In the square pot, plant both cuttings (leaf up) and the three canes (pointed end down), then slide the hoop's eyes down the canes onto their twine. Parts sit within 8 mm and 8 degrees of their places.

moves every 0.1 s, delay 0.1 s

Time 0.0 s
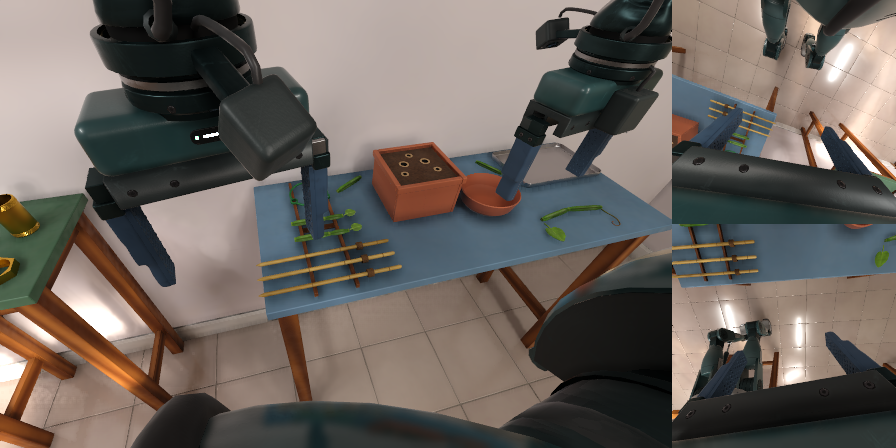C544 R562560326499600499591501542110e620517280 L480550290500600501409500458110e410505267

hold
B500499500
B501497500
B502493500
B503490500
B505487500
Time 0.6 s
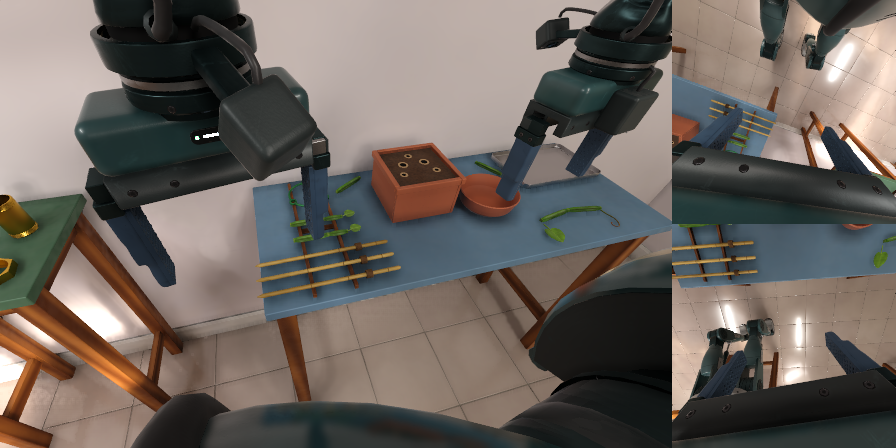C544 R562560327499600500591501542110e620517281 L480550290500600501409500458110e410505267

B506483500
B506480500
B507478500
B508475500
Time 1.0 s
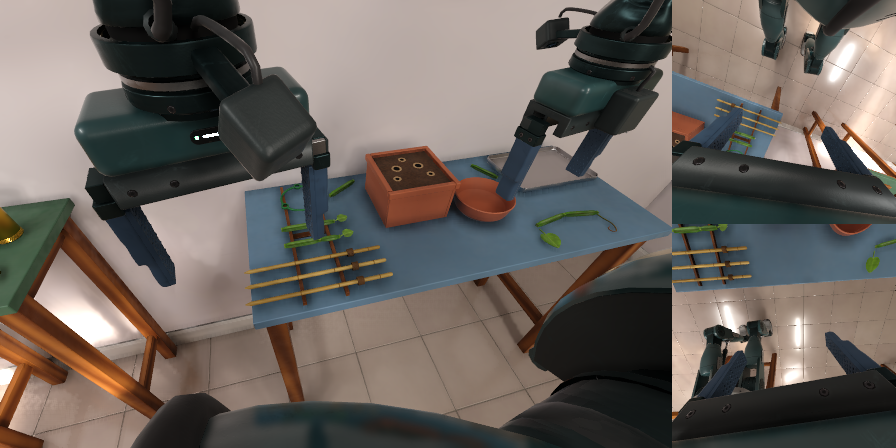C544 R562560326499600499591501542110e620517280 L480550290500600501409500458110e410505267

B509473500
B510470500
B510468500
B511466500
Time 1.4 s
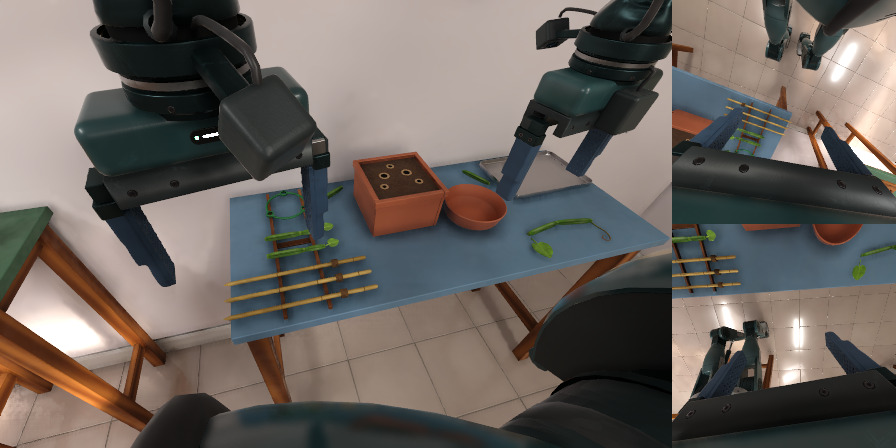C544 R562560327499600500591501542110e620517280 L480550290500600501409500458110e410505267

B511465500
B512464499
B512462499
B513461500
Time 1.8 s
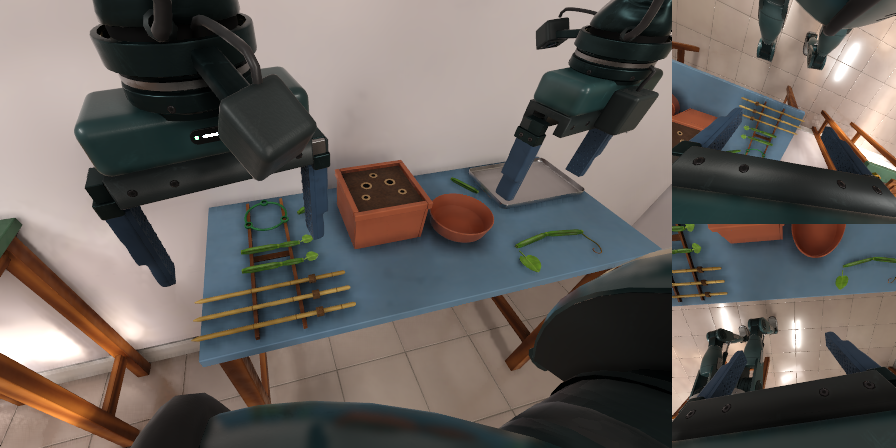C544 R562560327499600500591501542110e620517280 L480550290500600501409500458110e410505267

B513461500
B513461500
B512461500
B512462500
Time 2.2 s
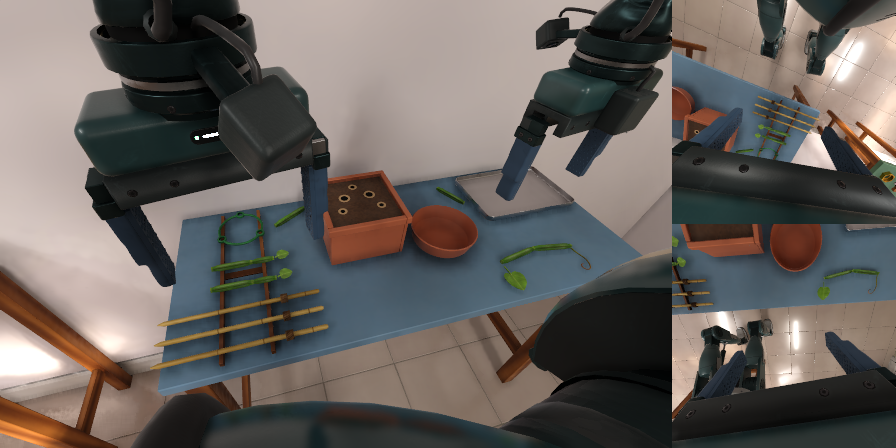C544 R562560327499600500591501542110e620517280 L480550290500600501409500458110e410505267

B512462500
B512463500
B512464500
B511466500
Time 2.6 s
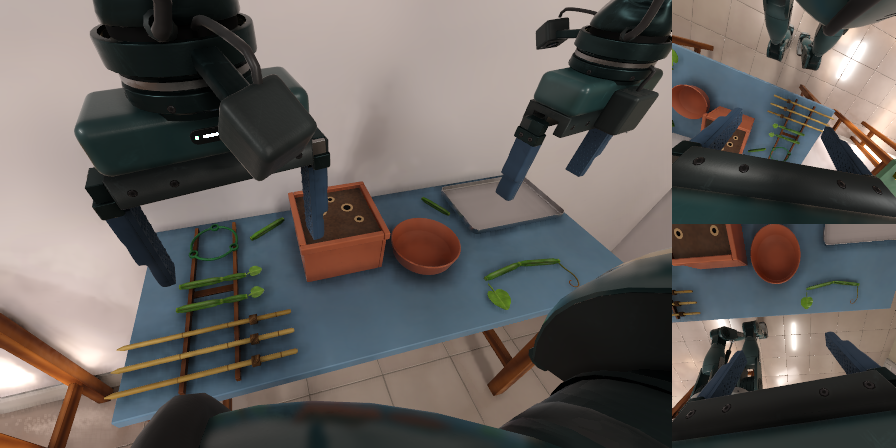C544 R562560327499600499591501542110e620517280 L480550290500600501409500458110e410505267

B510468500
B510470500
B509472500
B508474500
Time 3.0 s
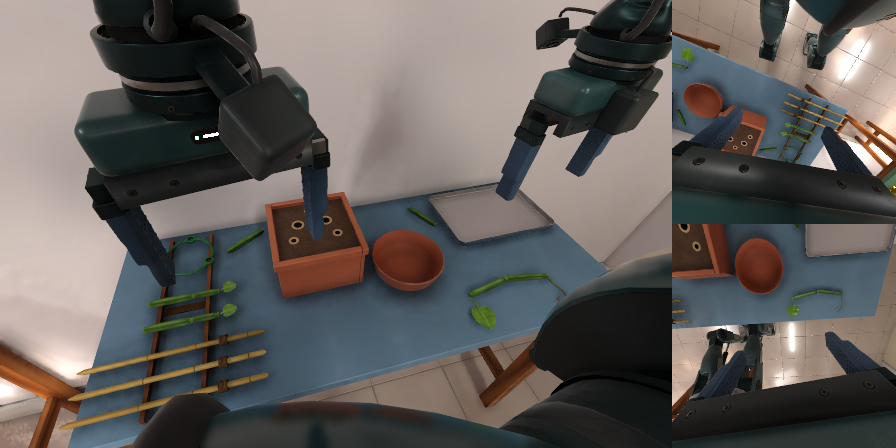C544 R562560327499600499591501542110e621517282 L480550290500600501409500458110e411505268

B507477500
B507480499
B506483499
B505486500
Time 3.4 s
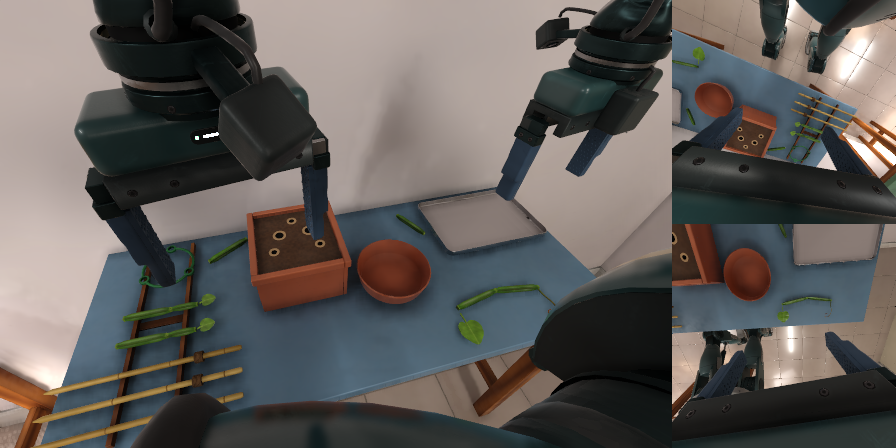C544 R562560327499600499591501542110e620517280 L480550290500600501409500458110e409505267

B503489501
B502493500
B501496500
hold
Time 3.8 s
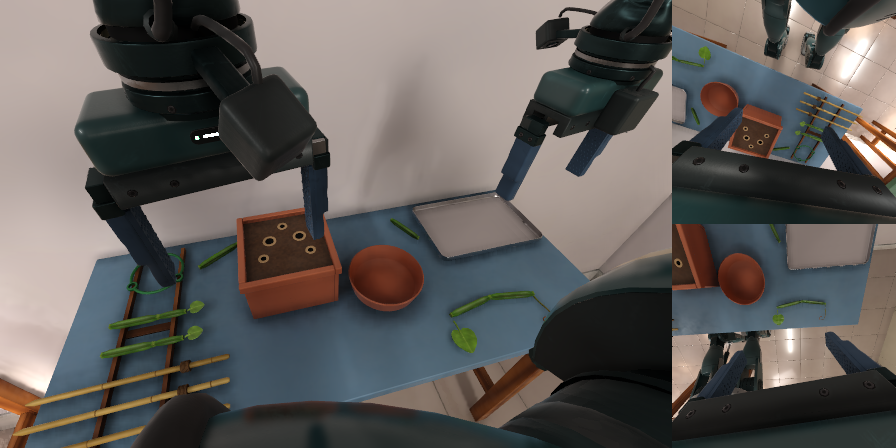C544 R562560326499600499591501542110e620517280 L480550290500600501409500458110e409505267

hold
hold
R496501503499501504500 L496505502501496501460
R492502506497503508500 L491512504501491503460
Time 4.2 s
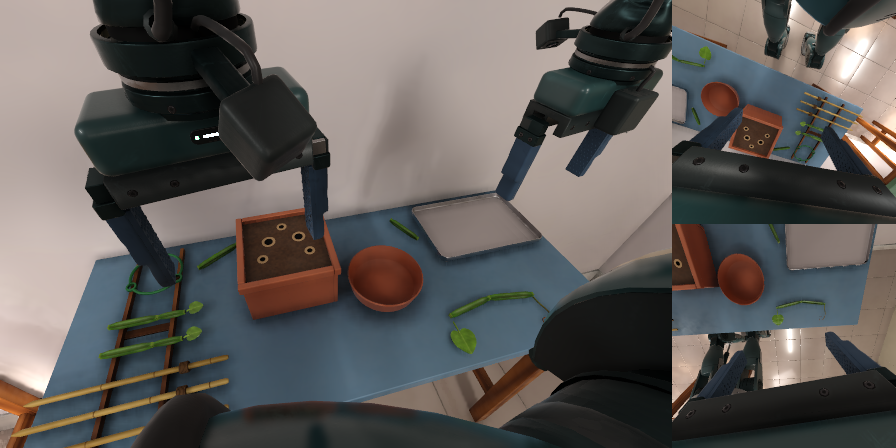C544 R561560327498600499591502542110e620517280 L480551290500600501410500457110e410505267

R487503509495504511500 L486518505501487504460
R484503511495504513500 L482523507502484504460
R481503513494505515500 L478527508502483504460
R479504514494506517500 L476530509502482505460
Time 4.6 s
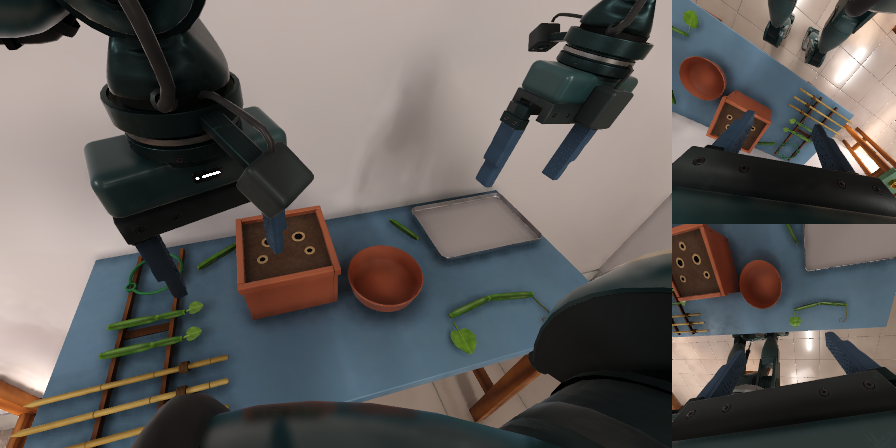C544 R555561331481598493591521535110e620522284 L473559293494600503421497439075e407506266

R478504516494506518500e498520513 L474534510503481505463
R476504518494505518500e496515514 L471537511503481505500
R475504519494505517500e495501511 L470538511502482505500
R475503519493506517500 L468540511502482505500
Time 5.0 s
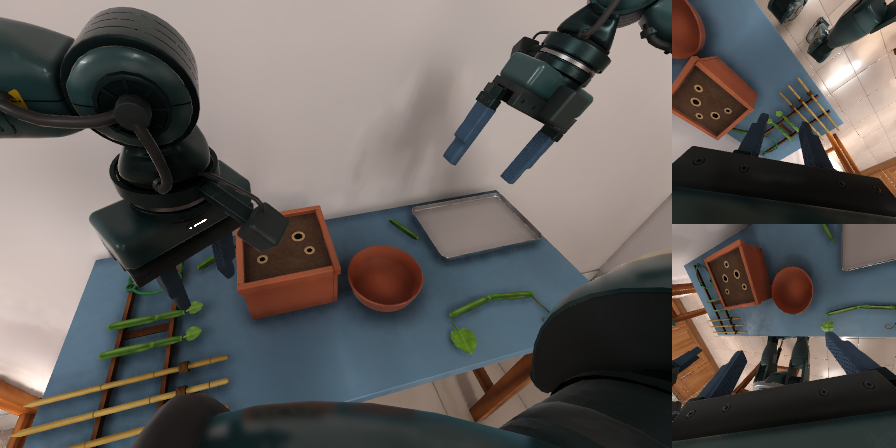C544 R545563337455588485585547524110e619530290 L461574297486599503441494419039e402511265

R475502519493506517500 L468542512503481505500
R475503519494506518500 L467542512503481505500
R477502518494506518500 L468541512502482505500e494516501
R479502517494506518500 L468541512502481505500
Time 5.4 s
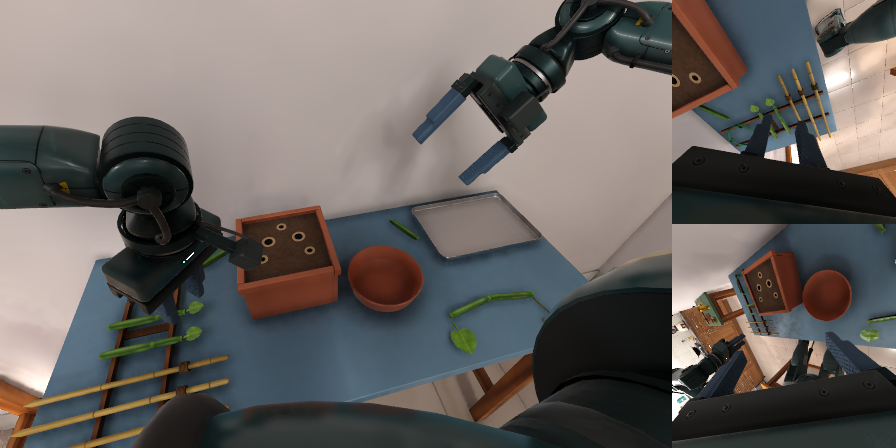C544 R535564346433572482571569510110e616526294 L447593301478597501467493406033e397519265

R481501515494505516500 L470539511503482505500
R483500513495504515500 L470538510503482505500
R487500511496504512500 L473535509503482505500
R491500508497504509500 L475532508503481505500
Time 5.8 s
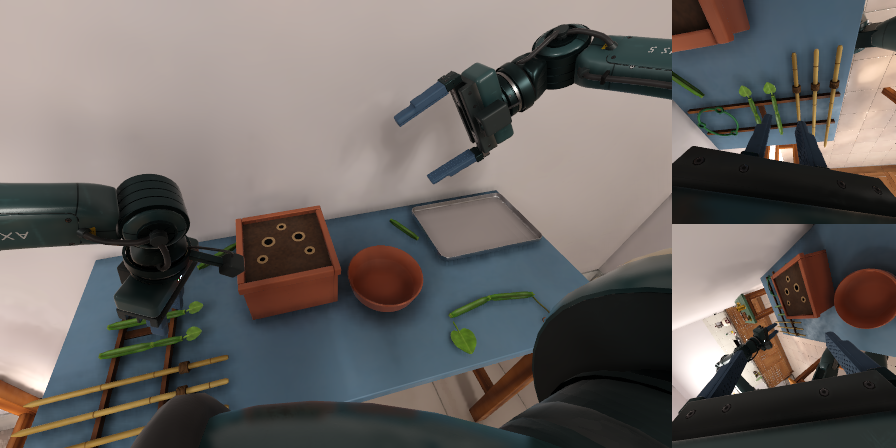C544 R527564352417552482554584499110e613525299 L433610306471596497495495400033e395527266

R495500504498502505500 L479527507502483505500
L482524506502484505500
L486518505502486504500
L489513503502489503500
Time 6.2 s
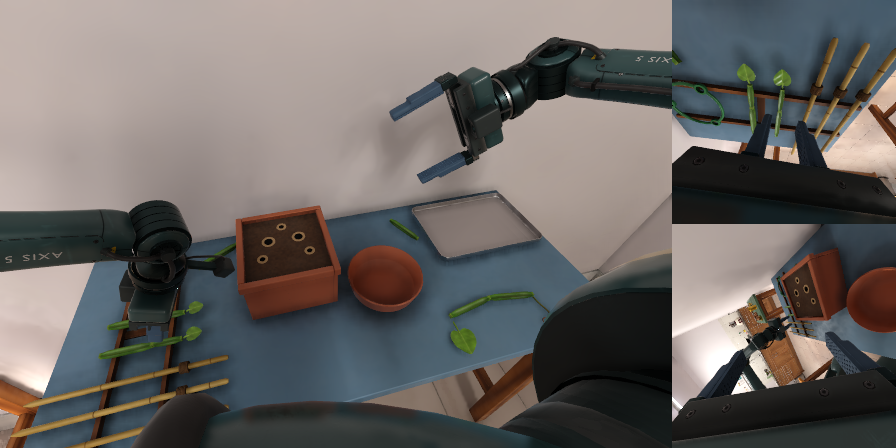C544 R526564353413547483548587495110e612526300 L424621308465593491521498402033e396535267

L494507502
hold
L500500500500500500500
hold
L500501500500500500497
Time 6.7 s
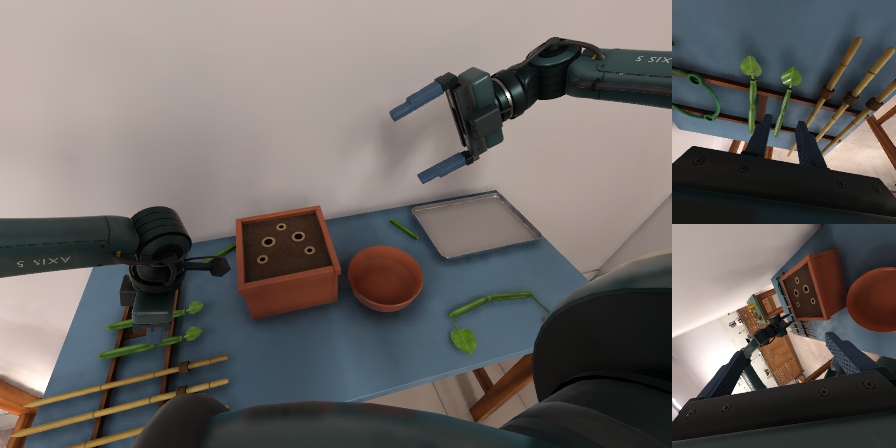C544 R526564353413547483548587495110e612526300 L422624309464593490528500404033e396537268

L495507499500500501500
L490514498499500502497
L485522497499501503500
L483526497499501503497
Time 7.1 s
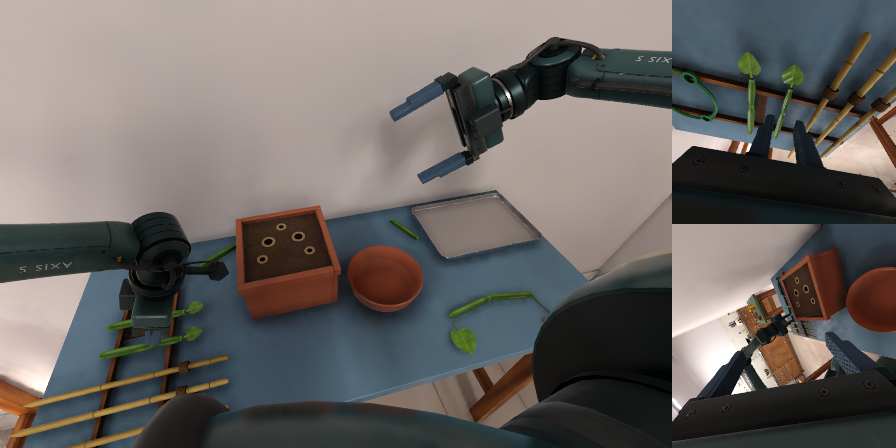C544 R526564353413547483548587495110e612526300 L420627309463592489528500404028e396539268

L486523497
L490518497500500501497
L495510498
L498503500500500500497
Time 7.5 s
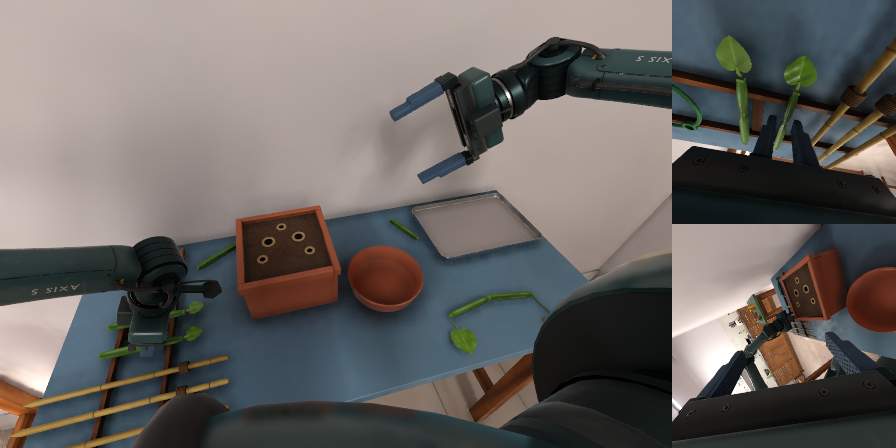C544 R526564353413547483548587495110e612526300 L414637307460591488527500404022e396544268

hold
L501500500500500500497
hold
L500500500500501500497
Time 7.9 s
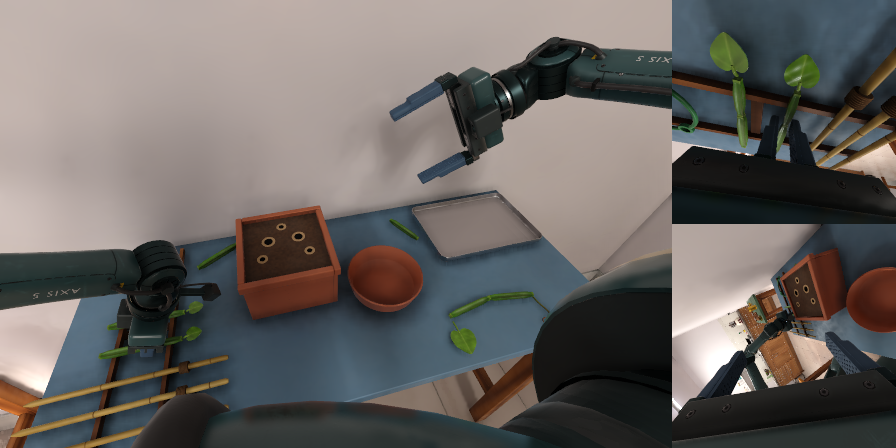C544 R526564353413547483548587495110e612526300 L414638307460591488527500404016e396545267

hold
L500500500500500500497
hold
L500500500500500500497
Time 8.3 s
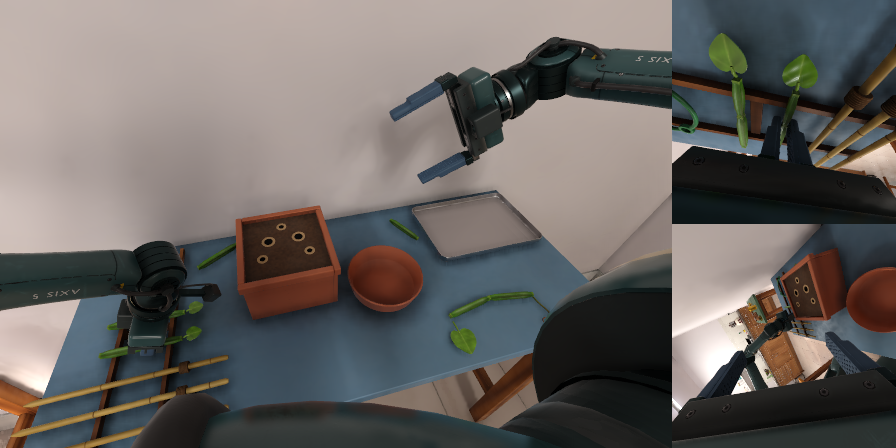C544 R526564353413547483548587495110e612526300 L414638307460591489526500404010e396545267

hold
hold
hold
L500489500
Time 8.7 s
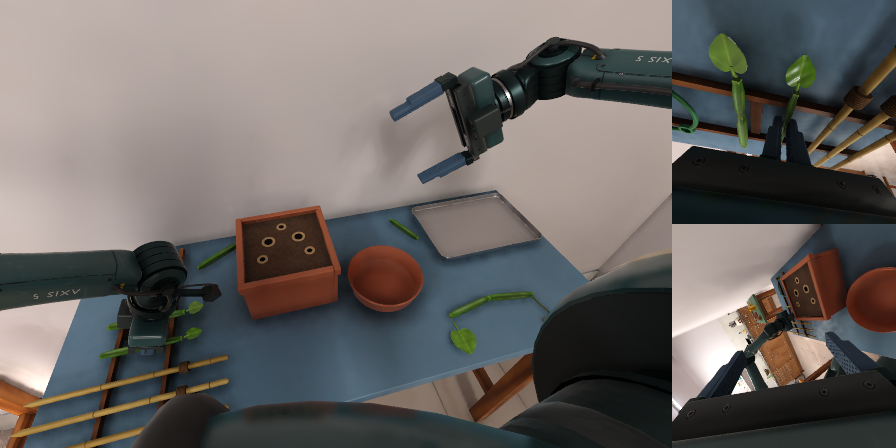C544 R526564353413547483548587495110e612526300 L414638307460591489526500404008e396545267

L501479501501500499500
Re500500500 L504474503501500496500e494482495
L509475506502500492500e493482493
Re500500500 L514473510503500488500
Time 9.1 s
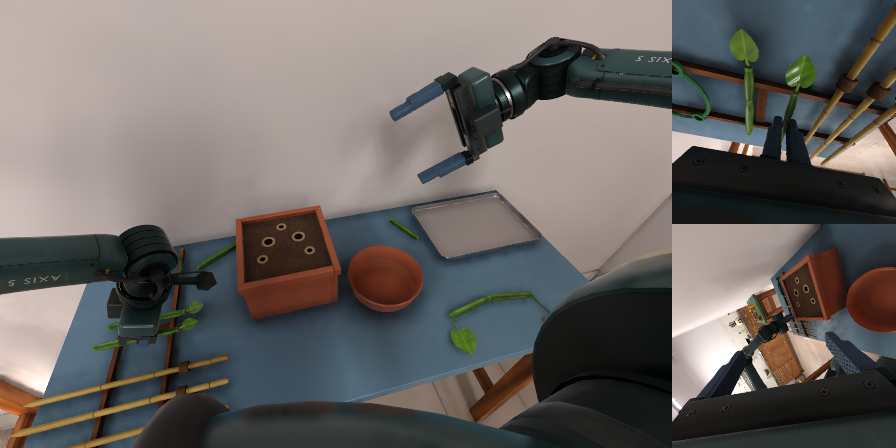C544 R526564353413547483548587495110e612526300 L415629308464593490526500404008e394540266

L518472512503500485500
L522471515504500483500
L525472517504500482500
L528471520505500481500
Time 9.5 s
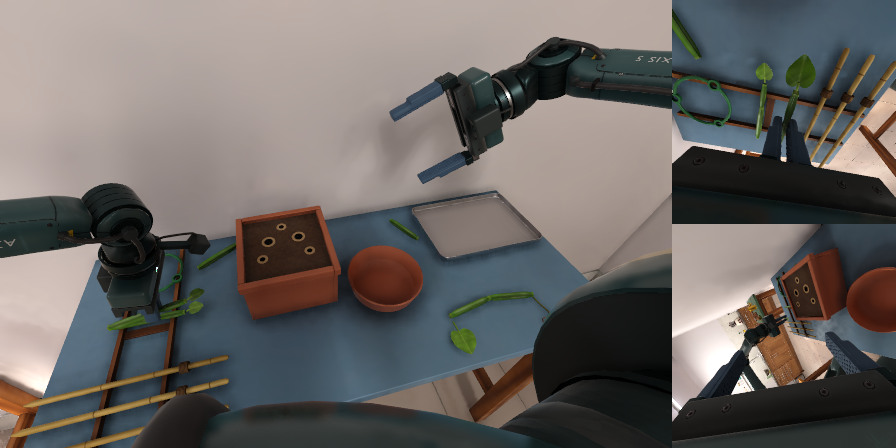C544 R526564353413547483548587495110e612526300 L423617314485599496526500404008e390534262

L530472520505500481500
L531473521504500481500
L532474523504500481500
L534475524505500481500
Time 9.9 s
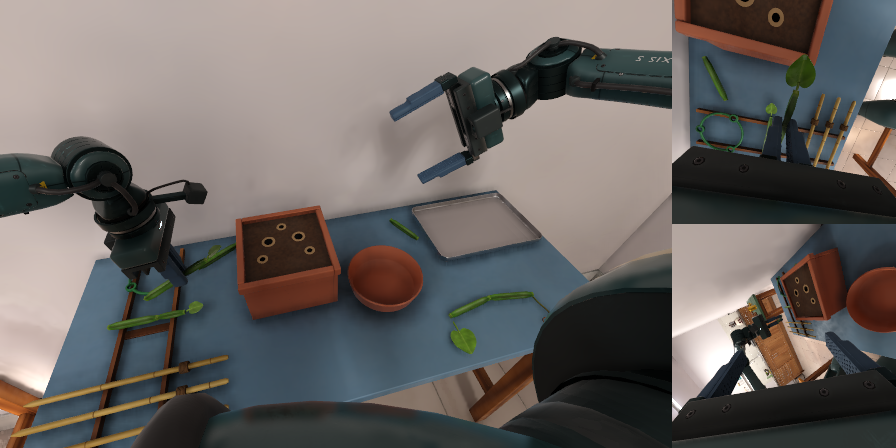C544 R526564353413547483548587495110e612526300 L436605323514599503526499403008e389534260

L535476524505500481500
L535478524505500481500
L536481525505500481500
L534484524505500481500
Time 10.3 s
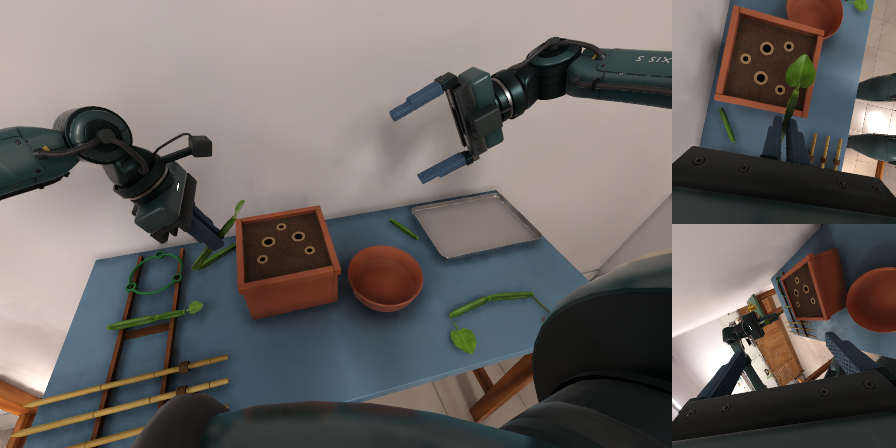C544 R526564353413547483548587495110e612526300 L451595334541591511526500403008e391538263

L533487523505500481500
L532491522505500481500
L532494522505500481500
L529497520504500481500
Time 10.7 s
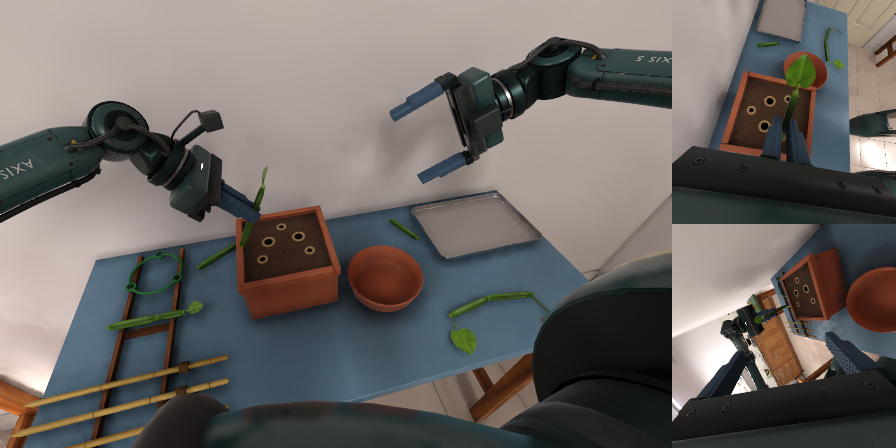C544 R526564353413547483548587495110e612526300 L466590345565574517525500403008e396546268

L526500518504500481500
L522503515505499482500
L520505513505499483500
L515506510504500486500
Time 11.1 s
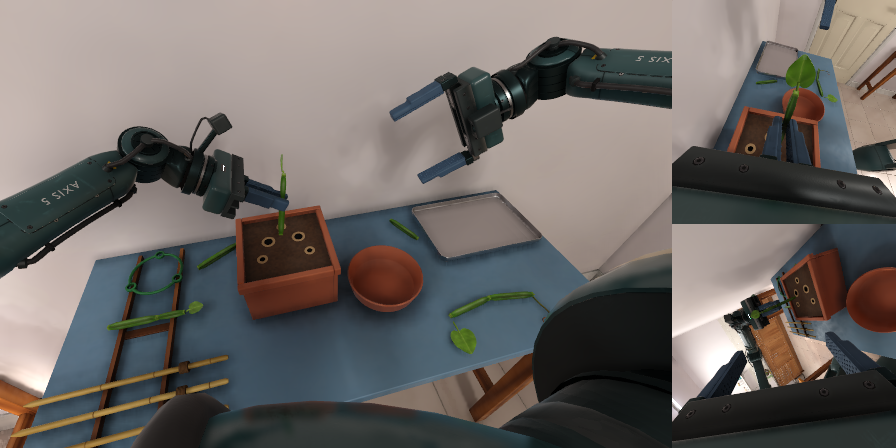C544 R526564353413547483548587495110e612526300 L476590352582553521525500403008e403558271

L510506507503500490500
L505505504501500494500
hold
hold
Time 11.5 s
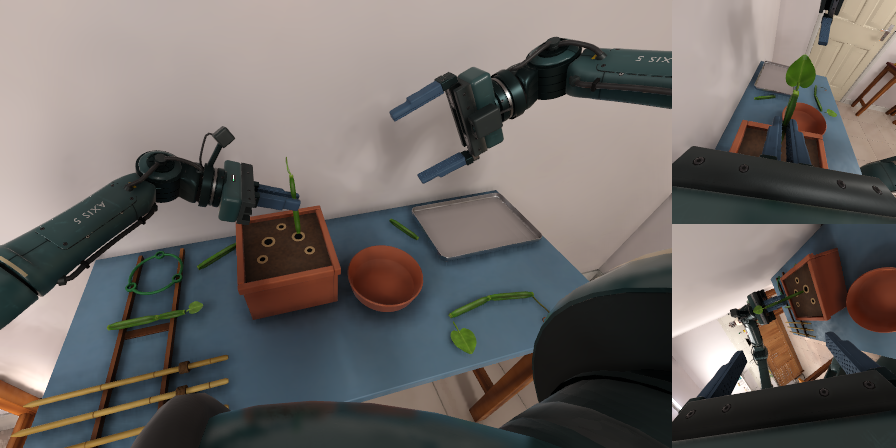C544 R526564353413547483548587495110e612526300 L480592355589541523525499403008e408566271

hold
L499506501501500501500
L499512501
L500516501
L501517500
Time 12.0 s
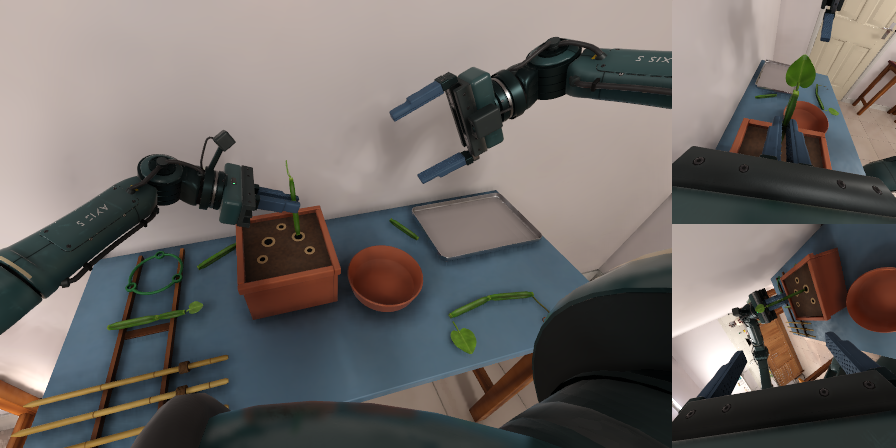C544 R526564353413547483548587495110e612526300 L480595355588541523525501403008e409568271

L500520500
L500523500
L500523500
L500518500
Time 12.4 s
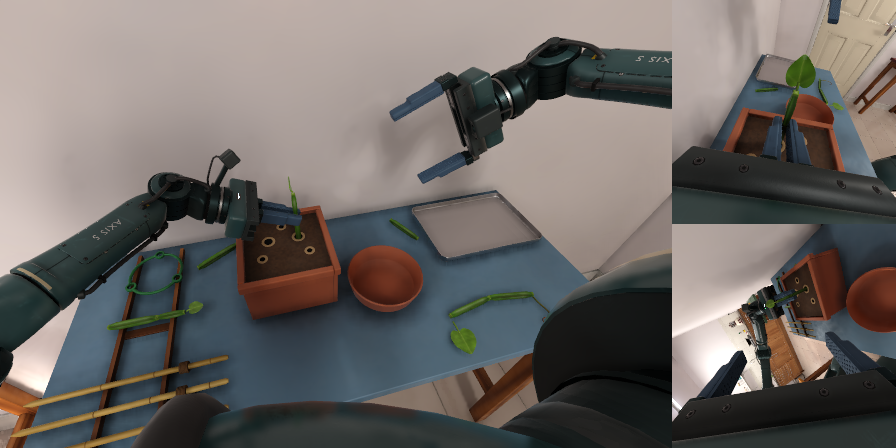C544 R526564353413547483548587495110e612526300 L480604355588541523525500403008e412572271

L500510500
hold
hold
L500500500500500500519
hold
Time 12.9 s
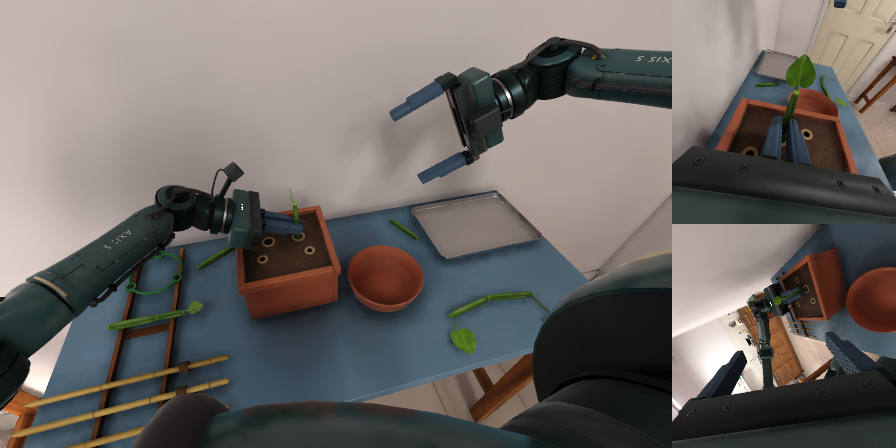C544 R526564353413547483548587495110e612526300 L480608355588541523525500403008e414574271

hold
hold
hold
hold
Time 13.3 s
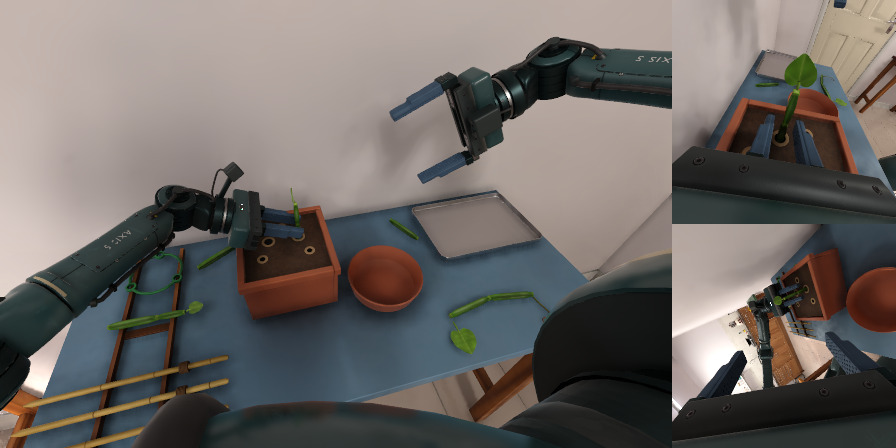C544 R526564353413547483548587495110e612526300 L480608355588541523525500403027e414574271

hold
hold
hold
hold
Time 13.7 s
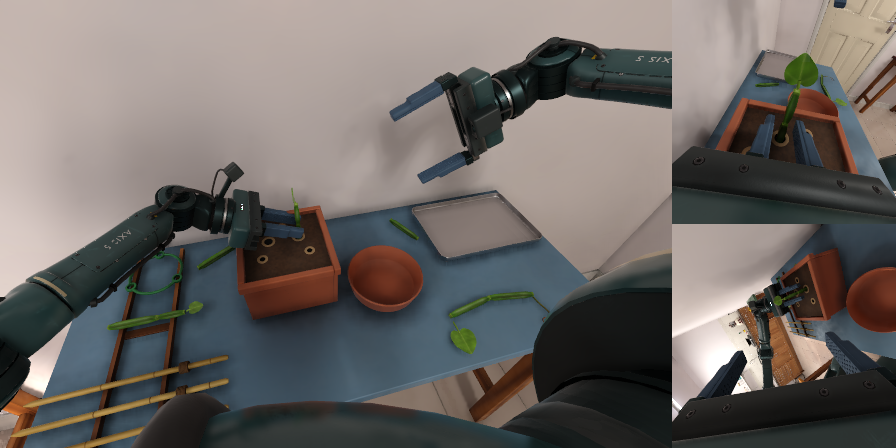C544 R526564353413547483548587495110e612526300 L480608355588541523525500403027e414574271

hold
L490495498
L480489495500500501500
L472488492499500505500
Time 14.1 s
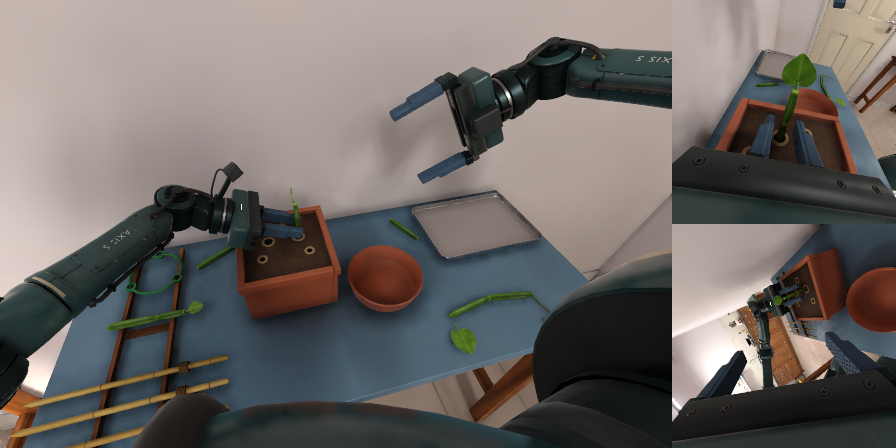C544 R526564353413547483548587495110e612526300 L479608355588541523525500403027e412574270

L470491489497500510507e473479494
L466494487496500515500
L464497486496500517500
L465502485495500518500
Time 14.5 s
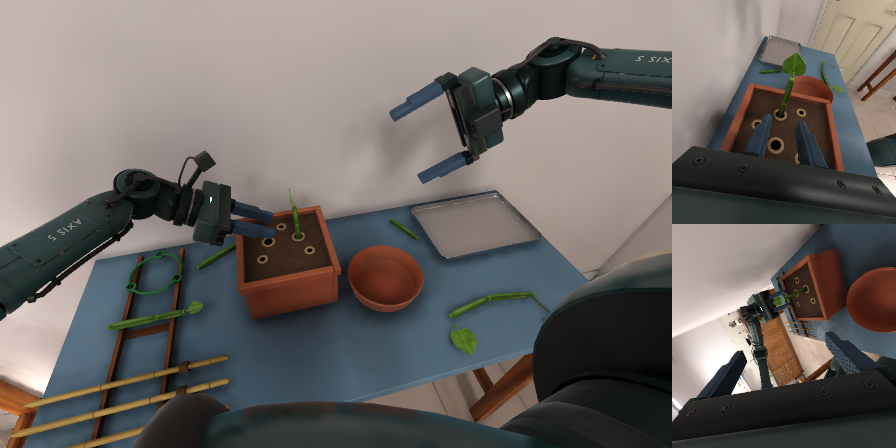C544 R526564353413547483548587495110e612526300 L465603350581554521525500403034e401565267

L466506484495500519500
L469511484495500519500
L471514484495500519500
L473516484495500519500
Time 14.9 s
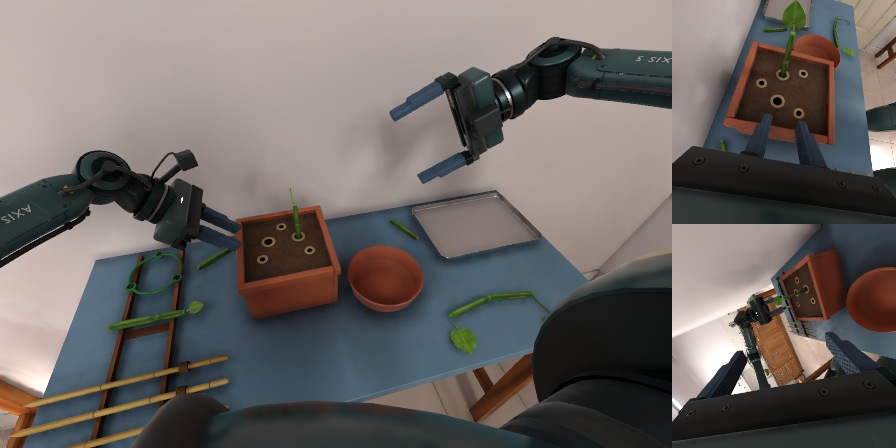C544 R526564353413547483548587495110e612526300 L451606343564575517526500403034e393556263

L473517483495500519500
L471517483495500519500
L469517483495500520500
L469516483495500519500
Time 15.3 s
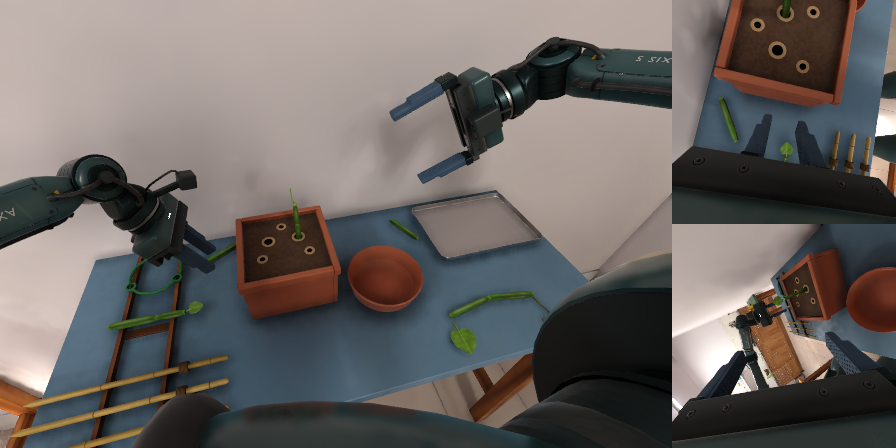C544 R526564353413547483548587495110e612526300 L439613336540591511526500403034e390549261

L470514483495499519500
L470513483495499519500e499486500
L472512485495500519500
L474510487495500518500
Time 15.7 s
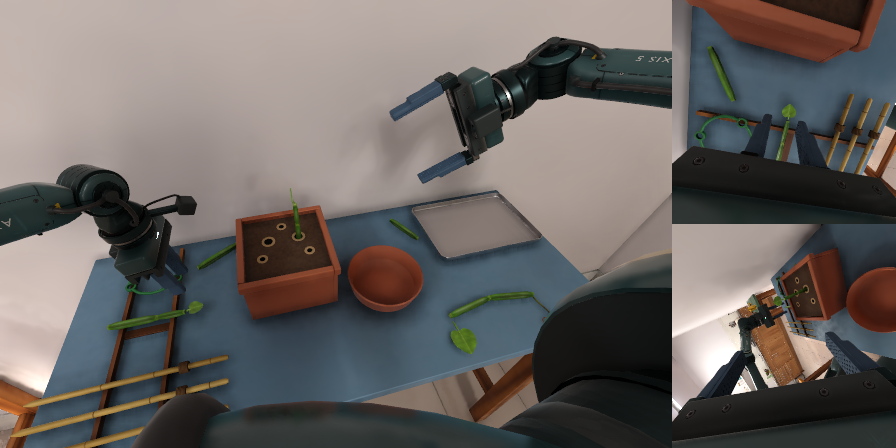C544 R526564353413547483548587495110e612526300 L426619328512599503527500404034e389544261

L477507489496500516500
L482506490497500513500
L486504493497500510500
L492502496498500506500
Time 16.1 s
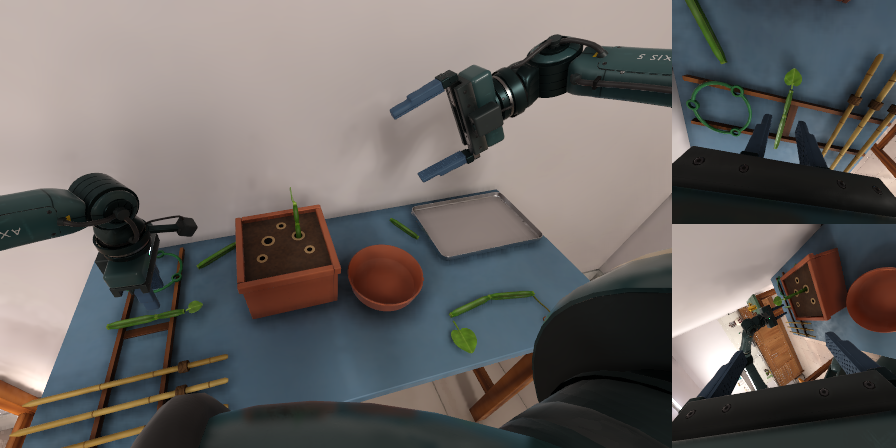C544 R526564353413547483548587495110e612526300 L416622323488599497527500404034e390540262

hold
hold
hold
L500508500500500500497
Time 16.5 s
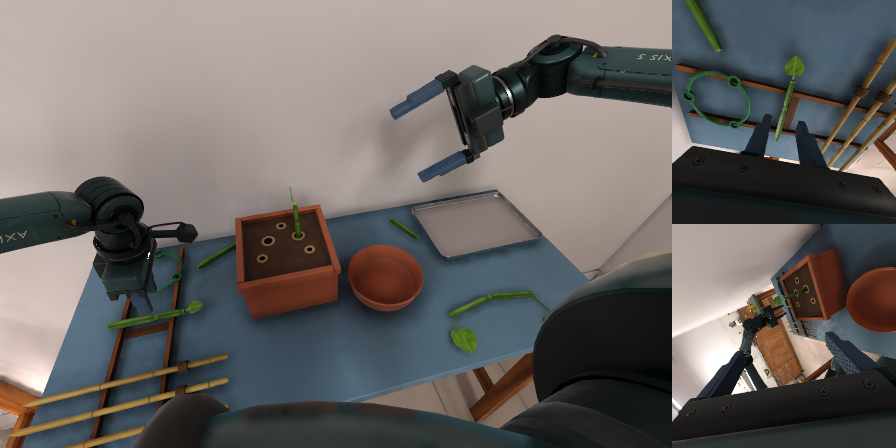C544 R526564353413547483548587495110e612526300 L414622322483598495527500404034e391540263

L499517499
L497526498500500500497
L496529498
L497526498500501499497
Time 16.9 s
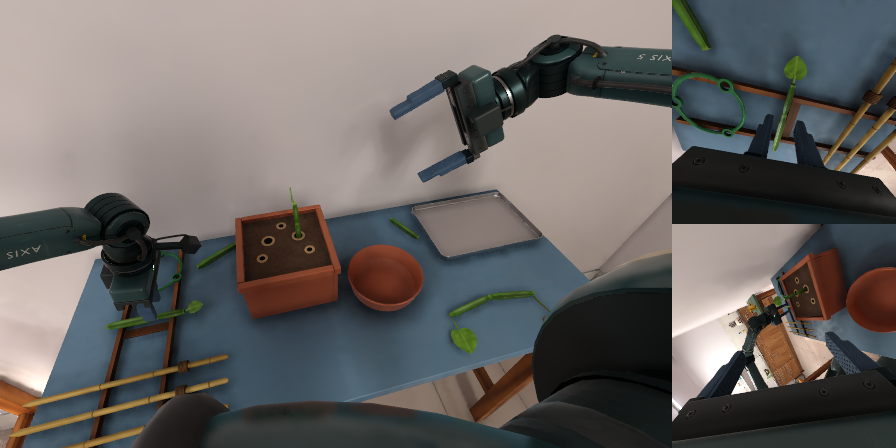C544 R526564353413547483548587495110e612526300 L413631321483598495527500404029e391544264

L498519499
L498510500500500500497
hold
L500500500501500500497
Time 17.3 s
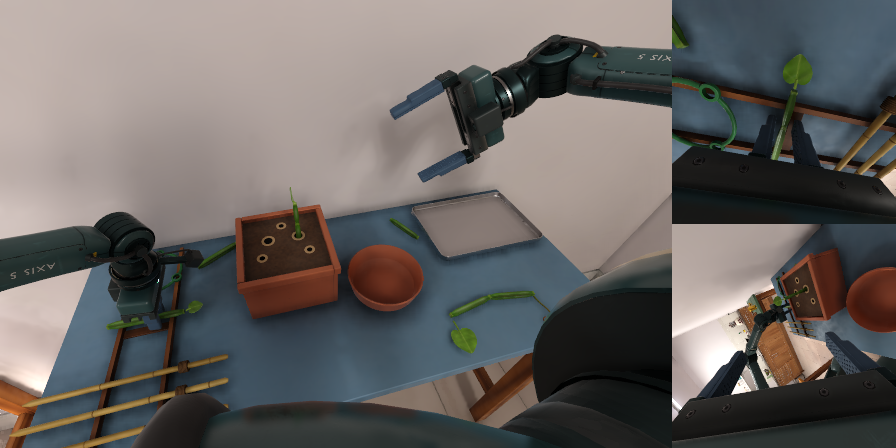C544 R526564353413547483548587495110e612526300 L412638321484599495527499404023e392549264

hold
L500500500500500500497
hold
L500500500500500500497
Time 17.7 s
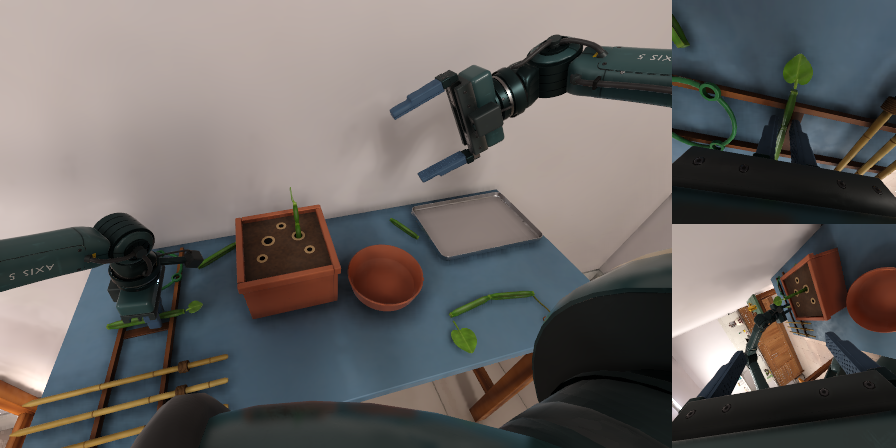C544 R526564353413547483548587495110e612526300 L412638321484599495527500404017e392549264

hold
L500499500500500500497
hold
L500500500500500500497
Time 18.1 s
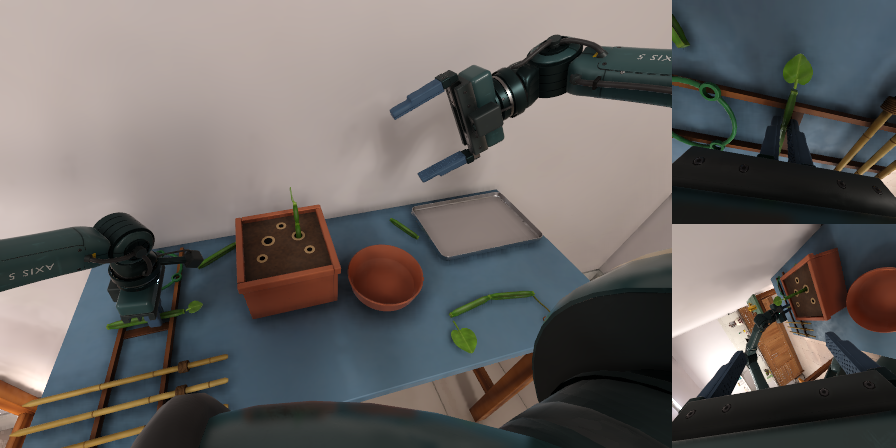C544 R526564353413547483548587495110e612526300 L412638321484599495527500404011e392548264

hold
hold
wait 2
L500490500
L501480500500500499497
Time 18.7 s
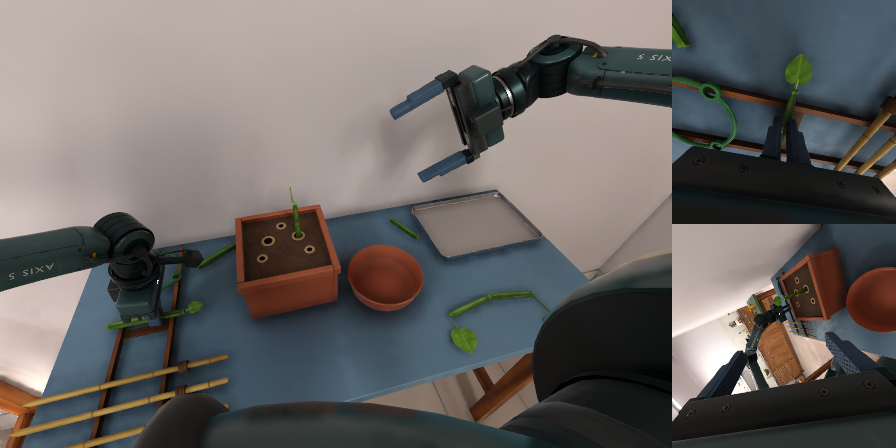C544 R526564353413547483548587495110e612526300 L412637321483599495527500404008e392548264

L504474503501500496500
L508474504502500492500
L513473507503500488500
L517473509503500485500
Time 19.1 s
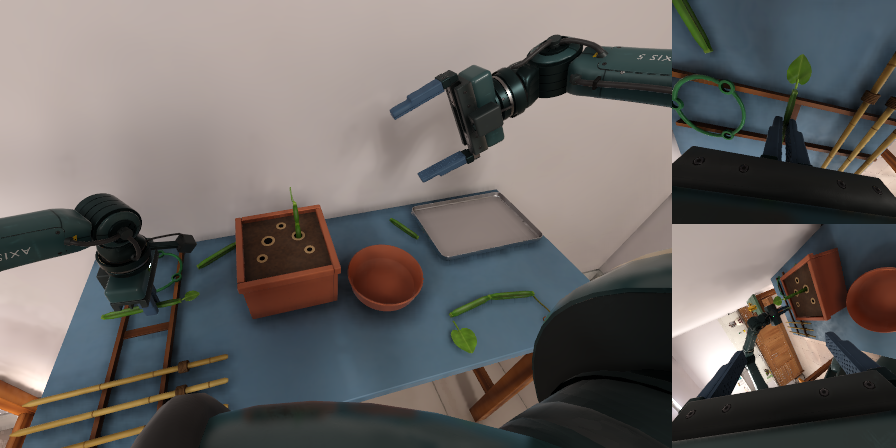C544 R526564353413547483548587495110e612526300 L413628322490599497527500404006e389544261

L520472511504500483500
L522472512505500482500e493496492
L525472513505500481500
L527471514504500481500
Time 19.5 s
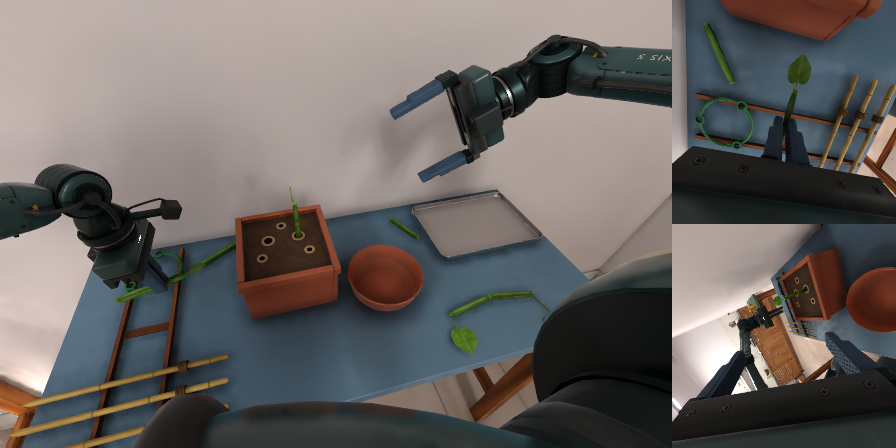C544 R526564353413547483548587495110e612526300 L422616326514599504527500404006e386542258

L527472514504500481500
L528472516505500481500
L529473516505500481500
L530474516505500481500
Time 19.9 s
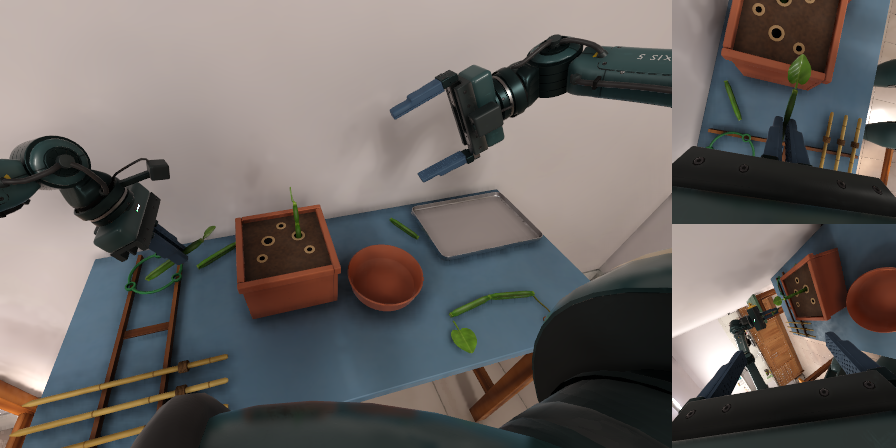C544 R526564353413547483548587495110e612526300 L434603333541591511526500404006e386544257

L530475516505500481500
L529477516504500481500
L528480515504500481500
L526483514505500481500
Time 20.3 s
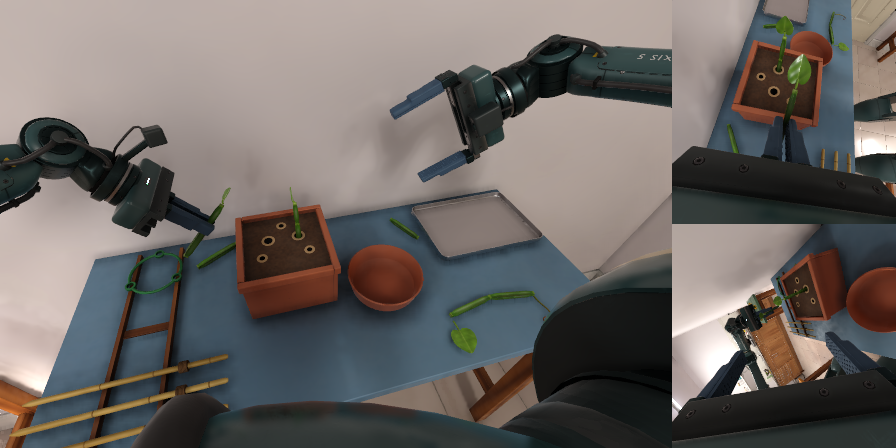C544 R526564353413547483548587495110e612526300 L446592340565574517526499403006e388549260

L525487514505500481500
L523490513505500481500
L521496511505500481500
L518500510505500481500
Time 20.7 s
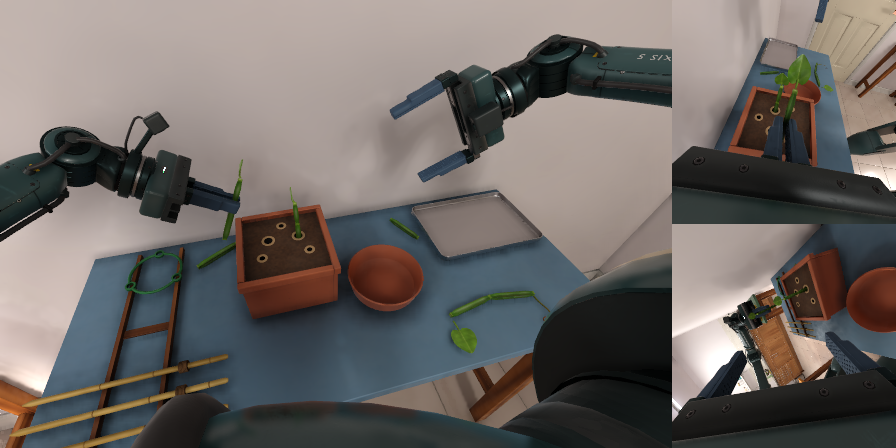C544 R526564353413547483548587495110e612526300 L457586346583552521525499403006e393557262

L514505509504500482500e516525502
L512507508504500484500
L509508506504499487500
L507508504503499490500
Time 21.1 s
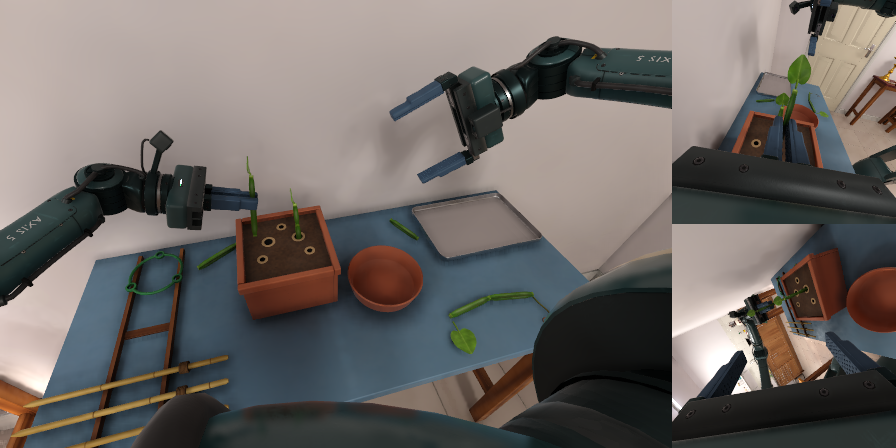C544 R526564353413547483548587495110e612526300 L464588350593527524525500403006e399569264

L503504502501500494500
hold
hold
L500506500500500499500
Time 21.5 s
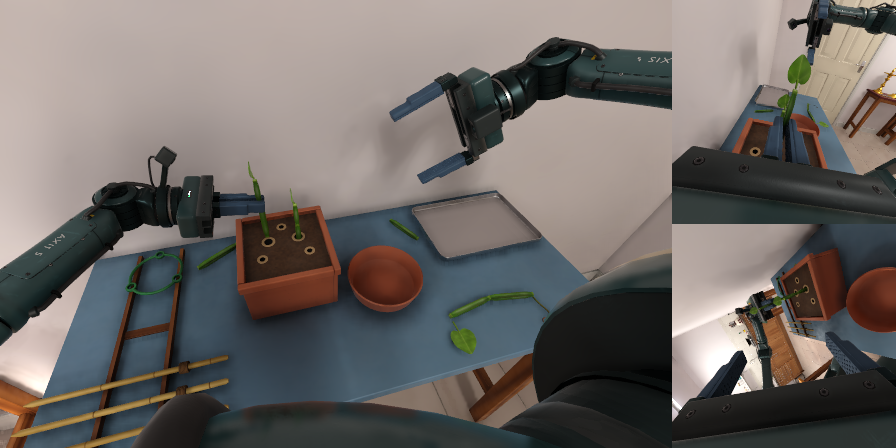C544 R526564353413547483548587495110e612526300 L466591351595517525525500403006e403574264

L501512499499500498500
L501516499
L501517499
L500521500
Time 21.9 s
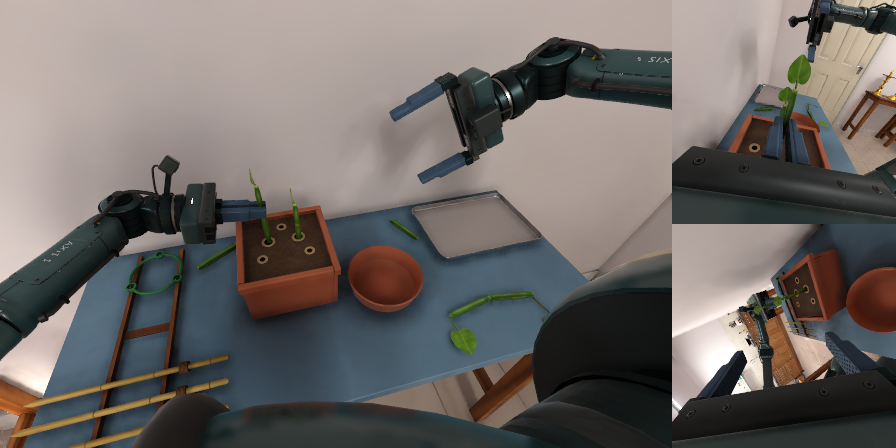C544 R526564353413547483548587495110e612526300 L466595351596515525525498403006e405576264

L500524500
L500523500
L500518500
L500510500
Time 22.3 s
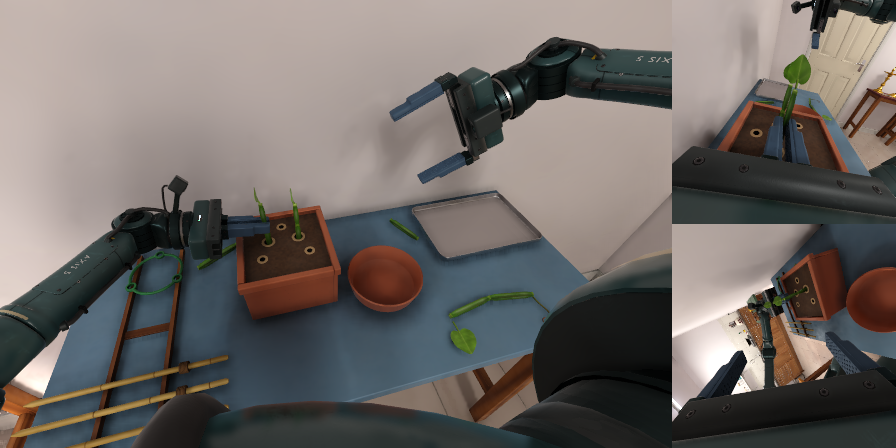C544 R526564353413547483548587495110e612526300 L466604351596515524525498403006e409579265

L500504500
hold
hold
hold
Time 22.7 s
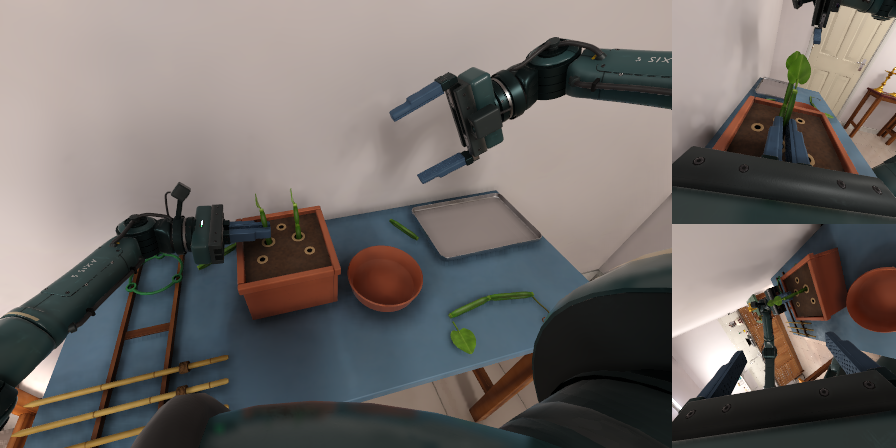C544 R526564353413547483548587495110e612526300 L466607351596515525525498403006e410580265

hold
hold
L500502500500500500521
hold
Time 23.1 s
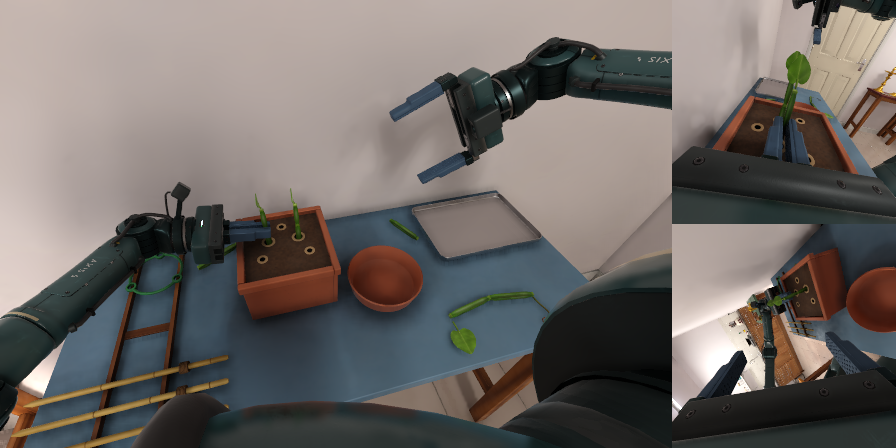C544 R526564353413547483548587495110e612526300 L466607351596515525525498403006e410580265

hold
hold
hold
hold
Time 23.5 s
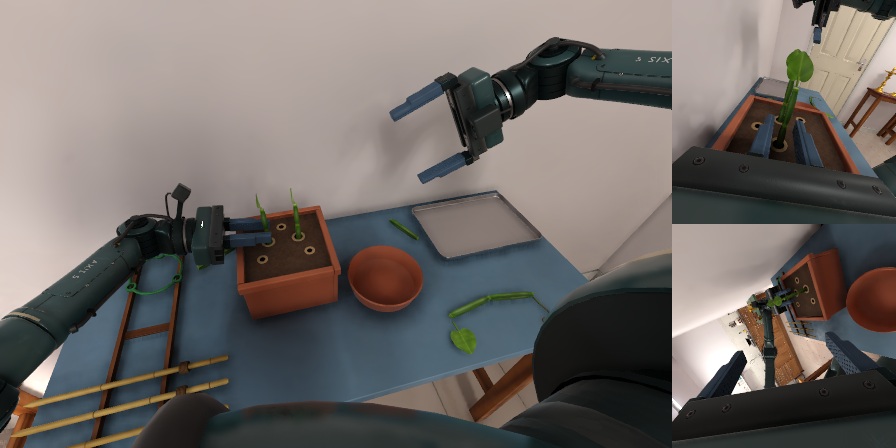C544 R526564353413547483548587495110e612526300 L466607351596515524525498403027e411580265

hold
hold
hold
L490497498
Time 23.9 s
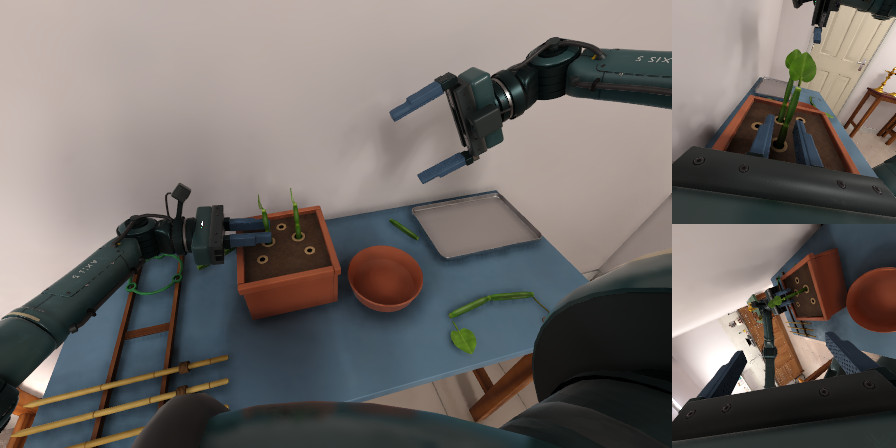C544 R526564353413547483548587495110e612526300 L466607351596515525525498403027e411580265

L480494495500500501500
L480492493499500504500
L487493490498500508507
L494494488497500512500
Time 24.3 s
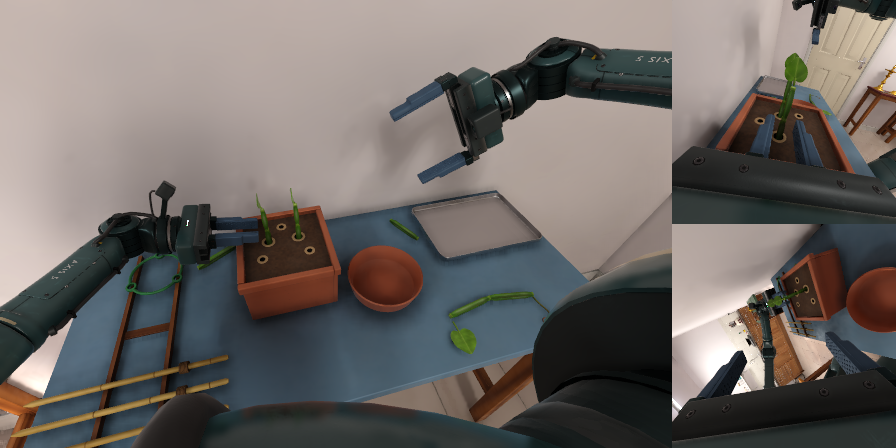C544 R526564353413547483548587495110e612526300 L461605350596516525525498403027e406579263

L497495486497501515500
L498497483496501516500
L497499480495500518500
L496501478495500519500
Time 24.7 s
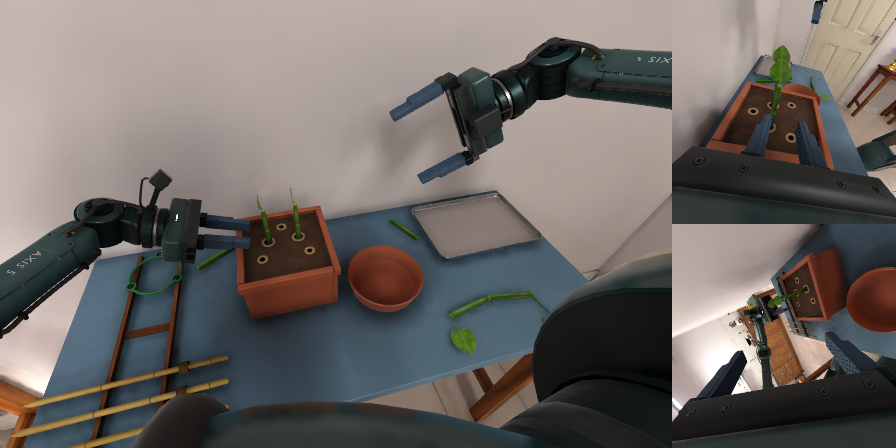C544 R526564353413547483548587495110e612526300 L458603343590538523525498403034e395572258

L494502476496500519500e479470491
L493505474496500519500e482469493
L491507473495500519500
L491510472495501519500
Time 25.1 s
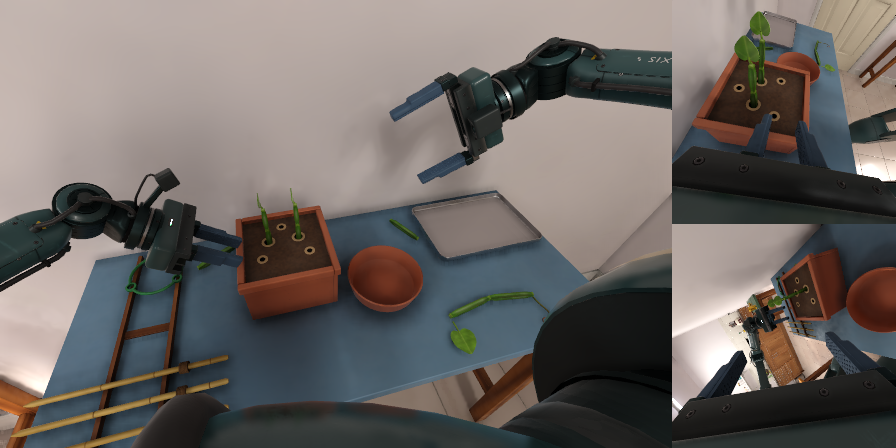C544 R526564353413547483548587495110e612526300 L456604333575563520526499403034e386560253

L490512472495501519500
L489514472495500519500
L489515472495500519500
L489516473495500519500
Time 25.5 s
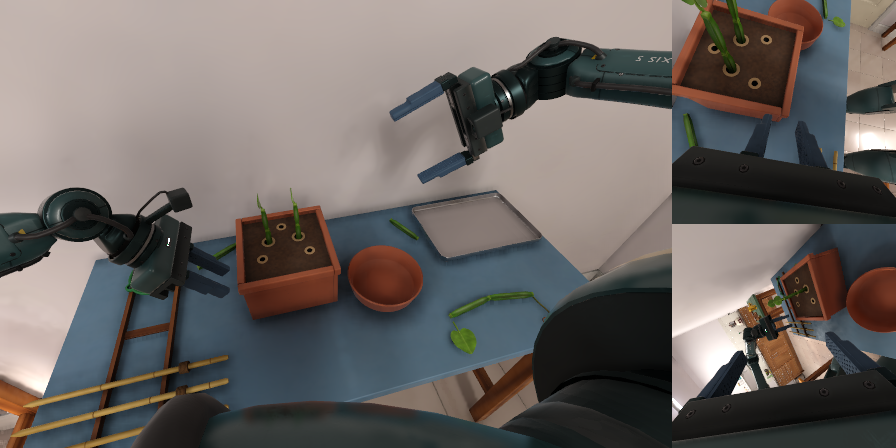C544 R526564353413547483548587495110e612526300 L452609320554583514526499404034e382550251

L489517474495500519500
L489518475495501519500
L490518478496501519500
L491517480496500518500
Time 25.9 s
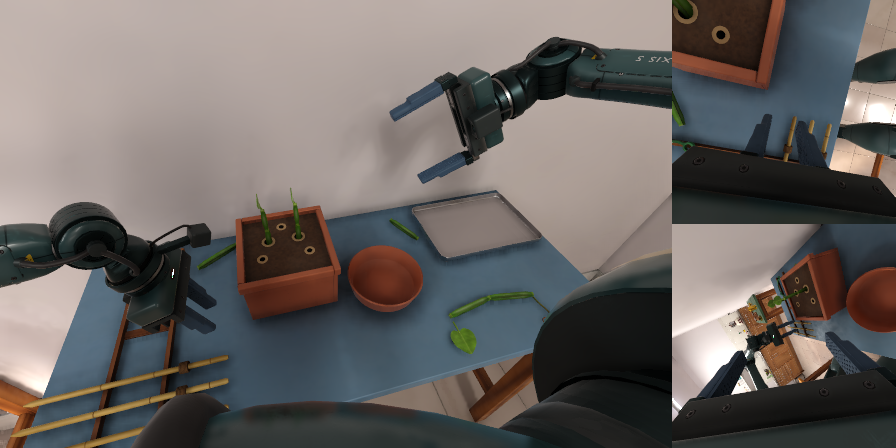C544 R526564353413547483548587495110e612526300 L448615310532594508527499404034e382543252

L492515483496500516500
L493512487496500513500
L495509490497500510500
L497504495
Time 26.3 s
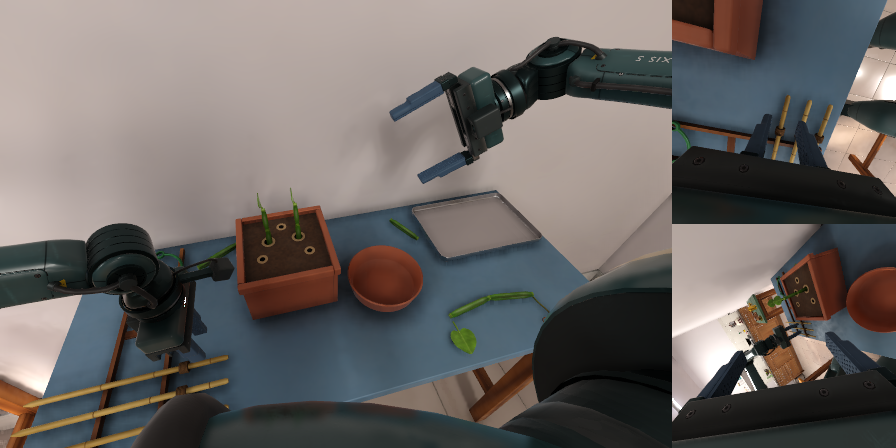C544 R526564353413547483548587495110e612526300 L444623301505600501527500404034e386541258

L499501498500500502500
hold
hold
L500508501500500500496
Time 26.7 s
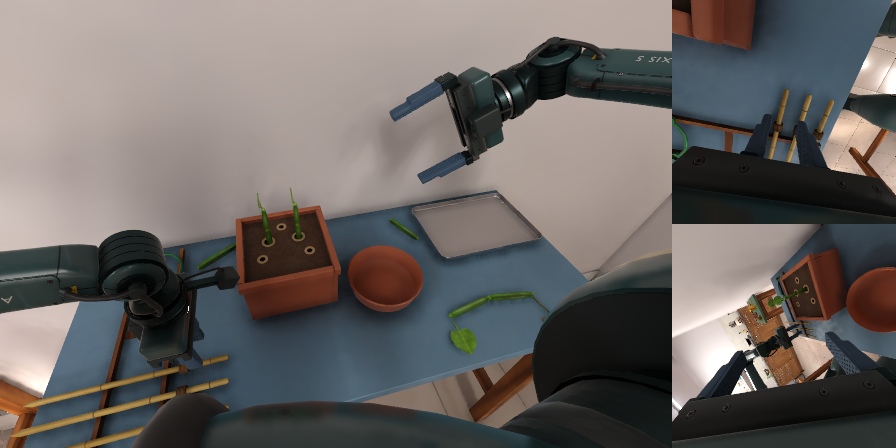C544 R526564353413547483548587495110e612526300 L443624300500600500527500404034e387541259

L498517501
L497526501499500499494
L497530501e504515503
L499527501500500500494e505513504
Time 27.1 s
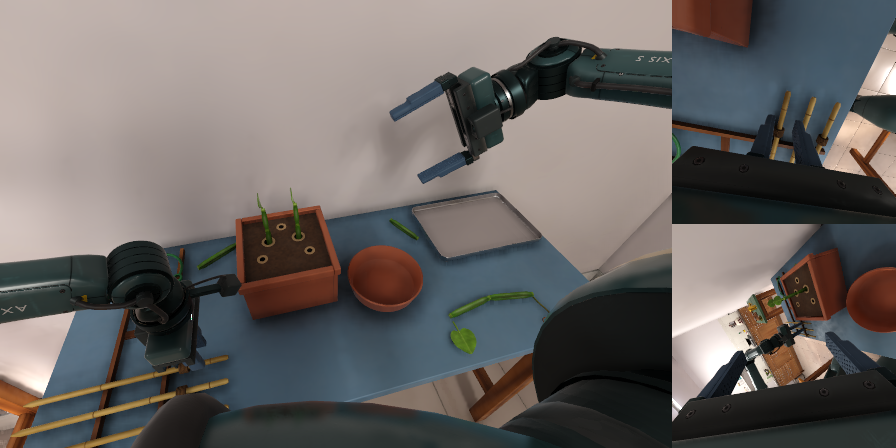C544 R526564353413547483548587495110e612526300 L442630300500600500527500404024e388545259

L500519501e504510503
L500510500e501504501
Le500501500
L500500500
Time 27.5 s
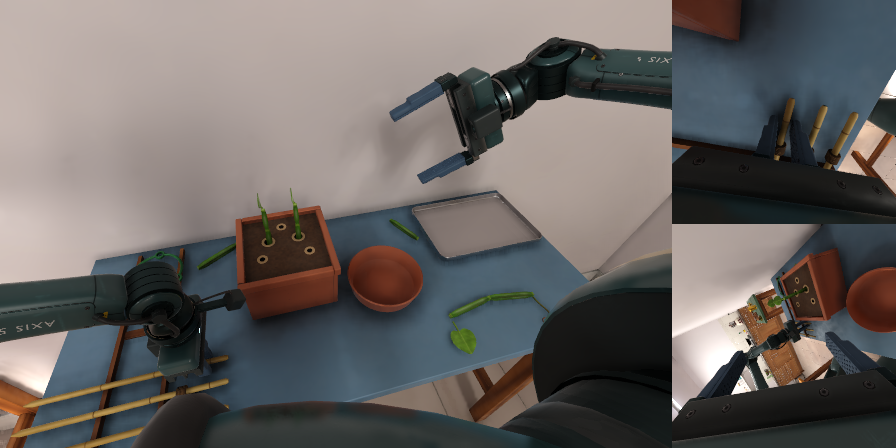C544 R526564353413547483548587495110e612526300 L442639301500600499527499404018e389549261

L500500500500500500494
hold
L500500500500500500496
hold
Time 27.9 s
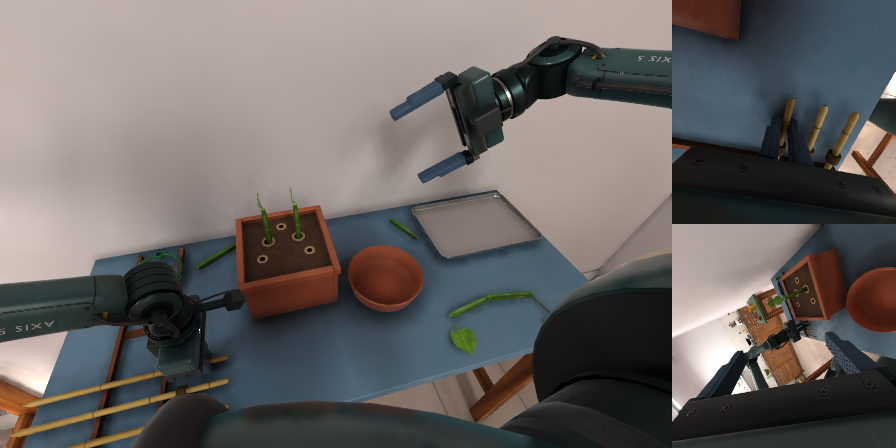C544 R526564353413547483548587495110e612526300 L442639301500600499527499404012e389549261

L500500500500500500497
hold
hold
hold
L500490500
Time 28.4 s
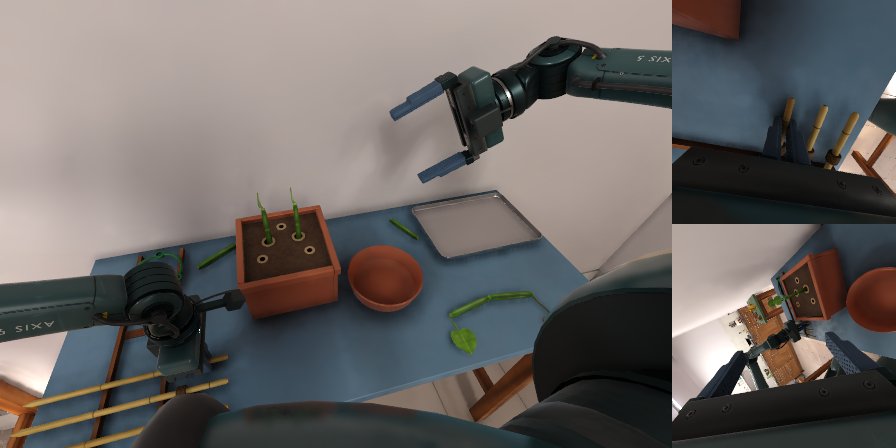C544 R526564353413547483548587495110e612526300 L442639301500600499527499404008e389549261

L501479500
L504469504501499497500
L509464507502500493500
L513458510503500489500
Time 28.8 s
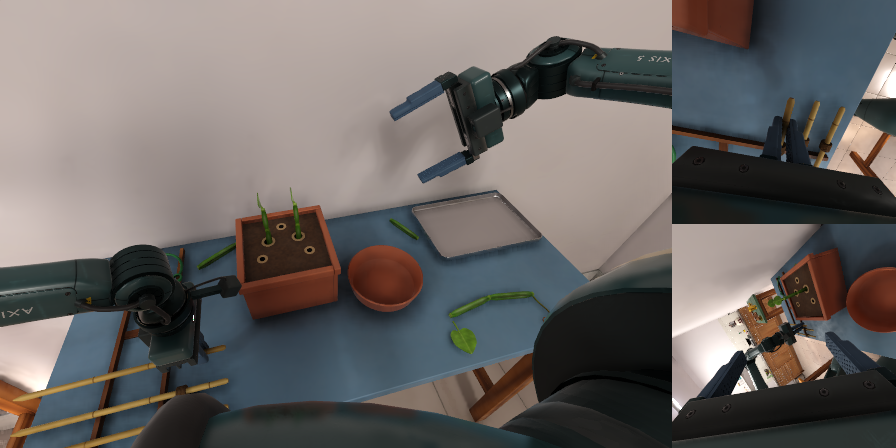C544 R526564353413547483548587495110e612526300 L443629302503600501527500404008e388545259

L517455513503500487500
Re500499500 L520452516503500485500e494486492
L522450517504500483500e495488493
L522450518505500482500e495493493
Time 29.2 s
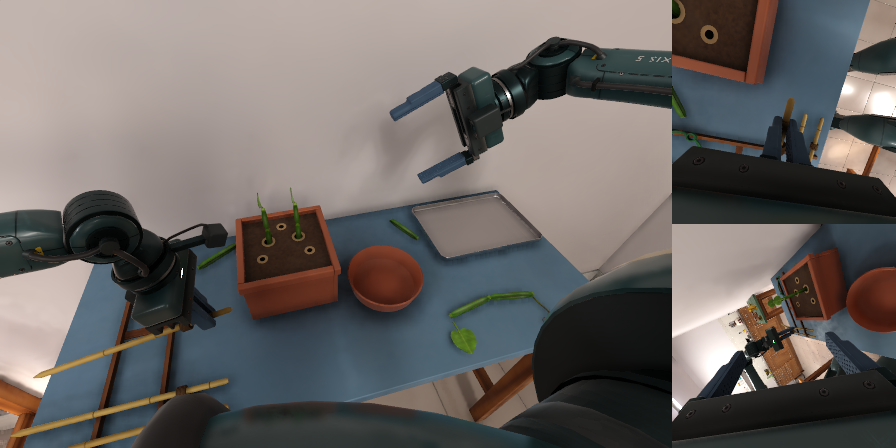C544 R526564353413547483548587495110e612526300 L450609308524597506527499404008e384539256

L523449519505500481500e497498496
Re500500500 L523449519504500481500e499499499
L524449520504500481500e500500500
L524449521505501481500e503502504
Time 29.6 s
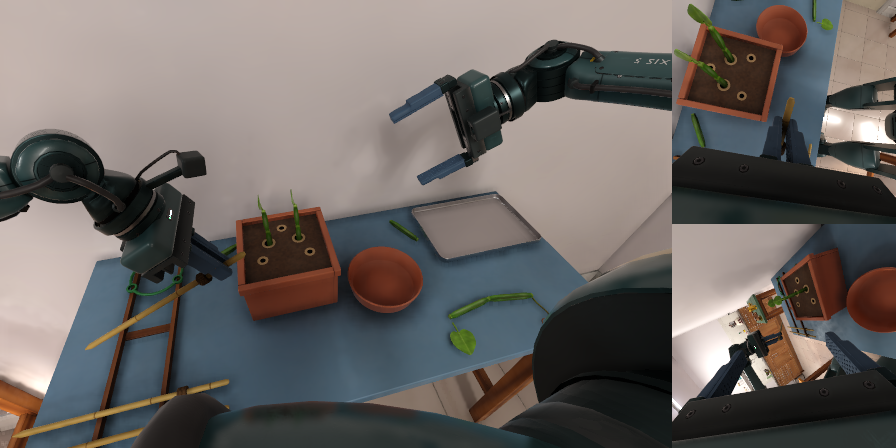C544 R526565353413547483548587495110e612525301 L460587316549586513527499404008e383537254

L524447522505501481500e506502508
L525449523505500480500e507503509
L525451523505500481500
L523454523505500481500
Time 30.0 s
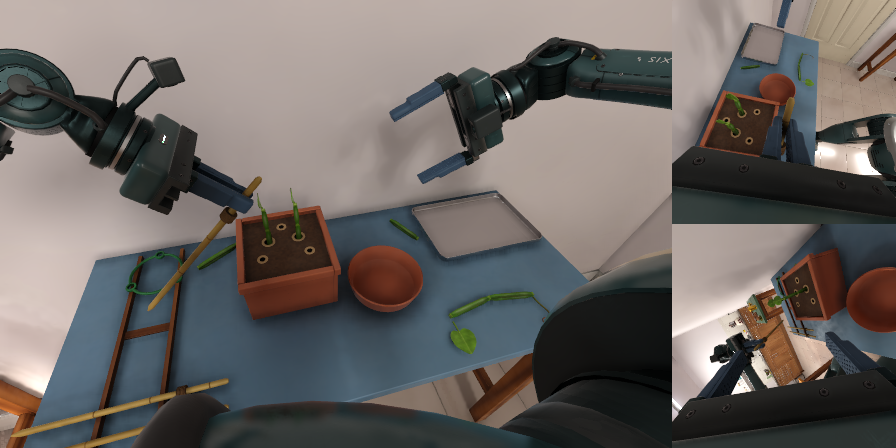C544 R526564353413547483548587495110e612525300 L471564326572567519526499403008e385537257

L522458522505500481500
L520465522505500481500
L520471521505500481500
L518479520504500480500
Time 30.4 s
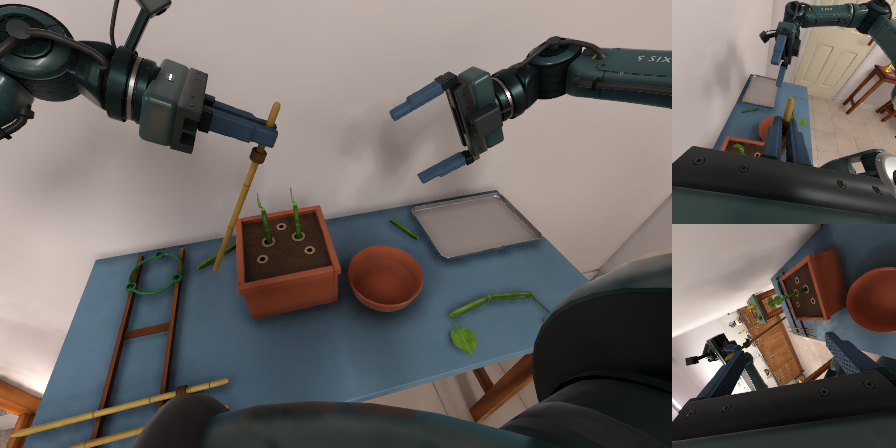C544 R526564353413547483548587495110e612526300 L480547336587543523525500403008e391541263

L515486518504500480500
L512494516505499481500
L510498513505499482500
L508501510504500485500
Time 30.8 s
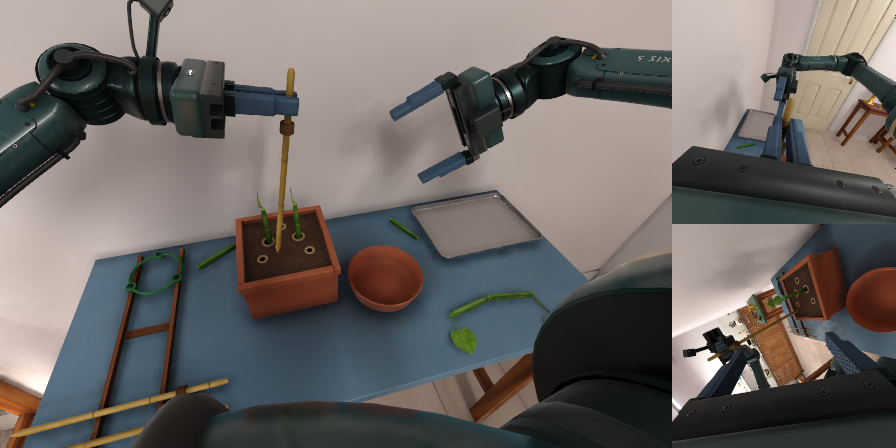C544 R526564353413547483548587495110e612526300 L486542343596515525525500403008e397553267

L505502508503500488500
L503501504502500493500
hold
L500500500
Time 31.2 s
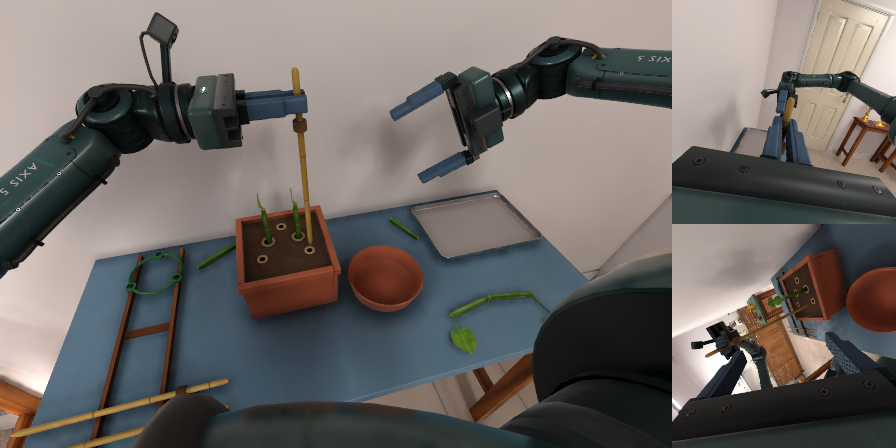C544 R526564353413547483548587495110e612526300 L488542346597500525525500403008e402564268

hold
L499501500
L499506501
L498513502
L498516501
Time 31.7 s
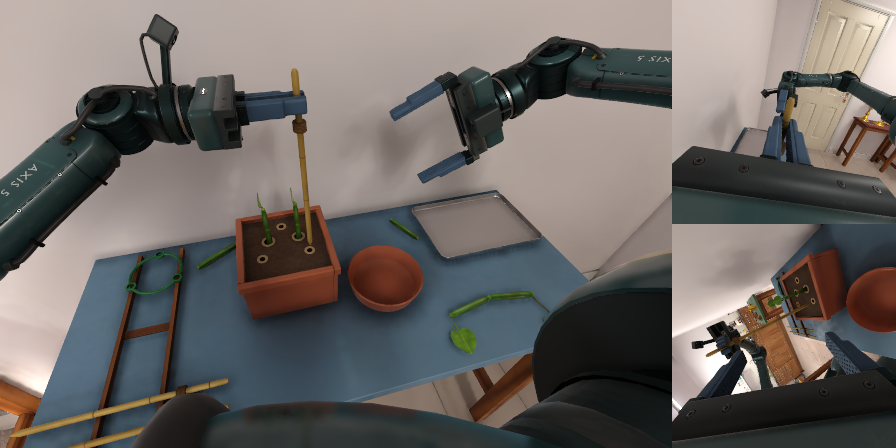C544 R526564353413547483548587495110e612526300 L488543346597500525525500403008e403565268

L499517500
L500522500
L500527500
L501529500
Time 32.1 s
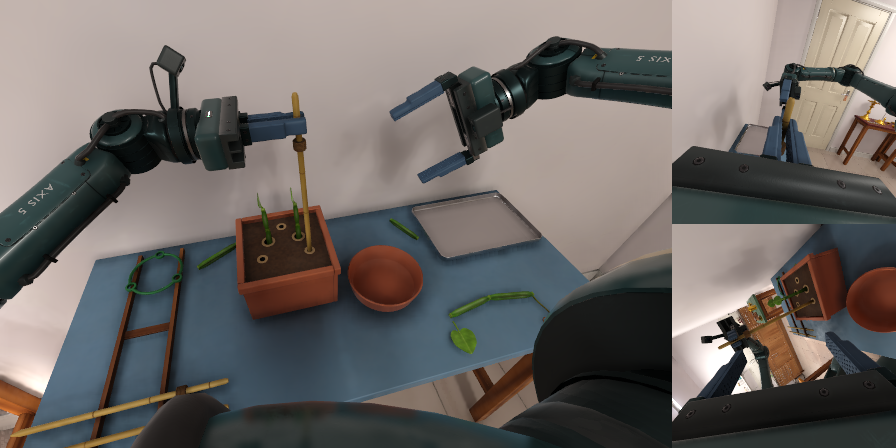C544 R526564353413547483548587495110e612526300 L487551347597500525525500403008e404569267

L501529501
L502525501500500501500
L503519501
L503511500500500501500
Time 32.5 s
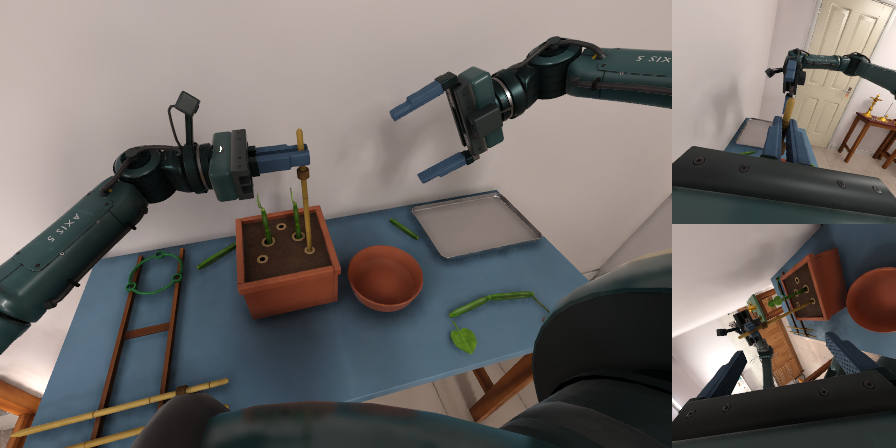C544 R526564353413547483548587495110e612526300 L488563347597500525525500403008e406575265

hold
L500501500
hold
hold
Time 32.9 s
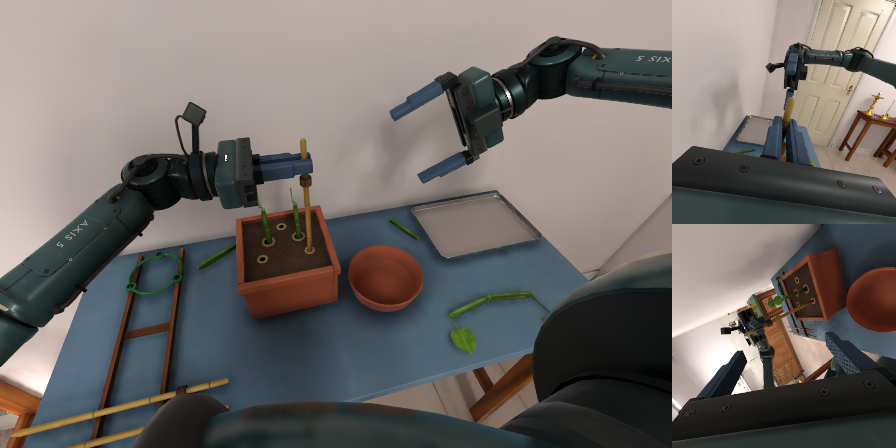C544 R526564353413547483548587495110e612526300 L488566347597501525525501403008e406576265

L500501500
hold
hold
hold
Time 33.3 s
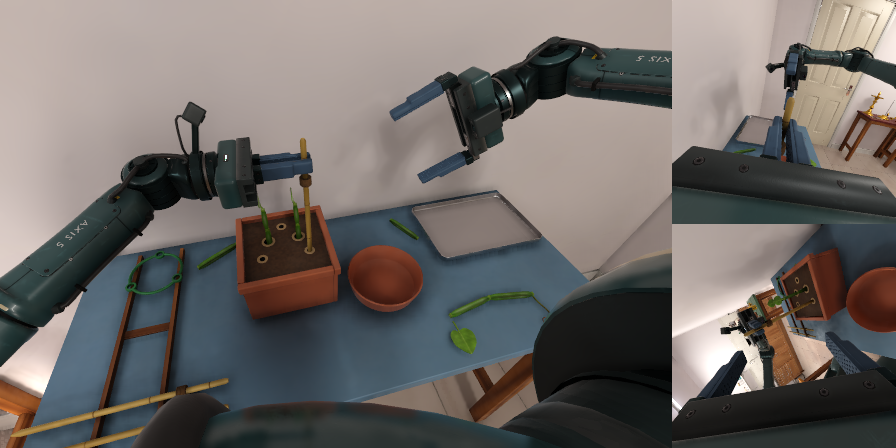C544 R526564353413547483548587495110e612526300 L488566347597501525525501403008e406576265

hold
hold
hold
hold
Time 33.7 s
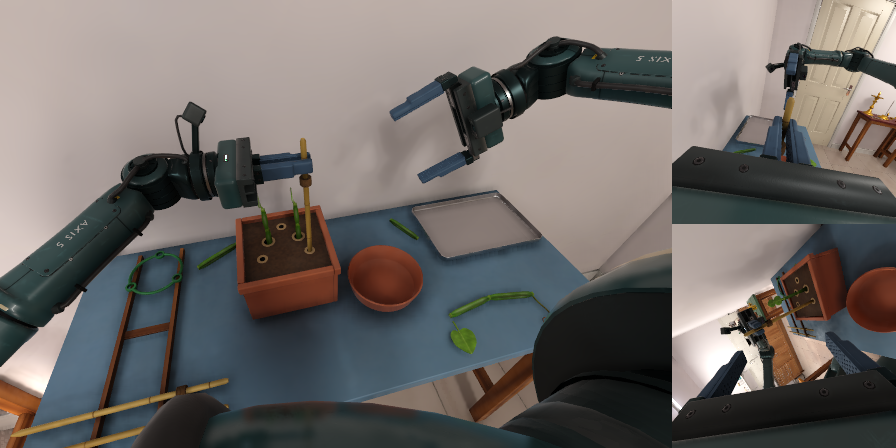C544 R526564353413547483548587495110e612526300 L488566347597501525525501403008e406576265

L500501500499500501519
hold
L500501500500500500500
hold
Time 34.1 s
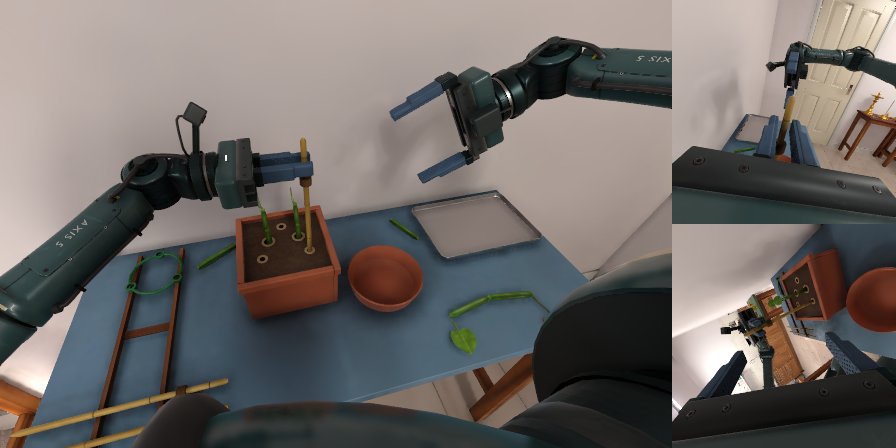C544 R526564353413547483548587495110e612526300 L488566347597502525525500403022e406576265

hold
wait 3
L489498498
L480497495500500501500
L479500493498500506500
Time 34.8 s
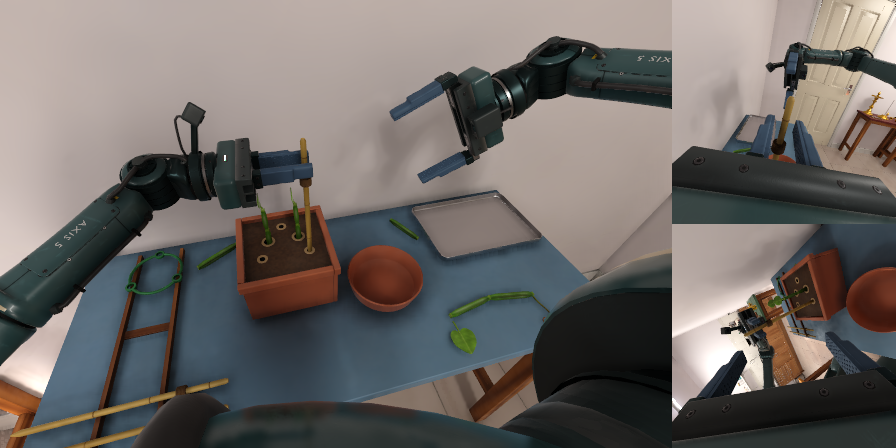C544 R526564353413547483548587495110e612526300 L487566346597501525525500403027e405576264

L483503492497500512507
L487508489496500516500e477472496
L488512485496500518500
L486516482495500519500
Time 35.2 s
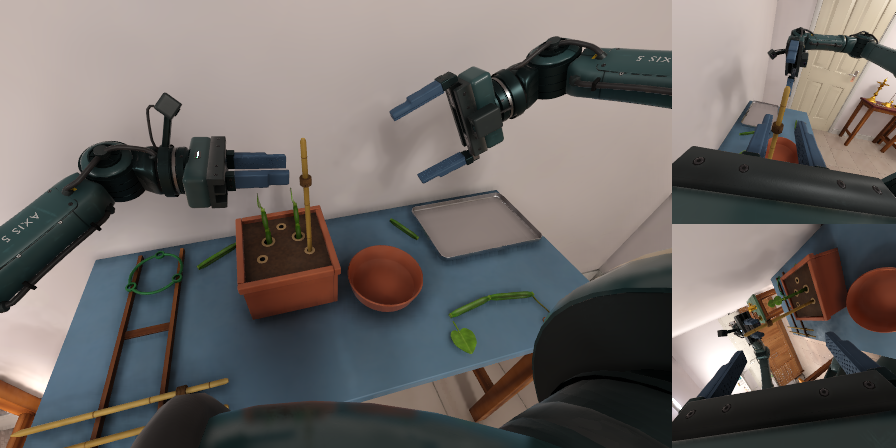C544 R526564353413547483548587495110e612526300 L479567343595517525525500403034e397569261

L485519478495500519500
L484522476495501519500
L483524473495501519500
L483527472496500519500
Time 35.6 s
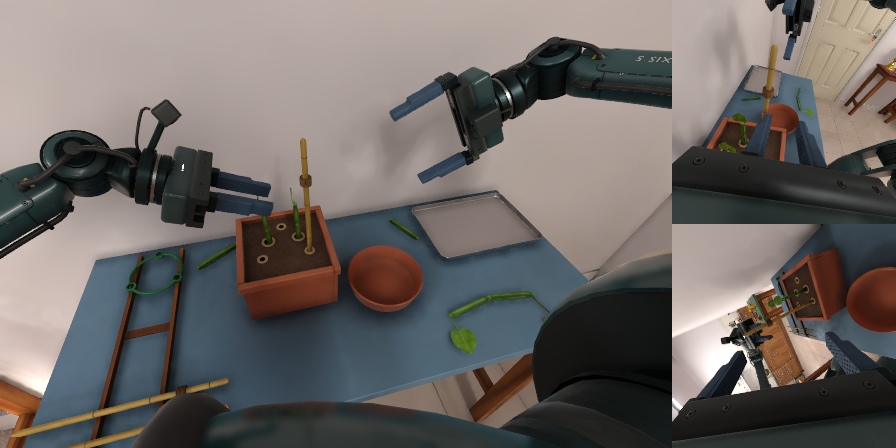C544 R526564353413547483548587495110e612526300 L473575333586545522525500403034e388558257

L482530470496500519500
L481532470495500519500
L480533470495500519500
L480535469495500520500
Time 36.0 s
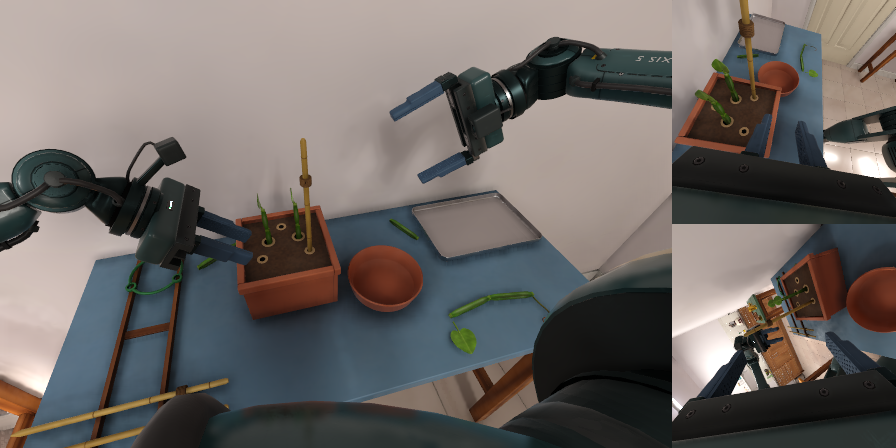C544 R526564353413547483548587495110e612526300 L465588320570569519526500403034e382551251

L481536470495500519500
L481536470495500519500
L481535472495500519500
L481534474495500520500
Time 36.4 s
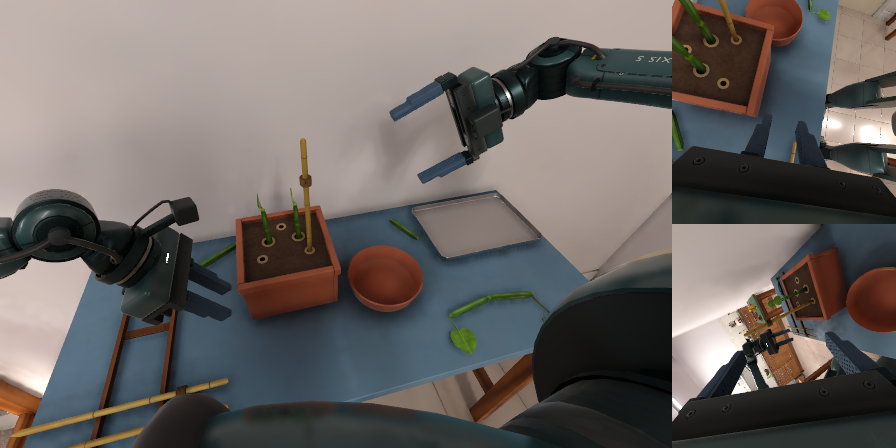C544 R526564353413547483548587495110e612526300 L457603307548587513526500404034e379547247

L482531476495501519500
L483528478495500519500e507495511
L485525480495500519500e509493515
L488519485496500517500e512496517
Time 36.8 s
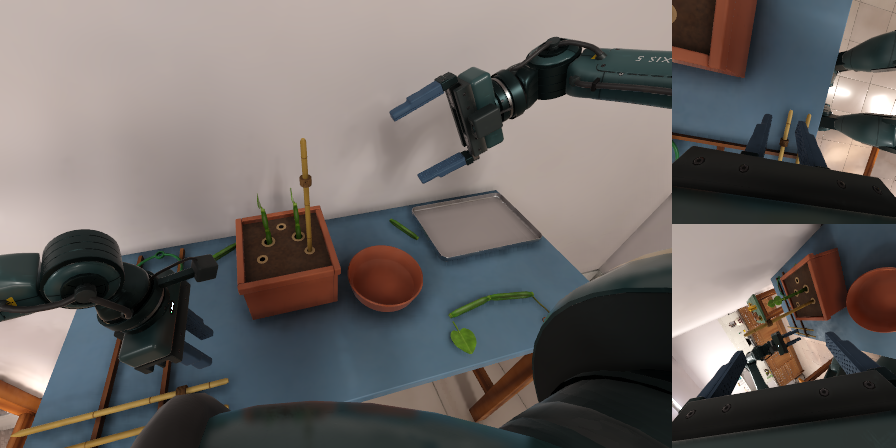C544 R526564353413547483548587495110e612526300 L449617296521598505526500404034e380545249

L490514489496500515500
L494508494498500509500
hold
hold
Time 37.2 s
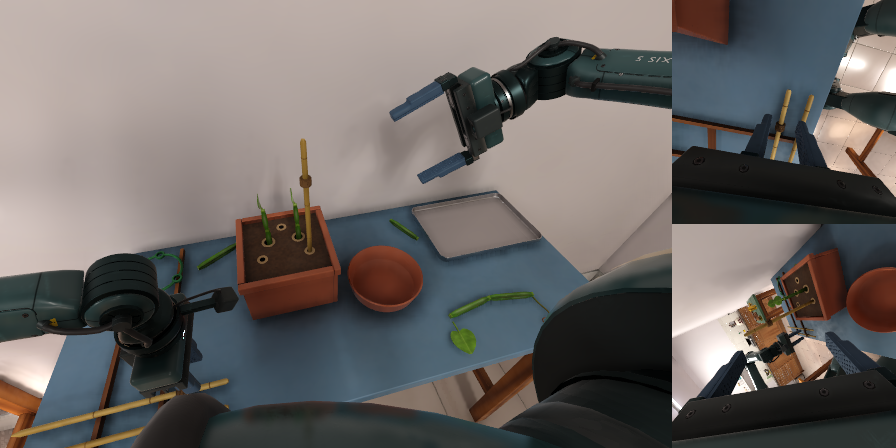C544 R526564353413547483548587495110e612526300 L445624291500600500526500404034e384544255

hold
L500508500499500500496
L499517500
L499526499500500500494
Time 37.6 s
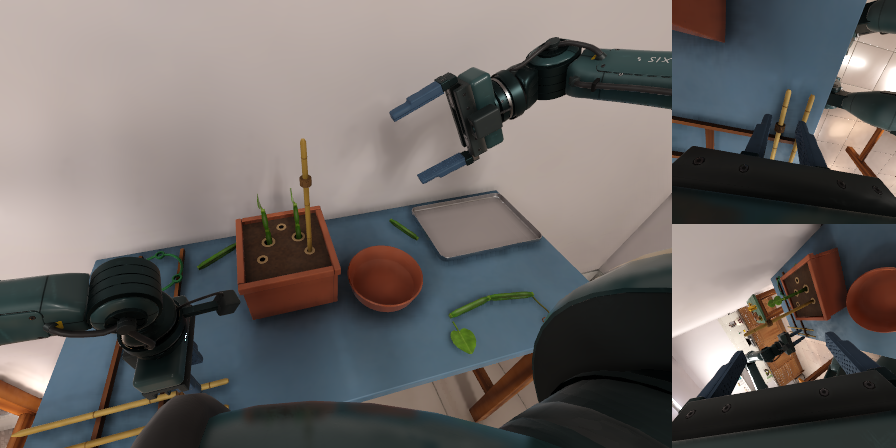C544 R526564353413547483548587495110e612526300 L445626291500600499526499404030e384545255

L499530499500499500494
L500526499
L500519500500500500494
L500510500
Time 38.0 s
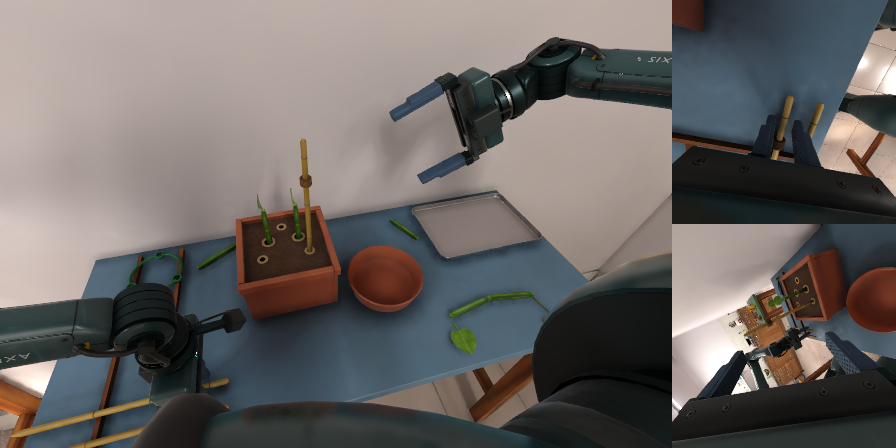C544 R526564353413547483548587495110e612526300 L444637291500600499527499404019e386551256

hold
L500500500
L500500500501500500494
hold
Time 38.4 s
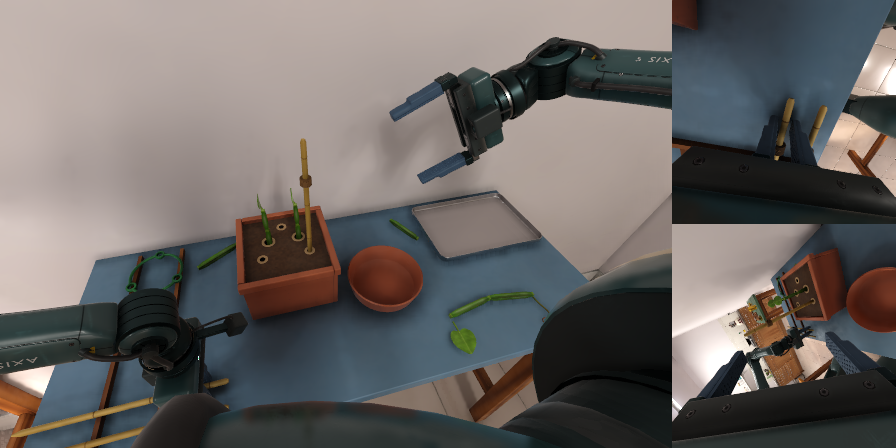C544 R526564353413547483548587495110e612526300 L444639291500600499527499404013e386553256

L500500500500500500496
hold
L500500500500500500497
hold
hold
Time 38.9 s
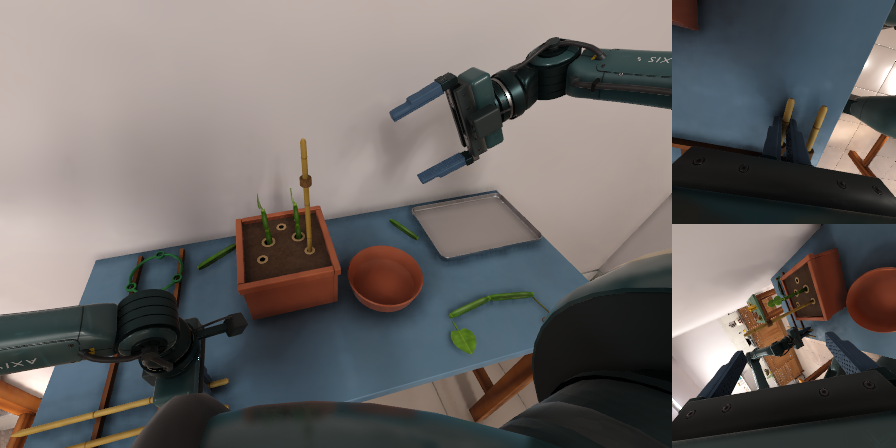C544 R526564353413547483548587495110e612526300 L444639291500600500527500404008e386553256

hold
L500489500
L500478501500500499500
L503469508501500496500
L507464515501500493500
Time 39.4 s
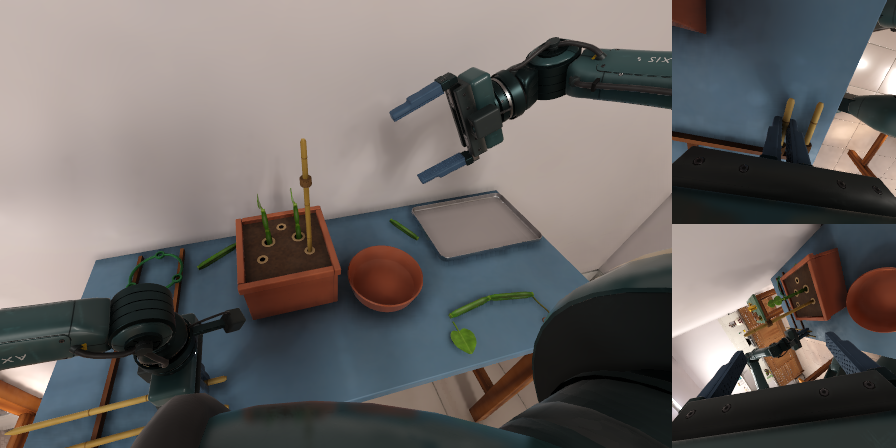C544 R526564353413547483548587495110e612526300 L444634291501600500527500404008e385550255

L510458523502500490500
L512455527503500487500e496484496
L513453529504500484500e496484496
L514453530504500483500e496491495
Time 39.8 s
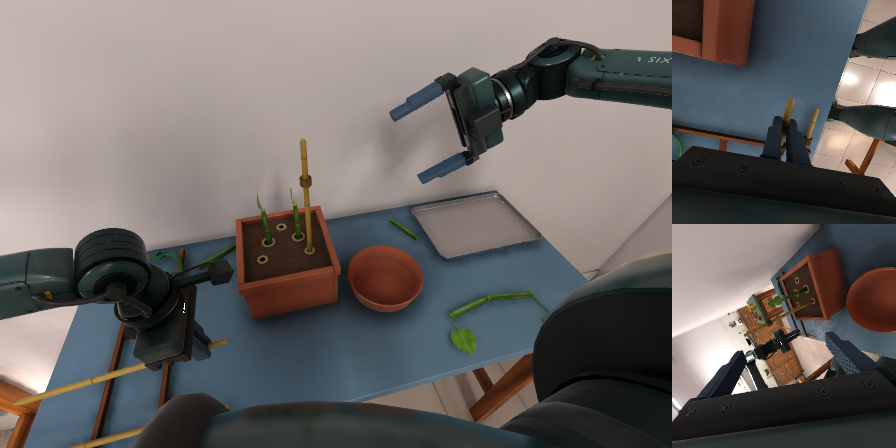C544 R526565353413547483548587495110e612526300 L448617300515599504527499404008e383544254

L514452531505500482500e498496498
L514453531505500482500
L513453532505500481500
L513453533505501481500
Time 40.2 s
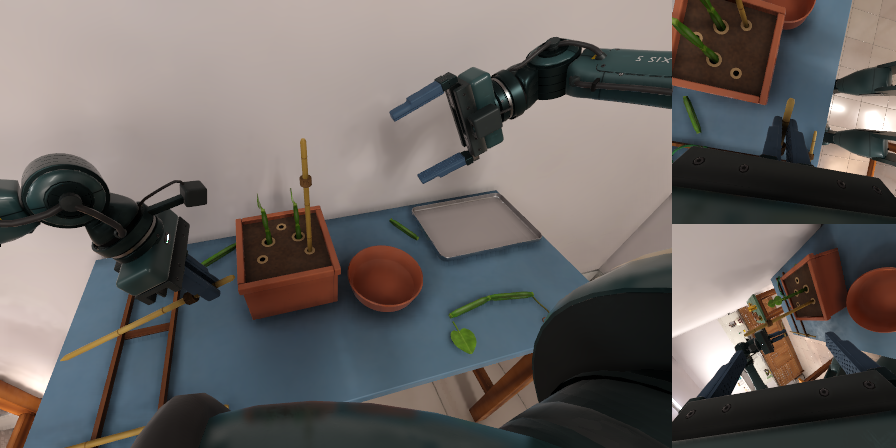C544 R526564353413547483548587495110e612526300 L454596313540591511527499404008e382541252

L513453533505500481500
L512452534505500481500
L511453534505500481500
L511453535505500481500
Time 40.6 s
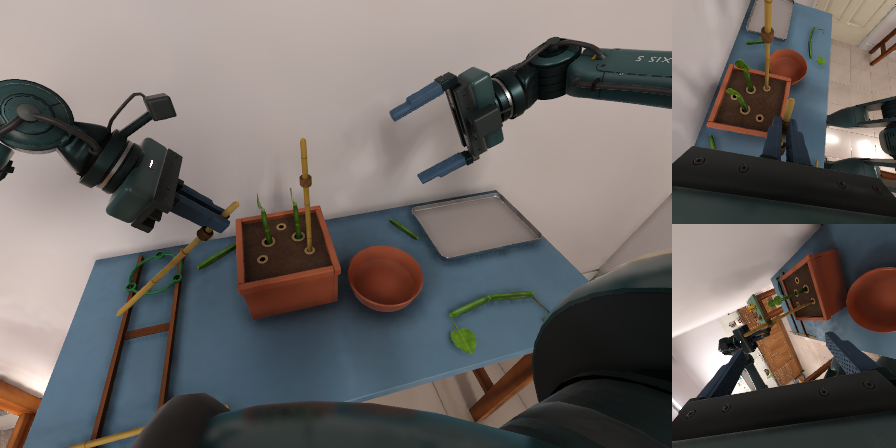C544 R526564353413547483548587495110e612526300 L459575328564575517526500403008e385542256

L511453536505500481500
L511454537505500481500
L511459538505500481500
L510463537505500481500
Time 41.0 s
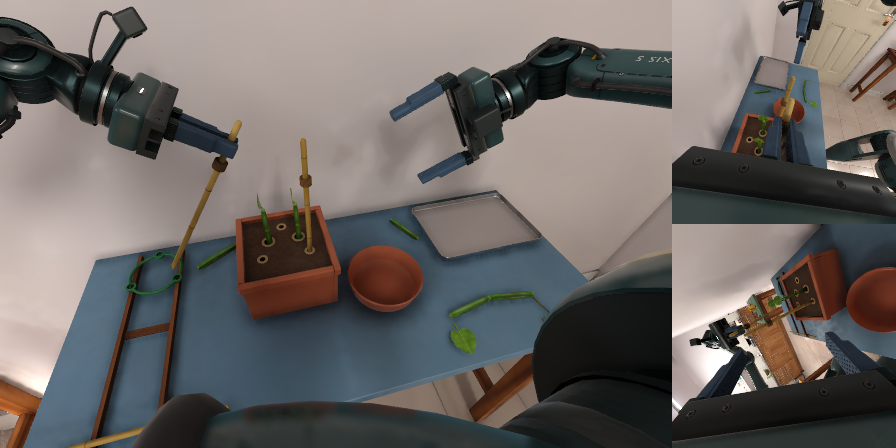C544 R526564353413547483548587495110e612526300 L464555344582552521525500403008e392544264

L509472533505499481500
L508480530505499481500
L508490524504500481500
L509497516504500482500
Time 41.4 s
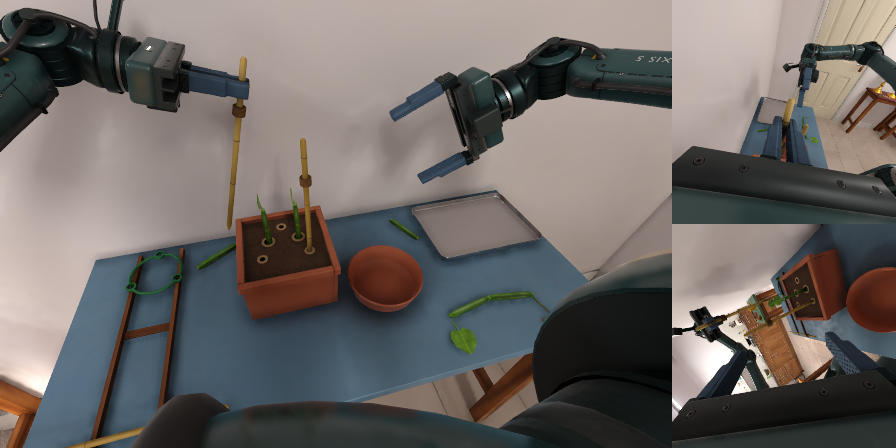C544 R526564353413547483548587495110e612526300 L467542358594525524525500403008e404547274

L508503508504499485500
L507504502503499488500
L504503500502500493500
hold
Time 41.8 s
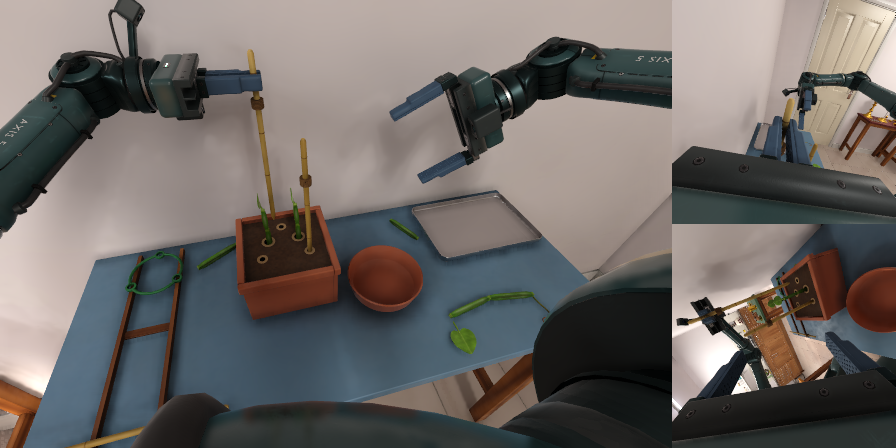C544 R526564353413547483548587495110e612526300 L471542363597502525525500403008e410556276

hold
hold
L500507499
L500513498
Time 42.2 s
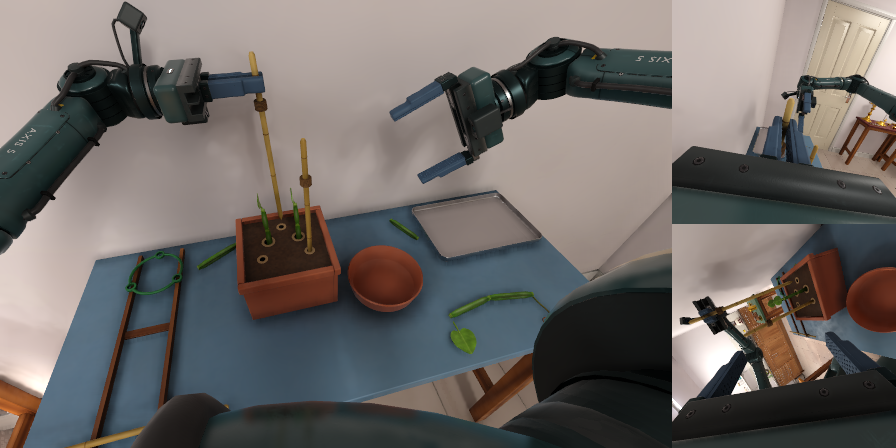C544 R526564353413547483548587495110e612526300 L471543363597500525525500403008e411557276

L500516499
L500517500
L500522500
L500527500
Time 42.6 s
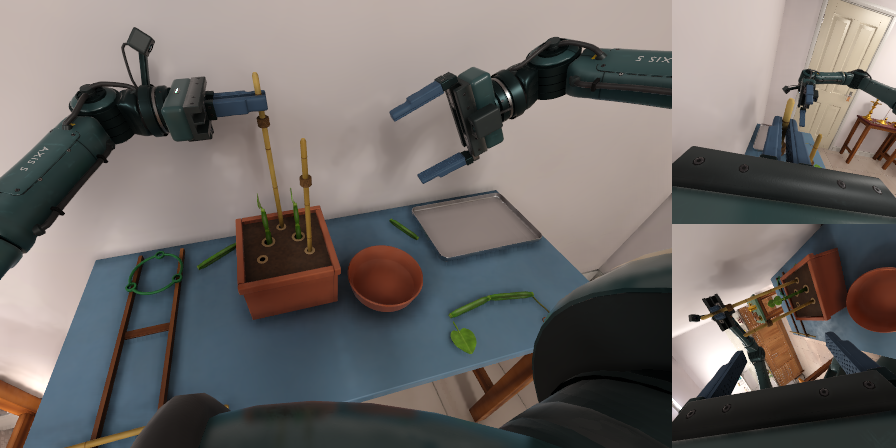C544 R526564353413547483548587495110e612526300 L471550362597500525525500403008e411560275

L501530500
L502529500
L503524500500500501500
L503518501500500502500
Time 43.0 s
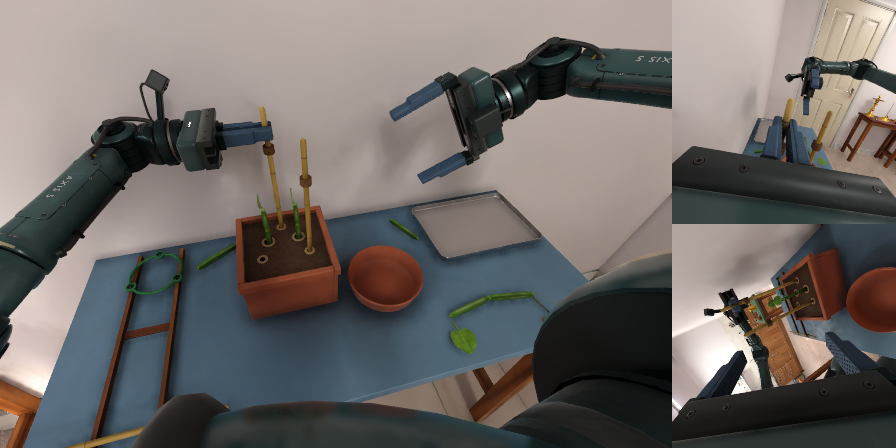C544 R526564353413547483548587495110e612526300 L472562362597500525525500403008e413566274

L502510501
hold
L500501500
hold
L500501500500500500519
hold
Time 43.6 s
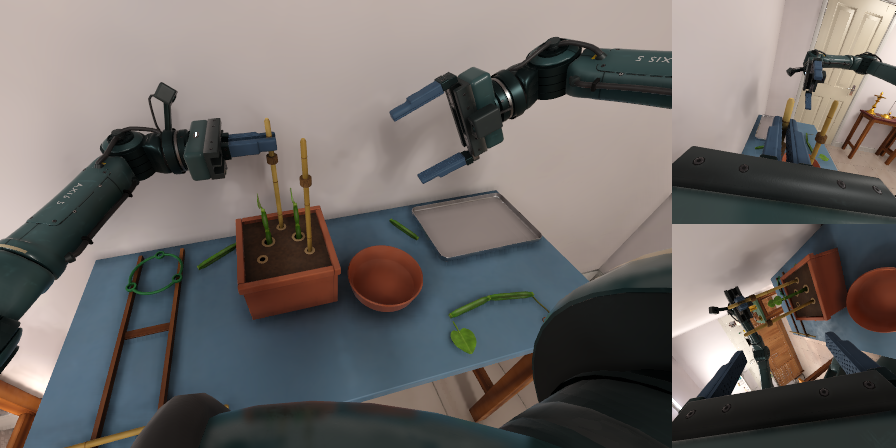C544 R526564353413547483548587495110e612526300 L473566363597501525525501403008e414567274

hold
hold
hold
hold
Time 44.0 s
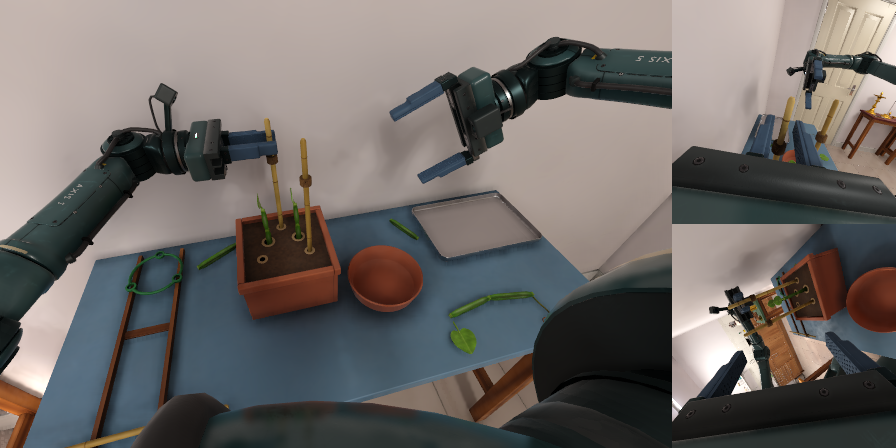C544 R526564353413547483548587495110e612526300 L473566362597502525525501403027e414568274

L489498498
L479497495500500501500
L475501491498500506500e478493491
L477507487497500512507e473490488
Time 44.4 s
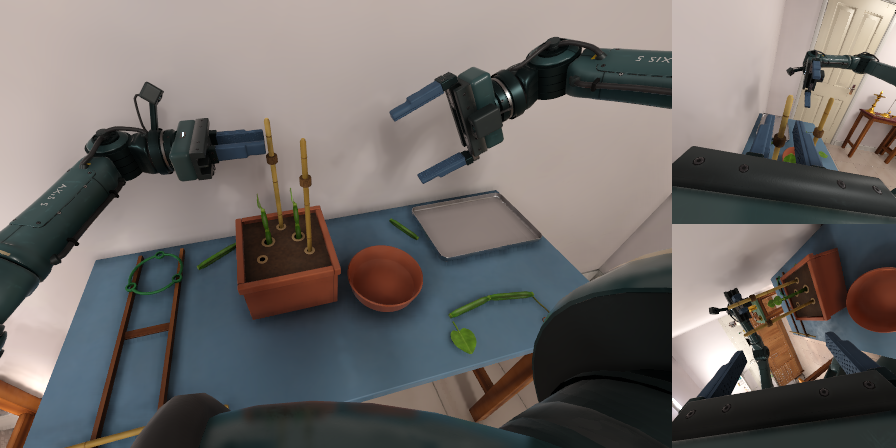C544 R526564353413547483548587495110e612526300 L467566361597503525525501403027e412567273

L479513482496500516500e470490484
L481517477495500518500
L484521471495500519500
L486524467495500519500
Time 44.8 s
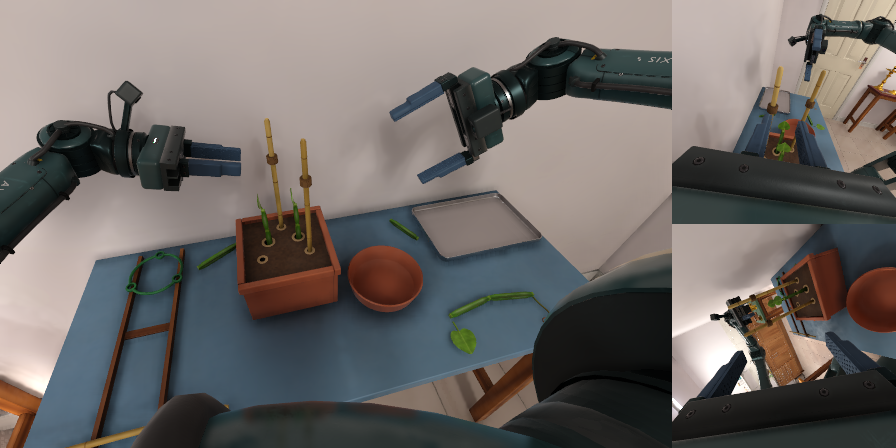C544 R526564353413547483548587495110e612526300 L458572352593528524525500403034e399563266

L487527464496501519500
L488529461496501519500
L490531458495500519500
L492532456495500519500
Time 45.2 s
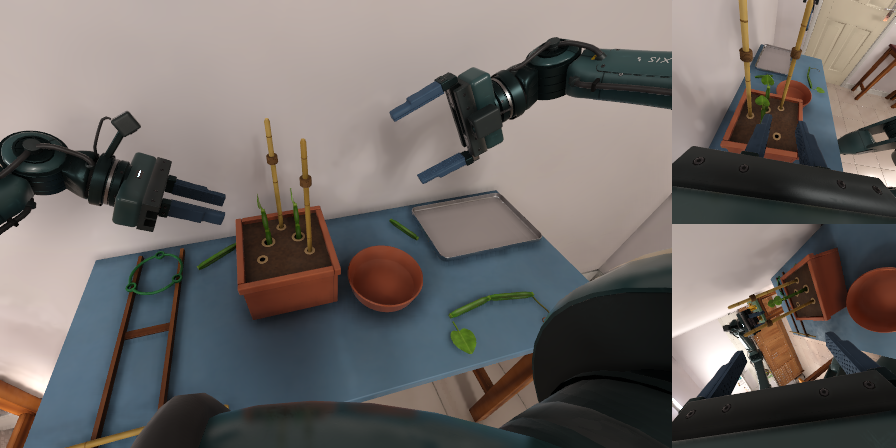C544 R526564353413547483548587495110e612526300 L453584336581555521525500403034e387559255

L493533454495500519500
L494534454495500519500
L495533455495501519500
L495533456495501519500
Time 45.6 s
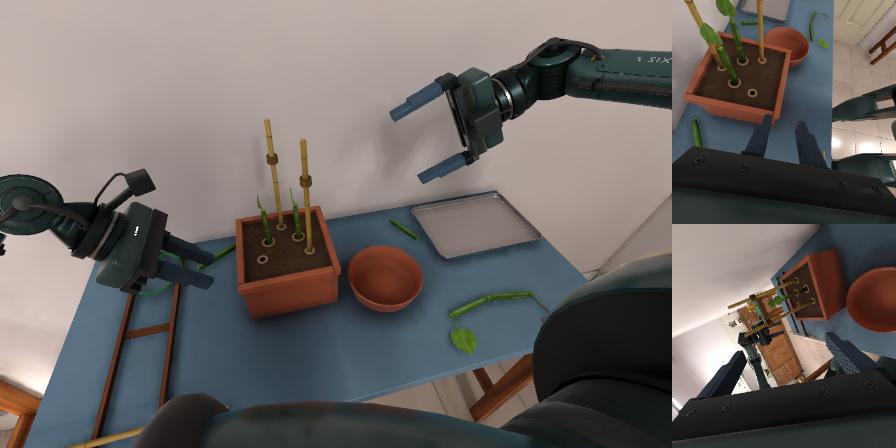C544 R526564353413547483548587495110e612526300 L450598316562577517526500403034e378555244

L495532457495500519500e494488492
L496531458494500519500e497492497
L496528462494500519500e501497503
L497527464495500519500e504499508
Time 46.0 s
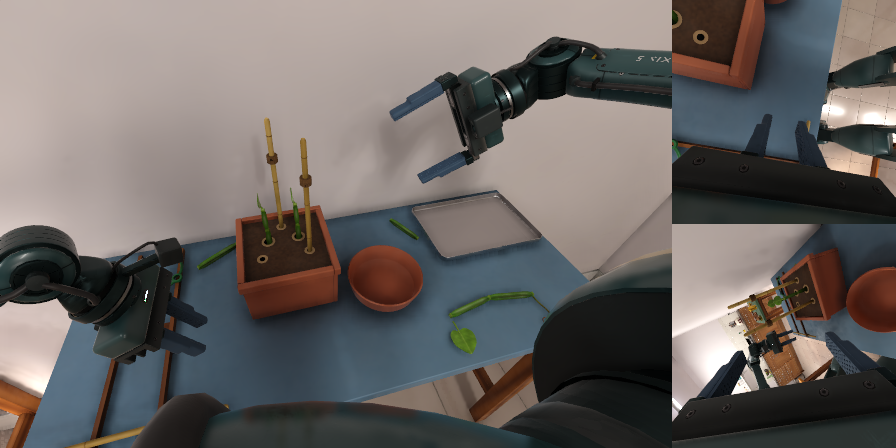C544 R526564353413547483548587495110e612526300 L449612297538592510526499403034e376551239

L496523469495500519500e506498513
L496519473495500519500
L497515479495500517500
L497511484496500514500
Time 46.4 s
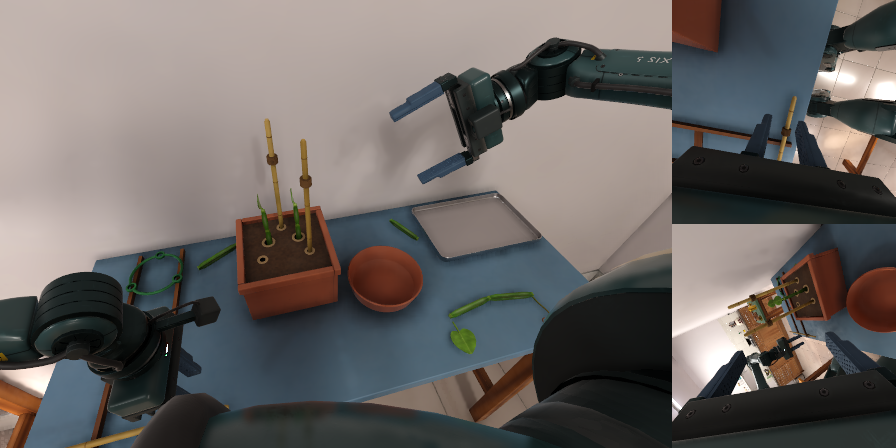C544 R526565353413547483548587495110e612526300 L447622284511599503526500404034e378551245

L498506492498500509500
L499502497
L500500500
hold
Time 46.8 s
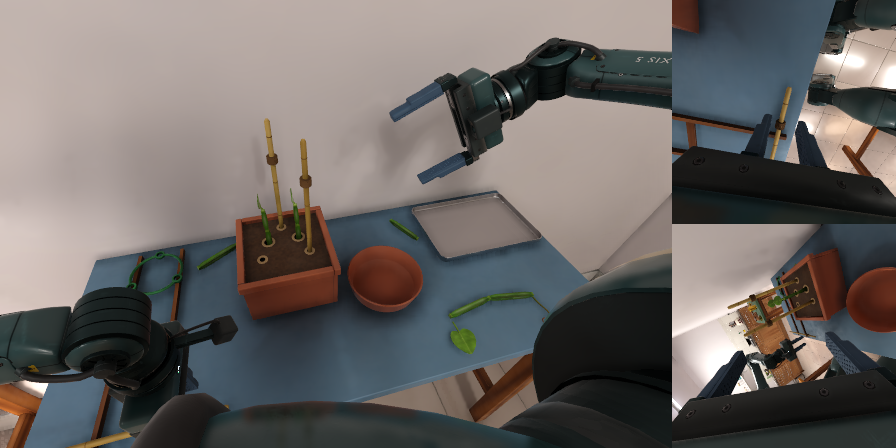C544 R526565353413547483548587495110e612526300 L447624281500600500527500404034e381551250

L501501500500500500496
L501508500
L500517500500500500494
L500526500
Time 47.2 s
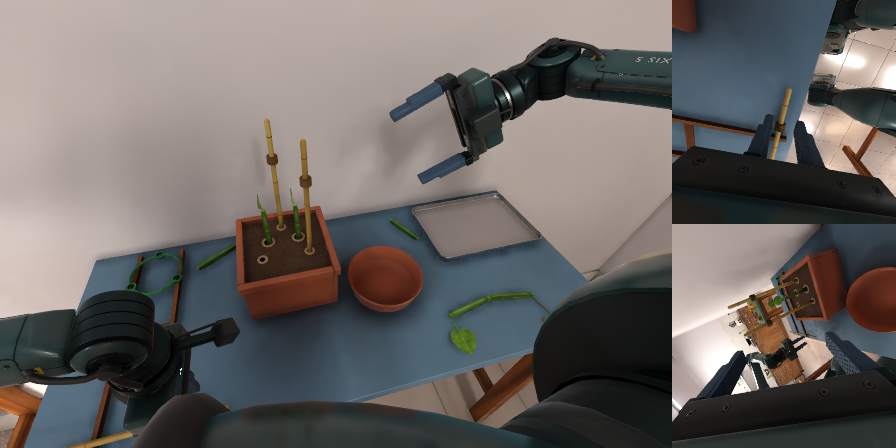C544 R526565353413547483548587495110e612526300 L447626281500600500527500404025e382552250

L501530500500500499494
L501526500
L500519500
L500510500
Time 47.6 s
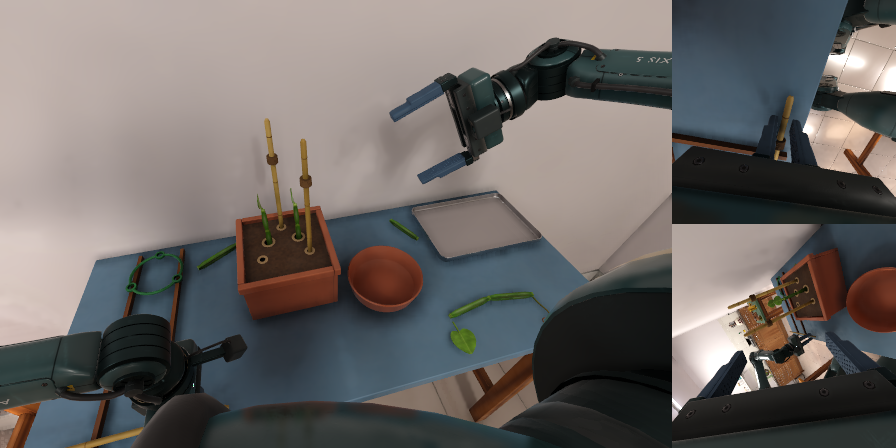C544 R526565353413547483548587495110e612526300 L447638281500600499527499404018e383558250

L500503500
hold
L500500500500500500494
hold
L500500500500500500495
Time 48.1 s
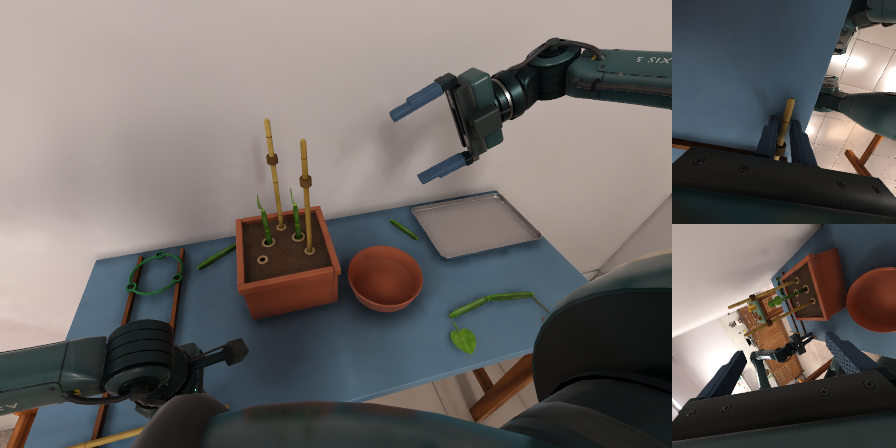C544 R526565353413547483548587495110e612526300 L447639281500600500526500404015e383560250

L500500500500500500496
L500500500500500500497
hold
L500500500500500500497
hold
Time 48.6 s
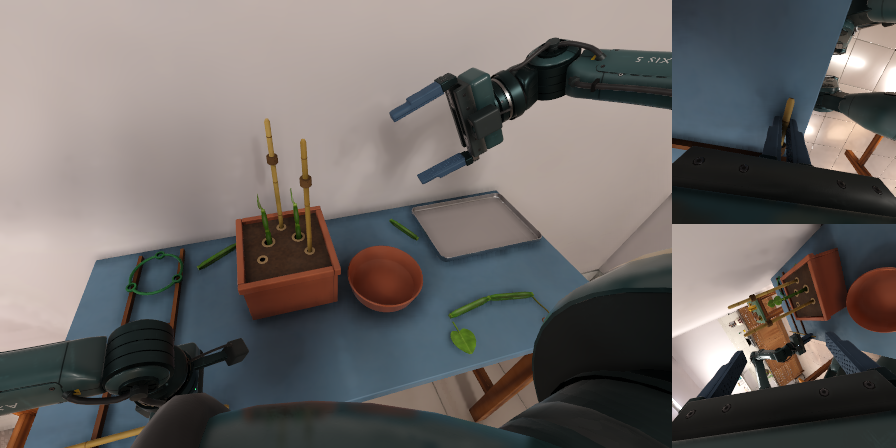C544 R526565353413547483548587495110e612526300 L447639281500600500526500404008e383560250

hold
L500490500
L500479501
L502470505501500497500
L505465510502500493500e492481495
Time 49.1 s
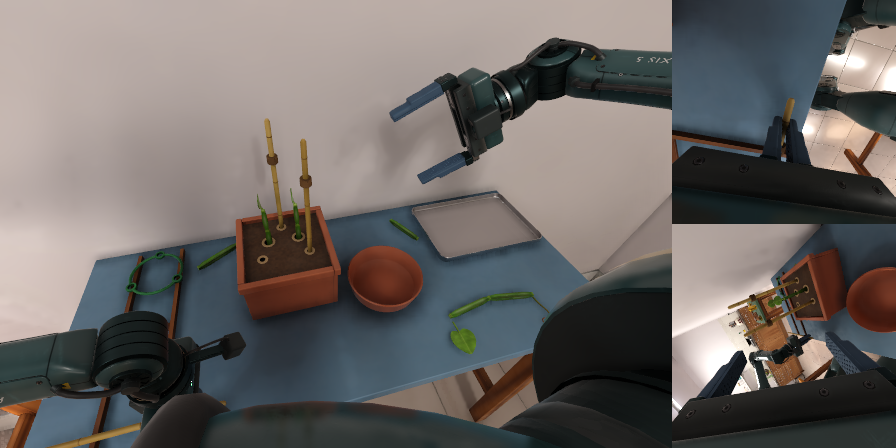C544 R526565353413547483548587495110e612526300 L447633282501600500526500404008e383558250

L507462514502500489500e492480493
L508458517503500487500
L510456520504500484500
L512454522504500482500
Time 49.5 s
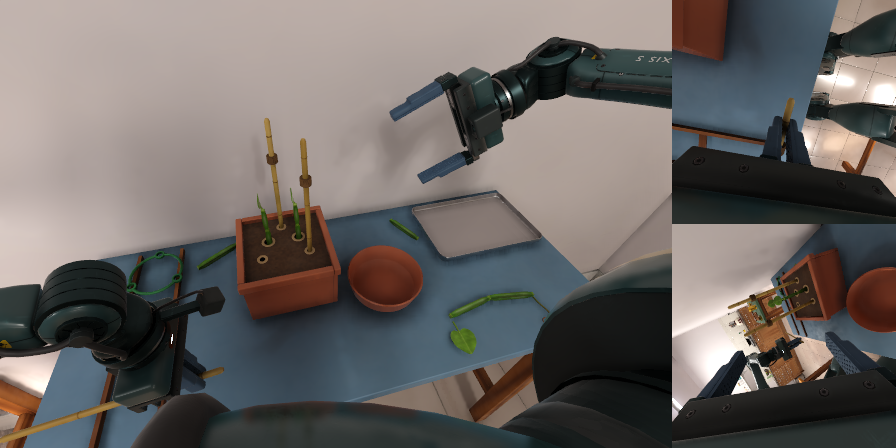C544 R526564353413547483548587495110e612526300 L450616288518598505527500404008e379550246

L512453524504500482500
L512451527505500481500
L512451528505500481500
L512451529505500481500
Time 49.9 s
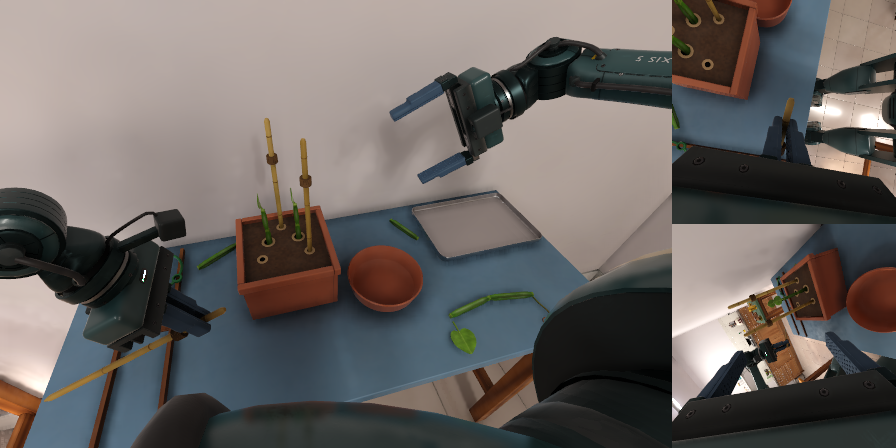C544 R526564353413547483548587495110e612526300 L455595299544589512526499404008e376546242

L512450530505500480500e502497504
L511449530505500480500
L510449530505500481500
L510451531505500481500
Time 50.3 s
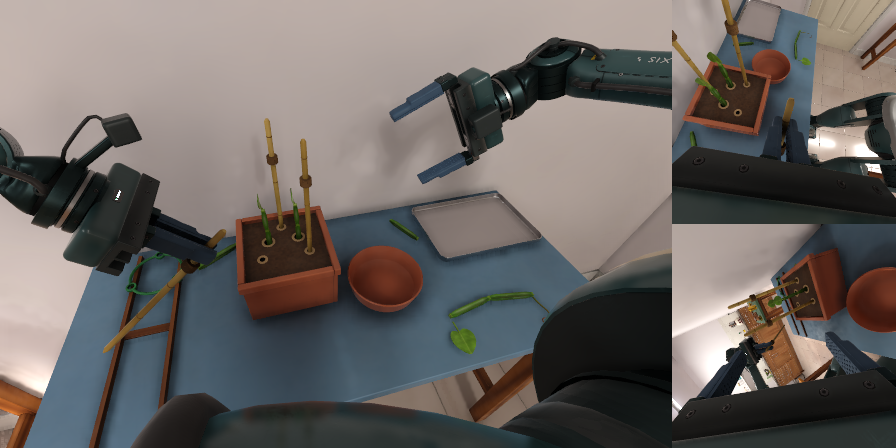C544 R526565353413547483548587495110e612526300 L460573312568571518526500403008e377545244

L509453531505500481500
L508455529505500481500
L507459528505500481500
L505464527505500481500
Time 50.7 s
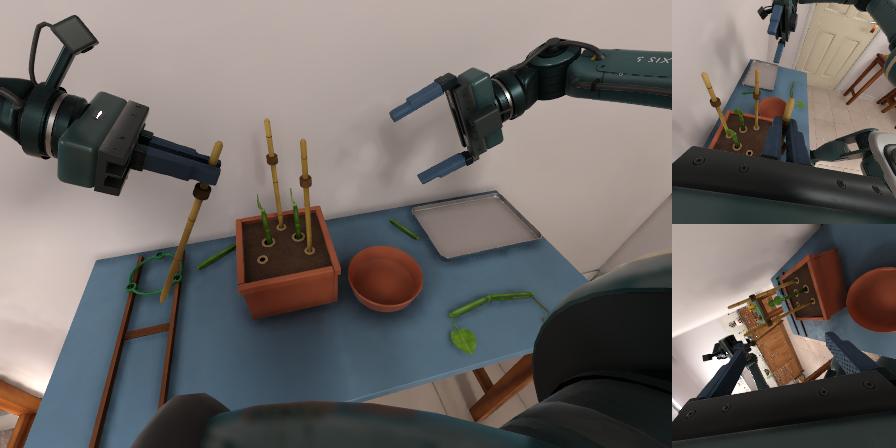C544 R526565353413547483548587495110e612526300 L463555324583551522525500403008e381548250

L504471525504500481500
L504478522504500481500
L504486519505500482500
L503494517505499482500
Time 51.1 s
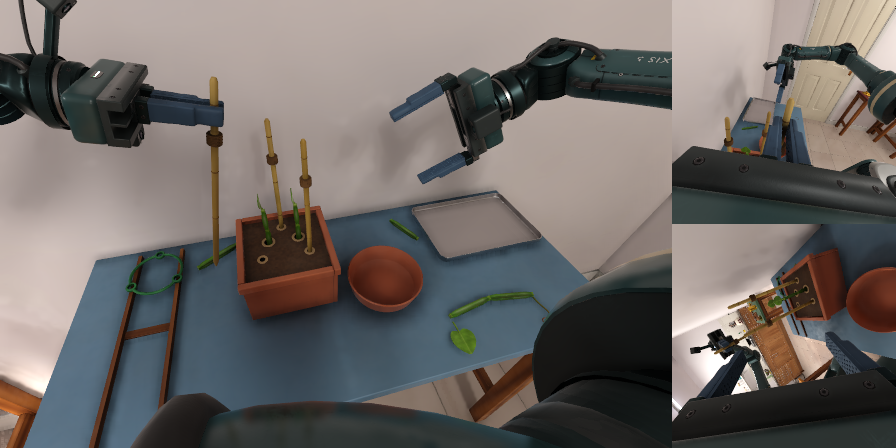C544 R526565353413547483548587495110e612526300 L465541336595521524525500403008e387554257

L501503513504499485500
L500509510503500489500
L500507505501500494500
hold
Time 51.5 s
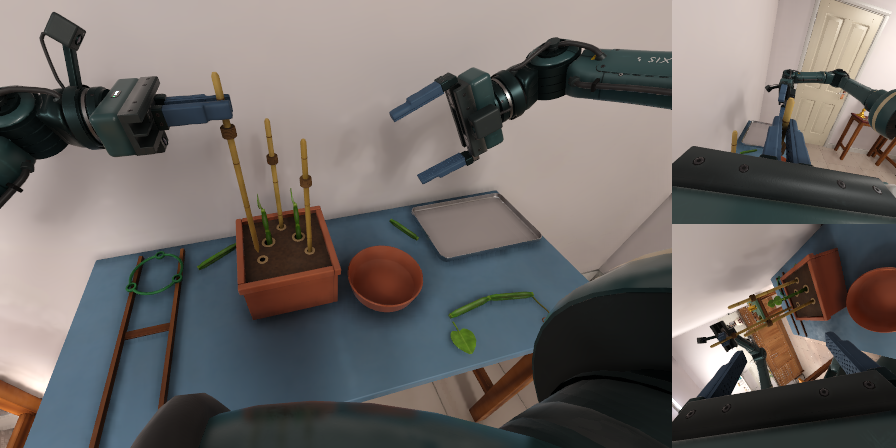C544 R526565353413547483548587495110e612526300 L466543341597501525525500403008e392565259

hold
L500501500500500500500
hold
L501501500
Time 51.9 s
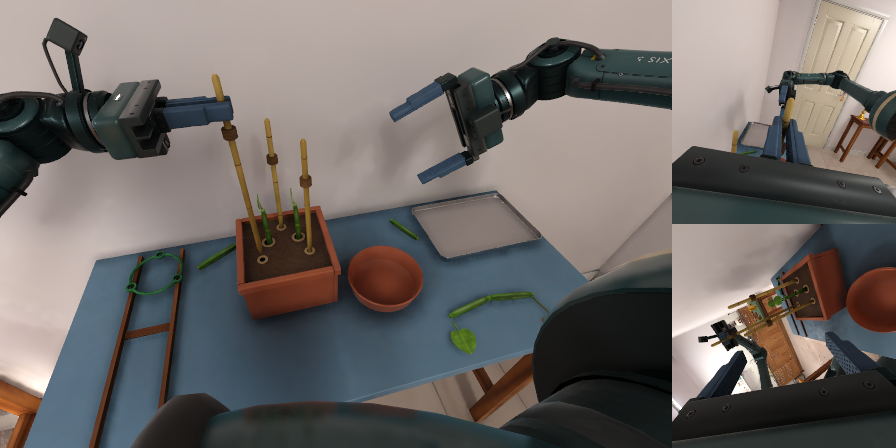C544 R526565353413547483548587495110e612526300 L466543341597500525525500403008e393566259

L501506499
L501513499
L500516499
L500517499
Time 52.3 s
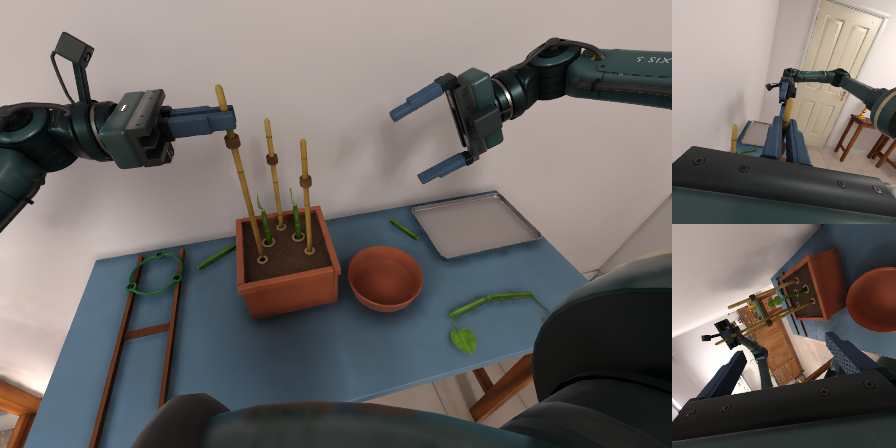C544 R526565353413547483548587495110e612526300 L466546341597500525525500403008e393568258

L500522500
L500527501e502510496
L501530501
L501529500500500501500
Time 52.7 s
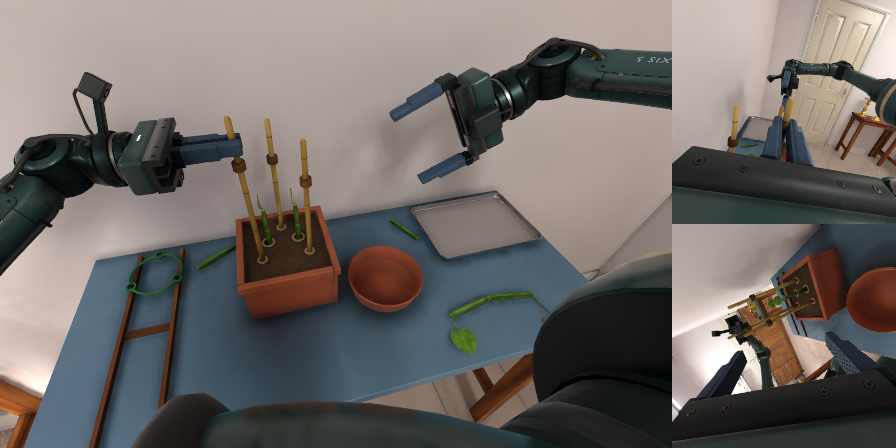C544 R526565353413547483548587495110e612526300 L466556341597500525525500403008e394572256

L503525500
L503518501500500501500
L502510501
L500504500500500501500
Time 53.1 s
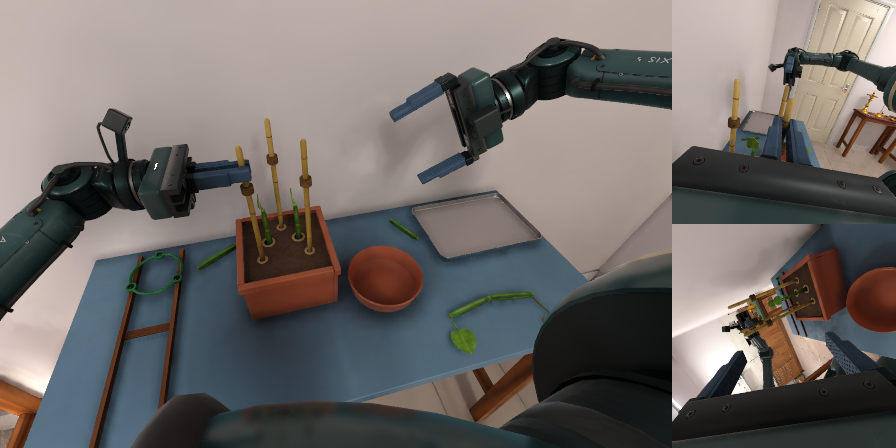C544 R526565353413547483548587495110e612526300 L467566341597501525525500403008e396577255

L500502500
hold
L500502500499500500519
hold
hold
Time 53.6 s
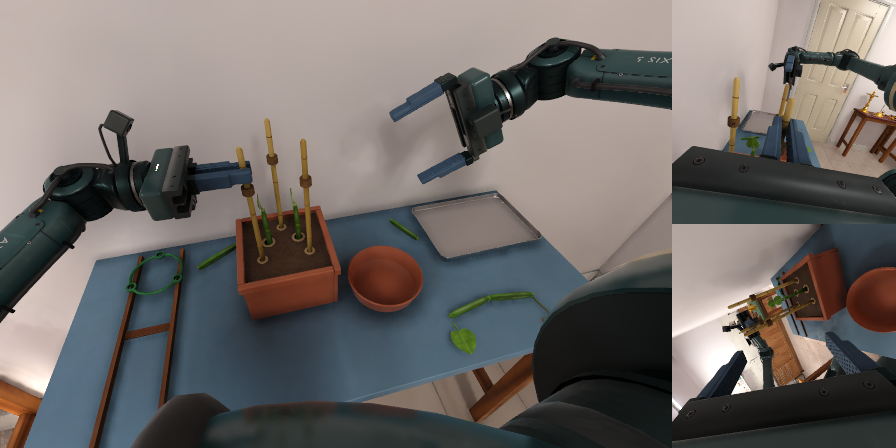C544 R526565353413547483548587495110e612526300 L467567341597501525525500403013e396577255

hold
hold
hold
L489498498
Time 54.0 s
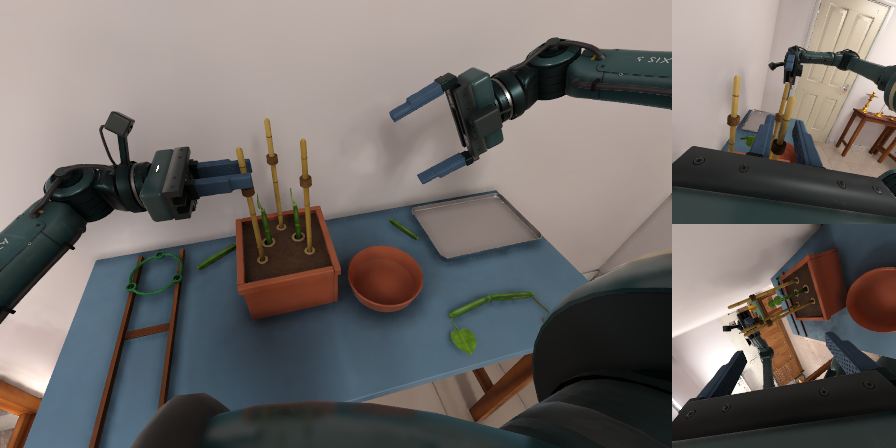C544 R526565353413547483548587495110e612526300 L467567341597501525525499403027e396577255

L479497496500500501500
L477499495499500506500
L480503497498500512507
L482506498496500517500
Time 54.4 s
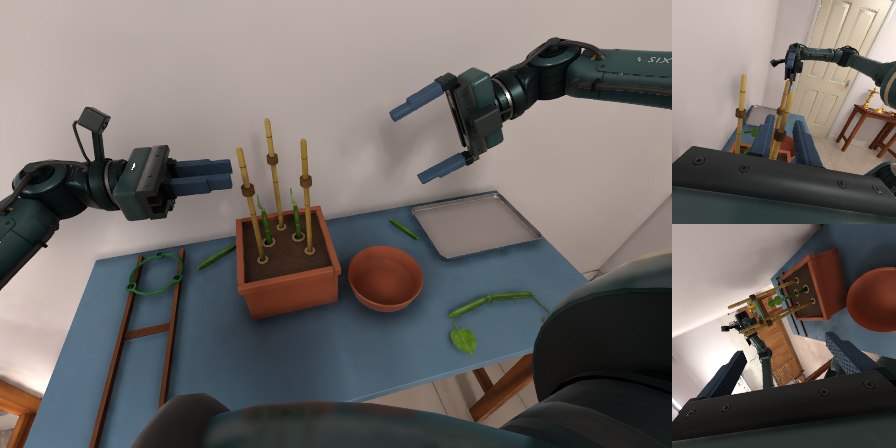C544 R526565353413547483548587495110e612526300 L459566339597508525525500403027e392575253

L481510498495500518500
L478514498496500519500
L476517499496501519500
L475520499495501519500
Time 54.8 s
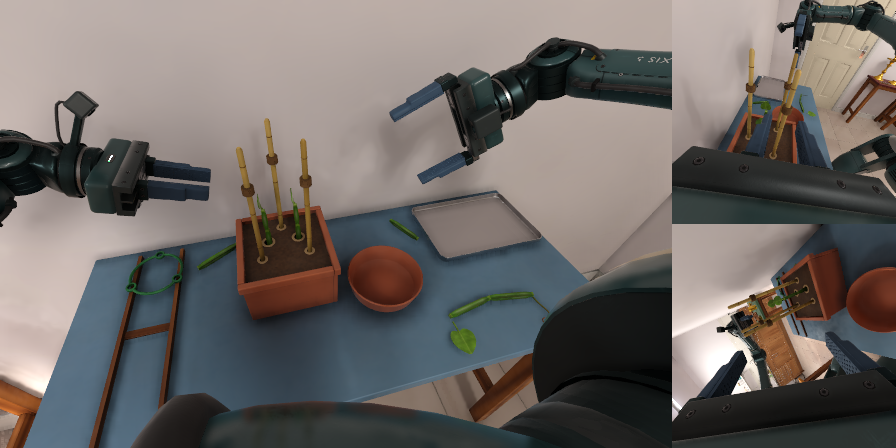C544 R526565353413547483548587495110e612526300 L451570338592531524525500403034e387565252

L475524499495500519500
L473527499496500520500
L472529499496500519500
L471532499495500519500
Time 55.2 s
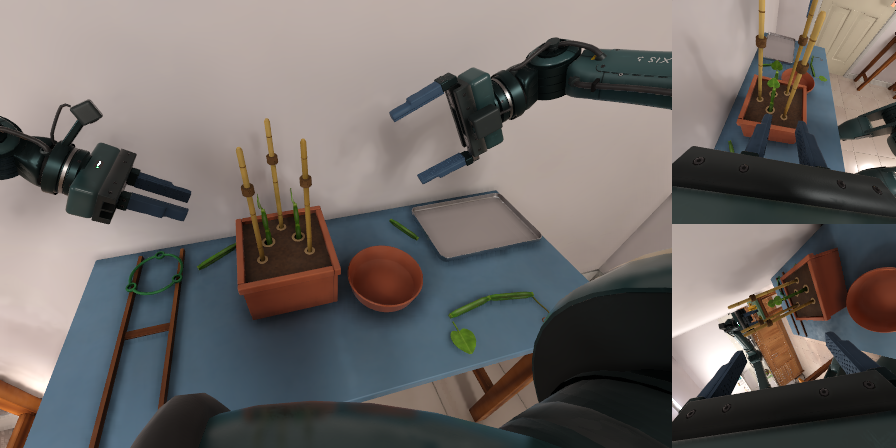C544 R526565353413547483548587495110e612526300 L439582338577561520525500403034e385558253

L470534498495500519500
L470535498496500520500
L470536499496500520500
L472536499495500519500
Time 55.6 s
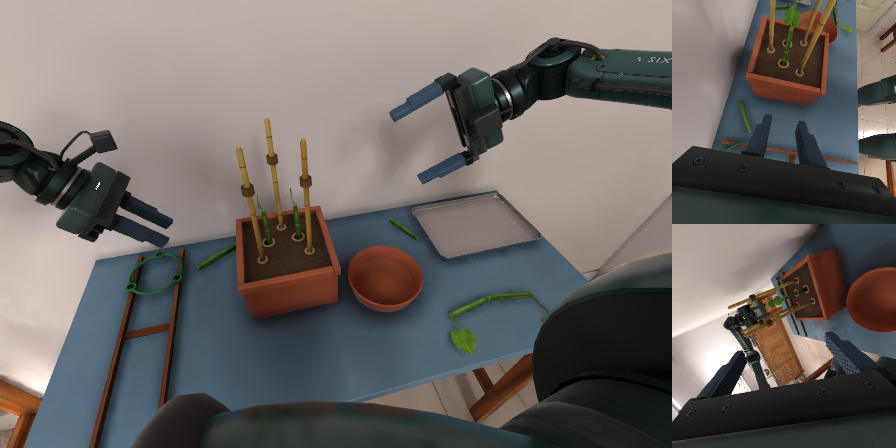C544 R526565353413547483548587495110e612526300 L425596337556581515525500403034e385554254

L472537498495500519500
L473535498496500519500
L474533498496500519500e506496509
L477529499496500519500
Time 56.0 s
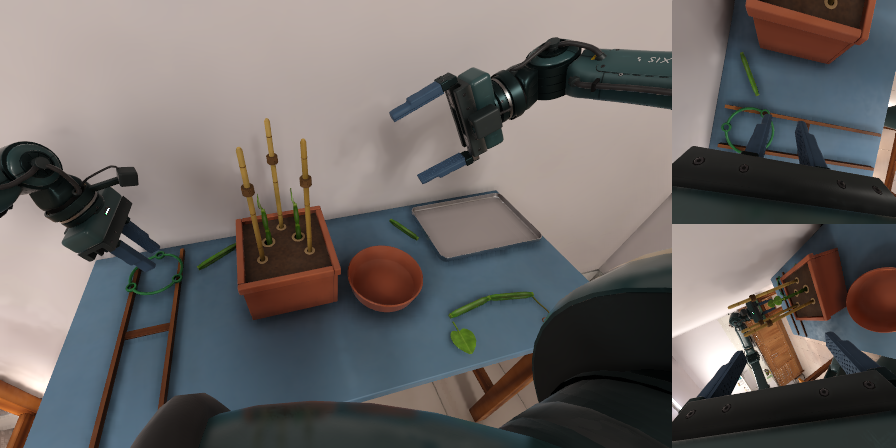C544 R526565353413547483548587495110e612526300 L413612335531595508525500403034e387554257

L480525499496500519500
L483520498496500517500
L487515499497500515500
L492508499498500509500
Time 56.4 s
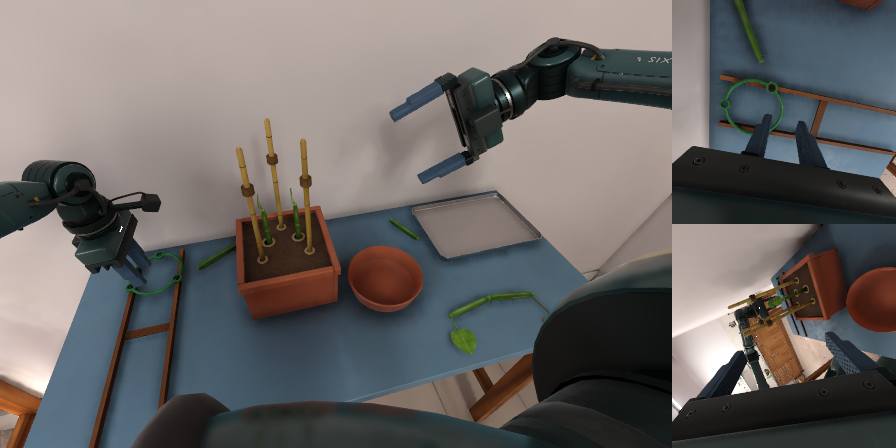C544 R526565353413547483548587495110e612526300 L405622335505600501525500403034e390553261

hold
hold
hold
hold
L500509500500500500496
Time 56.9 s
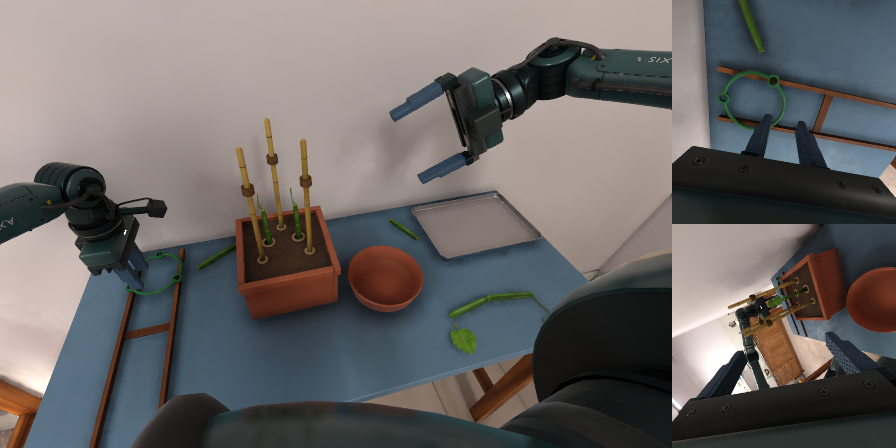C544 R526565353413547483548587495110e612526300 L403623334500600500525500403034e391552262

L499519500500499500500
L499528500500498500496
L499530501
L500527500500499501496
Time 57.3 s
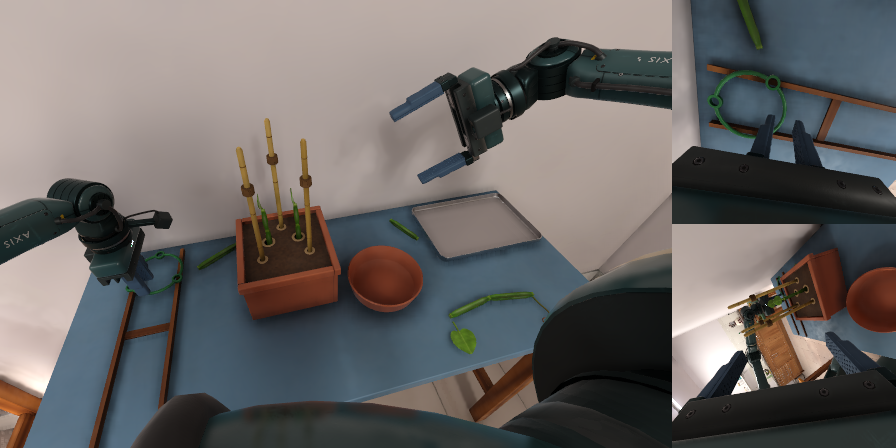C544 R526565353413547483548587495110e612526300 L403632334500600500527500404026e393556263

L500520500
L500510500500500500496
hold
hold
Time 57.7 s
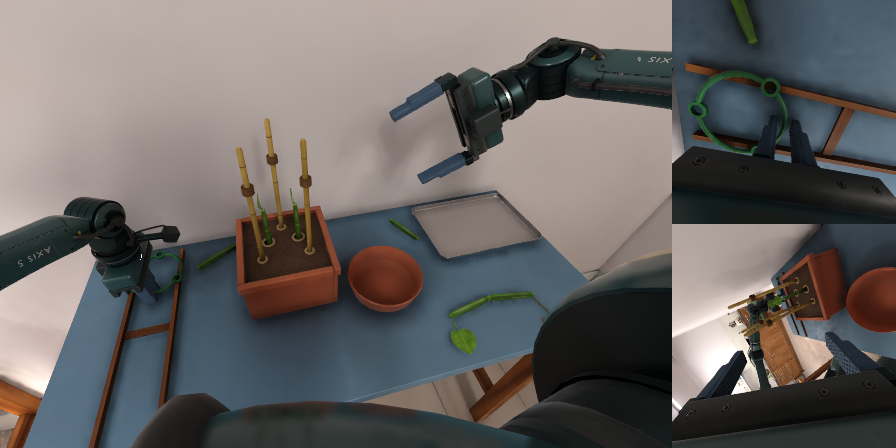C544 R526565353413547483548587495110e612526300 L403639334500600499527500404018e396561264

L500500500500500500496
L500500500
L500500500500500500496
hold
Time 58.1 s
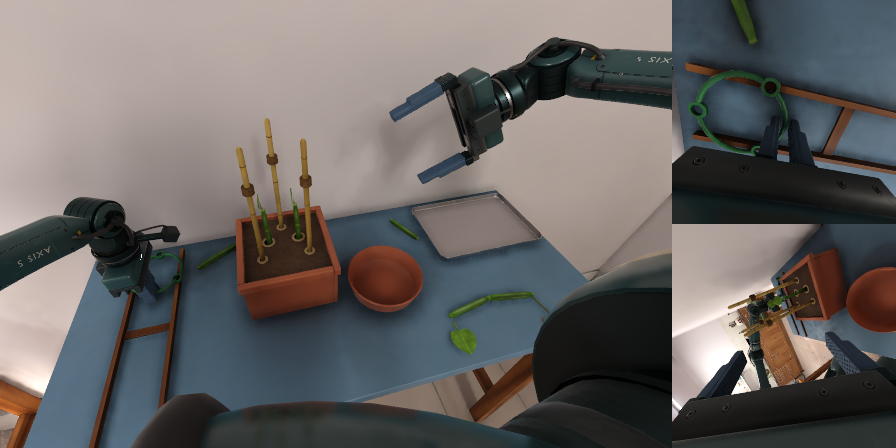C544 R526565353413547483548587495110e612526300 L403639334500600499527500404010e396561264

L500500500500500500497
hold
hold
hold
L500489500
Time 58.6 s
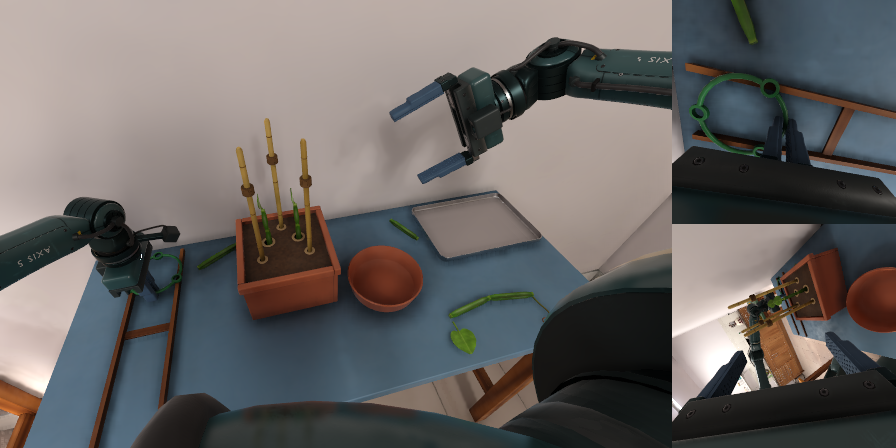C544 R526565353413547483548587495110e612526300 L403639334500600499527500404007e396561264

L501478500
L507466498
L515458496
L520452497
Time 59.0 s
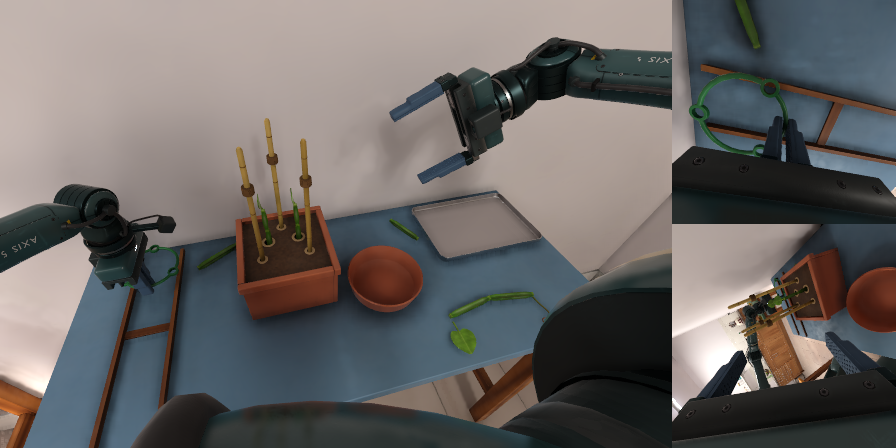C544 R526565353413547483548587495110e612526300 L404631334500600500527500404007e393556263

L523450499
L524449500499499500500
L525450501
L526450502
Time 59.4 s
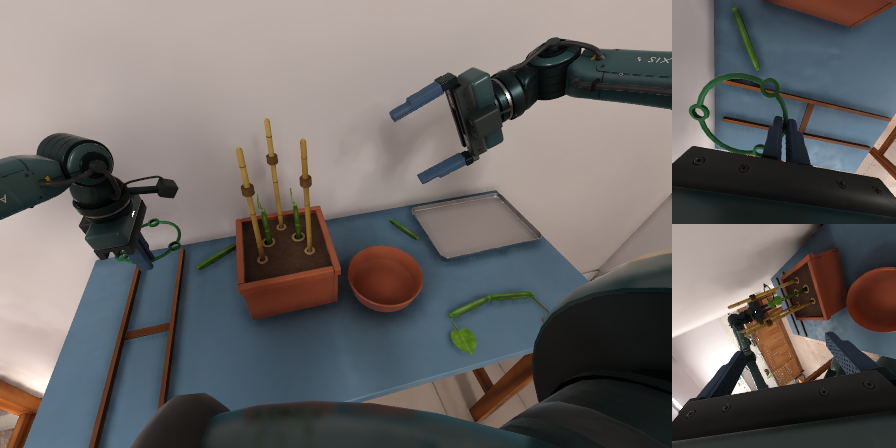C544 R526565353413547483548587495110e612526300 L414609334499600500528500404007e391546263

L526452503
L527452504
L528452504500501500500
L529452504
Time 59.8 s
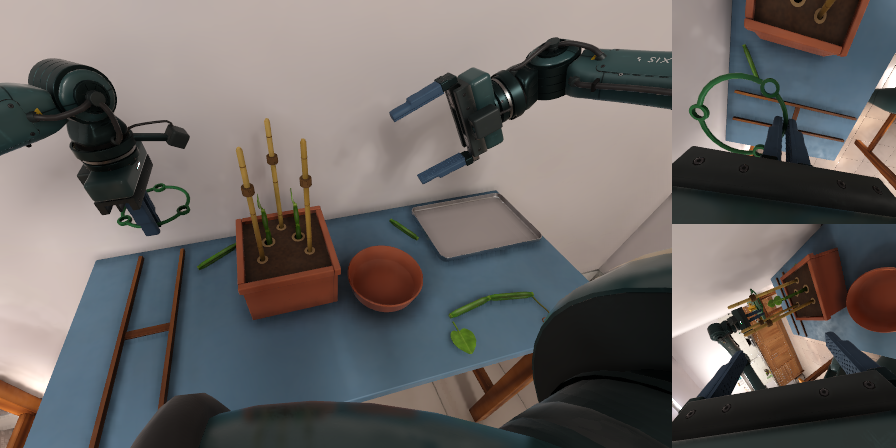C544 R526565353413547483548587495110e612526300 L425588335500600499528500404007e395536267

L531453503500501500500
L533455503
L535457504500501499500
L539460503500502499500
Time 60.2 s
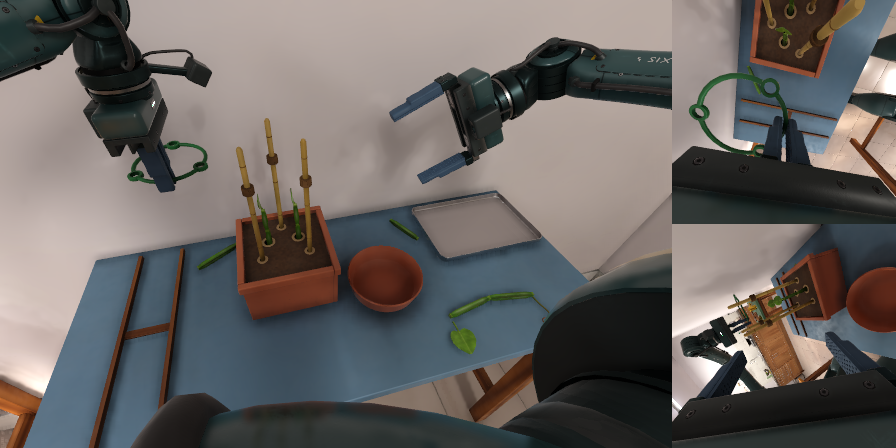C544 R526565353413547483548587495110e612526300 L439567337500600500527500404007e404526272

L543464502500502499500
L545474500500502500500
L546483499
L545493498500501500500
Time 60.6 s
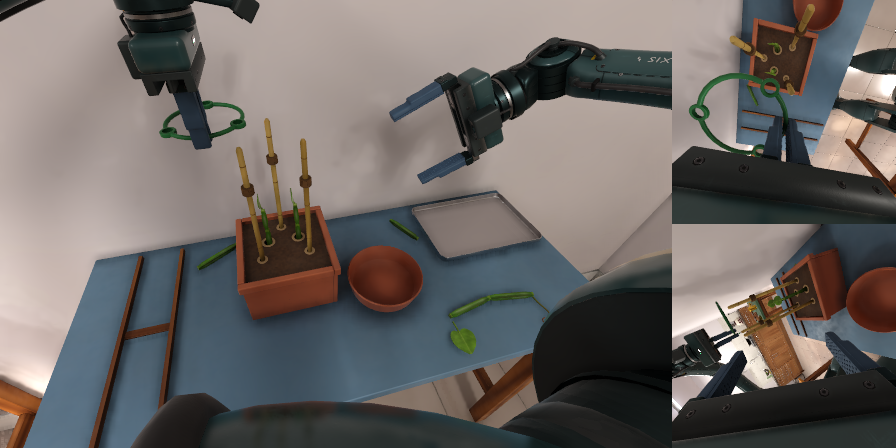C544 R526565353413547483548587495110e612526300 L457552338501600500524499403007e418517277

L541501498500501499500
L533509498
L523512497
L511509498
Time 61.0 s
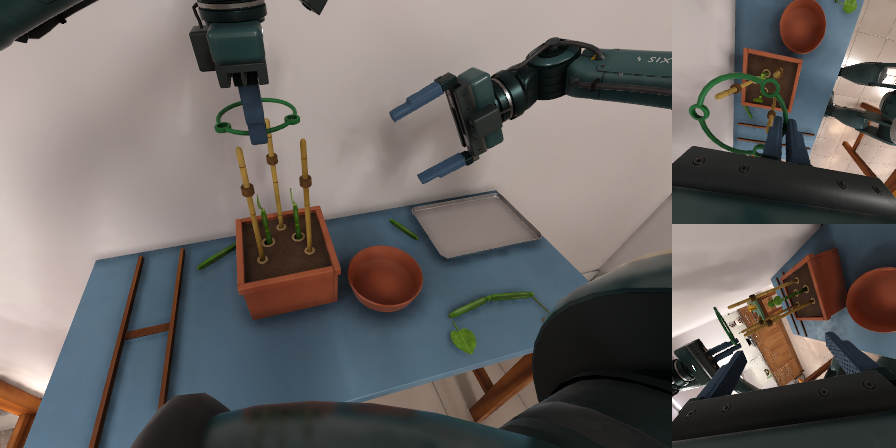C544 R526565353413547483548587495110e612526300 L474552338501600499523499403007e430516281

hold
hold
hold
L499506501500499500500
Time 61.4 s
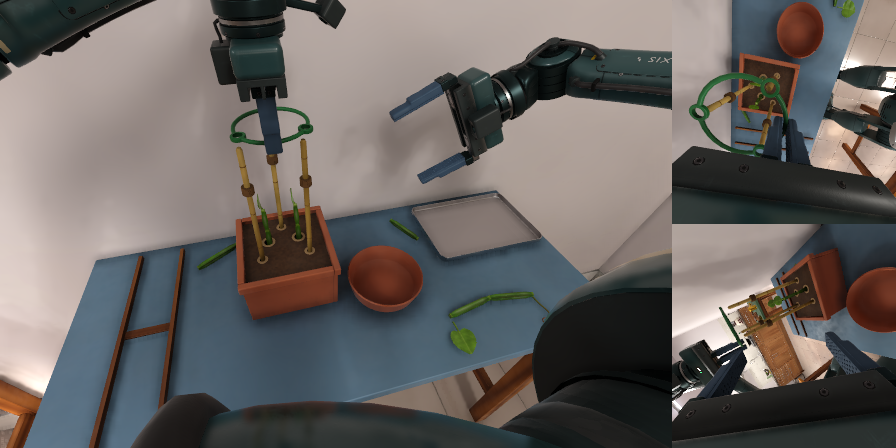C544 R526565353413547483548587495110e612526300 L477554337501600500523499403007e431517281

L497512501501498501500
L497513501501498501500
L499513500
L499515500
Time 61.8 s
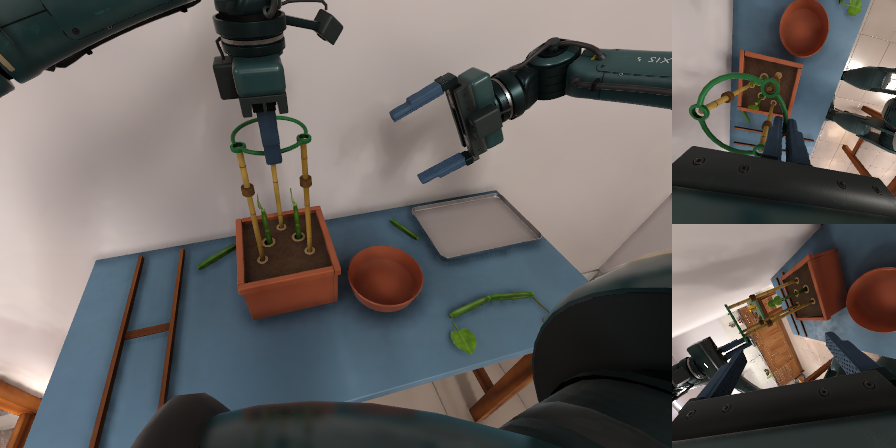C544 R526565353413547483548587495110e612526300 L477559337500600500525500403007e430519281

L499518500
L498523500
L498526499
L498523499
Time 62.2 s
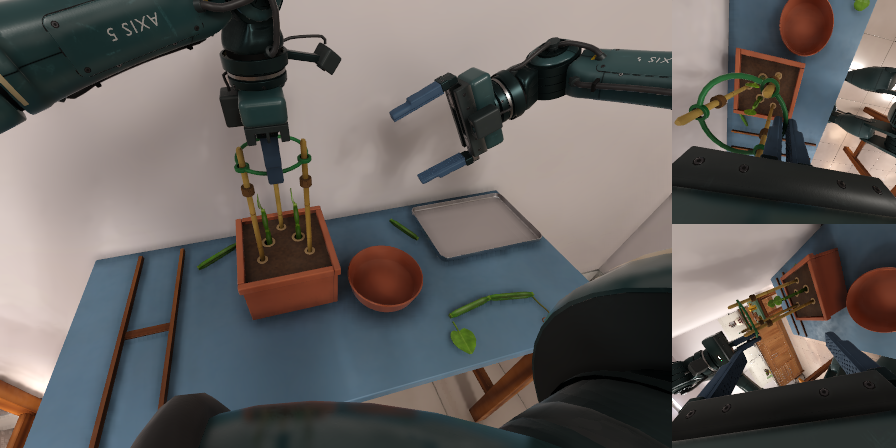C544 R526565353413547483548587495110e612526300 L476567337500600500525500403007e427523282

L499517499
L500510500
L500503500
hold
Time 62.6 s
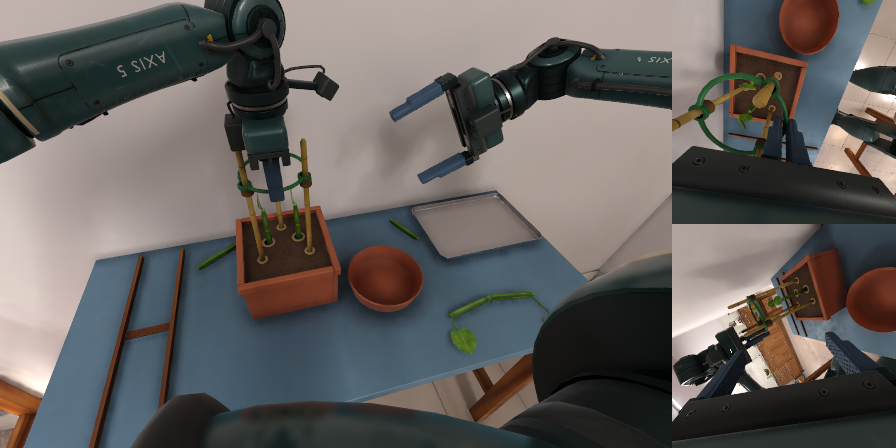C544 R526565353413547483548587495110e612526300 L476574337500600500525500403007e425527282

hold
L500500500500500500520
hold
hold
hold
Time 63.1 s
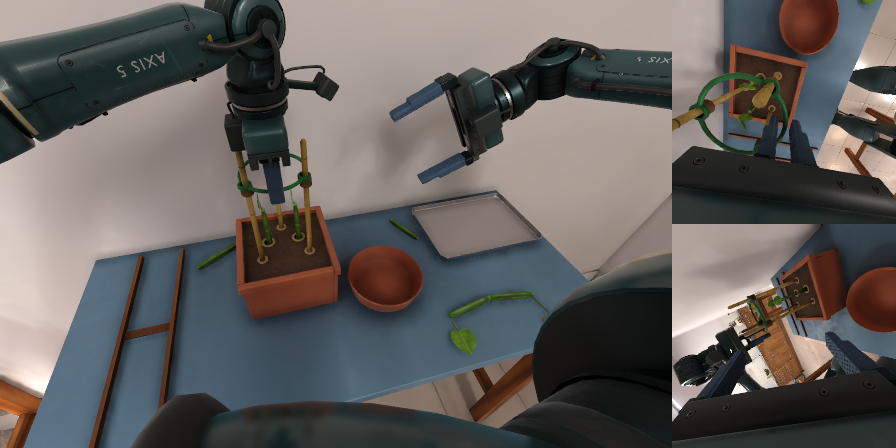C544 R526565353413547483548587495110e612526300 L476574337500600501525500403021e425527282

L500498500
L500489500
L500479498
L497477488
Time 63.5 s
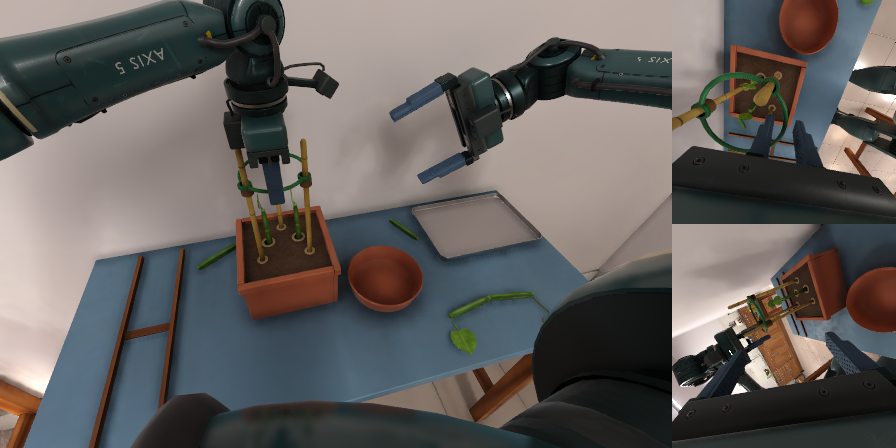C544 R526565353413547483548587495110e612526300 L476572337500600500525500403027e425526282

L493480478500500500518e482486491
L483485473
L474490473
L465493475
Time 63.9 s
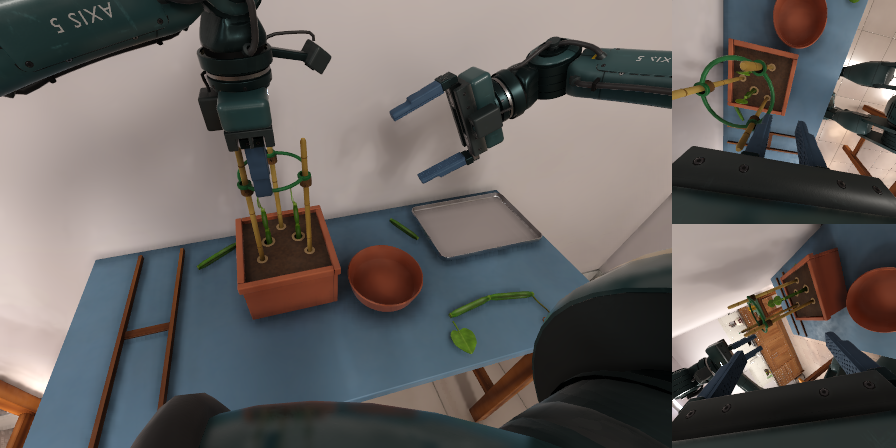C544 R526564353413547483548587495110e612526300 L472563329500600501525501403038e418521278

L459496479499500500500
L457498483
L457499486
L463500490
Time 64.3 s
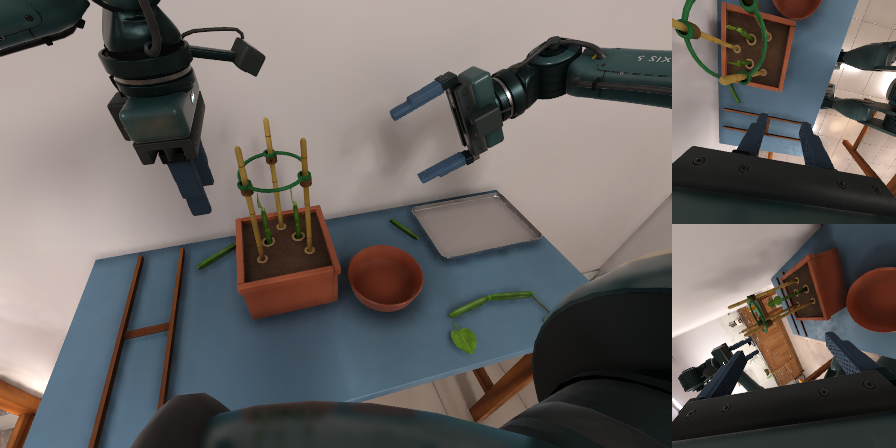C544 R526564353413547483548587495110e612526300 L456561319500600501525501403045e402521269

L470501493
L483501496
hold
L500500500
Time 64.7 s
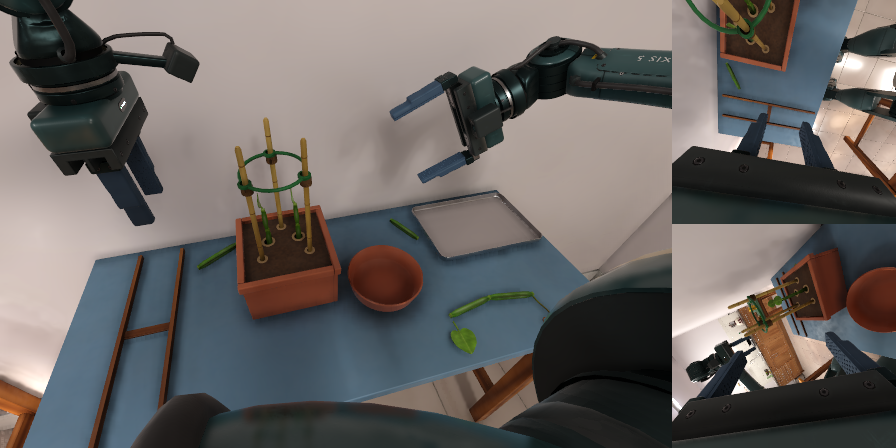C544 R526564353413547483548587495110e612526300 L443561316501600500525500403045e393522262

hold
hold
hold
hold
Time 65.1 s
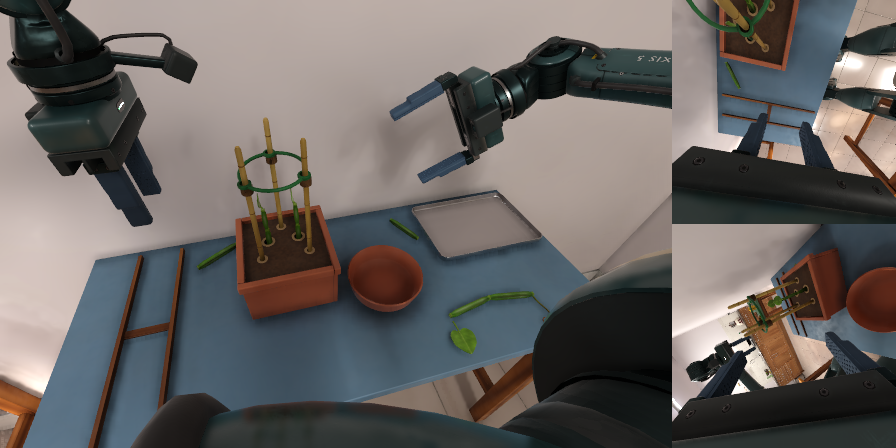C544 R526564353413547483548587495110e612526300 L443561315500600500525500403045e393522262

hold
hold
hold
hold
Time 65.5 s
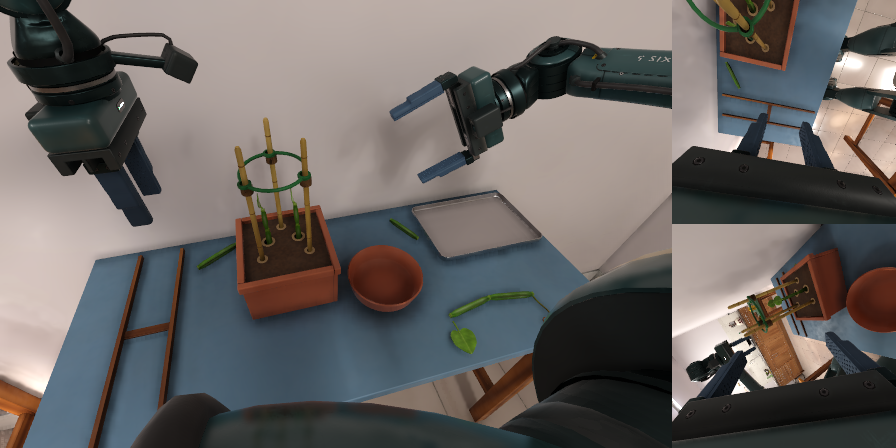C544 R526564353413547483548587495110e612526300 L443561316500600500525500403045e393522262

hold
hold
hold
hold
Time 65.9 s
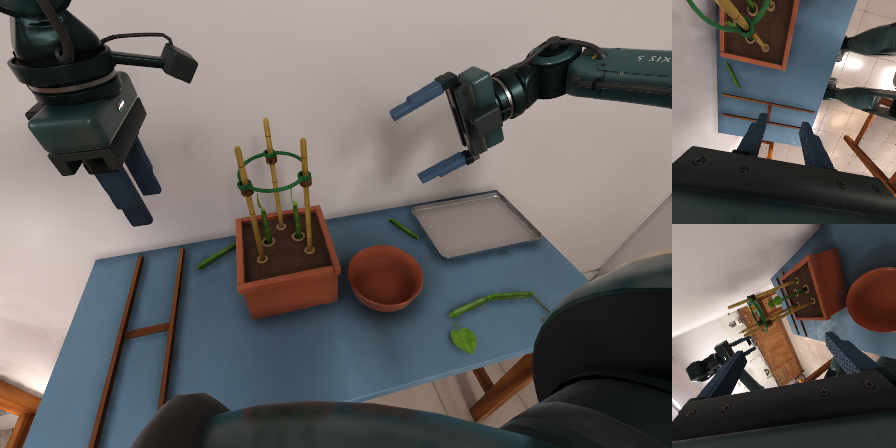C544 R526564353413547483548587495110e612526300 L443561316500600500525500403045e393522262

done
